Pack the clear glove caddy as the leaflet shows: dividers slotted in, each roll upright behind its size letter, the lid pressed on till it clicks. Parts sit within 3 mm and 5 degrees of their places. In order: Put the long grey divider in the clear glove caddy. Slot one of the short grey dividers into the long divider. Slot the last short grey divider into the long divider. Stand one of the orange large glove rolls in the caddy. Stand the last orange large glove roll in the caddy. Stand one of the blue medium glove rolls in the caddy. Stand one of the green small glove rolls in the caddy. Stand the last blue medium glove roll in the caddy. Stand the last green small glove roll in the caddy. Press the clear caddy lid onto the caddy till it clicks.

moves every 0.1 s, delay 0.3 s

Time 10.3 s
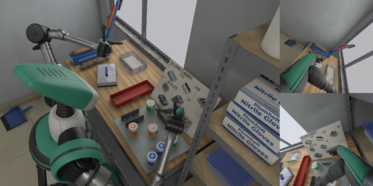C546 R538705423454551573589526538096t515488623i521606624m504606625r487607622l472604602e506727319 L462673522555540573583478449096t515512623i521394624m504394625r487393622l472396602e378642490

hold
R499496500e500494497 L499497500
R499489500e499482493 L498490499e498489498
R499480499500500499500e498470490 L498481499500500499500e498478496
R499474498e497464491 L498474499e498472495
R499471499e497463493 L498471499e498471494
R500474500e497467495 L500474500e499472495
R501477501e497470496 L501477500e501473496
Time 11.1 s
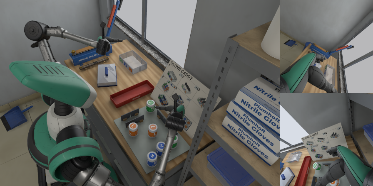C546 R537699423454551573589526538096t515488623i521606624m504606625r487607622l472604602e506720317 L462667522556540573583477449096t515512623i521394624m504394625r487393622l472396602e377638489

R501481500e496473497 L502480500e501474498
R500481500e496473497 L501480500e501474498
R500482500e496474496 L501482500e502474498
R500487500e495476496 L500487501500500501500e503475498
R501495500500500501500e497485496 L501495501e503485499
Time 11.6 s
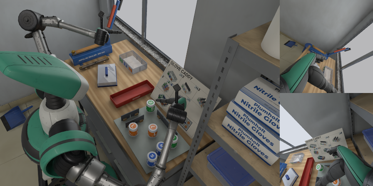C546 R537686423454551573589526538096t515488623i521606624m504606625r487607622l472604602e504703315 L462655522556540573583477449096t515512623i521394624m504394625r487393622l472396602e376623486

hold
hold
hold
hold
R499499500
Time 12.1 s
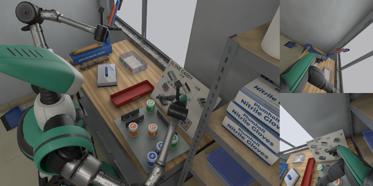C546 R538683423454551573589527538096t515488623i521606624m504606625r487607622l472604602e502694313 L462651522555540573583478449096t515512623i521394624m504394625r487393622l472396602e378614486

B501507500
B502519500
B503532500
B503542500
B504550500
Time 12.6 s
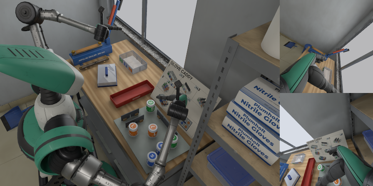C546 R538682424454550573589526538096t515488623i521606624m504606625r487607622l472604602e502694314 L462650522555540573583478449096t515512623i521394624m504394625r487393622l472396602e377614486

B505554500
B505553500
B505548500
B504541500
B503531500
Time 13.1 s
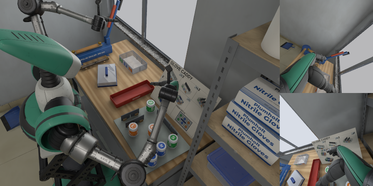C546 R530682448454551573589526538096t515488623i521606624m504606625r487607622l472604602e496694335 L455651547555540573583478449096t515512623i521394624m504394625r487393622l472396602e371614507

B501518500
hold
hold
hold
hold
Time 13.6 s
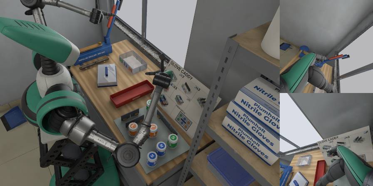C546 R526682465454551572589526538096t515488623i521606624m504606625r487607622l472604602e491694353 L450651564555540573583478449096t515512623i521394624m504394625r487393622l472396602e366614525

hold
hold
hold
hold
hold
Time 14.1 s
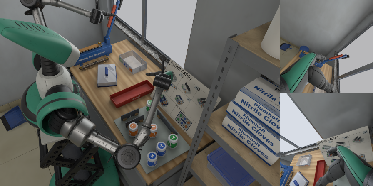C546 R526682464454551573589526538096t515488623i521606624m504606625r487607622l472604602e491694353 L451651562555540573583478449096t515512623i521394624m504394625r487393622l472396602e366614526

hold
hold
Lr500502500
Li501500500m501500500r500520501l501508504
Li502500500r501552487l503537506
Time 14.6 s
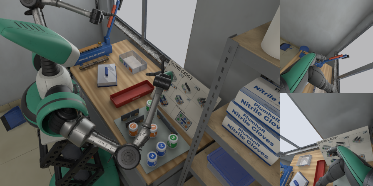C546 R526682463454551573589526538096t515488623i521606624m504606625r487607622l472604602e491694353 L451650562555540573583478449096t515512623i521394624m504394625r487393622l472396602e366614526

Li502500500m502500500r502563457l507561486
Lr502543447l506555457
Lr502515460l505527453
Lr501501486
Lr500500498l500499493
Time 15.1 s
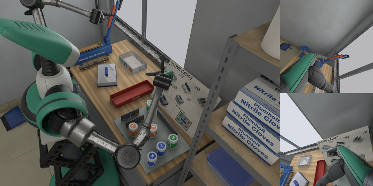C546 R526682463454551573589526538096t515488623i521606624m504606625r487607622l472604602e491694353 L451650562555540573583478449096t515512623i523395624m506394625r489455595l475448600e366614526

R500500497 Lt500498501i501506501m500503500r500499497l500499497
R502503485500503500500 Lt500492501i501511501m500508500
R505505470500507500500 Lt500489501i500514501m500512500
R507508456500511500500 Lt500488501i500512500m500512500
R508510447500512500500 Lt500488500i500511500m500512500
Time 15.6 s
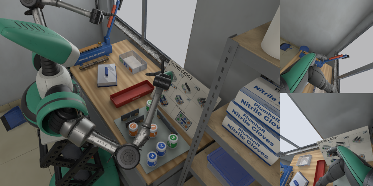C546 R526682463454551573589526538096t515488623i521606624m504606625r487607622l472604602e491694353 L451650562555540573583478449096t515511623i524398625m506395625r490460568l479461561e366614526

R508511443500513500500 Lt500488500i500511500m500512500
R509511443500513500500 Lt500488500i500512500m500512500
R509511444500513501500 Lt500488500i500512500m500512500
R509510444500513501500 Lt500489500i500512500m500512500
R508510444500512500500 Lt500490500i500512500m500512500
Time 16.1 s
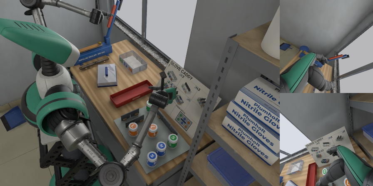C546 R531687438470551581595526519096t515488623i521606624m504606625r487607622l472604602e478691332 L451650562555540573583478449061t515492624i524418626m506415625r490459566l478461559e366614526

R507510445500512500500e456422481 Lt500491500i500506500m500512500
R508510444499513500500e460440491 Lt500490500i500505500m500505500
R510509443499514500500 Lt500496500m500504500
R510511443500514500500 Lt500496500
R509512443500513500500 Lt500495499i500503499m500504499
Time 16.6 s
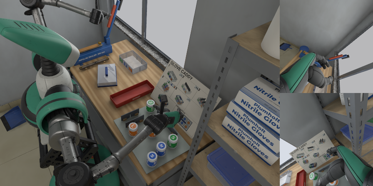C546 R535693410489550586596527497096t515488623i521606624m504606625r487607622l472604602e456661313 L451650562555540573583478449028t515477625i524434626m506433625r490459566l478461559e366614526

R508511444500513500500 Lt500498500i500500499m500501500
R508511445499513500500 Li500499500
R508511445499513500500
R508511446500513501500
R509511446500513501500
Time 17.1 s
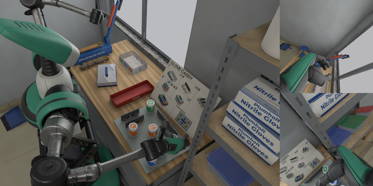C546 R541698381510550586593526474096t515488623i521606624m504606625r487607622l472604602e440649311 L451650562555540573583478449018t515470624i524437625m506437625r490459566l478461559e366614526

R509511445499513500500
R508511446499513500500
R507510450500512500500
R506508460500510500500
R505506471500507500500
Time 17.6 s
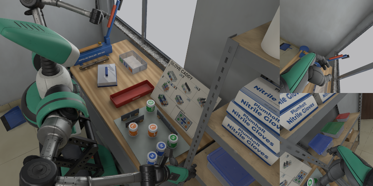C546 R546704352529551581584526453096t515488623i521606624m504606625r487607622l472604602e432649310 L451650562555540573583478449020t515471625i524435625m506436625r490459566l478461559e366614526

R503503485499504500500
hold
hold
hold
hold
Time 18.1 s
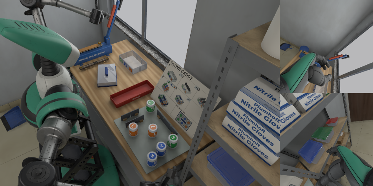C546 R549707336540551577577526442096t515488623i521606624m504606625r487607622l472604602e430652309 L451650562555540573583478449020t515471625i524435625m506436625r490459566l478461559e366614526

hold
L500500500
L501503501498500499500
L502509501494501496500
L504515501489501493500e495509508
L506521501484502491500e494511509
L510526499480502488500e493515513
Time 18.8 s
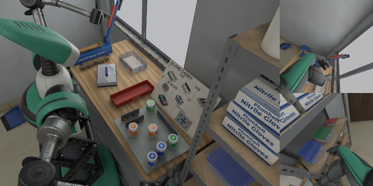C546 R549707336540551576577526442096t515488623i521606624m504606625r487607622l472604602e430651309 L451651562556541572583476449020t515471625i524435625m506436625r490459566l478461559e366614526

L514530496475502485500e491520517
L518533491471502482500e491525520
L522533485466502479500e491529522
L527530479462501476500e491533523
L532525473458499473500e494539524
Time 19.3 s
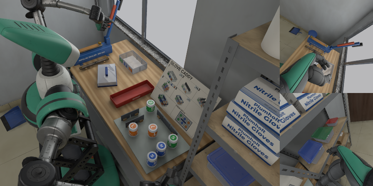C546 R549707336540551576577526442096t515488623i521606624m504606625r487607622l472604602e430651310 L457665560568550554573444461020t515471625i524435625m506436625r490459566l478461559e363621532

L537517468454498471500e497544524
L541507464450497470500e500548523
L544495464447495470500e504550522
L544485466443493471500e510553520
L544475472440491472500e514557518
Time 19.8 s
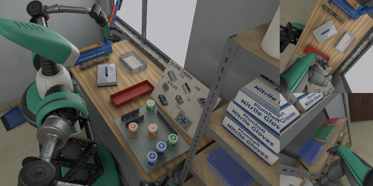C546 R549707336540551576577526442096t515488623i521606624m504606625r487607622l472604602e430651309 L474677546589540521536409519020t515471625i524435625m506436625r490459566l478461559e360639544

L543470480437490475500
L542467488435489478500
L542471497434489483500e532555506
L542478503433490488500e537551502
L543489505434491493500
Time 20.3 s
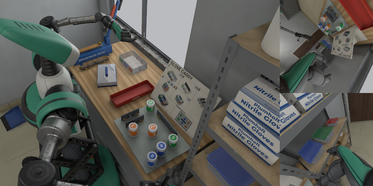C546 R549707336540551576577526442096t515488623i521606624m504606625r487607622l472604602e430651309 L497666531599509512491469595020t515471625i524435625m506436625r490459566l478461559e365666553

L545503503435492500500
L546515496437493505500
L546526484440495510500e550539482
L545536471444497514500e550536478
L543542457449500518500e550528475
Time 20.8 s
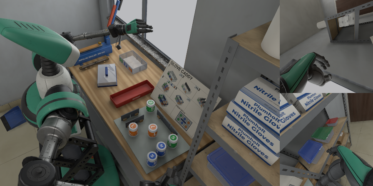C546 R549707336540551576577526442096t515488623i521606624m504606625r487607622l472604602e430651310 L519660532597517517476575562020t515471625i524435625m506436625r490459566l478461559e385691554

L538544445455502522500e548522473
L531545437462502524500e545516472
L525549435472501525500e542511471
L520549437481500525500e539506472
L515546442489500524500e535503472
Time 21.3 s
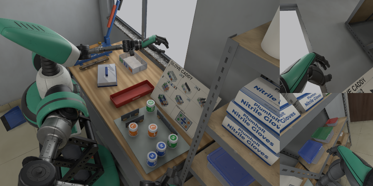C546 R549707336540551576577526442096t515488623i521606624m504606625r487607622l472604602e430651310 L540681511585552487447583482020t515471625i524435625m506436625r490459566l478461559e410706543

L509542446493500522500e531501474
L503535451496500519500e526499476
L499529456498500516500e522498479
L497522463499500513500e518497481
L496517471500500511500e514497485
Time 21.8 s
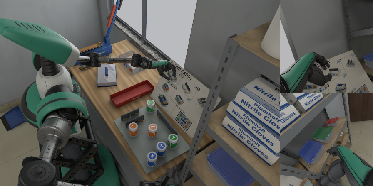C546 R549707336540551576577526442096t515488623i521606624m504606625r487607622l472604602e430651310 L548706480557576469419546463020t515471625i524435625m506436625r490459566l478461559e429710528

L496512479500500508500e511497489
L497508486500501505500
L499504494
L500500498500500501500
L500499500
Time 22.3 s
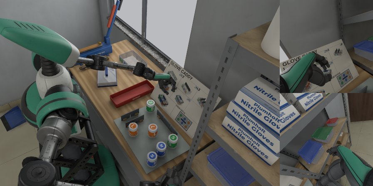C546 R549707336540551576577526442096t515488623i521606624m504606625r487607622l472604602e430651309 L546716464541586469412529463020t515471625i524435625m506436625r490459566l478461559e438709519

hold
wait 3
L499500501
hold
hold
hold
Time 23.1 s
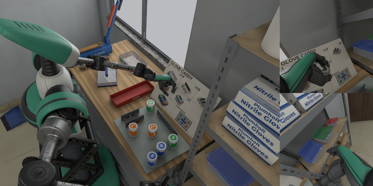C546 R549707336540551576577526442096t515488623i521606624m504606625r487607622l472604602e430651310 L545716463540586469411528463020t515471625i524435625m506436625r490459566l478461559e439709518

L499508488500498503500
L497518476500495506500
L496531467500492509500
L496539467500490511500
L497546472499490512500
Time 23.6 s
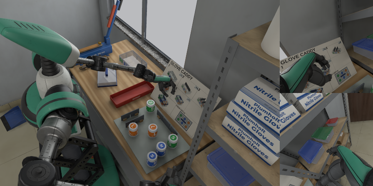C546 R549707336540551576577526442096t515488623i521606624m504606625r487607622l472604602e430651310 L545719460538587469411525462020t515471625i524435625m506436625r490459566l478461559e439709517

L497548481499491511500e505506473
L498540491500493508500
L499527498500495505500
L500515500500497503500
hold
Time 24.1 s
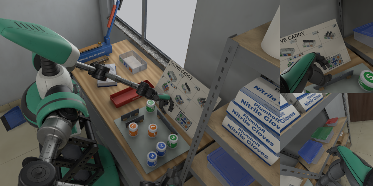C546 R549707336540551576577526442096t515488623i521606624m504606625r487607622l472604602e430651310 L543741447526593473415508447020t515471625i524435625m506436625r490459566l478461559e443713501

L500500500
hold
hold
L502511498
L504523496500499500500
L503527496e501501494
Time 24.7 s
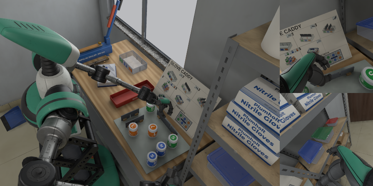C546 R549707336540551576577526442096t515488623i521606624m504606625r487607622l472604602e430651309 L543746447523594474417505444020t515471625i524435625m506436625r490459566l478461559e444714498

L502524497500499500500e503497500
L501520500e502497501
L500516500e502498501
L500509500e502496502
L500505500e503496503
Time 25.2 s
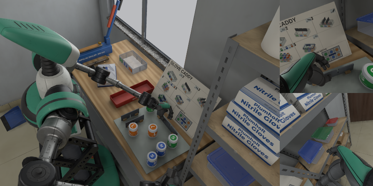C546 R549707336540551576577526442096t515488623i521606624m504606625r487607622l472604602e430651309 L544756445523594475418505443020t515471625i524435625m506436625r490459566l478461559e444714496

Le502497502
hold
hold
Lt500497500i500503500m500503500
Lt500494500i500505500m500505500
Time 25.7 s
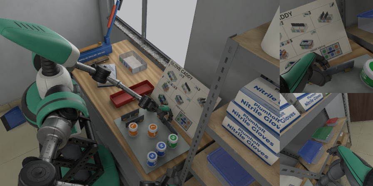C546 R549707336540551576577526442096t515488623i521606624m504606625r487607622l472604602e430651310 L544761445523594475418505443020t515471625i524435625m506436625r490459566l478461559e445713497

Li500506500m500505500
Lt500495500i500506500m500505500
Lt500495500i500506500m500505500
Lt500495500i500506500m500505500
Lt500495500i500506500m500506500
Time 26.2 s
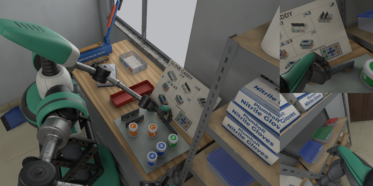C546 R549707336540551576577526442096t515488623i521606624m504606625r487607622l472604602e430651310 L544761445523594475418505443010t515466625i524441626m506441626r490459566l478461559e445713497

Lt500499499i500503499m500501499
Lt500494497i499503498m500503498r500500499
Lt501488496i498503498m500504497r500500497l500500497
L500498500t501485495i498504498m500506497l501500497
L500490500t501487496i499505498r500500497
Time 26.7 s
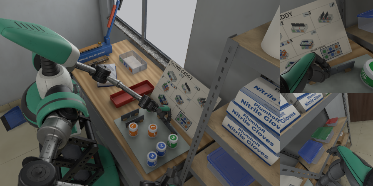C546 R549707336540551576577526442096t515488623i521606624m504606625r487607622l472604602e430651310 L544761445523594475418505443002t515463625i524447626m506445626r490459566l478461559e445713497

L500481500i499506498r500500497l501499498
L500476500l501499498
L500475501t502488496r500500497l500500498
L500475500r500500497l500500498
L500474500
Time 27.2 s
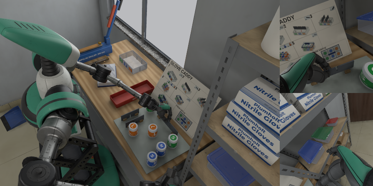C546 R549707336540551576577526442096t515488623i521606624m504606625r487607622l472604602e430651310 L544756445523594475418505443000t515461624i524447625m507446625r490460562l479460556e445712498

L499467502r500499497l500499498e505488506
L498462507e505486511
L492468523e497491524
L485480541500499500500r499499499l500499499e486500537
L481490553e478503544
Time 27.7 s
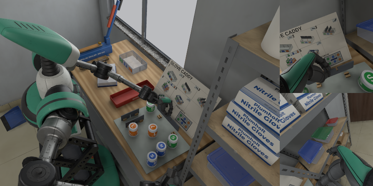C546 R549707336540551576577526442096t515488623i521606624m504606625r487607622l472604602e430651310 L544741446524594475418505443000t515460624i524446625m507446625r490459558l479459553e447708500

L480495557e474504544
L480497557r500499499l500500499e471502542
L480497556e469500539
L480497555500499501500e467497537
L479497555e466495534
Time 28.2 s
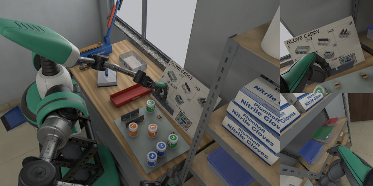C546 R549707336540551576577526442096t515488623i521606624m504606625r487607622l472604602e430651309 L536733469524594475419506442000t515460624i524446625m507446625r490458556l478458551e440707518

L479497555e465493532
L480496556e464491530
L480497556e464490527
L480496555e464488524
L480496555500499500500e464486521
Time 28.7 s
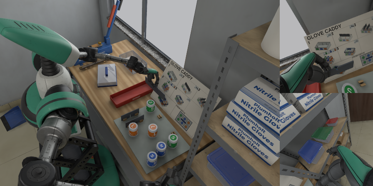C546 R549707336540551576577526442096t515488623i521606624m504606625r487607622l472604602e430651309 L526732497524594475419505442000t515460624i524446625m507446625r490457556l478458551e423705536

L480496555e465484518
L480497555t503488496e466483516
L480497555
L480496555
L480496555500499500500
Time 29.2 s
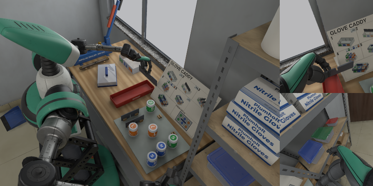C546 R549707336540551576577526442096t515488623i521606624m504606625r487607622l472604602e430651309 L516730526524594475420505441000t515460624i524446626m507446625r490457556l478458551e404699549

L480497555
L480496555
L480496555
L480496555
L480497555500499500500
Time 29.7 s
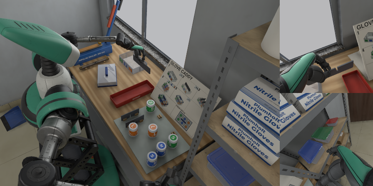C546 R549707336540551576577526442096t515488623i521606624m504606625r487607622l472604602e430651310 L505728555525594476420505440000t515460624i524446626m507446625r490457556l478458551e389691554

L480497555
L480501554
L481508551
L484524541500499500500
L489538529e507509498
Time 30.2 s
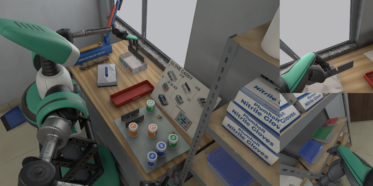C546 R549707336540551576577526442096t515488623i521606624m504606625r487607622l472604602e430651310 L495727583525594476421505439000t515460624i524446626m507446625r490457556l478458551e383686555

L494538515
L498528505
L499516500
L500505499
hold
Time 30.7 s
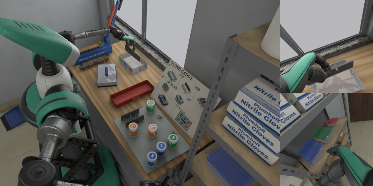C546 R549707336540551576577526442096t515488623i521606624m504606625r487607622l472604602e430651309 L489741599525594475421505439000t515460624i524446626m507446625r490457556l478458551e385689554

L500500500
hold
hold
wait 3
L500500499
hold
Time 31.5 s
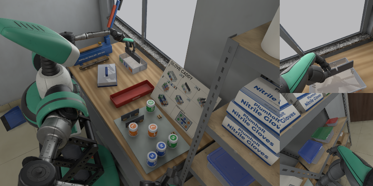C546 R549707336540551576577526442096t515488623i521606624m504606625r487607622l472604602e430651309 L489744599525594476421505438000t515460624i524446626m507446625r490457556l478458551e385690554

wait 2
L502503499502502501500
L503507498503503501500
L503511498503502501500
L501512500
L500515501
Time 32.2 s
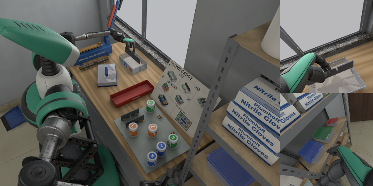C546 R549707336540551576577526442096t515488623i521606624m504606625r487607622l472604602e430651309 L490745599524594477420506440000t515460624i524446626m507446625r490457556l478458551e386691554

L499518500
L500520500
L500519500
L500516499
L499512500
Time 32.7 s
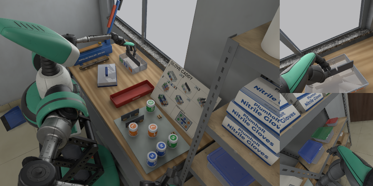C546 R549707336540551576577526442096t515488623i521606624m504606625r487607622l472604602e430651309 L490753599523595479420506441000t515460624i524446626m507446625r490457556l478458551e388694553

L500509500
L500507500
L500504500
L500502500
hold
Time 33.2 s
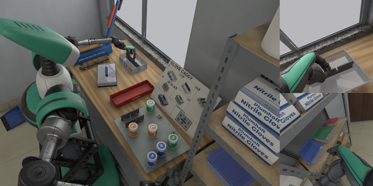C546 R549707336540551576577526442096t515488623i521606624m504606625r487607622l472604602e430651309 L490760599523595479420506441000t515460624i524446626m507446625r490457556l478458551e389697551

hold
hold
R500500500 Lt502494498i500503499m499503498
Lt500501500i500501500m500501500
Li500499500m500499500
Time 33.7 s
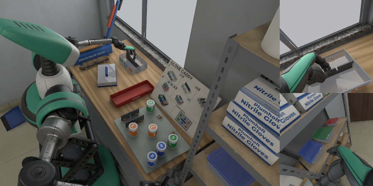C546 R549707336540551576577526442096t515488623i521606624m504606625r487607622l472604602e430651309 L490760599523595479420507441000t515460624i524446626m507446625r490457556l478458551e390698551

Lt500501500i499498500m500498500
Lt500502500i500497500m500497500
Lt500503500i500497500m500497500
Lt500508500i500491500m500492500r500500503l500501503
Lr500501504
Li500494500r500502507l501502506
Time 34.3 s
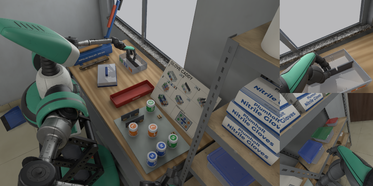C546 R549707336540551576577526442096t515488623i521606624m504606625r487607622l472604602e430651309 L490761599523595479420506441004t515463624i524444626m506443625r490457556l478458551e390698551

Ll501501504
Lr500500504l500500503
Lr500500502l500500502
L500494500r500500502
L500484500
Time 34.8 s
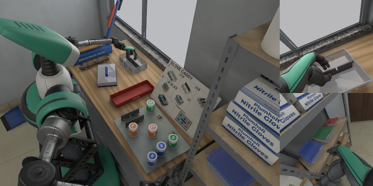C546 R549707336540551576577526442096t515488623i521606624m504606625r487607622l472604602e430651309 L490761599523595479420506441020t515470624i524436626m507436625r490459562l478460556e390698551

L500475497500503500500r500500502l501500501
L501472490500508500500
L503477477501512499500
L505487460501515499500l500501501
L505496448501517500500e487492502
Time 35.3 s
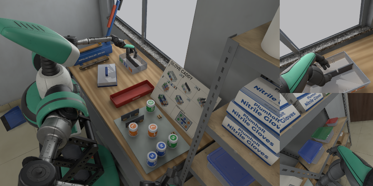C546 R549707336540551576577526442096t515488623i521606624m504606625r487607622l472604602e430651309 L490755598523595478419506442020t515471624i524435626m507436625r490459565l478460558e388695552

L505499443501517500500
L505498443501517500500
L505499443501517500500
L506499444501517500500
L506499444501517500500
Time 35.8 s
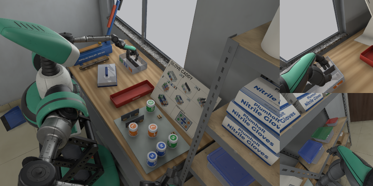C546 R549707336540551576577526442096t515488623i521606624m504606625r487607622l472604602e430651309 L492749578518595476407508465020t515471624i524435626m507436625r490459566l479461560e383691553

L506499443501517500500
L506499443501517500500
L506498444501517499500
L506498443501517499500
L505498444501517500500
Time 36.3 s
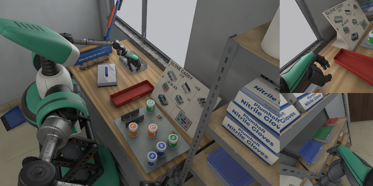C546 R549707336540551576577526442096t515488623i521606624m504606625r487607622l472604602e430651309 L495749548510596474401509494020t515471624i524435626m507436625r490459566l479461560e383693553

L505498444501517500500e519510496
L506499444501517500500
L506499443501516500500
L506499443501516500500
L506498443501517500500
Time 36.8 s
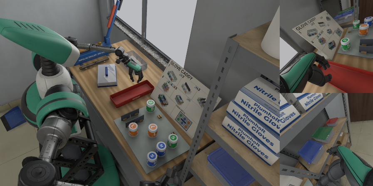C546 R549707336540551576577526442096t515488623i521606624m504606625r487607622l472604602e430651310 L497748519503597475404509525020t515471624i524435626m507436625r490459566l479461560e390698551

L505498443501517500500
L506498444501517499500
L505498444501517499500
L506498443501516500500e536507480
L506498444502516500500
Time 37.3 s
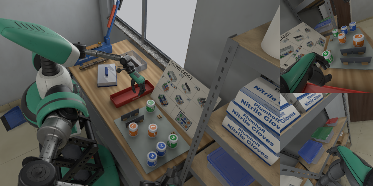C546 R549707336540551576577526442096t515488623i521606624m504606625r487607622l472604602e430651310 L500747489496597478415508552020t515471624i524435626m507436625r490459566l479461560e404706545

L505498445502516500500
L504501455501514499500
L502507471500511499500
L501508486500507500500
L500505495
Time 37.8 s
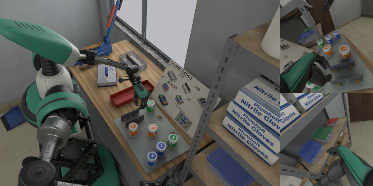C546 R549707336540551576577526442096t515488623i521606624m504606625r487607622l472604602e430651310 L502747461490598483435506575020t515471624i524435626m507436625r490459566l479461560e423710534

hold
L500501500500500499500
hold
hold
hold
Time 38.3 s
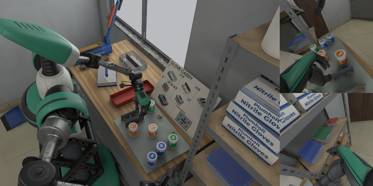C546 R549707336540551576577526442096t515488623i521606624m504606625r487607622l472604602e430651310 L503749452488598485444506582020t515471624i524435626m507436625r490459566l479461560e428711528

L499508501
L498517502
L498521502
L499519502
L500516501
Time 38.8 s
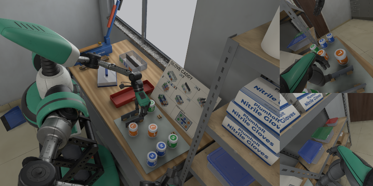C546 R549707336540551576577526442096t515488623i521606624m504606625r487607622l472604602e430651309 L503752452489598485444506582020t515471624i524435626m507436625r490459566l479461560e428712528

L500513500
L500508500
L500504500
hold
hold
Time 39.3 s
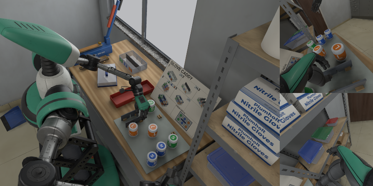C546 R549707336540551576577526442096t515488623i521606624m504606625r487607622l472604602e430651310 L502760453489598485444506582020t515471624i524435626m507436625r490459566l479461560e426715527

hold
Lt500495500i500506500m500505500
hold
Lt500495500i500507500m500505500
Lt500496500i500507500m500505500
Lt500496500i500506500m500505500
Lt500496500i500507499m500505500
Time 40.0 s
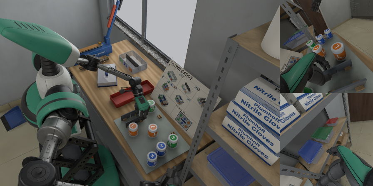C546 R549707336540551576577526442096t515488623i521606624m504606625r487607622l472604602e430651310 L503761453489598485444506582013t515467624i524440626m507439625r490459566l479461560e426715527

Lt500495500m500505500
Lt500499499i499502499m500501499
Lt500494498i499503499m500502499r500500499l500499499
Lt501489496i498506498m499504498r500500497l501500497
Lt501486495m499505497
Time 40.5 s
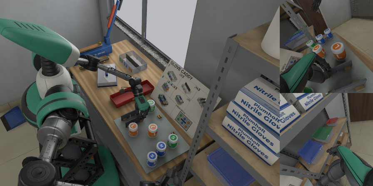C546 R549707336540551576577526442096t515488623i521606624m504606625r487607622l472604602e430651310 L503761453489598485444506582002t515463625i524447626m507446626r490459566l479461560e426715527

Li498507497r500500497l501499497
L500495500i498508497m500506497r500500497l501499497
L500486500
L500478500r500500497l500500498
L500476500
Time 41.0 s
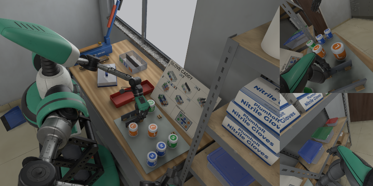C546 R549707336540551576577526442096t515488623i521606624m504606625r487607622l472604602e430651310 L503761453489598485444506582000t515461624i524448626m506446625r490459563l479461557e426715527

L500475500501497502500r500500497l500500498
L500474501502492504500
L499476507503488505500
L498481518504485506500t502487496r500499498l500499499e497486513
L496488529505483507500
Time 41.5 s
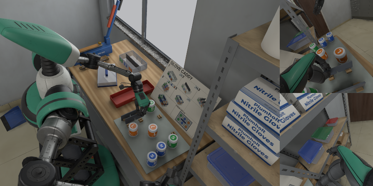C546 R549707336540551576577526442096t515488623i521606624m504606625r487607622l472604602e430651310 L503751453489598485442505581000t515462624i524448626m507446625r490459559l479460553e427712528

L495494536505482507500
L494498538505482507500r499499499l500499499
L494498539505482507500
L495498539505482507500
L495498538504482506500
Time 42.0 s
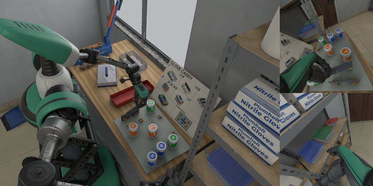C546 R549707336540551576577526442096t515488623i521606624m504606625r487607622l472604602e430651309 L501743464482598488423493563000t515462624i524448626m507446625r490459557l479459552e424706535

L494498537504482505500
L494498536504482505500
L494498536504481505500
L495498536504481504500
L494498536504481504500
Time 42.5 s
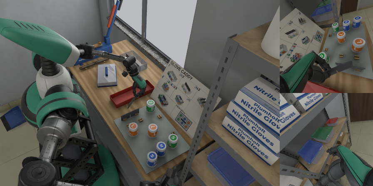C546 R549707336540551576577526442096t515488623i521606624m504606625r487607622l472604602e430651309 L498742484475596488408480534000t515462624i524448626m507446625r490458556l478458551e416702542

L494498536504481504500e488489510
L494498536504481504500
L494498536504481504500
L494497536504481503500
L494497535504481502500
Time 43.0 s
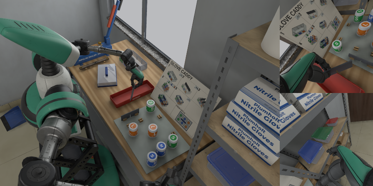C546 R549707336540551576577526442096t515488623i521606624m504606625r487607622l472604602e430651309 L495741502472595485404472499000t515462624i524448626m507446625r490458556l478458551e409698548

L494498534504481502500
L494498534504481501500
L494498534503481501500
L494498534503481501500
L494498534504481501500
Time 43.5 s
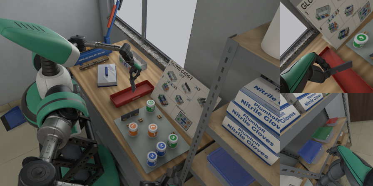C546 R549707336540551576577526442096t515488623i521606624m504606625r487607622l472604602e430651310 L492740520474595482412469465000t515462624i524448626m507446625r490458556l478458551e403694551

L494498534504481501500
L494498533504481501500
L494498533504481500500
L494498533505481500500
L493498533505481499500
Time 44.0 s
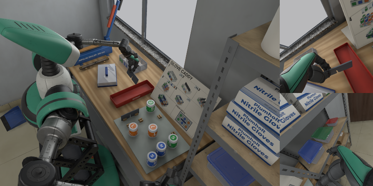C546 R549707336540551576577526442096t515488623i521606624m504606625r487607622l472604602e430651310 L489739538479595479430470436000t515462624i524448626m507446625r490458556l478458551e398692552

L494498532505481498500e496494502
L493498532505481498500
L494497532505481499500
L494498532505481499500
L494498531505481498500
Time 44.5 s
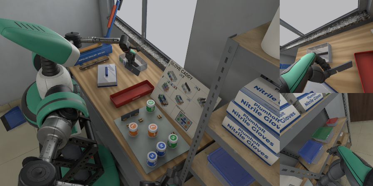C546 R549707336540551576577526442096t515488623i521606624m504606625r487607622l472604602e430651310 L486738555488597480456476413000t515462624i524448626m507446625r490458556l478458551e396690553

L494498531505481498500
L494498531505481498500
L494498531505481498500t503487495r500499499
L494498531506481498500
L494498531507482497500
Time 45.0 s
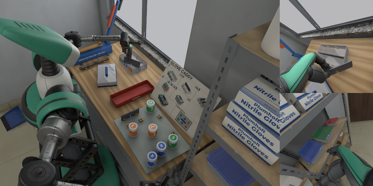C546 R549707336540551576577526442096t515488623i521606624m504606625r487607622l472604602e430651309 L484737572497599485488485402000t515462624i524448626m507446625r490458556l478458551e396689554

L494498530507482497500
L494499530507482497500
L495501527508482497500
L496505523508482497500e509501497
L496510518507482497500
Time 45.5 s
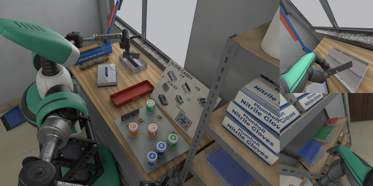C546 R549707336540551576577526442096t515488623i521606624m504606625r487607622l472604602e430651309 L481737589505600495520494402000t516461624i524448626m507446625r490457556l478458551e399690553

L497515513507482497500
L498518508506485497500
L499515503505489498500
L499510501503493499500
L500505500
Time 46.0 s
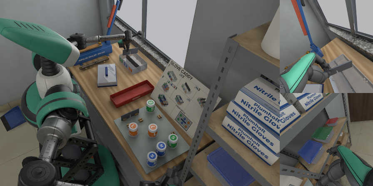C546 R549707336540551576577526442096t515488623i521606624m504606625r487607622l472604602e430651309 L479740601510599510551504414000t516461624i524448626m507446625r490457556l478458551e404692551

L500502500500499500500
L500500500500499500500
hold
hold
hold
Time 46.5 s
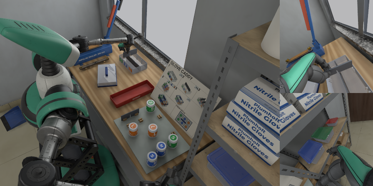C546 R549707336540551576577526442096t515488623i521606624m504606625r487607622l472604602e430651309 L479745602510598516560506421000t516462624i524448626m507446625r490457556l478458551e407694549

L500504500500500497500
L500509500500499495500
L499512501
L500513500
L500515500
L500517500
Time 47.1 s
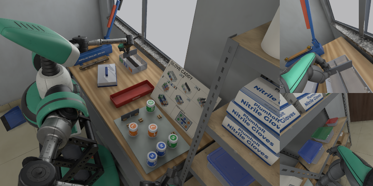C546 R549707336540551576577526442096t515488623i521606624m504606625r487607622l472604602e430651309 L479747602513598516562504422000t516461624i524448626m507446625r490457556l478458551e406695549

L499521500
L498524500
L498524500t499488496m499505498
L499521500
L500518500
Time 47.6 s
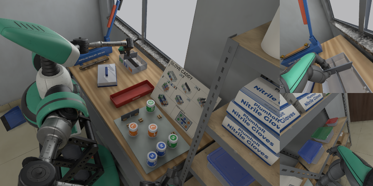C546 R549707336540551576577526442096t515488623i521606624m504606625r487607622l472604602e430651309 L480753602515598516562504422000t518461624i524448626m507446625r490457556l478458551e407698548

L500515500
L500513500
L500512501
L500512501
hold
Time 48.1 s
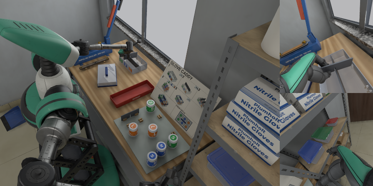C546 R549707336540551576577526442096t515488623i521606624m504606625r487607622l472604602e430651309 L479759602515597517562504422000t517461624i524448626m506446625r490457555l478458551e408700547

hold
hold
L500504500
L500498500
L500494500
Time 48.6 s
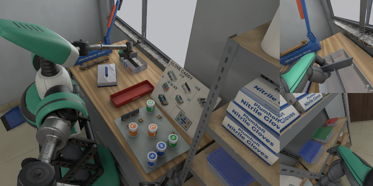C546 R548707335540551576577526442096t515488623i521606624m504606625r487607622l472604602e430651309 L479760602515597517562504422000t517461624i524448626m506446625r490457555l478458551e408700547

L500491500
L500492500
L500495499
Le500496502
hold
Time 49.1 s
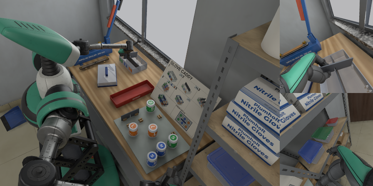C546 R549707336540551576577526442096t515488623i521606624m504606625r487607622l472604602e430651310 L479758602514598516562504422000t516462624i524448626m506446625r490457555l478458551e408699547

hold
hold
hold
L497498499503500497500
L495496498505500493500
L493495497507500491500
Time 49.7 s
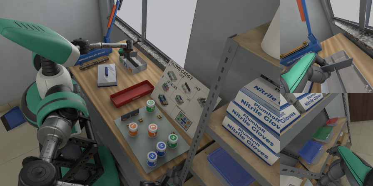C546 R549707336540551576577526442096t515488623i521606624m504606625r487607622l472604602e430651309 L479757602514598516562504422000t516462624i524448626m506446625r490457555l478458551e408698548

L492495495507500491500
L487497491505500493500
L483498488502500496500
L480499487501500497500
L480500487501500498500
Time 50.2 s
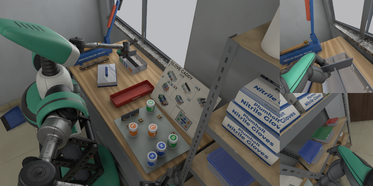C546 R549707336540551576577526442096t515488623i521606624m504606625r487607622l472604602e430651309 L477755601525594524563504422000t516462624i524448626m506446625r490457555l478458551e399698550

L482500489501500498500
L486500491
L492500495
L496500497500500500500t502487496m499506497
hold
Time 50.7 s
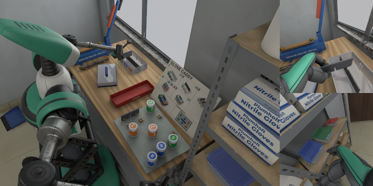C546 R549707336540551576577526442096t515488623i521606624m504606625r487607622l472604602e430651309 L468755595530591527563503422000t516462624i524448626m506446625r490457555l478458551e387694553

hold
hold
L499503499
L498507499
L499511499
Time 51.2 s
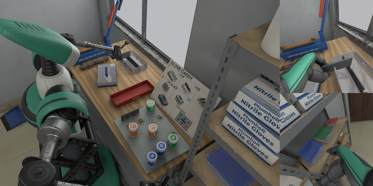C546 R549707336540551576577526442096t515488623i521606624m504606625r487607622l472604602e430651310 L465755593531591528563502422000t517461624i524448626m506446625r490457555l478458551e384693553

L500512500
L500512500
L499511500
L500509500
L500507500
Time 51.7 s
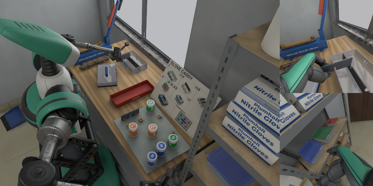C546 R549707336540551576577526442096t515488623i521606624m504606625r487607622l472604602e430651310 L465759593531591527563502422000t517461624i524448626m506446625r490457555l478458551e384695552

L500504500
L500502500
L500501500
hold
hold
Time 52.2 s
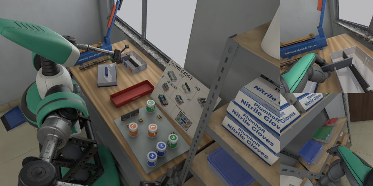C546 R549707336540551576577526442096t515488623i521606624m504606625r487607622l472604602e430651310 L465763593531591527563502422000t517461624i524448626m506446625r490457555l478458551e385696552

hold
Lt500493498i499504499m500503499
Lt499500500i500501500m500501500
Lt500501500i500499500m500499500
Lt500502500i500498500m500498500
Lt500502500i500497500m500497500
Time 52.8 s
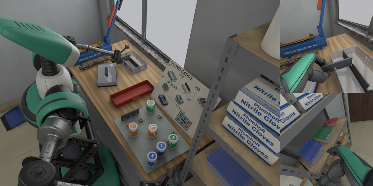C546 R549707336540551576577526442096t515488623i521606624m504606625r487607622l472604602e430651310 L465764593531591527563502422000t517462624i524447626m506446625r490457555l478458551e385697552

Lt500502500i500497500m500497500
Lt500508500i500490499m500492500r500501504l500501503
Lt499506500
Lr500502507l501502506
Lr500501503l500501504
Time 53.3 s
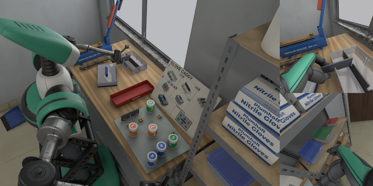C546 R549707336540551576577526442096t515488623i521606624m504606625r487607622l472604602e430651310 L465764593531591527563502422006t516465625i524444626m506443625r490457555l478458551e385697552

Lm501499500r500500502l500500503
Lr500500502l500500502
L500497500498500503500
L501492500496499506500r500500502
L502486500494499510500r500500502l501500501
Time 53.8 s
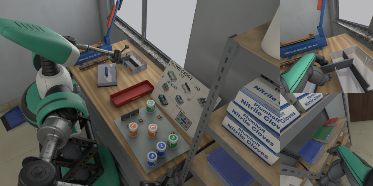C546 R549707336540551576577526442096t515488623i521606624m504606625r487607622l472604602e430651310 L465764593531591527563502422020t515471625i524436625m506436625r490459562l478460557e385697552

L503483501492499512500
L503484501492499511500e517496501
L502487501494499509500r500501501l500500501
L501492500497500506500
L500496500498500503500
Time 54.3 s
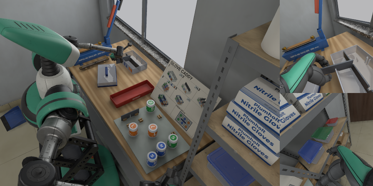C546 R549707336540551576577526442096t515488623i521606624m504606625r487607622l472604602e430651310 L465759593519596520563504423020t515471625i524435625m507436625r490459565l479460559e390697552

L500498500
hold
hold
hold
L500500501t500494500i500505500m500505500
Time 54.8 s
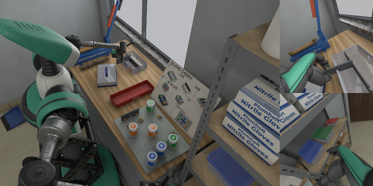C546 R549707336540551576577526442096t515488623i521606624m504606625r487607622l472604602e430651310 L465755593510599514563505423020t515471625i524435625m507436625r490460566l478460560e394695552

L501499501
L501499501t500494500i500505500m500505500
Lt500494500i499505500m500505500
Lt500495500i500505500m500505500
Lt500495500i500505500m500505500
Lt500494500i500505500m500506500
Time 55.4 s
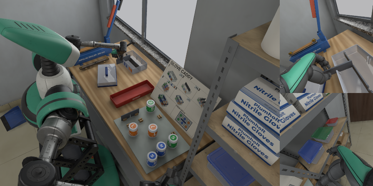C546 R549707336540551576577526442096t515488623i521606624m504606625r487607622l472604602e430651310 L466755593510599514563505423010t515465625i524440625m507440625r490460566l478460560e394695552

L500498500t500497499i500503500m500502499
L500490500t500492497i499502499m499503498r500500499l501500499
L500481501t501487495i498504498m499505497r500500497l500500497
L502474502t501484494i498505497m499506496l501500497
L507472504501501500500t501486495r500500497
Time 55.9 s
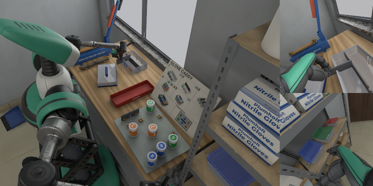C546 R549707336540551576577526442096t515488623i521606624m504606625r487607622l472604602e430651310 L466755593510599514563505423001t515462626i524446626m507445627r490460566l478460560e394695552

L521480513i499507497m499507497r500500497l501499498
L534491521501502500500l500500498
L532503519r500500497l500500498
L521508513m500507497r500500497l500500498
L509507506
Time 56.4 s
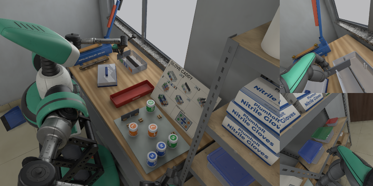C546 R549707336540551576577526442096t515488623i521606624m504606625r487607622l472604602e430651310 L469743596510598515563506422000t515460624i523445625m506445625r490460562l479460556e397693552

L503503502r500499498l500499498
hold
hold
Lr500499499l500499498
hold
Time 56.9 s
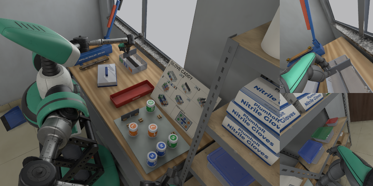C546 R549707336540551576577526442096t515488623i521606624m504606625r487607622l472604602e430651310 L479745601510598515561506421000t515460624i524446625m506445625r490460558l479460553e408695549

hold
Lr499499499
L500500501500501500500
L500500502499503501500
L501501502498505503500
L502502502498505504500
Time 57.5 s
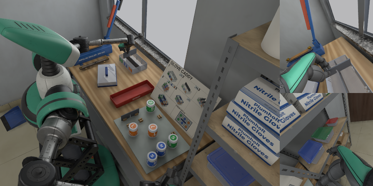C546 R549707336540551576577526442096t515488623i521606624m504606625r487607622l472604602e430651310 L479745602510598516561506421000t515460624i524446625m506445625r490458557l478458551e408695549

L502504502498503503500
L502504502498501502500
L502503501
L502501501500500501500
L501500501
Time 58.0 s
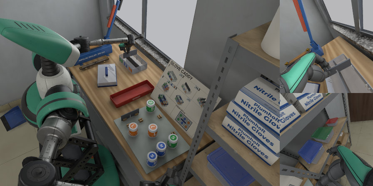C546 R549707336540551576577526442096t515488623i521606624m504606625r487607622l472604602e430651310 L480747603506599512556507417000t515460624i524446625m506445625r490458556l478458551e409695549

hold
hold
L500500500
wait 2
L499503499501500497500
L497507498503500495500
L496509498504500495500
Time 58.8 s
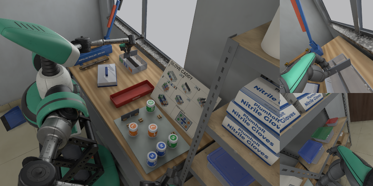C546 R549707336540551576577526442096t515488623i521606624m504606625r487607622l472604602e430651310 L480748603505599512556507417000t515460624i524446625m506445625r490458556l478458551e411695548

L498510498503500496500
L499510499
L499510500
Le501498500
L500502500
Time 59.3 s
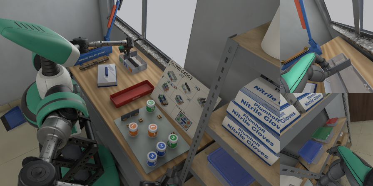C546 R549707336540551576577526442096t515488623i521606624m504606625r487607622l472604602e430651310 L480751602511598516556507417000t515460624i524446625m506445625r490458556l478458551e407697549

hold
hold
L500508500
L500516500
L499517500
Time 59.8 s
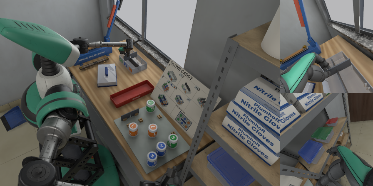C546 R549707336540551576577526442096t515488623i521606624m504606625r487607622l472604602e430651309 L480754602512598516556507418000t515460624i524446625m506445625r490458556l478458551e407697548

L499513500
L500509500
L500507500
L500504500
L500502500
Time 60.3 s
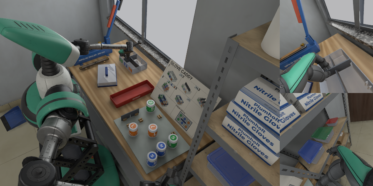C546 R549707336540551576577526442096t515488623i521606624m504606625r487607622l472604602e430651309 L480760602512598516556507418000t515460625i524446625m506445625r490458556l478458551e408699547

L500501500
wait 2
Lt500493498i499503499m500504498
Lt500501500i500501500m500501500
Li500499500m500499500
Lt500501500i500498500m500498500
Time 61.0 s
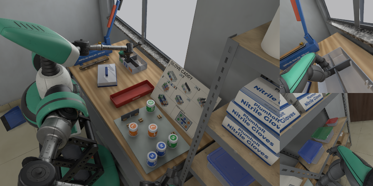C546 R549707336540551576577526442096t515488623i521606624m504606625r487607622l472604602e430651309 L480762602512598516556507418000t515460625i524446625m506445625r490458556l478458551e408700547

Lt500501500i500497500m500497500
L500501500t500502500i500497500m500497500
Lt500509500i500492500m500492500r500501504l500501503
hold
Li500495500r501503504l501502506
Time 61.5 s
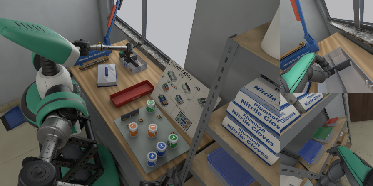C546 R549707336540551576577526442096t515488623i521606624m504606625r487607622l472604602e430651309 L480762602512598516556507418005t515462625i524443625m506443626r490458556l478458551e408700547

Lr500501505l500501503
Ll500500503
Lr500499503l500500502
L500494500r500500502
L500483500r500500502
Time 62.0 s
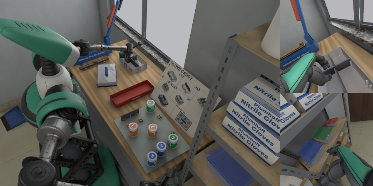C546 R549707336540551576577526442096t515488623i521606624m504606625r487607622l472604602e430651309 L480762602512598516556507418020t515471625i524436625m507435626r490461562l478460556e408700547

L500476500500503500500l501500501
L500474499502508501500
L500480492503513502500
L500487481504517503500l500501501
L500495472505518503500
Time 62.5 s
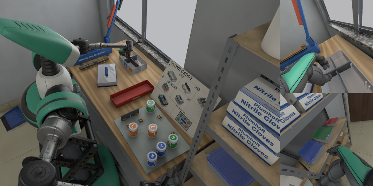C546 R549707336540551576577526442096t515488623i521606624m504606625r487607622l472604602e430651309 L480756602512598516554507416020t515471625i524436625m507435626r490460566l478460558e407698548

L500498468505519503500
L501499467505519503500e482493505
L501499467505519503500
L501499466505518503500
L500499466504518503500
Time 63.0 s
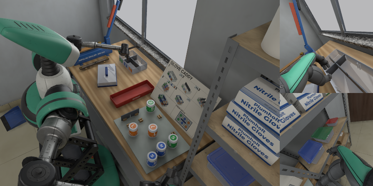C546 R549707336540551576577526442096t515488623i521606624m504606625r487607622l472604602e430651309 L480751590513597521525517405020t515471625i524436625m507435626r490460566l478461559e396695552

L501499467504519503500
L501500467505519503500
L500500467505519503500
L500499467505519503500
L500499467505519503500
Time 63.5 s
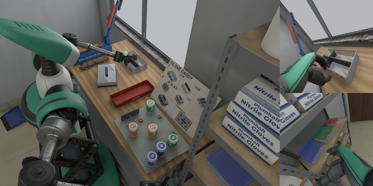C546 R549707336540551576577526442096t515488623i521606624m504606625r487607622l472604602e430651309 L480750573515596525491526404020t515471625i524436625m507435626r490460566l478461559e389693553

L500500467505518503500
L501499467505518503500
L501499467505519503500
L503499468504519503500
L505499469504519503500e500497501
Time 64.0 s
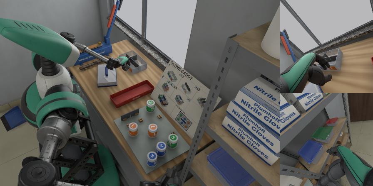C546 R549707336540551576577526442096t515488623i521606624m504606625r487607622l472604602e430651309 L480750556519594529459534415020t515471625i524436625m507435626r490460566l478461559e384692553

L508500471505519503500
L512499472505519503500
L514500472505518503500
L516499472505518503500
L516500472505519503500
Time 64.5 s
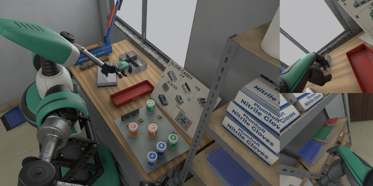C546 R549707336540551576577526442096t515488623i521606624m504606625r487607622l472604602e430651309 L483750540524592530432538437020t515471625i524436625m507435626r490460566l478461559e383691554

L515499471504519503500
L514499470504519503500
L513498469505519503500
L512499468505519503500e513502499
L510499467505519503500e514501498
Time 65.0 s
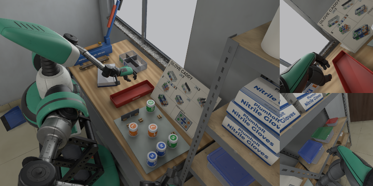C546 R549707336540551576577526442096t515488623i521606624m504606625r487607622l472604602e430651309 L491749525528591530413537467020t515471625i524436625m507435626r490460566l478461559e388694553

L509499466505519503500e513502498
L508499465504519503500e513503497
L506500465504518503500e514503497
L505499464504518503500e515502497
L503499463505519503500e516501497
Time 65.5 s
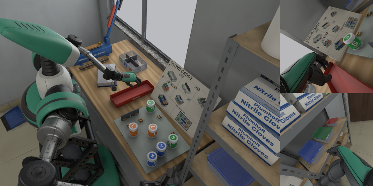C546 R549707336540551576577526442096t515488623i521606624m504606625r487607622l472604602e430651309 L496749507533590528406534502020t515471625i524436625m507435626r490460566l478461559e394696552

L501499463505519503500
L497499463505519503500
L493498462504519503500
L489498463504519503500
L486499463505519503500
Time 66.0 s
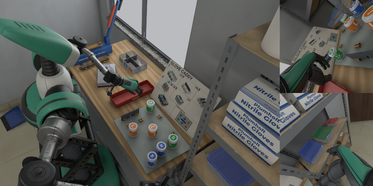C546 R549707336540551576577526442096t515488623i521606624m504606625r487607622l472604602e430651310 L498748488537590525411527536020t515471625i524436625m507435626r490460566l478461559e403697550

L483499464505519503500
L479499465505519503500e513494497
L476499468505518503500
L473500472504518504500
L477504479504515504500
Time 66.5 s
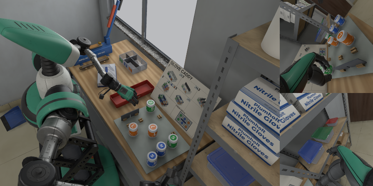C546 R549707336540551576577526442096t515488623i521606624m504606625r487607622l472604602e430651310 L491748469540590520427518566020t515471625i524436625m507435626r490460566l478461559e409697548

L488507488503511502500
L496507496501507501500
L500504500500504501500
hold
hold
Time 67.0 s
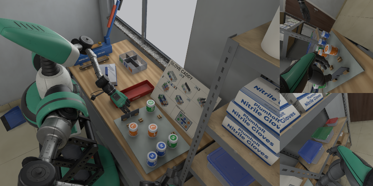C546 R549707336540551576577526442096t515488623i521606624m504606625r487607622l472604602e430651309 L481750458541590516446510584020t515471625i524436625m507435626r490460566l478461559e414695547

L500500500
hold
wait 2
L499509500
L498518500
L498521500
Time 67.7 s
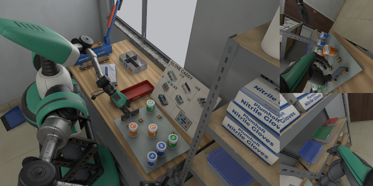C546 R549707336540551576577526442096t515488623i521606624m504606625r487607622l472604602e430651309 L481751458540590515448509585020t515471625i524436625m507435626r490460566l478461559e414694547

L500518500
L500516500
L500513500
L499508500
hold
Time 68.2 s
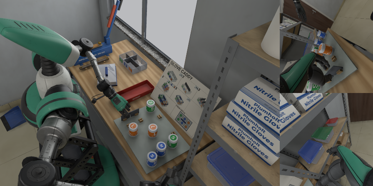C546 R549707336540551576577526442096t515488623i521606624m504606625r487607622l472604602e430651309 L481759458540590515448509585020t515471625i524436625m507435626r490460566l478461559e413698546

L500501500
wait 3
Lt500493500i500505500m500506500
hold
Li500505500m500506500
Lt500494499i500505500m500506499
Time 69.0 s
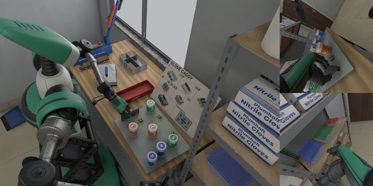C546 R549707336540551576577526442096t515488623i521606624m504606625r487607622l472604602e430651309 L481762458540590515448509585020t515471625i524436625m507435626r490460566l478461559e412700545

Lt500494500i500505500m500506500
Li500505500m500506500
Lt500501500i500505500m499500500
Lt500495499i499501500m500502499
Lt501490497i499502499m499504498r500499499l501500499
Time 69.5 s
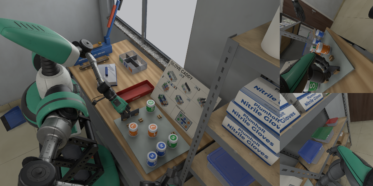C546 R549707336540551576577526442096t515488623i521606624m504606625r487607622l472604602e430651309 L481762458540590515448509585003t515462625i524443626m507444625r490460566l478461559e412700545

Lt501484495i499504498m500507497r500500497l501500497
L500496500t502485494i499506497m499508496
L500487500r500500497
L500478501m499509496r500500497l501499497e504486505
L500472502t501486495
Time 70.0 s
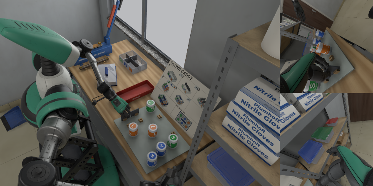C546 R549707336540551576577526442096t515488623i521606624m504606625r487607622l472604602e430651309 L481762458540590515448509585000t515460625i524446626m506445626r490460565l479461558e412700545

L502476514r500500497
L504485533m500507496r500499497l500500498
L504492549
L502495555500499500500
L501497556m499507497r500499498l500499498
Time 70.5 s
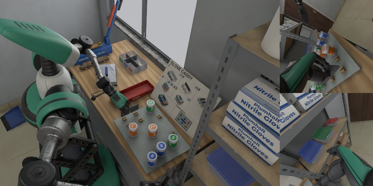C546 R549707336540551576577526442096t515488623i521606624m504606625r487607622l472604602e430651309 L481752460540590515448509585000t515460624i524446625m506446626r490460561l479460554e412694548

L501498555
L503497555
L503497555501499501500r499499499l500499499
L503497555
L503497555
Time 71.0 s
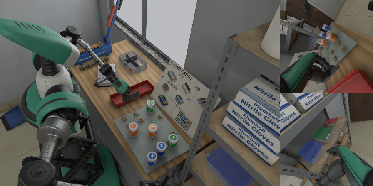C546 R549707336540551576577526442096t515488623i521606624m504606625r487607622l472604602e430651309 L483749487541590515447510584000t515460624i524446625m506446626r490459557l479459552e393682555

L503497555
L503496555
L503496555499500500500
L503497554
L503497555500499500500
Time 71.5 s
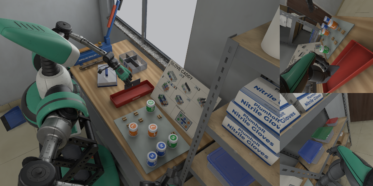C546 R549707336540551576577526442096t515488623i521606624m504606625r487607622l472604602e430651309 L484748516540590517446509583000t515460624i524446625m506446626r490458556l478458551e381675556

L503496554
L503496554e506498501
L504496554e510499501
L504496555500499500500e513500501
L503498555e517502501
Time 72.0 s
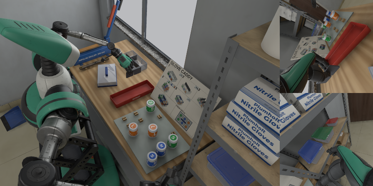C546 R549707336540551576577526442096t515488623i521606624m504606625r487607622l472604602e430651309 L486746545540590517445509583000t515460624i524446625m506446626r490458556l478458551e377675556

L503497555
L503497553501499500500
L503500544
L502506528
L501509514
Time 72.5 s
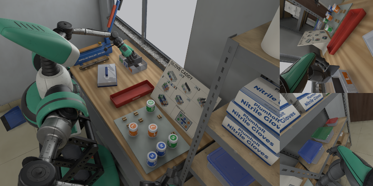C546 R549707336540551576577526442096t515488623i521606624m504606625r487607622l472604602e430651309 L488744573540590516444510582000t515460624i524446625m506446626r490458556l478458551e385676556

L500506506
L500501502500499500500
hold
hold
L500500501
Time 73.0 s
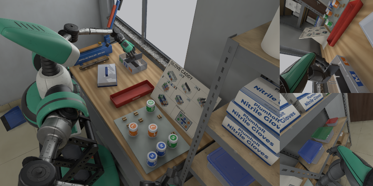C546 R549707336540551576577526442096t515488623i521606624m504606625r487607622l472604602e430651310 L489746587539590517443509582000t515460624i524446625m506446626r490458556l478458551e394679556

hold
L500500500
hold
L499500500501501501500
L498501501501503502500
L498503501501504502500
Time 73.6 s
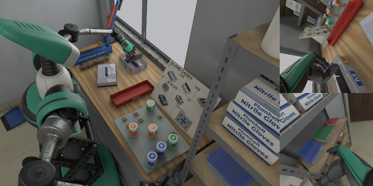C546 R549707336540551576577526442096t515488623i521606624m504606625r487607622l472604602e430651309 L489746587539590517443509582000t515460624i524446625m506446626r490458556l478458551e394679556

L499504502501503502500m499508496r500499499
L500504501
L501503501500501501500
L501502501499500501500
L501502501
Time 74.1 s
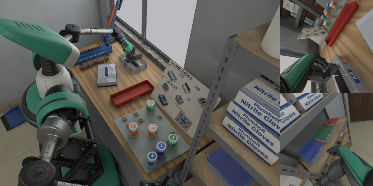C546 R549707336540551576577526442096t515488623i521606624m504606625r487607622l472604602e430651309 L488748588537591517446506584000t515460624i524446625m506446626r490458556l478458551e396679556

hold
hold
hold
hold
L499504499502500498500
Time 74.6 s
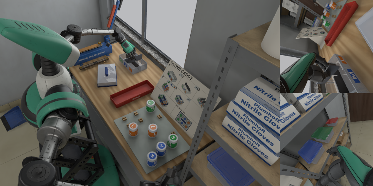C546 R549707336540551576577526442096t515488623i521606624m504606625r487607622l472604602e430651309 L489749588537592516446506584000t515460624i524446625m506446626r490457556l478458551e398680555

L498508498503501496500
L497510498503501496500
L498509499502500497500
L499510500
L500509500
L501507500
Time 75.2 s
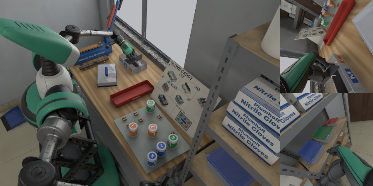C546 R549707336540551576577526442096t515488623i521606624m504606625r487607622l472604602e430651309 L488752587541589519447506585000t515460624i524446625m506446625r490457556l478458551e395681555

Lt500486495i498507498m500507497
hold
hold
L501496501498500502500
L501492501497500505500
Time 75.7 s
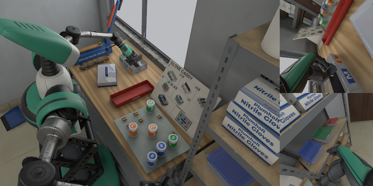C546 R549707336540551576577526442096t515488623i521606624m504606625r487607622l472604602e430651309 L488755587541589520447506585000t515460624i524445625m506446625r490457556l478458551e395682555

L501491500497501506500
L501493500497501506500
L501494500496500506500
L500496501496500506500
L500498500
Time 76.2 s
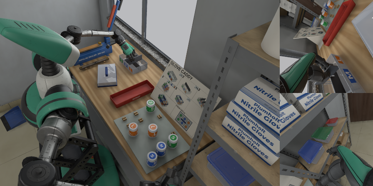C546 R549707336540551576577526442096t515488623i521606624m504606625r487607622l472604602e430651309 L488752587536592516448505585000t515460625i523446626m506446625r490457556l478458551e398682555

L500499500499500502500
hold
hold
hold
L501501500
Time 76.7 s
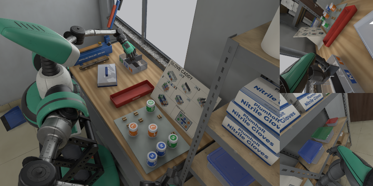C546 R549707336540551576577526442096t515488623i521606624m504606625r487607622l472604602e430651310 L488751587530595512447506585000t515460625i523446626m506446625r490457556l478458551e403682554

L501504499
L501507499
L500509499500499500500
L500513500
L499516500e504513497
L500516500e506514496
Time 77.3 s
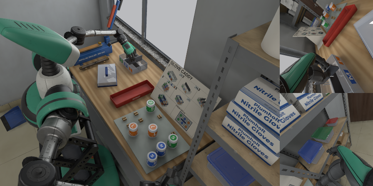C546 R549707336540551576577526442096t515488623i521606624m504606625r487607622l472604602e430651309 L489753587530595512447506585000t514460625i523446626m506446625r490457556l478458551e404682553

L499515500
L500511500
L499508500
L500505499
L500503500
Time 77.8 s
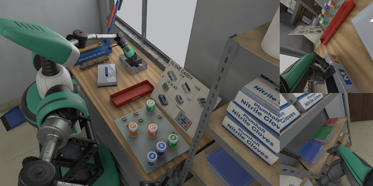C546 R549707336540551576577526442096t515488623i521606624m504606625r487607622l472604602e430651309 L489760587530595512446506584000t514460625i523446626m506446625r490457556l478458551e406688552

L500501500
hold
hold
hold
Lt500489497i499505498m500505498
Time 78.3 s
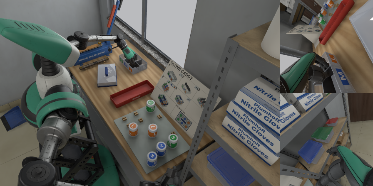C546 R549707336540551576577526442096t515488623i521606624m504606625r487607622l472604602e430651309 L489763587530595513446506584000t514460625i523446626m506446625r490457556l478458551e408689551

Lt500496499i500502499m500502499
Lt500501500i500499500m500499500
Li500499500
Lt500502500i500498500m500498500
Lt500502500i500497500m500497500
Lt500506500i500494500m500494500r500501501l500501501
L500500500t500508500i500492500m500492500r500501502l501503503
Lr500500505l500501504
Lr500501504l500501503
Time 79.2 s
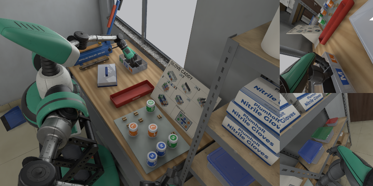C546 R549707336540551576577526442096t515488623i521606624m504606625r487607622l472604602e430651309 L489763587530595513446506584006t514463625i524443626m507443625r490457556l478458551e408689551

Li500499500r500501507l501500506
hold
L500498500r500501504
L500489500r500500502
L500479500l500500501
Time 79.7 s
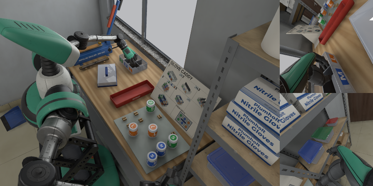C546 R549707336540551576577526442096t515488623i521606624m504606625r487607622l472604602e430651309 L489763587530595513446506584020t514471625i524436626m507436625r490459563l479461557e408689551

L500473499r500500501
L501472496
L502475490
L503480485
L502489488
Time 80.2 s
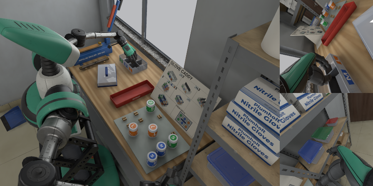C546 R549707336540551576577526442096t515488623i521606624m504606625r487607622l472604602e430651309 L489755587530595513446506584020t514471625i524436625m507436625r490460566l479461560e404686553

hold
hold
hold
hold
hold
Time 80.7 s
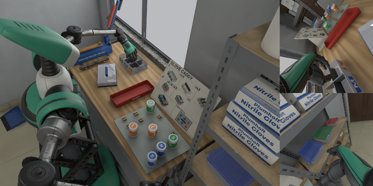C546 R549707336540551576577526442096t515488623i521606624m504606625r487607622l472604602e430651309 L490748582530595513446506584020t514471625i524436625m507436625r490460566l479461560e398682555

L500500500e500508499
Le499513498
Le499515498
Le498515497
Le500515497
Le500515496
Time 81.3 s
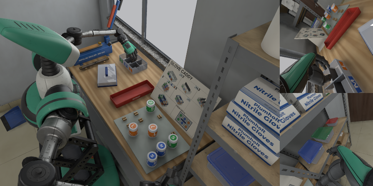C546 R549707336540551576577526442096t515488623i521606624m504606625r487607622l472604602e430651309 L490748582530595512446506584020t514471625i524436625m507436625r490460566l479461560e398684554

Le501515496
Le502516495
Le503516495
Le504516494
Le505517493
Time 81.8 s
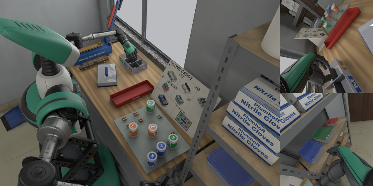C546 R549707336540551576577526442096t515488623i521606624m504606625r487607622l472604602e430651309 L490748582530595512447506584020t514471625i524436625m507436625r490460566l479461560e398692552

Le506517491
L499500500e508518491
Le509517490
Le510517489
Le513515488
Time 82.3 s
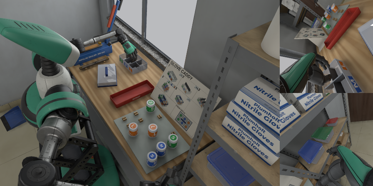C546 R549707336540551576577526442096t515488623i521606624m504606625r487607622l472604602e430651309 L490748582530595512447506584020t514471625i524436625m507436625r490460566l479461560e400701549

L500501500e514514488
Le515512488
L500501500500500501500
hold
hold
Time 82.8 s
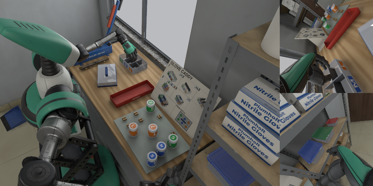C546 R549707336540551576577526442096t515488623i521606624m504606625r487607622l472604602e430651309 L490748582530594512447506584020t514471625i524436625m507436625r490460566l479461560e405709543

hold
Lt501505501i500493502m499504497
Lt500518502i497479503m498516484
Lt500532500i494467500m499522465
Lt500535497i495468496m501514458
Li494479495m501506469
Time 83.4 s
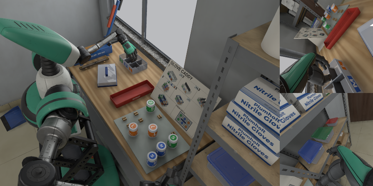C546 R549707336540551576577526442096t515488623i521606624m504606625r487607622l472604602e430651309 L490748582530595512447506584021t515472625i524434626m506437625r490460566l479461560e407710541

hold
Lt500505499m500500495
Lm500499496
L500499499t500496501i499504501
L502499489498498501500t501488502i500513502
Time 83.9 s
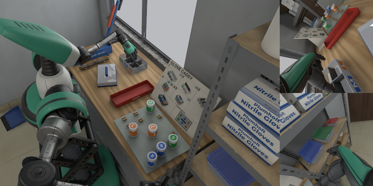C546 R549707336540551576577526442096t515488623i521606624m504606625r487607622l472604602e430651309 L490748582530595512447506584069t515510623i516395624m506458578r490460566l479461560e407710541

L505498476495495503500t500486502i500516502
L509498461491493504500t500488501i500507501
L512497451489491505500t500493500i500504500e497523482
L513497445488490506500i500502500
L513497444487489506500t500501498i500500499
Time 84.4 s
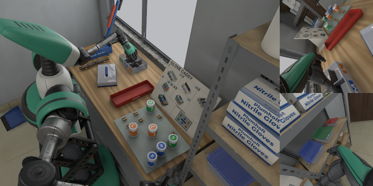C546 R549707336540551576577526442096t515488623i521606624m504606625r487607622l472604602e430651309 L491748578527596510444507582057t515504625i515406626m506457574r490460566l479461560e406713540

L513497445487489506500t500501500i500506500r500500499l500500499
L513497445487489506500t500499500i500501500r500500499l501500500
L513497445487489506500t500496500i500504500l500500499
L513497445487489506500t500502500i500498500r500500501l500500501
L513497445487490506500t500500499
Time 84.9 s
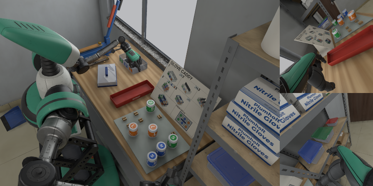C546 R549707336540551576577526442096t515488623i521606624m504606625r487607622l472604602e430651310 L497746550517598494429517568048t515497625i515410625m506457574r490460566l479461560e405724530

L512497444487490506500i500498500
L512497445488489506500t500499500
L512498445488489506500e504514470
L513498445487489505500
L513498445487489505500e500509479
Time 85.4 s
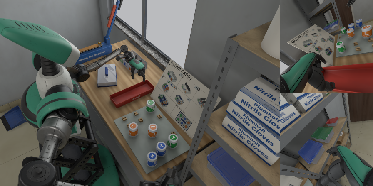C546 R549707336540551576577526442096t515488623i521606624m504606625r487607622l472604602e430651310 L503745520510596474416522549047t515495624i515411625m506457574r490460566l479461560e406732519

L513497445488489506500e496503493
L512497445488489506500e497502496
L511498445487489505500e499502494
L512499445487489505500e501502494
L512498445487489505500e504500498
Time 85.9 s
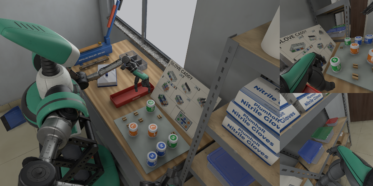C546 R549707336540551576577526442096t515488623i521606624m504606625r487607622l472604602e430651310 L509743491507589455406521526047t515495625i515411625m506457574r490460566l479461560e407737507

L512497445488489505500e507498500
L512498445488489506500e510497499
L512497445487489506500e513496496
L511498445487489505500e515497494
L511498447488489505500e516497491
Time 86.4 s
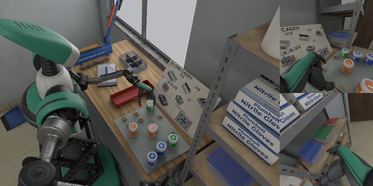C546 R549707336540551576577526442096t515488623i521606624m504606625r487607622l472604602e430651310 L515742461508577437401514504047t515495625i515411625m506457574r490460567l479461560e408737506

L509504459490491505500e513497492
L506508474492493503500e507497496
L502509489495496502500e502498502
L500504497498498501500e502498505
L500502500e502497507
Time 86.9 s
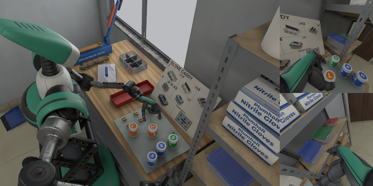C546 R549707336540551576577526442096t515488623i521606624m504606625r487607622l472604602e430651310 L521741433514563424401503485047t515495625i515411625m506457574r490460567l479461560e416735502

Le502497507
hold
hold
hold
L500508500
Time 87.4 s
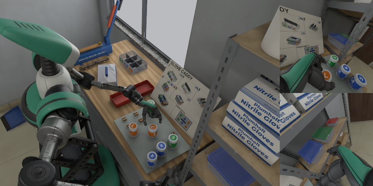C546 R549707336540551576577526442096t515488623i521606624m504606625r487607622l472604602e430651309 L522743430515560422402500481047t515495625i515411625m506457574r490460567l479461560e417734504

L500516500
L500519500
L500517501
L500515500
L500512500
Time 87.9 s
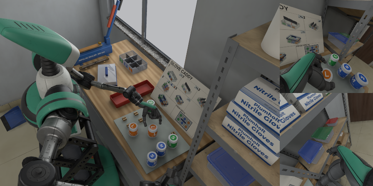C546 R549707336540551576577526442096t515488623i521606624m504606625r487607622l472604602e430651309 L522747430515560422402500481047t515495625i515411625m506457574r490460567l479461560e416734504

L500507500
hold
L500501500
hold
hold
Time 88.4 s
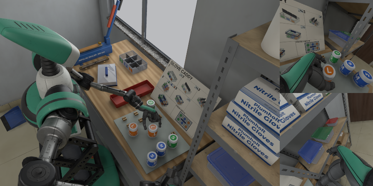C546 R549707336540551576577526442096t515488623i521606624m504606625r487607622l472604602e430651309 L522753430515560422402500481047t515495625i515411625m506457574r490460567l479461560e415735504

L500500500
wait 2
Lt500499500i500503500
Lt500497500i500505500
Li500505500
Lt500497500i500505500
Lt500497500i500505500
Li500505500
Lt500497500i500505500
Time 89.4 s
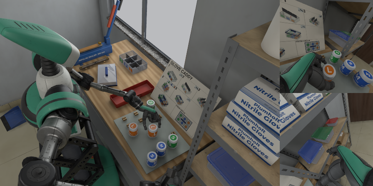C546 R549707336540551576577526442096t515488623i521606624m504606625r487607622l472604602e430651309 L522754430515560422402500481042t515493625i515415625m506457574r490460567l479461560e415735503

Lt500497500i500505500
Lt500497500i500505500
Lt500497500i500501500
Lt500496499i500505499r500500499l500500499
Lt500487499i501513498m500500498r500500497l500500497
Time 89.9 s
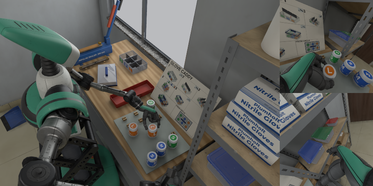C546 R549707336540551576577526442096t515488623i521606624m504606625r487607622l472604602e430651309 L522754430515560422402500481035t515489625i515422625m506457574r490460567l479461560e415735503

Lt501479497i502522495m500500497l501500497
Lt502477497i503523495m500500497r500500497
L499498500t502476496i503524494m500500497r500500497l501499497
L499490500m500500497
L500482500t502475496m500500497r500500497
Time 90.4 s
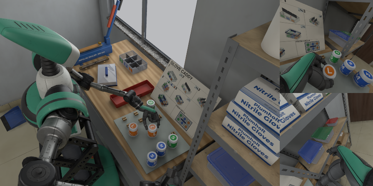C546 R549707336540551576577526442096t515488623i521606624m504606625r487607622l472604602e430651309 L522754430515560422402500481032t515488624i515424625m506457572r490460564l479461558e415735503

L501477501m500500497r500500497l500500498e505496504
L501475500e506496504
L500475500m501500497r500499497l500500498e506496504
L500474501500499500500e508493509
L500467504500497500500m500500497l500499498e509490512
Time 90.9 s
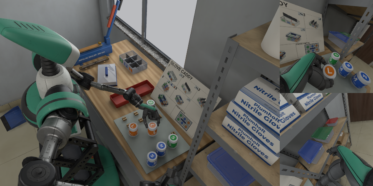C546 R549707336540551576577526442096t515488623i521606624m504606625r487607622l472604602e430651309 L522748430515560422402500481032t515487625i515425625m506456568r490460560l479460554e416734504

L499462510500494500500
L496470526500493500500m500499498r500499499
L494484544500492500500e482502517
L493494555500492500500e476501524
L493496558499493500500m500499500r499499499l500499499
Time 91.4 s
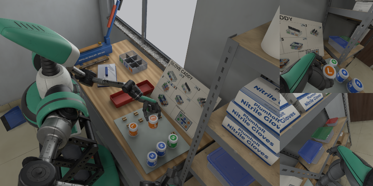C546 R549707336540551576577526442096t515488623i521606624m504606625r487607622l472604602e430651309 L522732432519561423403500476032t515487625i515425625m506456564r490459557l478459552e420731508

L493497558500493500500
L493497557500493500500
L493497556500493500500
L493497556500493500500
L493497556500492500500
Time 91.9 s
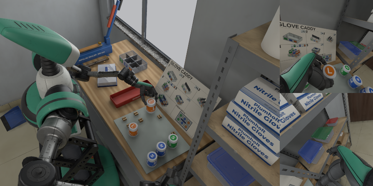C546 R549707336540551576577526442096t515488623i521606624m504606625r487607622l472604602e430651309 L519728459529560426407500463032t515487625i515425625m507455563r490458556l478458551e409730520

L493497556500492500500
L493498556500492500500e478485521
L494497557500493500500
L494497557500493500500
L493497556500492500500
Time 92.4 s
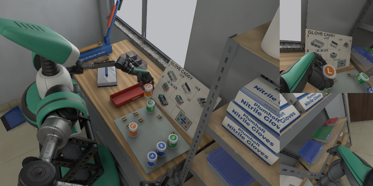C546 R549707336540551576577526442096t515488623i521606624m504606625r487607622l472604602e430651309 L516726488539560430413500451033t515487625i515425625m507455563r490457556l478458551e397725531

L493497556501492500500
L493497556501492500500
L493497556500493500500
L493498556500493500500
L494497557500492500500
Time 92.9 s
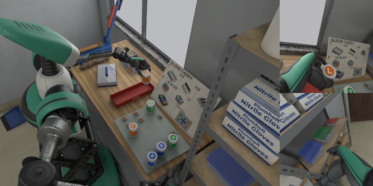C546 R549707336540551576577526442096t515488623i521606624m504606625r487607622l472604602e430651309 L513725518549560437421500439033t515487625i515425625m507455563r490457556l478458551e387717540

L494497556500492500500
L493497556500492500500
L493497556500492500500
L493496556501492500500
L493498556501492500500
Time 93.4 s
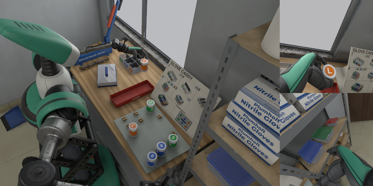C546 R549707336540551576577526442096t515488623i521606624m504606625r487607622l472604602e430651309 L510724547557560444430500429033t515487625i515425625m507455563r490457556l478458551e382711544

L494502555500492500500
L494510552500491500500
L495525540500490500500
L496538527500490500500e504508495
L498538513500493500500
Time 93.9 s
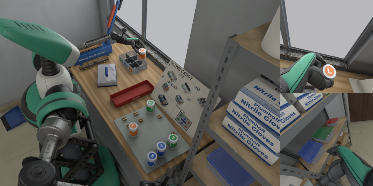C546 R549707336540551576577526442096t515488623i521606624m504606625r487607622l472604602e430651309 L507723577564560452440500420033t515487625i515425625m507455563r490457556l478458551e384708546

L499528505501495500500
L500516500
L500507499
hold
hold
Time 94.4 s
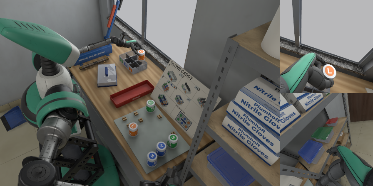C546 R549707336540551576577526442096t515488623i521606624m504606625r487607622l472604602e430651309 L506738590570560461451500413033t515487625i515425625m507455563r490457556l478458551e387711544

hold
L501505500498500502500
L502511500497500503500
L502516500
L501519499
L500521500
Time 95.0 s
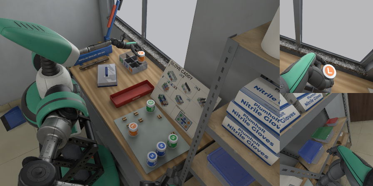C546 R549707336540551576577526442096t515488623i521606624m504606625r487607622l472604602e430651309 L506740590570560461452499412033t515487625i515425625m507455563r490457556l478458551e387712543

L499521500
L499518500
L499515500
L500510500
L500508500
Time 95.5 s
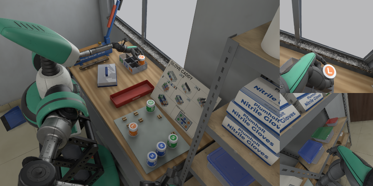C546 R549707336540551576577526442096t515488623i521606624m504606625r487607622l472604602e430651309 L506750590569561460452497412033t515487625i515425625m507455563r490457556l478458551e390715541

hold
L500502500
L500502500
hold
hold
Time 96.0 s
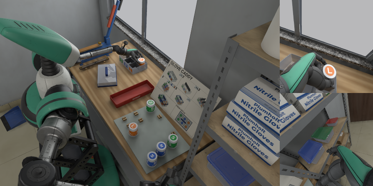C546 R549707336540551576577526442096t515488623i521606624m504606625r487607622l472604602e430651309 L506755590569561460452497412033t515487625i515425625m507455563r490457556l478458551e392717540

Lt501487499i501512498
L500501499499500500500t499500500i500501500
Lt500501500i500499500
Lt500501500i500498500
Lt500502500i500498500
Lt500503500i500498500
L500500500t500507500i500490500m500501504r500500503l500502503
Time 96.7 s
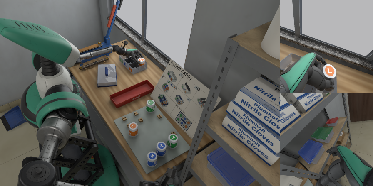C546 R549707336540551576577526442096t515488623i521606624m504606625r487607622l472604602e430651309 L506756590569560460452496412035t516489625i515423625m507455563r490457556l478458551e392717540

Li500490500m500502507r500501504l500501503
Lt499503500m500502507r500502507l501502506
Lm500500506l501501503
L500494501m500500505r500500504
L500483500r500500502l500500502
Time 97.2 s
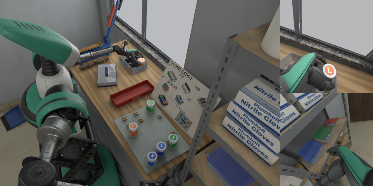C546 R549707336540551576577526442096t515488623i521606624m504606625r487607622l472604602e430651309 L506756590569561460452496412045t516495625i515414625m507456566r490458558l478459553e392717540

L500475496r500500502
L499472489501501500500r500500502
L498477475501503500500r500500502l501500502
L496486459
L496495447500504500500
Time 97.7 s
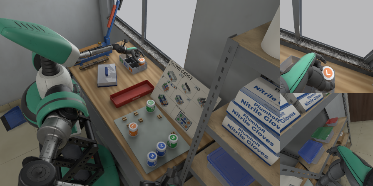C546 R549707336540551576577526442096t515488623i521606624m504606625r487607622l472604602e430651309 L506750589569560460452496412046t515495625i515411625m507457574r490459564l478460557e390715541

L496498443500504500500
L496498443500504500500
L496499443500504500500
L496498444500504500500e487511488
L496498444500504500500
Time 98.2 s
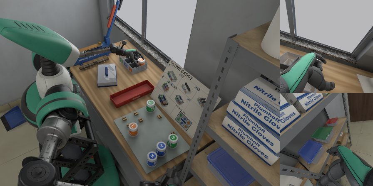C546 R549707336540551576577526442096t515488623i521606624m504606625r487607622l472604602e430651309 L504744568567561457448497415046t515495625i515411625m507457574r490459566l479460559e378715540

L496498443500504500500
L496498443500504500500
L495499443500504500500
L495499443500504500500
L496498444500504500500
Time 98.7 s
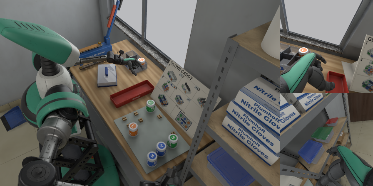C546 R549707336540551576577526442096t515488623i521606624m504606625r487607622l472604602e430651309 L502743539564561454443498418046t515495625i515411625m507457574r490459566l479460559e372723533

L498498443500504500500
L502498443501504500500e508515478
L507499444501504500500
L510498445500504500500
L510498444500504500500
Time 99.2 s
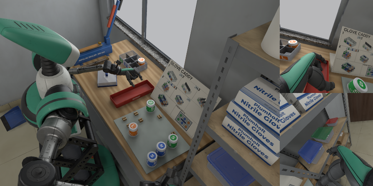C546 R549707336540551576577526442096t515488623i521606624m504606625r487607622l472604602e430651310 L499742509561562450437498422046t515495625i515411625m507457574r490459566l479460559e371732520

L507498444500503500500
L504498443500503500500e514511470
L499498443500503500500e510509471
L495499444500504500500
L491499444500504500500e505505479
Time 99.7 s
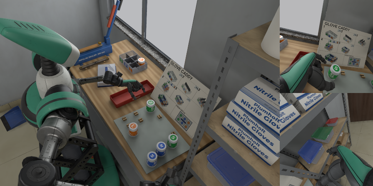C546 R549707336540551576577526442096t515488623i521606624m504606625r487607622l472604602e430651309 L503741480558562447433499426046t515495625i515411625m507457574r490459566l479460559e379740506

L488498445500503500500e507502488
L484497447500503500500e508501497
L480497449500504500500e509500501
L482501459501504500500e508500503
L489507473e503500500
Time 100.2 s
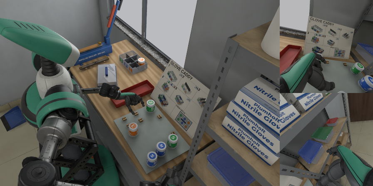C546 R549707336540551576577526442096t515488623i521606624m504606625r487607622l472604602e430651310 L500741450555563444429499430046t515495625i515411625m507457574r490459566l479460559e383743494

L495509486500502500500
L498506494
hold
hold
L500500500
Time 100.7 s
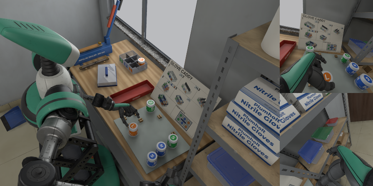C546 R549707336540551576577526442096t515488623i521606624m504606625r487607622l472604602e430651309 L493742432552563442426500433046t515495625i515411625m507457574r490459566l479460559e386743493

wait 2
L500508499
L499516499
L499520500
L500517500
L500515500
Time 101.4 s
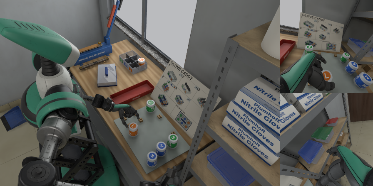C546 R549707336540551576577526442096t515488623i521606624m504606625r487607622l472604602e430651309 L493744432552563442425500434046t515495625i515411625m507457574r490459566l479460559e385743493

L500512500
L500507501
L500503501
hold
L500501500
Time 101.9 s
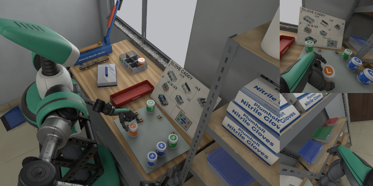C546 R549707336540551576577526442096t515488623i521606624m504606625r487607622l472604602e430651309 L493753431552563442425500434046t515495625i515411625m507457574r490459566l479460559e382743494

hold
hold
hold
Lt500497500i500506500
hold
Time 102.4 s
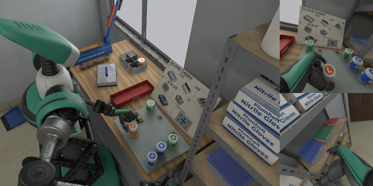C546 R549707336540551576577526442096t515488623i521606624m504606625r487607622l472604602e430651309 L493754431552563442425500434046t515495625i515411625m507457574r490459566l479460559e382743494

Lt500497500i500506500
Lt500497500i500505500
Lt500497500i500505500
Lt500497500i500505500
Lt500497500i500505500
Lt500497500i500505500
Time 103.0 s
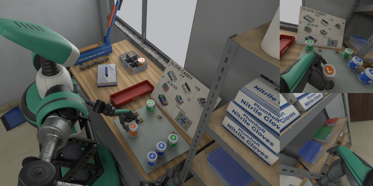C546 R549707336540551576577526442096t515488623i521606624m504606625r487607622l472604602e430651309 L493754431552563442425500434039t515492625i515419625m507457574r490459566l479460559e382743494

Lt500497500i500499500
Lt500496500i500504500
Lt501488499i501513498m500500498r500500497l500500498
Lt501480497i502523495m500500497
L500495500t502478496i503523494m500500497r500500497l501500497
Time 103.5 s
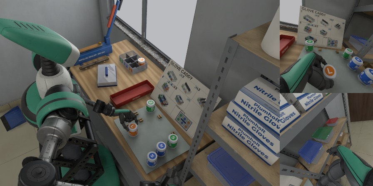C546 R549707336540551576577526442096t515488623i521606624m504606625r487607622l472604602e430651309 L493754431552563442425500434034t515489625i515422625m507457574r490459566l479460559e382743494

L500486500t502476496i503524494m500500497r500500497e505500502
L500477503500499500500m500500497l501499498e506500501
L499474509500497500500m500500497r500500497l500500498e504501499
L499479522500494500500m500500497r500500497l500500498e498500504
L499488540500492500500e491497515
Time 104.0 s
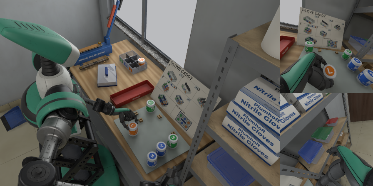C546 R549707336540551576577526442096t515488623i521606624m504606625r487607622l472604602e430651309 L493750432552563442425500434032t515487624i515425625m507457570r490459562l479460556e383743494

L499494553500491500500m500500497r500499497l500499498e486494523
L499497557500491500500e485493525
L501497557500491500500e487493524
L504497556500490500500m500499498r500499498l500499498e491492522
L506497555500490500500
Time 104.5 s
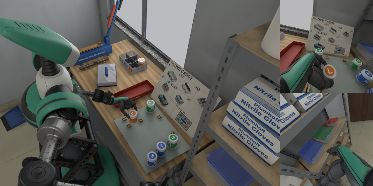C546 R549707336540551576577526442096t515488623i521606624m504606625r487607622l472604602e430651309 L492743450558563448434500425032t515487625i515425625m507457566r490459558l479460553e381742499

L507496555500490500500
L505497556501491500500
L501497556501491500500e492489521
L498497556500491500500e489487522
L495496556500491500500e487486520
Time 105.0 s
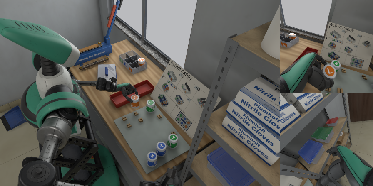C546 R549707336540551576577526442096t515488623i521606624m504606625r487607622l472604602e430651309 L495741479566563459447499415032t515487625i515425625m507456563r490458556l478458551e376738510

L492497556500490500500e485486517
L490496556501490500500e485486516
L492497555501490500500e487487514
L495496555500491500500e492488513
L497497556500490500500e496489512
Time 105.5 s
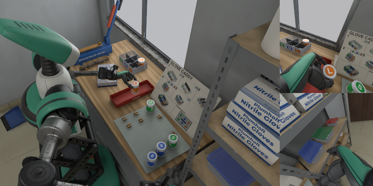C546 R549707336540551576577526442096t515488623i521606624m504606625r487607622l472604602e430651309 L493740509572563470462499408032t515487625i515425625m507456563r490458556l478458551e369731521

L498497556501490500500
L499497556501490500500
L499497556500491500500e503493510
L499497556500491500500e505492511
L499496556500490500500e507493511
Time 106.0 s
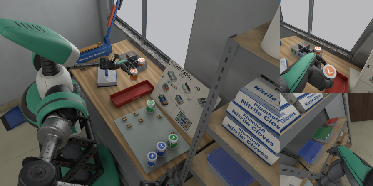C546 R549707336540551576577526442096t515488623i521606624m504606625r487607622l472604602e430651309 L492738538576563482478500403032t515487625i515425625m507456563r490458556l478458551e365725528

L499496555500490500500e509494509
L499496554500491500500e511495509
L499499545501492500500e511497506
L499507530501493501500e509501502
L499508515500495500500
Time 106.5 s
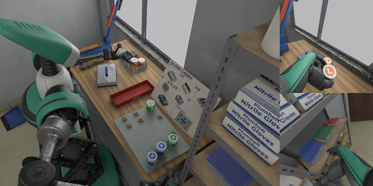C546 R549707336540551576577526442096t515488623i521606624m504606625r487607622l472604602e430651310 L492737568578563495494499400032t515487625i515425625m507456563r490458556l478458551e368721533

L500506505
L500501501
L500500500
hold
hold
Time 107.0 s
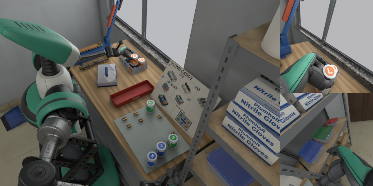C546 R549707336540551576577526442096t515488623i521606624m504606625r487607622l472604602e430651310 L492739579578563501502499400032t515487625i515425625m507456563r490458556l478458551e372721534

L500505500499499500500
L501511500498499499500
L501517499498500499500
L500519499
L499521500
L499521500
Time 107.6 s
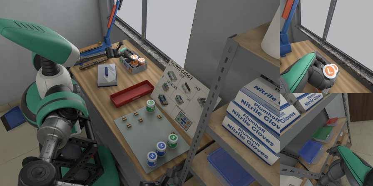C546 R549707336540551576577526442096t515488623i521606624m504606625r487607622l472604602e430651309 L492742579578562501503498400032t515487625i515425625m507456563r490458556l478458551e372722533

L500519500
L500514500
L500510500
L500508500e500500501
L500505500e500499502
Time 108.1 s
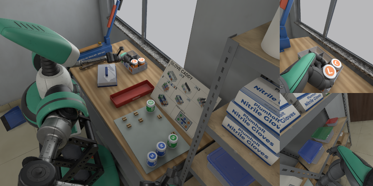C546 R549707336540551576577526442096t515488623i521606624m504606625r487607622l472604602e430651309 L492753579578562500502497400032t515487625i515425625m507456563r490458556l478458551e373725530

Le500499501
hold
L500501500
hold
hold
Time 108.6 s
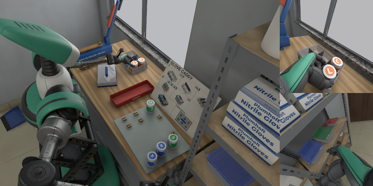C546 R549707336540551576577526442096t515488623i521606624m504606625r487607622l472604602e430651310 L492755579578562500503497400032t515487625i515425625m507456563r490458556l478458551e373726529

Lt501481497i502518496r500499500
Lt500494499i500506499
Lt500501500i500499500r500501500
Lt500501500i500499500r500501500
Lt500502500i500499500
Lt500502500i500498500
Lt500505500i500493500m500500502r500500501l500501501
Lt500507500i500488500m500501506r500502503
Lt500505500i500491500m500500506r500501506l500501504
Lt500502500m500500506
L500497500m500500505r500500503l501501506
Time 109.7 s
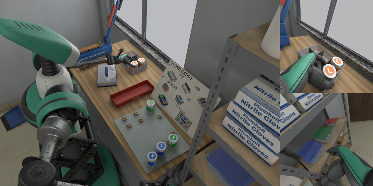C546 R549707336540551576577526442096t515488623i521606624m504606625r487607622l472604602e430651309 L492756579578562500502497400040t515492624i515418625m507456564r490459557l478459551e373726529

L500489500m500500504r500500502
L500479499r500500502l501501504
L501473493500503500500m500500502r500500502
L504473484500506500500r500500502
L507482468500508500500r500500502
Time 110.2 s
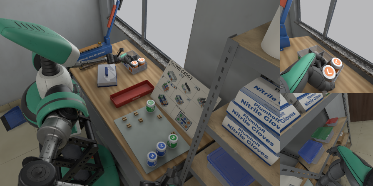C546 R549707336540551576577526442096t515488623i521606624m504606625r487607622l472604602e430651309 L492753579578562500503497400047t515496624i515412625m507456573r490460563l479461558e373725530

L510493454500508500500e498502497
L512499446500509500500e500506494
L513499446500509500500e503507492
L513499446499509500500e505509491
L513497446500509499500e507509491
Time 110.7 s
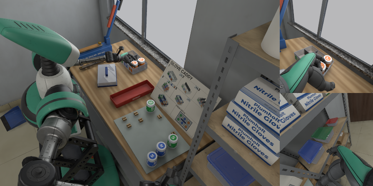C546 R549707336540551576577526442096t515488623i521606624m504606625r487607622l472604602e430651309 L495744564578562492492498400047t515496624i515412625m507456574r490460566l479461559e371724531

L513499445500510499500
L513498446500510499500
L513498446500509500500
L513499446500509500500e514510488
L513499445500509500500e515509489
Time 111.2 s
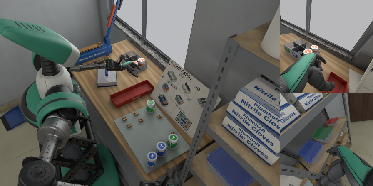C546 R549707336540551576577526442096t515488623i521606624m504606625r487607622l472604602e430651310 L501743535576562479475498403047t515496624i515412625m507456574r490460566l479461559e374728526

L513499446499509500500e516509487
L513498446499509499500e517510485
L513498446500510499500
L512499446500510500500
L513498446500509500500
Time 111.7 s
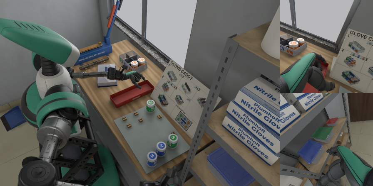C546 R549707336540551576577526442096t515488623i521606624m504606625r487607622l472604602e430651310 L508743506572561468461498408047t515496624i515412625m507456574r490460566l479461559e382734519

L513499445500509500500e521507481
L513498445500509499500e522505482
L512498446500509499500e522504481
L512498446499509500500e523503479
L513498446499509500500e524501480
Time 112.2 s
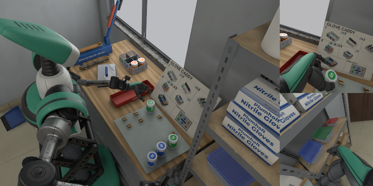C546 R549707336540551576577526442096t515488623i521606624m504606625r487607622l472604602e430651310 L514742477566561457446499416047t515496624i515412625m507456574r490460566l479461559e392739509

L513498445500509500500e529496488
L513499446500509499500e530495489
L513499447500509499500e527495483
L513498446500510500500e525496476
L513497445500510500500e525494473
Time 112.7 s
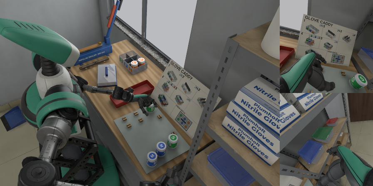C546 R549707336540551576577526442096t515488623i521606624m504606625r487607622l472604602e430651310 L520741448559561447433499425047t515496624i515412625m507456574r490460566l479461559e405739500

L512498445500509500500e528490479
L513498445499509500500e536482488
L513497447499509500500e541475494
L512499451500508500500e541472494
L509503465500507499500e531477497
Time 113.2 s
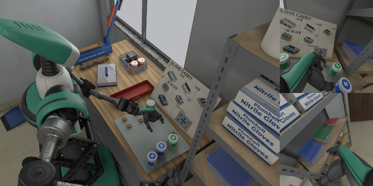C546 R549707336540551576577526442096t515488623i521606624m504606625r487607622l472604602e430651310 L527740419550561438422500437047t515496624i515412625m507456575r490460566l479461559e419736489

L506508480500505500500e519484501
L502507492e511490504
L500503497499501500500e507493504
Le505494505
hold
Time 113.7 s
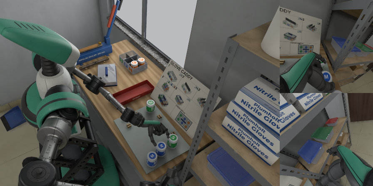C546 R549707336540551576577526442096t515488623i521606624m504606625r487607622l472604602e430651310 L531742400542561433415500447047t515496624i515412625m507456575r490460566l479461559e436725486

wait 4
L500500501
hold
hold
hold
L499509500e504496505
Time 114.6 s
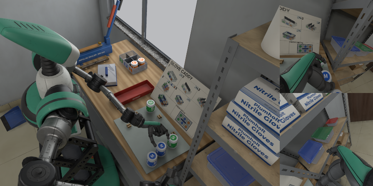C546 R549707336540551576577526442096t515488623i521606624m504606625r487607622l472604602e430651309 L531743400542560432415500448047t515496624i515412625m507456575r490460566l479461559e438722488

L499518500e506494507
L499520501e506493506
L499518501500501500500e505493504
L500515500e504494502
L500513500e503497501
L500507500e504496501
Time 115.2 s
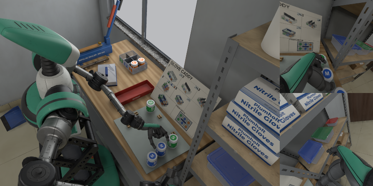C546 R549707336540551576577526442096t515488623i521606624m504606625r487607622l472604602e430651310 L531749400542560432415500447047t515496624i515412625m507456575r490460566l479461559e440720489

L500503501e504495502
L500501500e503496501
hold
hold
hold
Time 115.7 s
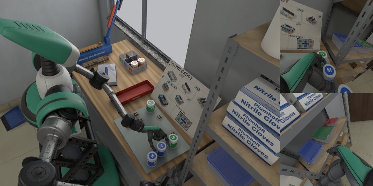C546 R549707336540551576577526442096t515488623i521606624m504606625r487607622l472604602e430651309 L531754400541560432414500448047t515496624i515412625m507456575r490460566l479461559e442718490

hold
Lt500497500i500504500
Lt500495500i500506500
Li500506500
Lt500496500i500506500
Lt500496500i500505500
Lt500496500i500505500
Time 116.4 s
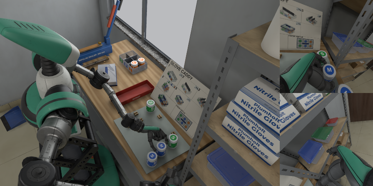C546 R549707336540551576577526442096t515488623i521606624m504606625r487607622l472604602e430651309 L531754400541560432414500448041t515492624i515416625m507456575r490460566l479461559e442717490

Lt500496500i500505500
Lt500496500i500500501
Li500504500
Lt500488499i501513498m500500497r500500498l500500498
Lt501481497i502523495r500500497
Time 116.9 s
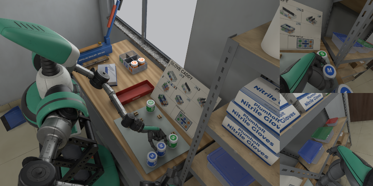C546 R549707336540551576577526442096t515488623i521606624m504606625r487607622l472604602e430651309 L531754400541560432414500448034t515488624i515422625m507456575r490460566l479461559e442717490

Lt501478496i502523495m500500497l501500497
L499498500t502476496i503524495m500500497r500500497
L499491500m500500497r500500497l501499497
L500482501m500500497
L501477501m500500497r500500497l500500498
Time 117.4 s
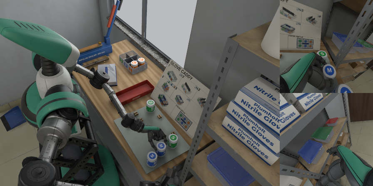C546 R549707336540551576577526442096t515488623i521606624m504606625r487607622l472604602e430651309 L531754400541560432414500448031t515486624i514423625m507456571r490460563l479461557e442718490

L500476500m500500497l500500498
L500476500t502476495m500500497r500499497l500500498e507490504
L500474501500499500500e511484506
L499467503500497500500m500500497r499499498l500499499e514479507
L498462507500495500500
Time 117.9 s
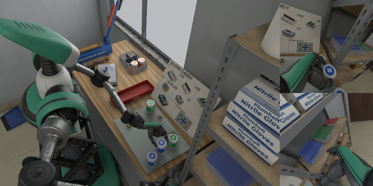C546 R549707336540551576577526442096t515488623i521606624m504606625r487607622l472604602e430651309 L531745400541560432415500448031t515486625i516424625m507456566r491460559l479460553e444716492

L495470525500493500500
L492483543500493500500i502524494m500499499r500499499l500499499
L490494555500492500500
L489497557500492500500e481504540
L489499556500493500500e480501540
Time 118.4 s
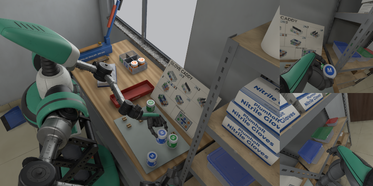C546 R549708336540551576577526442096t515488623i521606624m504606625r487607622l472604602e430651309 L529730407547560435419500441031t515486624i516423625m507456563r490459557l479459552e448709497

L490498556500493500500e478498540
L490499556500493500500e475498538
L490498556501493500500e474496536
L489498556501493500500e472495534
L489498556500492500500e470493533
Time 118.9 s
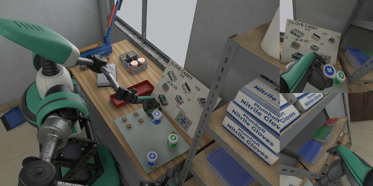C546 R549707336540551576577526442096t515488623i521606624m504606625r487607622l472604602e430651309 L524728436555560442427500431032t515486624i515424625m507455562r490458556l478458551e438710518

L490498556500492500500e469491531
L490498556500493500500e468489529
L490498555500493500500e467488527
L489498556500493500500e467486525
L489498555500493500500e467485522
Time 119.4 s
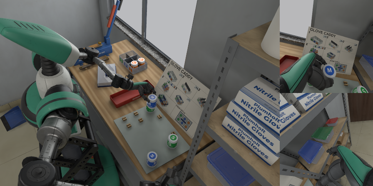C546 R549707336540551576577526442096t515488623i521606624m504606625r487607622l472604602e430651309 L519727465562560450437500422032t515486624i515424625m507455562r490458556l478458551e423707535

L489498555500493500500e467484519
L490497555500492500500e467482517
L490497556500492500500
L490497556501493500500
L489498555501493500500
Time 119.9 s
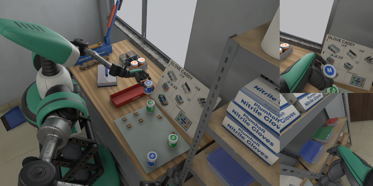C546 R549707336540551576577526442096t515488623i521606624m504606625r487607622l472604602e430651309 L514726494568560458448500415032t515486624i515424625m507455562r490458556l478458551e406700548

L490498555500492500500
L490498555500492500500
L490497555500493500500
L489498555500493500500e479480504
L489497555500493500500
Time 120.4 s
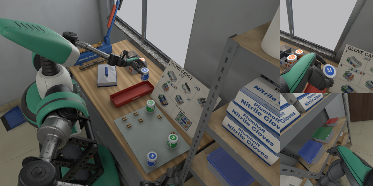C546 R549707336540551576577526442096t515488623i521606624m504606625r487607622l472604602e430651309 L509725524573560468460500408032t515486624i515424625m507455562r490458556l478458551e390691554

L490497555500492500500
L490497555500492500500
L490498555501492500500
L489498556501493501500
L489497555500493500500
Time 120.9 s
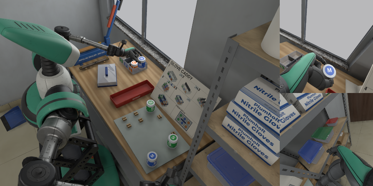C546 R549707336540551576577526442096t515488623i521606624m504606625r487607622l472604602e430651310 L504724553577560477472500404032t515486624i515424625m507455562r490458556l478458551e379682555

L490497555500492500500
L490499555500492500500
L490503554500492500500
L490510551500491500500
L492525539500491500500
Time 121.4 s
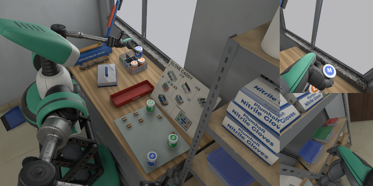C546 R549707336540551576577526442096t515488623i521606624m504606625r487607622l472604602e430651310 L499723582579560488485500401032t515486624i515424625m507455562r490458556l478458551e375679555

L495537526501491500500
L497538513501493500500e512513499
L499528504500495500500
L500514500
L500507498
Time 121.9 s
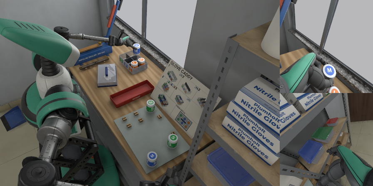C546 R549707336540551576577526442096t515488623i521606624m504606625r487607622l472604602e430651310 L496734603580560499499500400032t515486624i515424625m507455562r490458556l478458551e378683555

hold
hold
hold
L500505500
L500511499499500500500
L499517499
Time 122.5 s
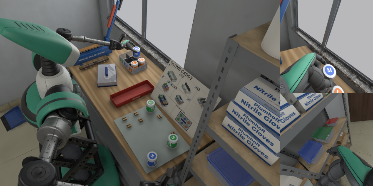C546 R549707336540551576577526442096t515488623i521606624m504606625r487607622l472604602e430651309 L496740603580560502502500400032t515486624i515424625m507455562r490458556l478458551e381685555

L499519500
L500521500t501476496r500499499
L500520500
L500519499
L499515500
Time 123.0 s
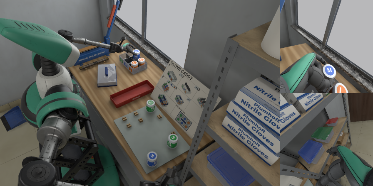C546 R549707336540551576577526442096t515488623i521606624m504606625r487607622l472604602e430651309 L495747603580560501502499400032t515486624i515424625m507455562r490458556l478458551e382688554

L499511500
L500507500
L500504500
L500502500
hold
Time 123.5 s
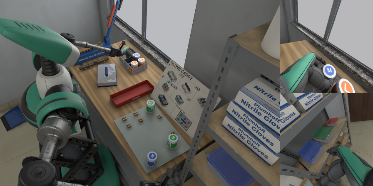C546 R549707336540551576577526442096t515488623i521606624m504606625r487607622l472604602e430651309 L495755603580560501502499400032t515486624i515424625m507455562r490457556l478458551e384693553

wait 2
Lt500488498i501512498
Lt499500500i500501500
Lt500501500i500499500
Lt500502500i500499500
Lt500502500i500498500
L500501500t500503500i500498500
Lt500507500i500491500m500501504r500500503l500500502
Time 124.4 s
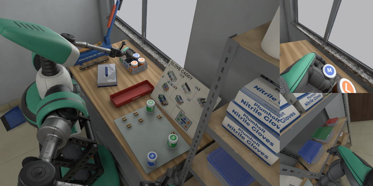C546 R549707336540551576577526442096t515488623i521606624m504606625r487607622l472604602e430651309 L495756603580560501502499400034t515488624i515422625m507455562r490457556l478458551e385693553

Li500491500m500501506r500501503l500501503
Lm500500507r500502507l501502506
Lm500500506r500501504
Lm500500506l500500503
Lr500500502l500500502
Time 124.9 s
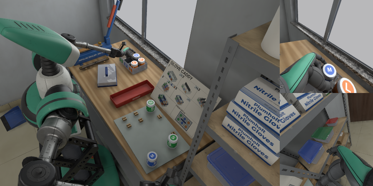C546 R549707336540551576577526442096t515488623i521606624m504606625r487607622l472604602e430651309 L495756603580561501502499400044t515494624i515414625m507456566r490458558l478459553e385694553

L500493500
L500483500r500500502
L501475495500501500500r500500502l500500501
L502472488500503500500
L505477474500505500500
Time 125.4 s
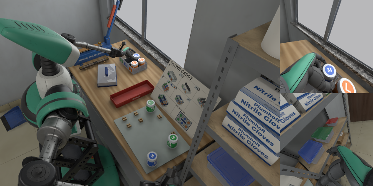C546 R549707336540551576577526442096t515488623i521606624m504606625r487607622l472604602e430651309 L495756603580561501502499400047t515496624i515411625m507456574r490459563l479460558e384693553

L509487458500506500500r500501501l500501501
L511496447500506501500e498496501
L512498443500506500500
L511497443500507500500
L511498443500507500500
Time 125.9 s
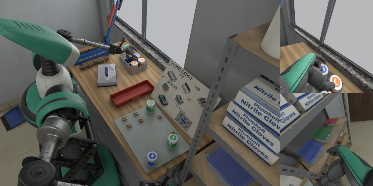C546 R549707336540551576577526442096t515488623i521606624m504606625r487607622l472604602e430651309 L497745593580561497497499400047t515496624i515411625m507456574r490459565l478461559e380688554

L511497444500507500500
L512498443500507501500
L511498443500507501500e513509498
L512498443500507500500e515510497
L511498444500507500500e517512496
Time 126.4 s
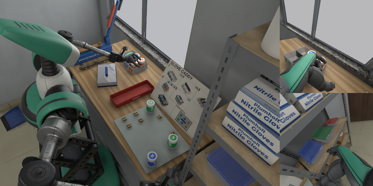C546 R549707336540551576577526442096t515488623i521606624m504606625r487607622l472604602e430651310 L503743563578561488485499401047t515496624i515411625m507456574r490460566l478461560e382689554

L511498444500507500500
L511497443500506500500
L511497443500506500500
L512498443500507501500e526517489
L512498443500507501500e528516488
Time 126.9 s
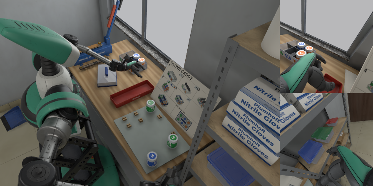C546 R549707336540551576577526442096t515488623i521606624m504606625r487607622l472604602e430651309 L508742533576562479473500404047t515496624i515411625m507456574r490460566l478461560e389696552

L511497444500507500500e529516485
L511498444500506500500e529517483
L511497444500506500500e531516480
L511498444500506501500e531516477
L509501454500506501500e525513480
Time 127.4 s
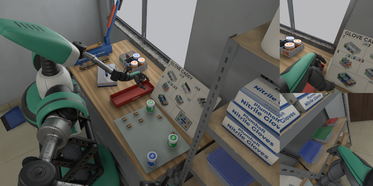C546 R549707336540551576577526442096t515488623i521606624m504606625r487607622l472604602e430651310 L514741503572563471463500407047t515496624i515411625m507456574r490460566l478461560e403705546

L506506469500505500500e515509486
L503508485
L501505494
L500502499500501500500
hold
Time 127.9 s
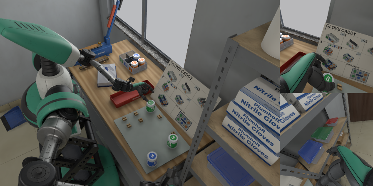C546 R549708336540551576577526442096t515488623i521606624m504606625r487607622l472604602e430651310 L519742478569563464453500412047t515496624i515411625m507456574r490460566l478461560e416712536

L500500500
hold
hold
hold
L500508500
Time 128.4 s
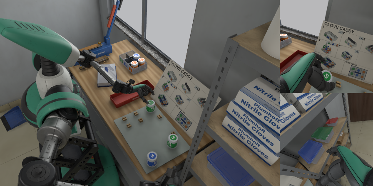C546 R549707336540551576577526442096t515488623i521606624m504606625r487607622l472604602e430651310 L519743477568563463452500412047t515496624i515411625m507456574r490460566l478461560e417713535

L500517499
L499521498
L499518499
L500515500
L500512500e500501498
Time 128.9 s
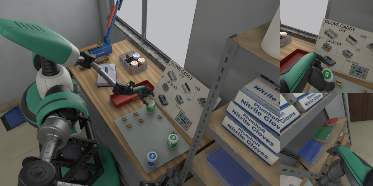C546 R549707336540551576577526442096t515488623i521606624m504606625r487607622l472604602e430651310 L519748476568563463452500412047t515496624i515411625m507456574r490460566l478461560e417714534

L500508500
hold
hold
L500500500
hold
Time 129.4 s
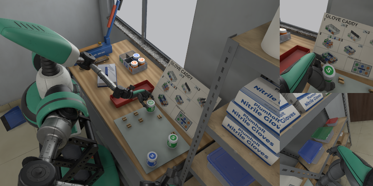C546 R549707336540551576577526442096t515488623i521606624m504606625r487607622l472604602e430651309 L519754476568563463452500412047t515496624i515411625m507456574r490460566l478461560e416716533

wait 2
Lt499495500i500505500
hold
Lt500495500i501505500
Lt500496500i500505500
Lt500496500i500505500
Lt500496500i500505500
Lt500497500i500505500
Lt500496500i500501500
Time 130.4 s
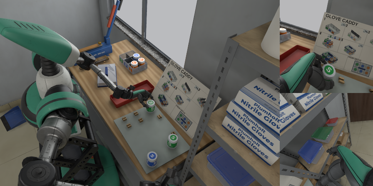C546 R549707336540551576577526442096t515488623i521606624m504606625r487607622l472604602e430651309 L519754476568563463452500412039t515490624i515417625m507456574r490460566l478461560e416716532

Lt500497500i500504500
Lt501488499i501512499m500500498r500499498l501499498
Lt501480497i502522496m500500497r500500497
Lt502477496i503523495m500500497l501499497
L500495500t502475495i503524494m500500497r500500497
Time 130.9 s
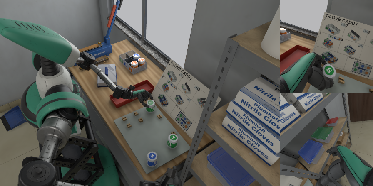C546 R549707336540551576577526442096t515488623i521606624m504606625r487607622l472604602e430651309 L519754476568563463452500412033t515487624i515421625m507456574r490460566l478461560e416716532

L500486500m500500497r500500497l500500498
L500479500m500500497l500500498
L499477500m500500497r500500497l500500498
L500475500e504492505
L500472500500499500500m500500497r500499497l500499498e506490505
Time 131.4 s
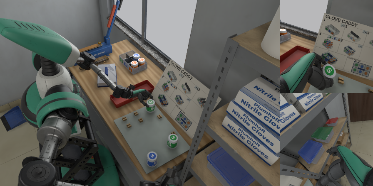C546 R549707336540551576577526442096t515488623i521606624m504606625r487607622l472604602e430651309 L519752476568563463452500412031t515485624i515423625m507456570r490460562l479460556e416716533

L498471509500498500500
L494474525500497500500m500500497l500499498
L490481540500497500500m500499498r499499498l500499498
L488489549500497500500e471481526
L487495554500496500500e467478525
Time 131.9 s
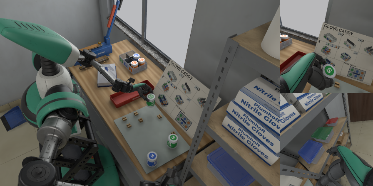C546 R549707336540551576577526442096t515488623i521606624m504606625r487607622l472604602e430651309 L519739477569563464453500412031t515485624i515423625m507456565r491459558l479459553e417712536

L487496555500496500500m500500499r500498499e465478522
L487496554500497500500e464477519
L486497553500497500500e465477516
L487497554500497500500e467476513
L487497555500496500500e469477510
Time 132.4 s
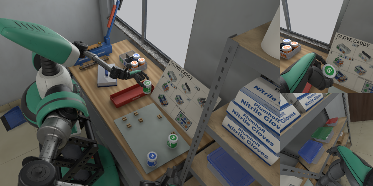C546 R549707336540551576577526442096t515488623i521606624m504606625r487607622l472604602e430651309 L513733502571563468459500409031t515485624i515423625m507455563r490458556l478458551e403702547

L487497555500496500500e471477508
L486496554500497500500
L486496554501497500500
L487496554501496500500
L487497554500496500500
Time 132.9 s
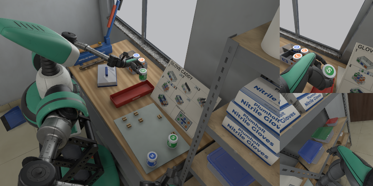C546 R549707336540551576577526442096t515488623i521606624m504606625r487607622l472604602e430651309 L506731530573563472465500406031t515485624i515423625m507455562r490457556l478458551e386690554

L487497554500497500500
L486497554500497500500
L486496554500496500500
L486496554500496500500
L487497554500496500500
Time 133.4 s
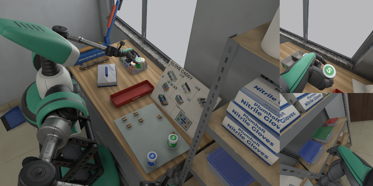C546 R549707336540551576577526442096t515488623i521606624m504606625r487607622l472604602e430651309 L500730558574563477470500405031t515485624i515423625m507455562r490457556l478458551e375681555

L487497554500496500500
L487497554500497500500
L487497554500497500500
L486498554500496500500
L487507549501496500500
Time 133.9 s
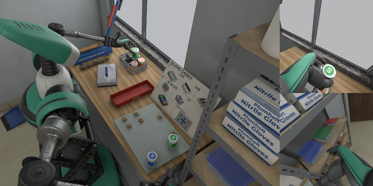C546 R549707336540551576577526442096t515488623i521606624m504606625r487607622l472604602e430651309 L493728587576563481476500403031t515485624i515423625m507455562r490457556l478458551e371677555

L490520542501496500500
L493528530500496501500
L496527516
L498520505500498500500
L500510501e504502500
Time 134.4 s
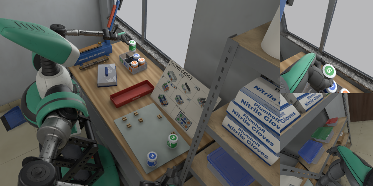C546 R549707336540551576577526442096t515488623i521606624m504606625r487607622l472604602e430651309 L487731613577563486482500402031t515485624i515423625m507455562r490457556l478458551e374679555

hold
L500499500
hold
hold
hold
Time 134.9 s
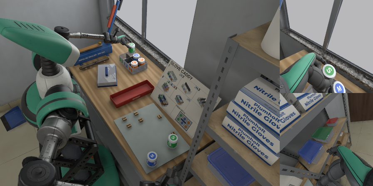C546 R549707336540551576577526442096t515488623i521606624m504606625r487607622l472604602e430651309 L486739617577563488485500401031t515485624i515423625m507455562r490457556l478458551e378682555

L500505502499500501500
L500510504498500501500t503476495
L500516504
L500519502499500500500
L499522501
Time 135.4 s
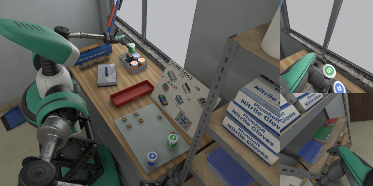C546 R549707336540551576577526442096t515488623i521606624m504606625r487607622l472604602e430651309 L486740617577563488485499401031t515485624i515423625m507455562r490457556l478458551e378683555

L500521500
L500519500
L500515500
L499511501
L500509500
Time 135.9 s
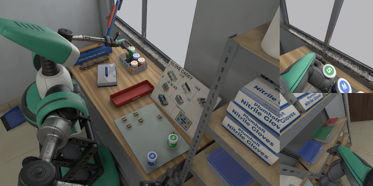C546 R549707336540551576577526442096t515488623i521606624m504606625r487607622l472604602e430651309 L486750618576563487485497401031t516485624i515423625m507455562r490457556l478458551e382687555

L500505500
L500502500
L500502500
hold
hold
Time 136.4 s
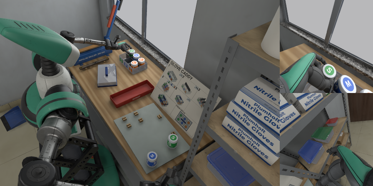C546 R549707336540551576577526442096t515488623i521606624m504606625r487607622l472604602e430651309 L486756618577563487485498401031t516486624i516424625m507455562r490457556l478458551e385690554

L500502500t500487498i501512498
Lt499500500i500500501
Lt500501500i500499500
Lt500501500i500498500
Lt500501500i500498500
Lt500502500i500498500
Lt499508500i500492500m500501504r500502504l500502502
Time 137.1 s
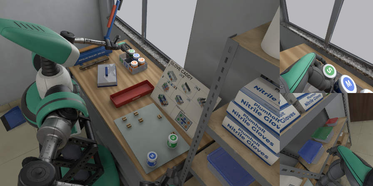C546 R549707336540551576577526442096t515488623i521606624m504606625r487607622l472604602e430651309 L486756618576563487485498401035t517488624i516422626m507455562r490457556l478458551e385690554

Li500491500m500501506l501502503
Lt499505500m500499507r500502507l501502505
Lt499501500i499497500m500500506r500500504l500500504
L500494500m499500506r500500504l500500502
L500483500l500500502
L501474496500501500500r500500502
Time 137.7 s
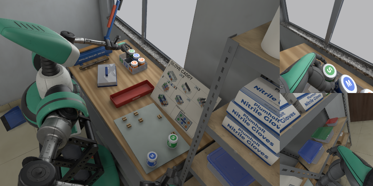C546 R549707336540551576577526442096t515488623i521606624m504606625r487607622l472604602e430651309 L486756618576563487485498401047t516496624i516412626m507456568r490459560l479460554e385690554

L502472488500503500500m500500501r500500502l500500502
L504478474500505500500
L506489458500507500500r500501501
L508496447500508500500r500501501l501500501
L508498443500508499500
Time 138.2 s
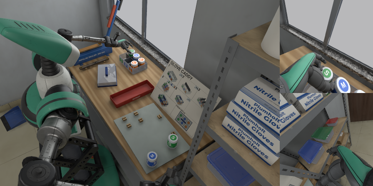C546 R549707336540551576577526442096t515488623i521606624m504606625r487607622l472604602e430651309 L486748617576563486483498401047t515496624i515412626m506456574r490459565l478461558e381686555

L508498443500507499500
L508499442500507500500
L509498443500508500500
L509499443500508500500
L509499444500508499500e500500500
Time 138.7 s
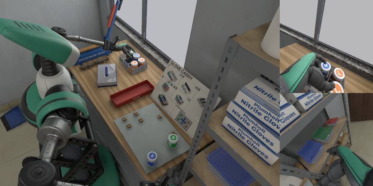C546 R549707336540551576577526442096t515488623i521606624m504606625r487607622l472604602e430651309 L490744591574563477472498404047t515496624i515412626m506456574r490460566l479461559e372683554

L508499444500508499500e502502500
L508498444500507500500e504505500
L508499443499507500500
L509499443499508500500
L509499444500508500500
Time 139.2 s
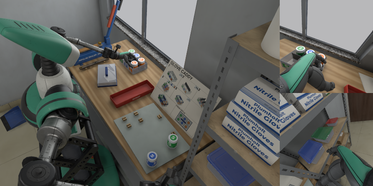C546 R549707336540551576577526442096t515488623i521606624m504606625r487607622l472604602e430651309 L494744561571563468459499409047t515496624i515412626m506456574r490460566l479461559e371683554

L509499444500507500500
L509499443500507500500
L508499443500508500500
L508498443500508500500e519521494
L509498444500507500500e522522493
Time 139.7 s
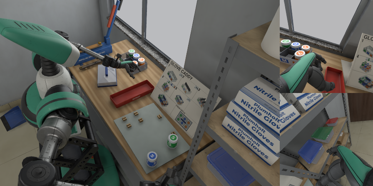C546 R549707336540551576577526442096t515488623i521606624m504606625r487607622l472604602e430651310 L498743531566563459448499415047t515496624i515412626m506456574r490460566l479461559e375690553

L509498444500507500500e524524490
L509499443500507500500e525526488
L509499444500507500500
L509499444500508500500
L508499443499508500500
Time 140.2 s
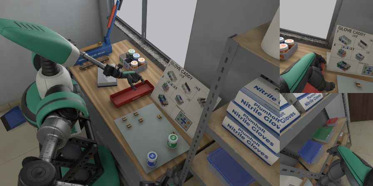C546 R549707336540551576577526442096t515488623i521606624m504606625r487607622l472604602e430651309 L502742501560563451437499422047t515496624i515412626m506456574r490460566l479461559e385702549

L508498443499507499500e530522478
L508499444500507500500e532520476
L509498444500507500500e532518474
L509499443500507500500e531517471
L509498443500507499500e531514469
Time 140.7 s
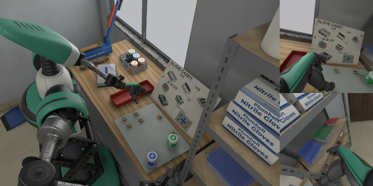C546 R549707336540551576577526442096t515488623i521606624m504606625r487607622l472604602e430651309 L506742471553563443428499431047t515496624i515412626m506456574r490460566l479461559e400716539

L508498444500507500500e530512467
L508498444500507500500e529509466
L509498444500507500500e528506464
L509499444500507500500e527504463
L509498444500507500500e526502462
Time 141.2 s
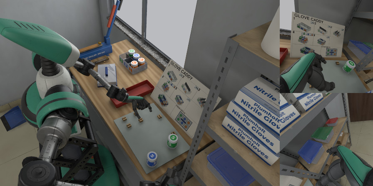C546 R549707336540551576577526442096t515488623i521606624m504606625r487607622l472604602e430651310 L510741442546563437419499441047t515496624i515412626m506456574r490460566l479461559e416724524

L508498443500507500500e524500461
L508498443500507500500e522497460
L509498444500507500500e522493460
L508498445500507500500e527483465
L507501455500506499500e528476475
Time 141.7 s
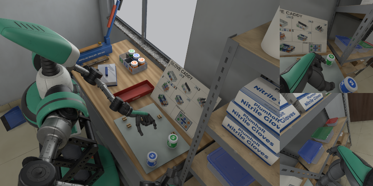C546 R549707336540551576577526442096t515488623i521606624m504606625r487607622l472604602e430651310 L515741412537563432412499452047t515496624i515412626m506456574r490460566l479461559e430725504

L505506471500505499500e519481485
L503509486500503500500e507492492
L501506495
hold
hold
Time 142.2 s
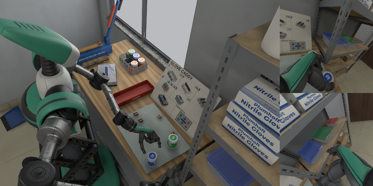C546 R549707336540551576577526442096t515488623i521606624m504606625r487607622l472604602e430651310 L518741387530563428408501462047t515496624i515412626m506456574r490460566l479461559e442718488

hold
hold
L500509500499501500500
L499518501
L499521501
L499518500
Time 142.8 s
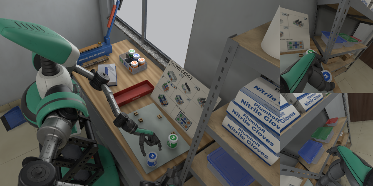C546 R549707336540551576577526442096t515488623i521606624m504606625r487607622l472604602e430651309 L518743385529563428407500463047t515496624i515412626m506456574r490460566l479461559e443717487

L500516500
L499514500e499502498
L500508500
hold
L500500501
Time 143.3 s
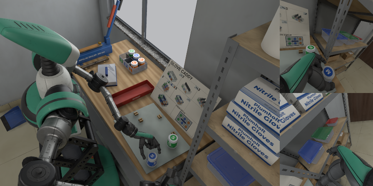C546 R549707336540551576577526442096t515488623i521606624m504606625r487607622l472604602e430651309 L518752386528563427407500464047t515496624i515412626m506456574r490460566l479461559e440721486

hold
hold
hold
Lt500495500i500504500
L500500500
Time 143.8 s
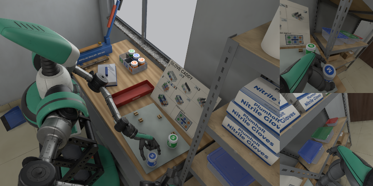C546 R549707336540551576577526442096t515488623i521606624m504606625r487607622l472604602e430651309 L518754386528563427407500464047t515496624i515412626m506456574r490460566l479461559e440721486

Li500504500
Lt500496500i500504500
Lt500496500i500504500
Lt500496500i500504500
Lt500497500i500505500
Lt500497500i500505500
Lt500496500i500501500
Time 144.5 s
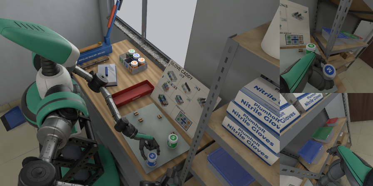C546 R549707336540551576577526442096t515488623i521606624m504606625r487607622l472604602e430651309 L518754386528563427407500464037t515489624i515418626m506456574r490460566l479461559e440721486

Li500504500
Lt501488499i502513498m500500497r500500498l500500498
Lt502480497i503523496r500500497
L500495500t502478496i503524495m500500497l500500497
L500486500t502475495i502524495m500500497r500500497
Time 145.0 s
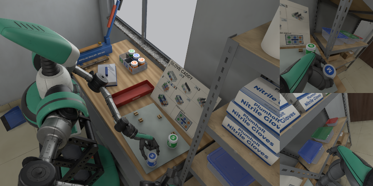C546 R549707336540551576577526442096t515488623i521606624m504606625r487607622l472604602e430651309 L518754386528563427407500464033t515486624i515420626m506456574r490460566l479461559e440721486

L500478500m500500497r500500497l501499498
L500476500m500500497r500500497l501499498
L499474504500498500500m500500497r500500497l501499498e509489507
L498470511500495500500e513483512
L495474524500493500500m500500497r500499497l500500498e507488521
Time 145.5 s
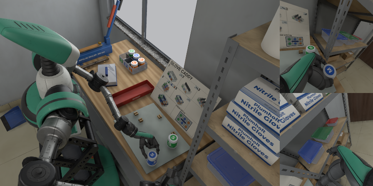C546 R549707336540551576577526442096t515488623i521606624m504606625r487607622l472604602e430651309 L518749386528563427407500464031t515485624i515423625m506456569r490460562l479460556e441720487

L492486540500492500500e496498532
L490495552500491500500m500500497l500500498e487504540
L489498557500491500500e483504542
L489498556500491500500m500499498r499499499l500499499e479505540
L489499556500491501500e474507537
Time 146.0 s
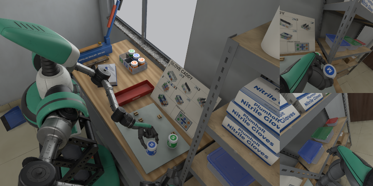C546 R549708336540551576577526442096t515488623i521606624m504606625r487607622l472604602e430651309 L516738395535563430410500456031t515485624i515423625m506456565r491459558l479459553e443715496

L489499555500491500500e473505536
L489499556500491500500r500499499l500499499e473500536
L490499556501491500500e473496536
L490498556501492500500e471493535
L490498556500491500500e470492533
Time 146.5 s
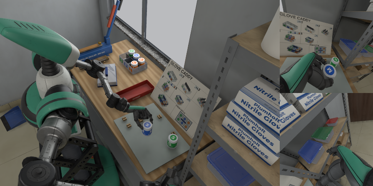C546 R549707336540551576577526442096t515488623i521606624m504606625r487607622l472604602e430651309 L511736424545563437419500442031t515485624i515423625m506455563r490458557l478459552e432717516

L492498556500491500500e469490531
L496498556500491500500e471487528
L501498555500491500500e474485525
L504499555500491500500e476484522
L504498556500491500500e476483520
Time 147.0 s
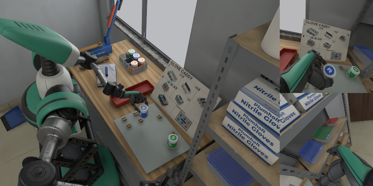C546 R549707336540551576577526442096t515488623i521606624m504606625r487607622l472604602e430651309 L507735453555563445429500430031t515485624i515423625m506455563r490458556l478458551e417714534

L502498556500492500500e475482519
L499497556501492500500e474481517
L496498555501492500500e473481516
L493498555500492500500e471479514
L490498555500492500500e470479512
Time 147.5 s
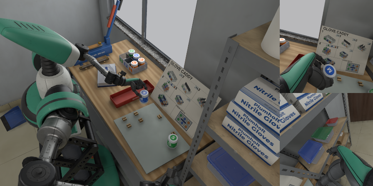C546 R549707336540551576577526442096t515488623i521606624m504606625r487607622l472604602e430651309 L508734482562563453440500420031t515485624i515423625m506455563r490458556l478458551e404705545

L488496555500491500500e470477511
L484498553500491500500
L482498552500492500500
L479498551501492500500
L477497551501491500500
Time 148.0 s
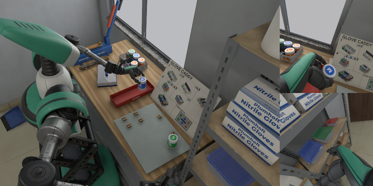C546 R549707336540551576577526442096t515488623i521606624m504606625r487607622l472604602e430651309 L505733511569563463453500412031t515485624i515423625m506455563r490458556l478458551e389694552

L476497550500491500500
L478497550500491500500
L481498551500491500500
L485497553500491500500
L488497554500491500500
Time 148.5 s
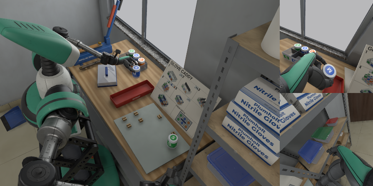C546 R549707336540551576577526442096t515488623i521606624m504606625r487607622l472604602e430651309 L494732538573563474467500406031t515485624i515423625m506455563r490458556l478458551e373682555

L489498554500491500500
L490498555500491501500
L490497555501491501500
L490501552501490500500
L490510548500490500500
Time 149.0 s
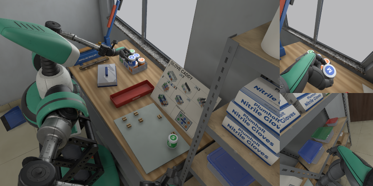C546 R549707336540551576577526442096t515488623i521606624m504606625r487607622l472604602e430651309 L487731566577563486482500402031t515485624i515423625m506455563r490458556l478458551e366673554

L493518536500491500500
L497521519500493500500
L499517506501495500500
L500509501
hold
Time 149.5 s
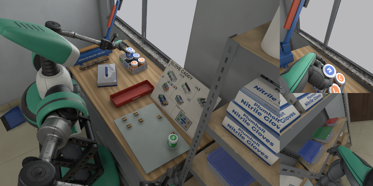C546 R549707336540551576577526442096t515488623i521606624m504606625r487607622l472604602e430651309 L482735592578563498498500400031t515485624i515423625m506455563r490458556l478458551e367674554

L500500499
hold
L500500500
L500500500
hold
hold
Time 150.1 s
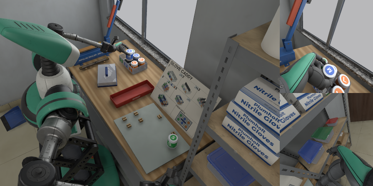C546 R549707336540551576577526442096t515488623i521606624m504606625r487607622l472604602e430651309 L482739594578563502503500400031t515485624i515423625m506455563r490458556l478458551e369677554

hold
hold
hold
L500499499
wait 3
L499505500499500499500
L498511500498500498500
L498517500
L499519500
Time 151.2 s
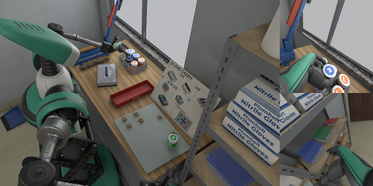C546 R549707336540551576577526442096t515488623i521606624m504606625r487607622l472604602e430651309 L482739594578563502503500400031t515485624i515423625m506455563r490458556l478458551e369677554

L500522500
L500521500
L499519500
L499515500
L500511500e504504500
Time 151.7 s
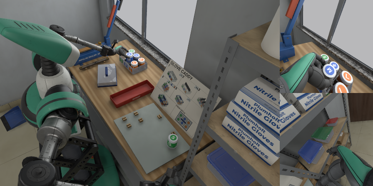C546 R549707336540551576577526442096t515488623i521606624m504606625r487607622l472604602e430651309 L482748594579562501503499400031t515485624i515423625m506455563r490458556l478458551e371681554

L500508500e505500501
L500504500e502501500
L500502500e501501500
L499501500
hold
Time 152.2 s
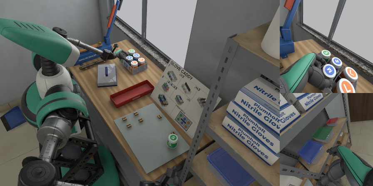C546 R549707336540551576577526442096t515488623i521606624m504606625r487607622l472604602e430651309 L482755594579562501502499400031t515485624i515423625m506455563r490458556l478458551e373684554

hold
L500501500
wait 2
Lt501482497i502518497r500499500
Lt500494499i500506499r500499500
Lt500501500i500499500r500501500
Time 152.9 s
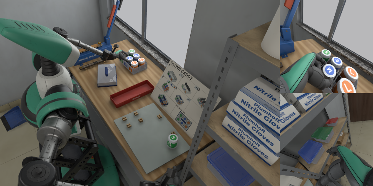C546 R549707336540551576577526442096t515488623i521606624m504606625r487607622l472604602e430651309 L482756593579562501503499400031t515485624i515423625m506455563r490458556l478458551e373684554

L500500500t500501500i500499500r500501500
Lt500502500i500499500
Lt500502500i500498500
Lt500505500i500495500m500501502r500500501l500501501
Lt499508500i500490500m500501506r500502503l501503503
Li500492500m500502507r500501506l501502505
Li500496500m500501507r500501504l500501503
L500498500t500501500m500500506r500500503l500500502
L500489500r500500502l500500503
L500479499500501500500
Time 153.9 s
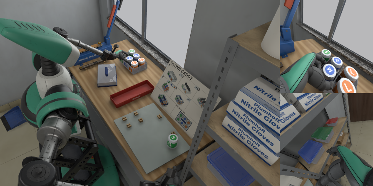C546 R549707336540551576577526442096t515488623i521606624m504606625r487607622l472604602e430651309 L481756593579562501503499400045t515494624i515412626m506457568r490460559l479460554e373684554

L503473494500503500500r500500502
L506473486499505500500m500500501r500500502l500500502
L512482470499507499500r500500502
L516493457500508499500r500500502
L519499449500509499500l501501501
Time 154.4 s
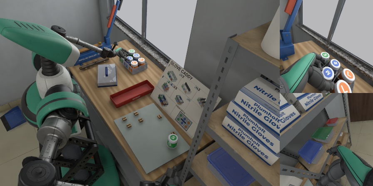C546 R549707336540551576577526442096t515488623i521606624m504606625r487607622l472604602e430651309 L482749593579562500501499400046t515495624i515411626m506457574r490460563l478460558e371681554

L520499448500509499500
L520498448499508499500
L520498448499508499500
L520499449499509499500
L520499449500509499500
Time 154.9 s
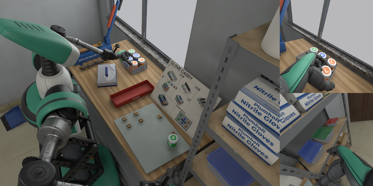C546 R549707336540551576577526442096t515488623i521606624m504606625r487607622l472604602e430651309 L490744571579561489487498401046t515495624i515411626m506457574r490460566l479461560e372681554

L520499449500509499500e518515499
L520498448500508499500
L520498449499508499500
L519499448499509500500
L519499449500509500500
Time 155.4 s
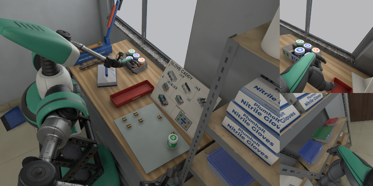C546 R549707336540551576577526442096t515488623i521606624m504606625r487607622l472604602e430651310 L500744544577560476472498404046t515495624i515411626m506457574r490460566l479461560e379689554

L520498448500508499500e527518492
L520498448500508499500e529517490
L520498449499509499500e529517488
L520499449499509499500e529517486
L520499449499508499500e531516484
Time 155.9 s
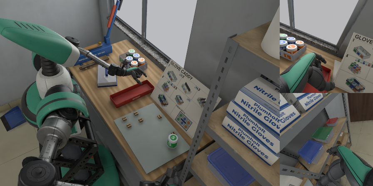C546 R549707336540551576577526442096t515488623i521606624m504606625r487607622l472604602e430651310 L510743516573559465458498409046t515495624i515411626m506457574r490460566l479461560e392699551

L519498448500508499500e532515482
L519498448500508500500e532514480
L520499448500509500500e532512478
L520498449500509499500e531510476
L520498449499508499500e531509474
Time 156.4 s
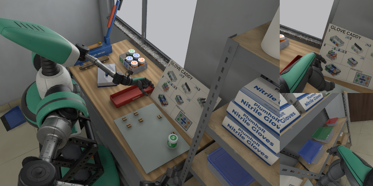C546 R549707336540551576577526442096t515488623i521606624m504606625r487607622l472604602e430651310 L520742489568557454445498416046t515495624i515411626m506457574r490460566l479461560e408708543

L519498448499508499500e530507473
L520498448499508499500e530505471
L520498449500509499500e529503469
L520499449500509500500e528501468
L520498449500508499500e527499466
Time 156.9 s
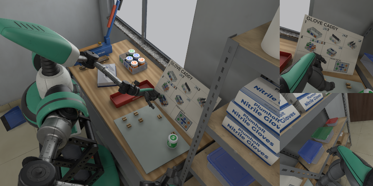C546 R549707336540551576577526442096t515488623i521606624m504606625r487607622l472604602e430651310 L530741461561556444433498426046t515495624i515411626m506457574r490460566l479461560e424713530

L519498448500508499500e526497464
L519498448500508499500e524495463
L519498450499508500500e522494461
L518499454499508500500e519493462
L513504466500506499500e513494471
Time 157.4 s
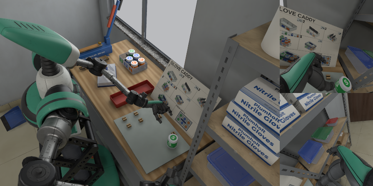C546 R549707336540551576577526442096t515488623i521606624m504606625r487607622l472604602e430651310 L540741434552555435422499437046t515495624i515411626m506457574r490460566l479461560e439713513

L508509480500504499500e509494483
L504507493e506494494
L501503498500501500500e504494499
hold
hold
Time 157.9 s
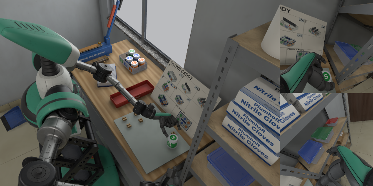C546 R549708336540551576577526442096t515488623i521606624m504606625r487607622l472604602e430651309 L548742413544555429415500447046t515495624i515411626m506457574r490460566l479461560e447710496

hold
L500509500
L500518500
L499521500
L499518500
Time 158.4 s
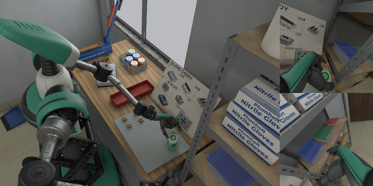C546 R549707336540551576577526442096t515488623i521606624m504606625r487607622l472604602e430651309 L548743413544555429415500448046t515495624i515411626m506457574r490460566l479461560e448708496

L499515500
L500513501
L500508501
L500504500
hold
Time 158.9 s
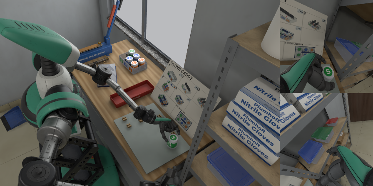C546 R549707336540551576577526442096t515488623i521606624m504606625r487607622l472604602e430651309 L548752413544555429415500448046t515495624i515411626m506457574r490460566l479461560e446712493

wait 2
Lt500496500i500504500
hold
Lt500496500i500504500
Lt500496500i500504500
L500500501t500496500i500504500
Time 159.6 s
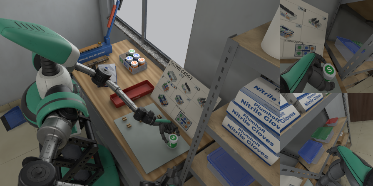C546 R549707336540551576577526442096t515488623i521606624m504606625r487607622l472604602e430651309 L548754413544555429415500448045t515495624i515412626m506457574r490460566l479461560e445713492

Lt500496500i500504500
Lt500496500i500505500
Lt500497500i500505500
Lt500497500i500505500
Lt500497500
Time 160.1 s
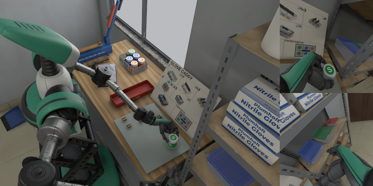C546 R549707336540551576577526442096t515488623i521606624m504606625r487607622l472604602e430651309 L548754413544555429415500448036t515488624i515419626m506457574r490460566l479461560e445713492

Lt501488498i501512498m500500497r500500498l500500498
Lt501479497i502521496r500500497l500500497
L500495500t502477496i503523495m500500497l501500497e503495503
L500485500t502475495i503524494m500500497r500500497l501500497e505491507
L500477500m500500497r500500497
L500475500m500500497l500500497
L498474505500499500500m500500497r499500497
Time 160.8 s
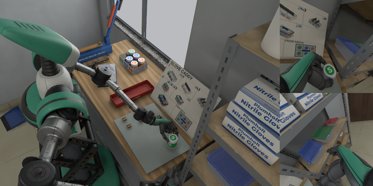C546 R549707336540551576577526442096t515488623i521606624m504606625r487607622l472604602e430651309 L548754413544555429415500448031t515485624i515423625m506457572r491460563l479461557e446713492

L495471513500497500500e501491520
L489475527500496500500m500500497r500499497l500499498e495493531
L483485541500496500500e487498541
L479495552500495500500m500500497r500499498e479502546
L478499555499495500500e474503546
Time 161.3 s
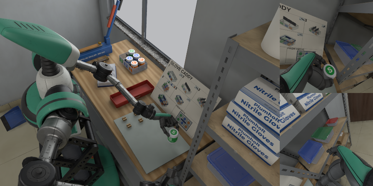C546 R549707336540551576577526442096t515488623i521606624m504606625r487607622l472604602e430651309 L547741415545555430416500446030t515485624i515423625m506457567r490460559l479461554e447708499

L478498555499495500500m500499498r499499499l500499499e472500544
L478498554500495500500e470498541
L478498554500495500500e468495539
L479498554500495500500m500499500r500498499l500499499e466493537
L479498555500495500500e464492534
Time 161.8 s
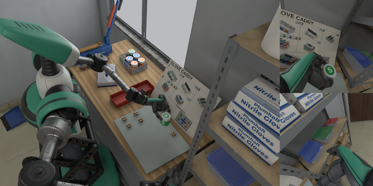C546 R549707336540551576577526442096t515488623i521606624m504606625r487607622l472604602e430651309 L537737440551554434421500439031t515485624i515423625m506456563r490459557l479460552e437708521

L478498555500495500500e462490532
L478498555500495500500e461487530
L478498554500495500500e461485526
L478498553500495500500e460484523
L478497553500495500500e460482520
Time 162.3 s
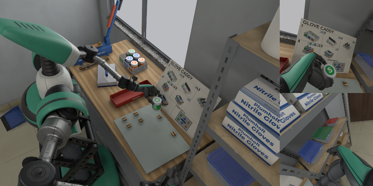C546 R549707336540551576577526442096t515488623i521606624m504606625r487607622l472604602e430651309 L526736468557555439427500431031t515485624i515423625m506455563r490457556l478458551e419705539

L478498554500495500500e461481517
L479498554500495500500e461481514
L479498554500495500500e462480511
L478498553500495500500e464479508
L478498554500495500500e466477506
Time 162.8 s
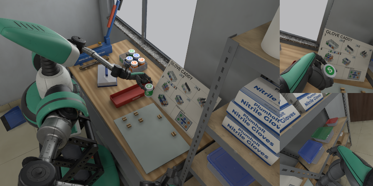C546 R549707336540551576577526442096t515488623i521606624m504606625r487607622l472604602e430651309 L515735496563555444434500425031t515485624i515423625m506455563r490457556l478458551e399696551

L479497554500495500500
L479497554500495500500
L478498553500495500500
L478498553500495500500
L479497554501495500500
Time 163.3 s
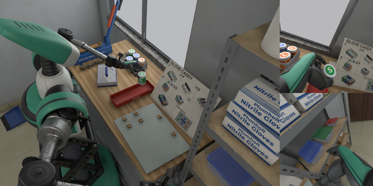C546 R549707336540551576577526442096t515488623i521606624m504606625r487607622l472604602e430651309 L504734525568554450441500419031t515485624i515423625m506455563r490457556l478458551e380685555

L479497554501495500500
L478497553500495500500
L478497553500495500500
L478498554500495500500
L479498553500494500500
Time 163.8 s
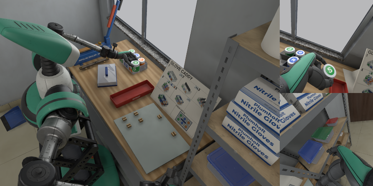C546 R549707336540551576577526442096t515488623i521606624m504606625r487607622l472604602e430651309 L493733553572555457449500414031t515485624i515423625m506455563r490457556l478458551e368675554

L479498552500494500500
L480497550500495500500
Re500500499 L481498548500495500500e495506498
L481500545500495499500
L481506548500494500500
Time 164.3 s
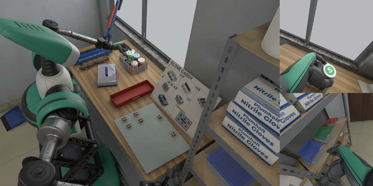C546 R549707336540551576577526442096t515488623i521606624m504606625r487607622l472604602e430651309 L483732581575555464457499410031t515485624i515423625m506455563r490457556l478458551e363671553

L481514546500494500500
L488521528501496500500
L494521513501497500500
L498514503
L500505500500499500500
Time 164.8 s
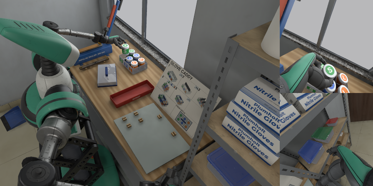C546 R549707336540551576577526442096t515488623i521606624m504606625r487607622l472604602e430651309 L473734604578555470465499406031t515485624i515423625m506455563r490457556l478458551e364673553

L500500500500499500500
hold
hold
L500500500
hold
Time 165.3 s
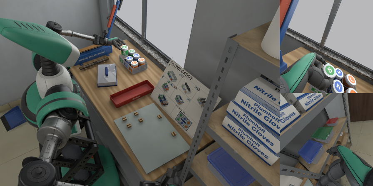C546 R549707336540551576577526442096t515488623i521606624m504606625r487607622l472604602e430651309 L472740608579554473468500405031t515485624i515423625m506455563r490457556l478458551e367674554

hold
L500504502499500500500
L499510504498500500500
L499516504
L500519502
L500521501
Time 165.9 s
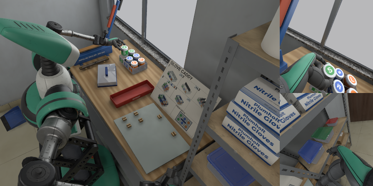C546 R549707336540551576577526442096t515488623i521606624m504606625r487607622l472604602e430651309 L472741609579554473468499405031t515485624i515423625m506455563r490457556l478458551e367674554

L500521500
L500519500
L500516500
L500512500
L499509500
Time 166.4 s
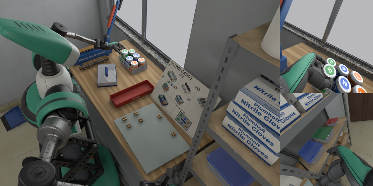C546 R549707336540551576577526442096t515488623i521606624m504606625r487607622l472604602e430651309 L472751610579554472468498405031t515485624i515423625m506455563r490457556l478458551e373677555

L500505500
L500502500
hold
L500502500
hold
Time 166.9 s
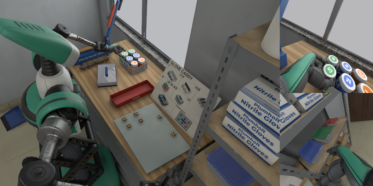C546 R549707336540551576577526442096t515488623i521606624m504606625r487607622l472604602e430651309 L472756610580554472468498405031t516485624i515423625m506455563r490457556l478458551e377680555

hold
L500500500
hold
hold
hold
L500500500
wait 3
Lt501476495i502522495
Lt501489499i501511499
Lt500501500i501500500
Li500499500
Lt500501500i500499500
Lt500501500i500498500
Lt500503500i500497500
Lt500509500i500491500m500501505r500501502l500501501
Lt499508500m500502507r500502506l501502505
Lt499505500m500502507r500502504l500502504
Lm500500506r500501507l501501506
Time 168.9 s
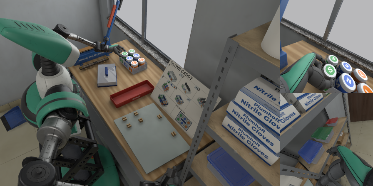C546 R549707336540551576577526442096t515488623i521606624m504606625r487607622l472604602e430651309 L472756610579554472468498405036t516488625i516420625m506455563r490457556l478458551e377680555

L500493500m500500504r500501505
L500484500m500500503r500501505l501500504
L499476499t500499500m500500502r500500502l500500502
L498473497r500500501
L496474493
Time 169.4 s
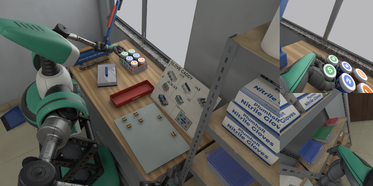C546 R549707336540551576577526442096t515488623i521606624m504606625r487607622l472604602e430651309 L472755610579554472468498405047t515496625i516412625m506457572r490459564l479461557e376679555

L493478488
L493485489
L496493494
hold
hold
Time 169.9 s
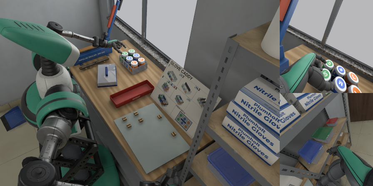C546 R549707336540551576577526442096t515488623i521606624m504606625r487607622l472604602e430651309 L470743607579554473468498405046t515495625i516412625m506457574r490460566l478461559e366675554

hold
hold
Li500499500
Lt500502500i501496500m500500505
Lt500508500i503490500m499497523
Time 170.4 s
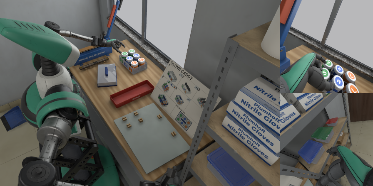C546 R549707336540551576577526442096t515488623i521606624m504606625r487607622l472604602e430651309 L469741605579554472468498405046t515495625i516412625m506457574r490460566l478461559e364674553

Lt500513499i506487500m499475543
Lt500514498i506487499m500443543
Li505492499m501441527
Lt500505499m501465507
Lm501485500
Lt500501500
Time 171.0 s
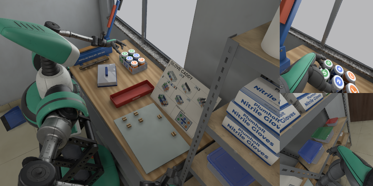C546 R549707336540551576577526442096t515488623i521606624m504606625r487607622l472604602e430651309 L469741605579554472468498405086t515509623i522396625m505420624r490460566l478461559e364674553

hold
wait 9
L501499499
L504499498501501501500
L508498496502502501500
L512498494503502502500
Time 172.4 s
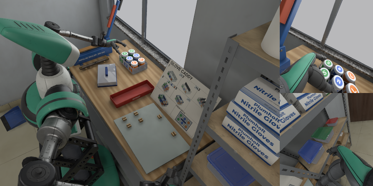C546 R549707336540551576577526442096t515488623i521606624m504606625r487607622l472604602e430651309 L469741605579554472468498405096t515512623i523396625m506394626r490460566l478461559e364674553

L516497491504503502500
L519496488505504503500
L522496486506505503500
L524497483506506504500
L526498479506506504500
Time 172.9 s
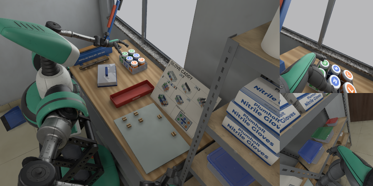C546 R549707336540551576577526442096t515488623i521606624m504606625r487607622l472604602e430651309 L474741602577558472464502407096t515512623i523396625m506394626r490460566l478461559e366674554

L527497476506506505500e511505501
L528498472507507505500e511509501
L527499469507509505500e509511500
L527499466506510505500e510512500
L525499464505510506500e511512500
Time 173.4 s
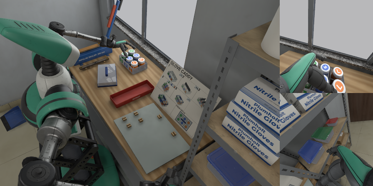C546 R549707336540551576577526442096t515488623i521606624m504606625r487607622l472604602e430651309 L487739592569566471454509412096t515512623i523396625m506394626r490460566l478461559e371675555

L523498462505510506500e511513500
L519498462505510506500e509515499
L514498462505511505500e506519497
L510497464504512505500e503520496
L505497467504512505500e502520495
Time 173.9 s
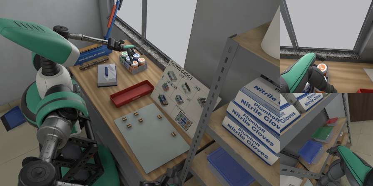C546 R549707336540551576577526442096t515488623i521606624m504606625r487607622l472604602e430651309 L500740573556576467439512422096t515512623i523396625m506394626r490460566l478461559e377681555

L501496470504512505500e500521494
L496494474503511505500e496521493
L491494478503511505500e494521492
L486494483503511504500e491521491
L482494488503511503500e489519490
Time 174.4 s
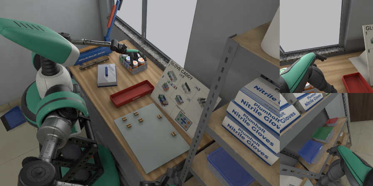C546 R549707336540551576577526442096t515488623i521606624m504606625r487607622l472604602e430651309 L502738556541583464423511437096t515512623i523396625m506394626r490460566l478461559e379691553

L478495493504511503500e487519489
L475494498504510503500e486517489
L473495501504509504500e484516488
L471496503504508504500e484513488
L469496505504508503500e483510488
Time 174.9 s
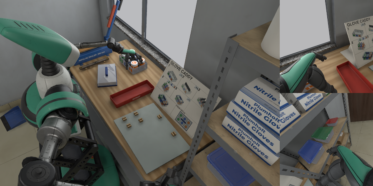C546 R549707336540551576577526442096t515488623i521606624m504606625r487607622l472604602e430651309 L493736549529588463412509454096t515512623i523396625m506394626r490460566l478461559e373702548

L468497507504508503500e483509489
L469496508504507503500e484507490
L470497508504506503500e485505490
L472497508504505503500e486503491
L474498507504505503500
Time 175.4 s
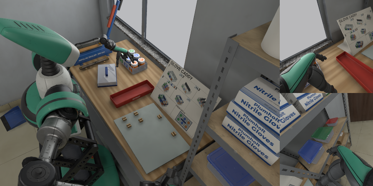C546 R549707336540551576577526442096t515488623i521606624m504606625r487607622l472604602e430651309 L477734551519592467406508467096t515512623i523396625m506394626r490460566l478461559e364708542

L477498506504504503500
L481498505503503502500
L485498505502503502500
L490498503
L494499502501501501500
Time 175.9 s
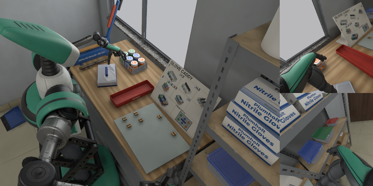C546 R549707336540551576577526442096t515488623i521606624m504606625r487607622l472604602e430651309 L463733555513595473403506476096t515512623i523396625m506394626r490460566l478461559e357710537

hold
hold
hold
L489500502501501501500t500491502i500504501m500504500
L478502505502502502500t500485502i500510501m500509500
L468508507503503503500t500484501i500511500m500511500
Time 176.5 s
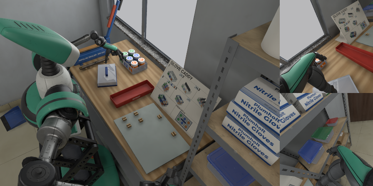C546 R549707336540551576577526442096t515488623i521606624m504606625r487607622l472604602e430651309 L459733557511596474403505478096t515512623i523396625m506394626r490460566l478461559e354711535

L466516507504505503500t500488500m500511500
L471525505504505503500t500490500i501507499m500511500
L481531504504504503500t500488500i501511500m500511500
L491528502503503503500t500488500i500512500m500512500
L497520501502502502500t500496500i500512500m500512500
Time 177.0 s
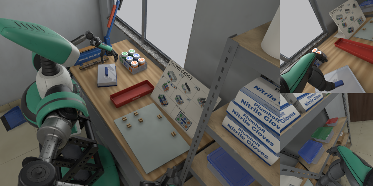C546 R549707336540551576577526442096t515488623i521606624m504606625r487607622l472604602e430651309 L447736559507597478402503482074t515495625i523408626m506405626r490460566l478461559e349713529

L499510500501501501500t500498500i500505500m500507500
L500504500t500498500i500505500m500506500
L500501500
Lt500499500
Lt501492498i499505499m500505498r500500498l501500499
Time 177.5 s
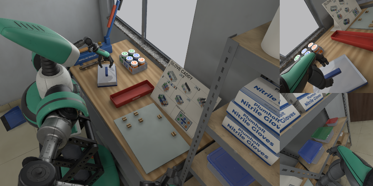C546 R549707336540551576577526442096t515488623i521606624m504606625r487607622l472604602e430651309 L442748560502598482401500487046t515484625i524423626m506422626r490460566l478461559e346714525

Lt500499500i500501500m500500499r500500501l501500500
Li500499500m500499500r500500501
Lr500500501l500500501
L500501500
L500509501
L500517502
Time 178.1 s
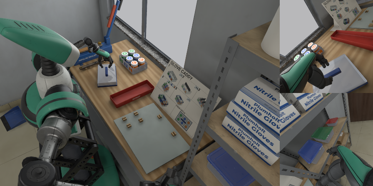C546 R549707336540551576577526442096t515488623i521606624m504606625r487607622l472604602e430651309 L442748560502598482401500487039t515480624i524426625m506426625r490460566l479461559e346714525

L500520502
L500518501
L499515500
L499512500
L500508500
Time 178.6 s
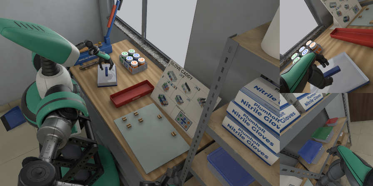C546 R549707336540551576577526442096t515488623i521606624m504606625r487607622l472604602e430651309 L442755561502598482401500487041t515481625i524426625m506425625r490460566l479461559e346716524

hold
L500501501
hold
L500500500
hold
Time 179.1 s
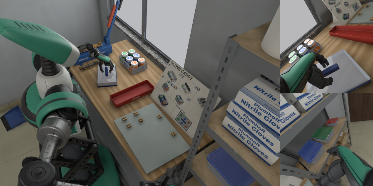C546 R549707336540551576577526442096t515488623i521606624m504606625r487607622l472604602e430651309 L442760561502598482401500487041t515481625i524426625m506425625r490460566l479461559e346717523

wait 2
Lt500494500i500505500m500505500
hold
Lt500494500i500505500m500505500
Lt500495500i500505500m500505500
Lt500495500i500505500m500505500
Lt500495500i500505500m500505500
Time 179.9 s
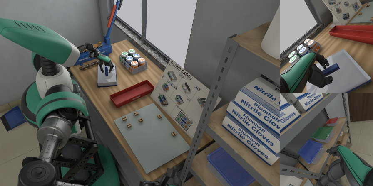C546 R549707336540551576577526442096t515488623i521606624m504606625r487607622l472604602e430651309 L442760561502598482401500487031t515476625i524430625m506430625r490460566l479461559e346717523

Lt500495500i500505500m500505500
Lt500495500i500505500m500505500
Lt500495500i500505500m500505500
Lt500498499i500501499m500501499
Lt500491497i499504498m500504498r500500498l500500499
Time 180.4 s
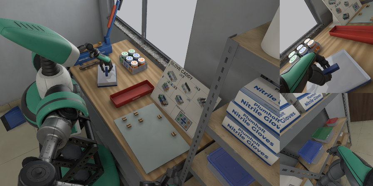C546 R549707336540551576577526442096t515488623i521606624m504606625r487607622l472604602e430651309 L442760561502598482401500487017t515469625i524437626m506437625r490460566l479461559e346717523

Lt501483494i499508497m499507496r500500497l500500497
Lt502478492i498510497m499510496r500500497l501500497
Lr500500497
L500494500i498510497m500510496r500500497l501499498
L500485500r500500497l500500498
L500479500r500500497l500500498
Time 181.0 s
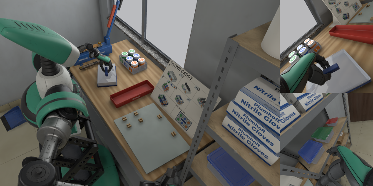C546 R549707336540551576577526442096t515488623i521606624m504606625r487607622l472604602e430651309 L442760561502598482401500487013t515466624i523439625m506438625r490460563l479461557e346717523

L500477500r500500497l500500498
L500474500
L500472500500499501500r500499497l500499498
L506470504500496500500
L515467512500493500500e509488519
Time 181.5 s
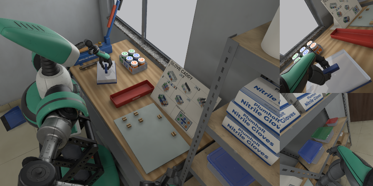C546 R549707336540551576577526442096t515488623i521606624m504606625r487607622l472604602e430651309 L442751561502598483401500487013t515466624i523439625m506438625r490460559l479460554e346715524

L526469520500491500500r499499499l500499499e518483529
L537476528500491500500
L543484532500491500500
L544485533501491500500r500498499
L541486531501491499500
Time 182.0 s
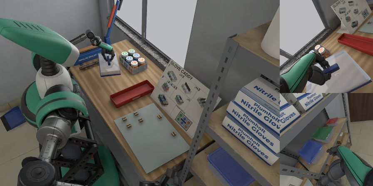C546 R549707336540551576577526442096t515488623i521606624m504606625r487607622l472604602e430651309 L449736567503598483403499477013t515466624i523439625m506438625r490459557l478459552e350710532

L537487529501492499500
L534489527501493499500
L533489528501492499500e538498510
L534490528501492499500e547516502
L536497526500492499500e550518498
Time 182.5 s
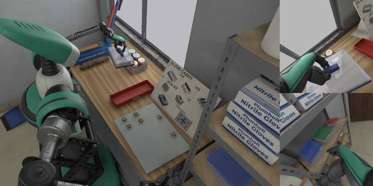C546 R549707336540551576577526442096t515488623i521606624m504606625r487607622l472604602e430651309 L470729583505598483407498463013t515466624i523439625m506438625r490457556l478458551e366695549

L536510524500490499500e547513496
L529521519501490500500
L516524510502492500500
L506519503
L501512500501498500500
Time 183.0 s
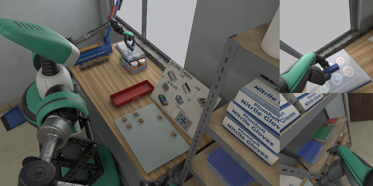C546 R549707336540551576577526442096t515488623i521606624m504606625r487607622l472604602e430651309 L487729597508598484414499449013t515466624i523439625m506438625r490457556l478458551e389699551

hold
hold
L501500499
hold
hold
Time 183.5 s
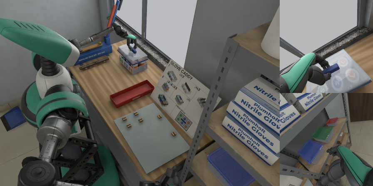C546 R549707336540551576577526442096t515488623i521606624m504606625r487607622l472604602e430651309 L490736599509599486417499444013t515466624i523439625m506438625r490457556l478458551e394701549

hold
L500504500500500499500
L500509500
L500512500500500499500
L500511500500500499500
L501511500
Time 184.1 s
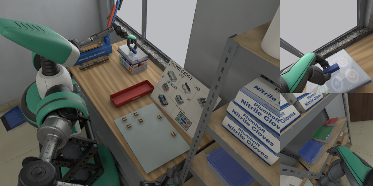C546 R549707336540551576577526442096t515488623i521606624m504606625r487607622l472604602e430651309 L490736599509599486417500444013t515466624i523439625m506438625r490457556l478458551e394702549

L500511500499500499500
L500511500
L500510500500500499500
L500508500
L500506500
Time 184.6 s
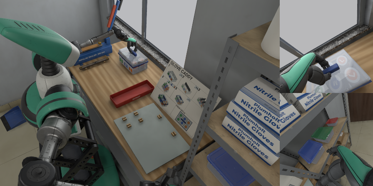C546 R549707336540551576577526442096t515488623i521606624m504606625r487607622l472604602e430651309 L491743599511598485417501444013t515466624i523439625m506438625r490457556l478458551e394704548

L500503500
L500502500
hold
hold
hold
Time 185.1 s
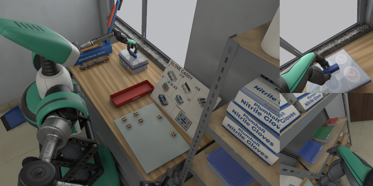C546 R549707336540551576577526442096t515488623i521606624m504606625r487607622l472604602e430651309 L491746599512598485417502444013t515466624i523439625m506439625r490457556l478458551e394705547

L500504500
L500506499
L500508499
L500509500
L500511500
L500512500
L500514499
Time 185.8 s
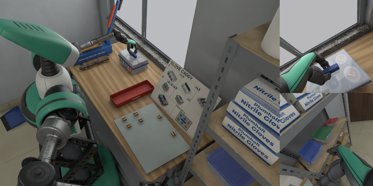C546 R549707336540551576577526442096t515488623i521606624m504606625r487607622l472604602e430651309 L491747599513598486417502444013t515466624i523439625m506439625r490457556l478458551e394706547

L500515499
hold
L500515500
hold
hold
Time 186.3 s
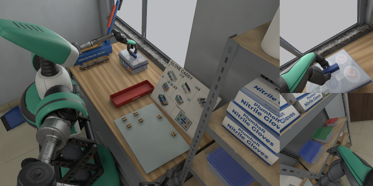C546 R548707335540551576577526442096t515488623i521606624m504606625r487607622l472604602e430651309 L491747599513598486417503444012t515466624i523439625m506439625r490457556l478458551e394706547

L500511499t501484495i499507498m499507498
L500507499t500495498i500503499m500502499
L500504500t500501500i500499500m500499500
L500501499t500501500i500499500
L500500499t500501500i500498500m500498500
L500498499t500502500i500498500m500498500
L500489499t500506500i500494500m500494500r500501501l500501501
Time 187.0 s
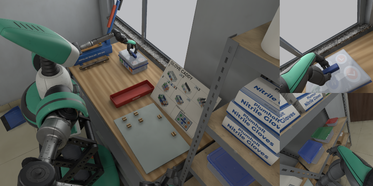C546 R549707336540551576577526442096t515488623i521606624m504606625r487607622l472604602e430651309 L491747599512598485417502444015t515468624i524438625m506438625r490457556l478458551e394706547

L500478499t500512500i500489500m500489500r500501502l500501504
L499470499t500516500i500485500m500485500r500502506l500501503
L497468498t500518500i500483500m500483500r500501504l501501505
L495466495t500518500i500482500m500482500r500503504l501501504
L493464493t500518500i500482500m500482500r500502504l501501504
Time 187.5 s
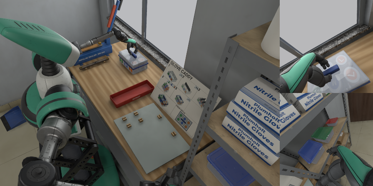C546 R549707336540551576577526442096t515488623i521606624m504606625r487607622l472604602e430651309 L491743598512598485417501444028t515474624i523431625m506431625r490458557l478459552e393704548

L490461489t500518500i500485501m500482501
L488460487t500516498i500488499m500484500
L489467487i500492499m500490500r500499501l500500501
L492477490t500505499i500495499r500499501
L496489495t500502500r500499501
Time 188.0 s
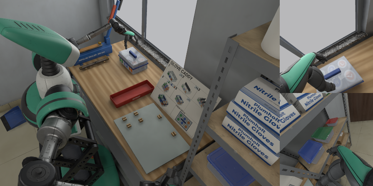C546 R549707336540551576577526442096t515488623i521606624m504606625r487607622l472604602e430651309 L488725595512598485417502444084t515502625i524403626m506403625r490461564l479461559e389699551

L498496499
Lr500500501
hold
hold
hold
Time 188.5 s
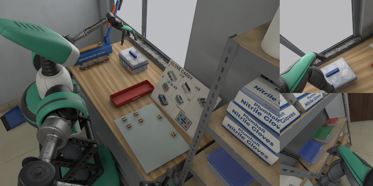C546 R549707336540551576577526442096t515488623i521606624m504606625r487607622l472604602e430651309 L484715591512598485417501444096t515513623i524395624m507394625r490460565l479461560e385696552

hold
hold
hold
hold
hold
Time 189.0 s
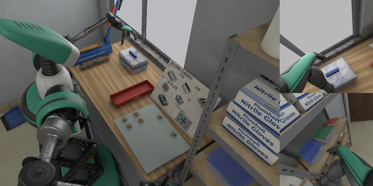C546 R549707336540551576577526442096t515488623i521606624m504606625r487607622l472604602e430651309 L484715591512598485417501444096t515512623i524394624m507394625r490460566l479461560e385696552

hold
hold
hold
hold
hold
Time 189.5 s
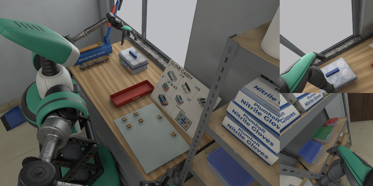C546 R549707336540551576577526442096t515488623i521606624m504606625r487607622l472604602e430651309 L484715591512598485417501444096t515512623i524394624m507394625r490460566l479461560e385696552

done
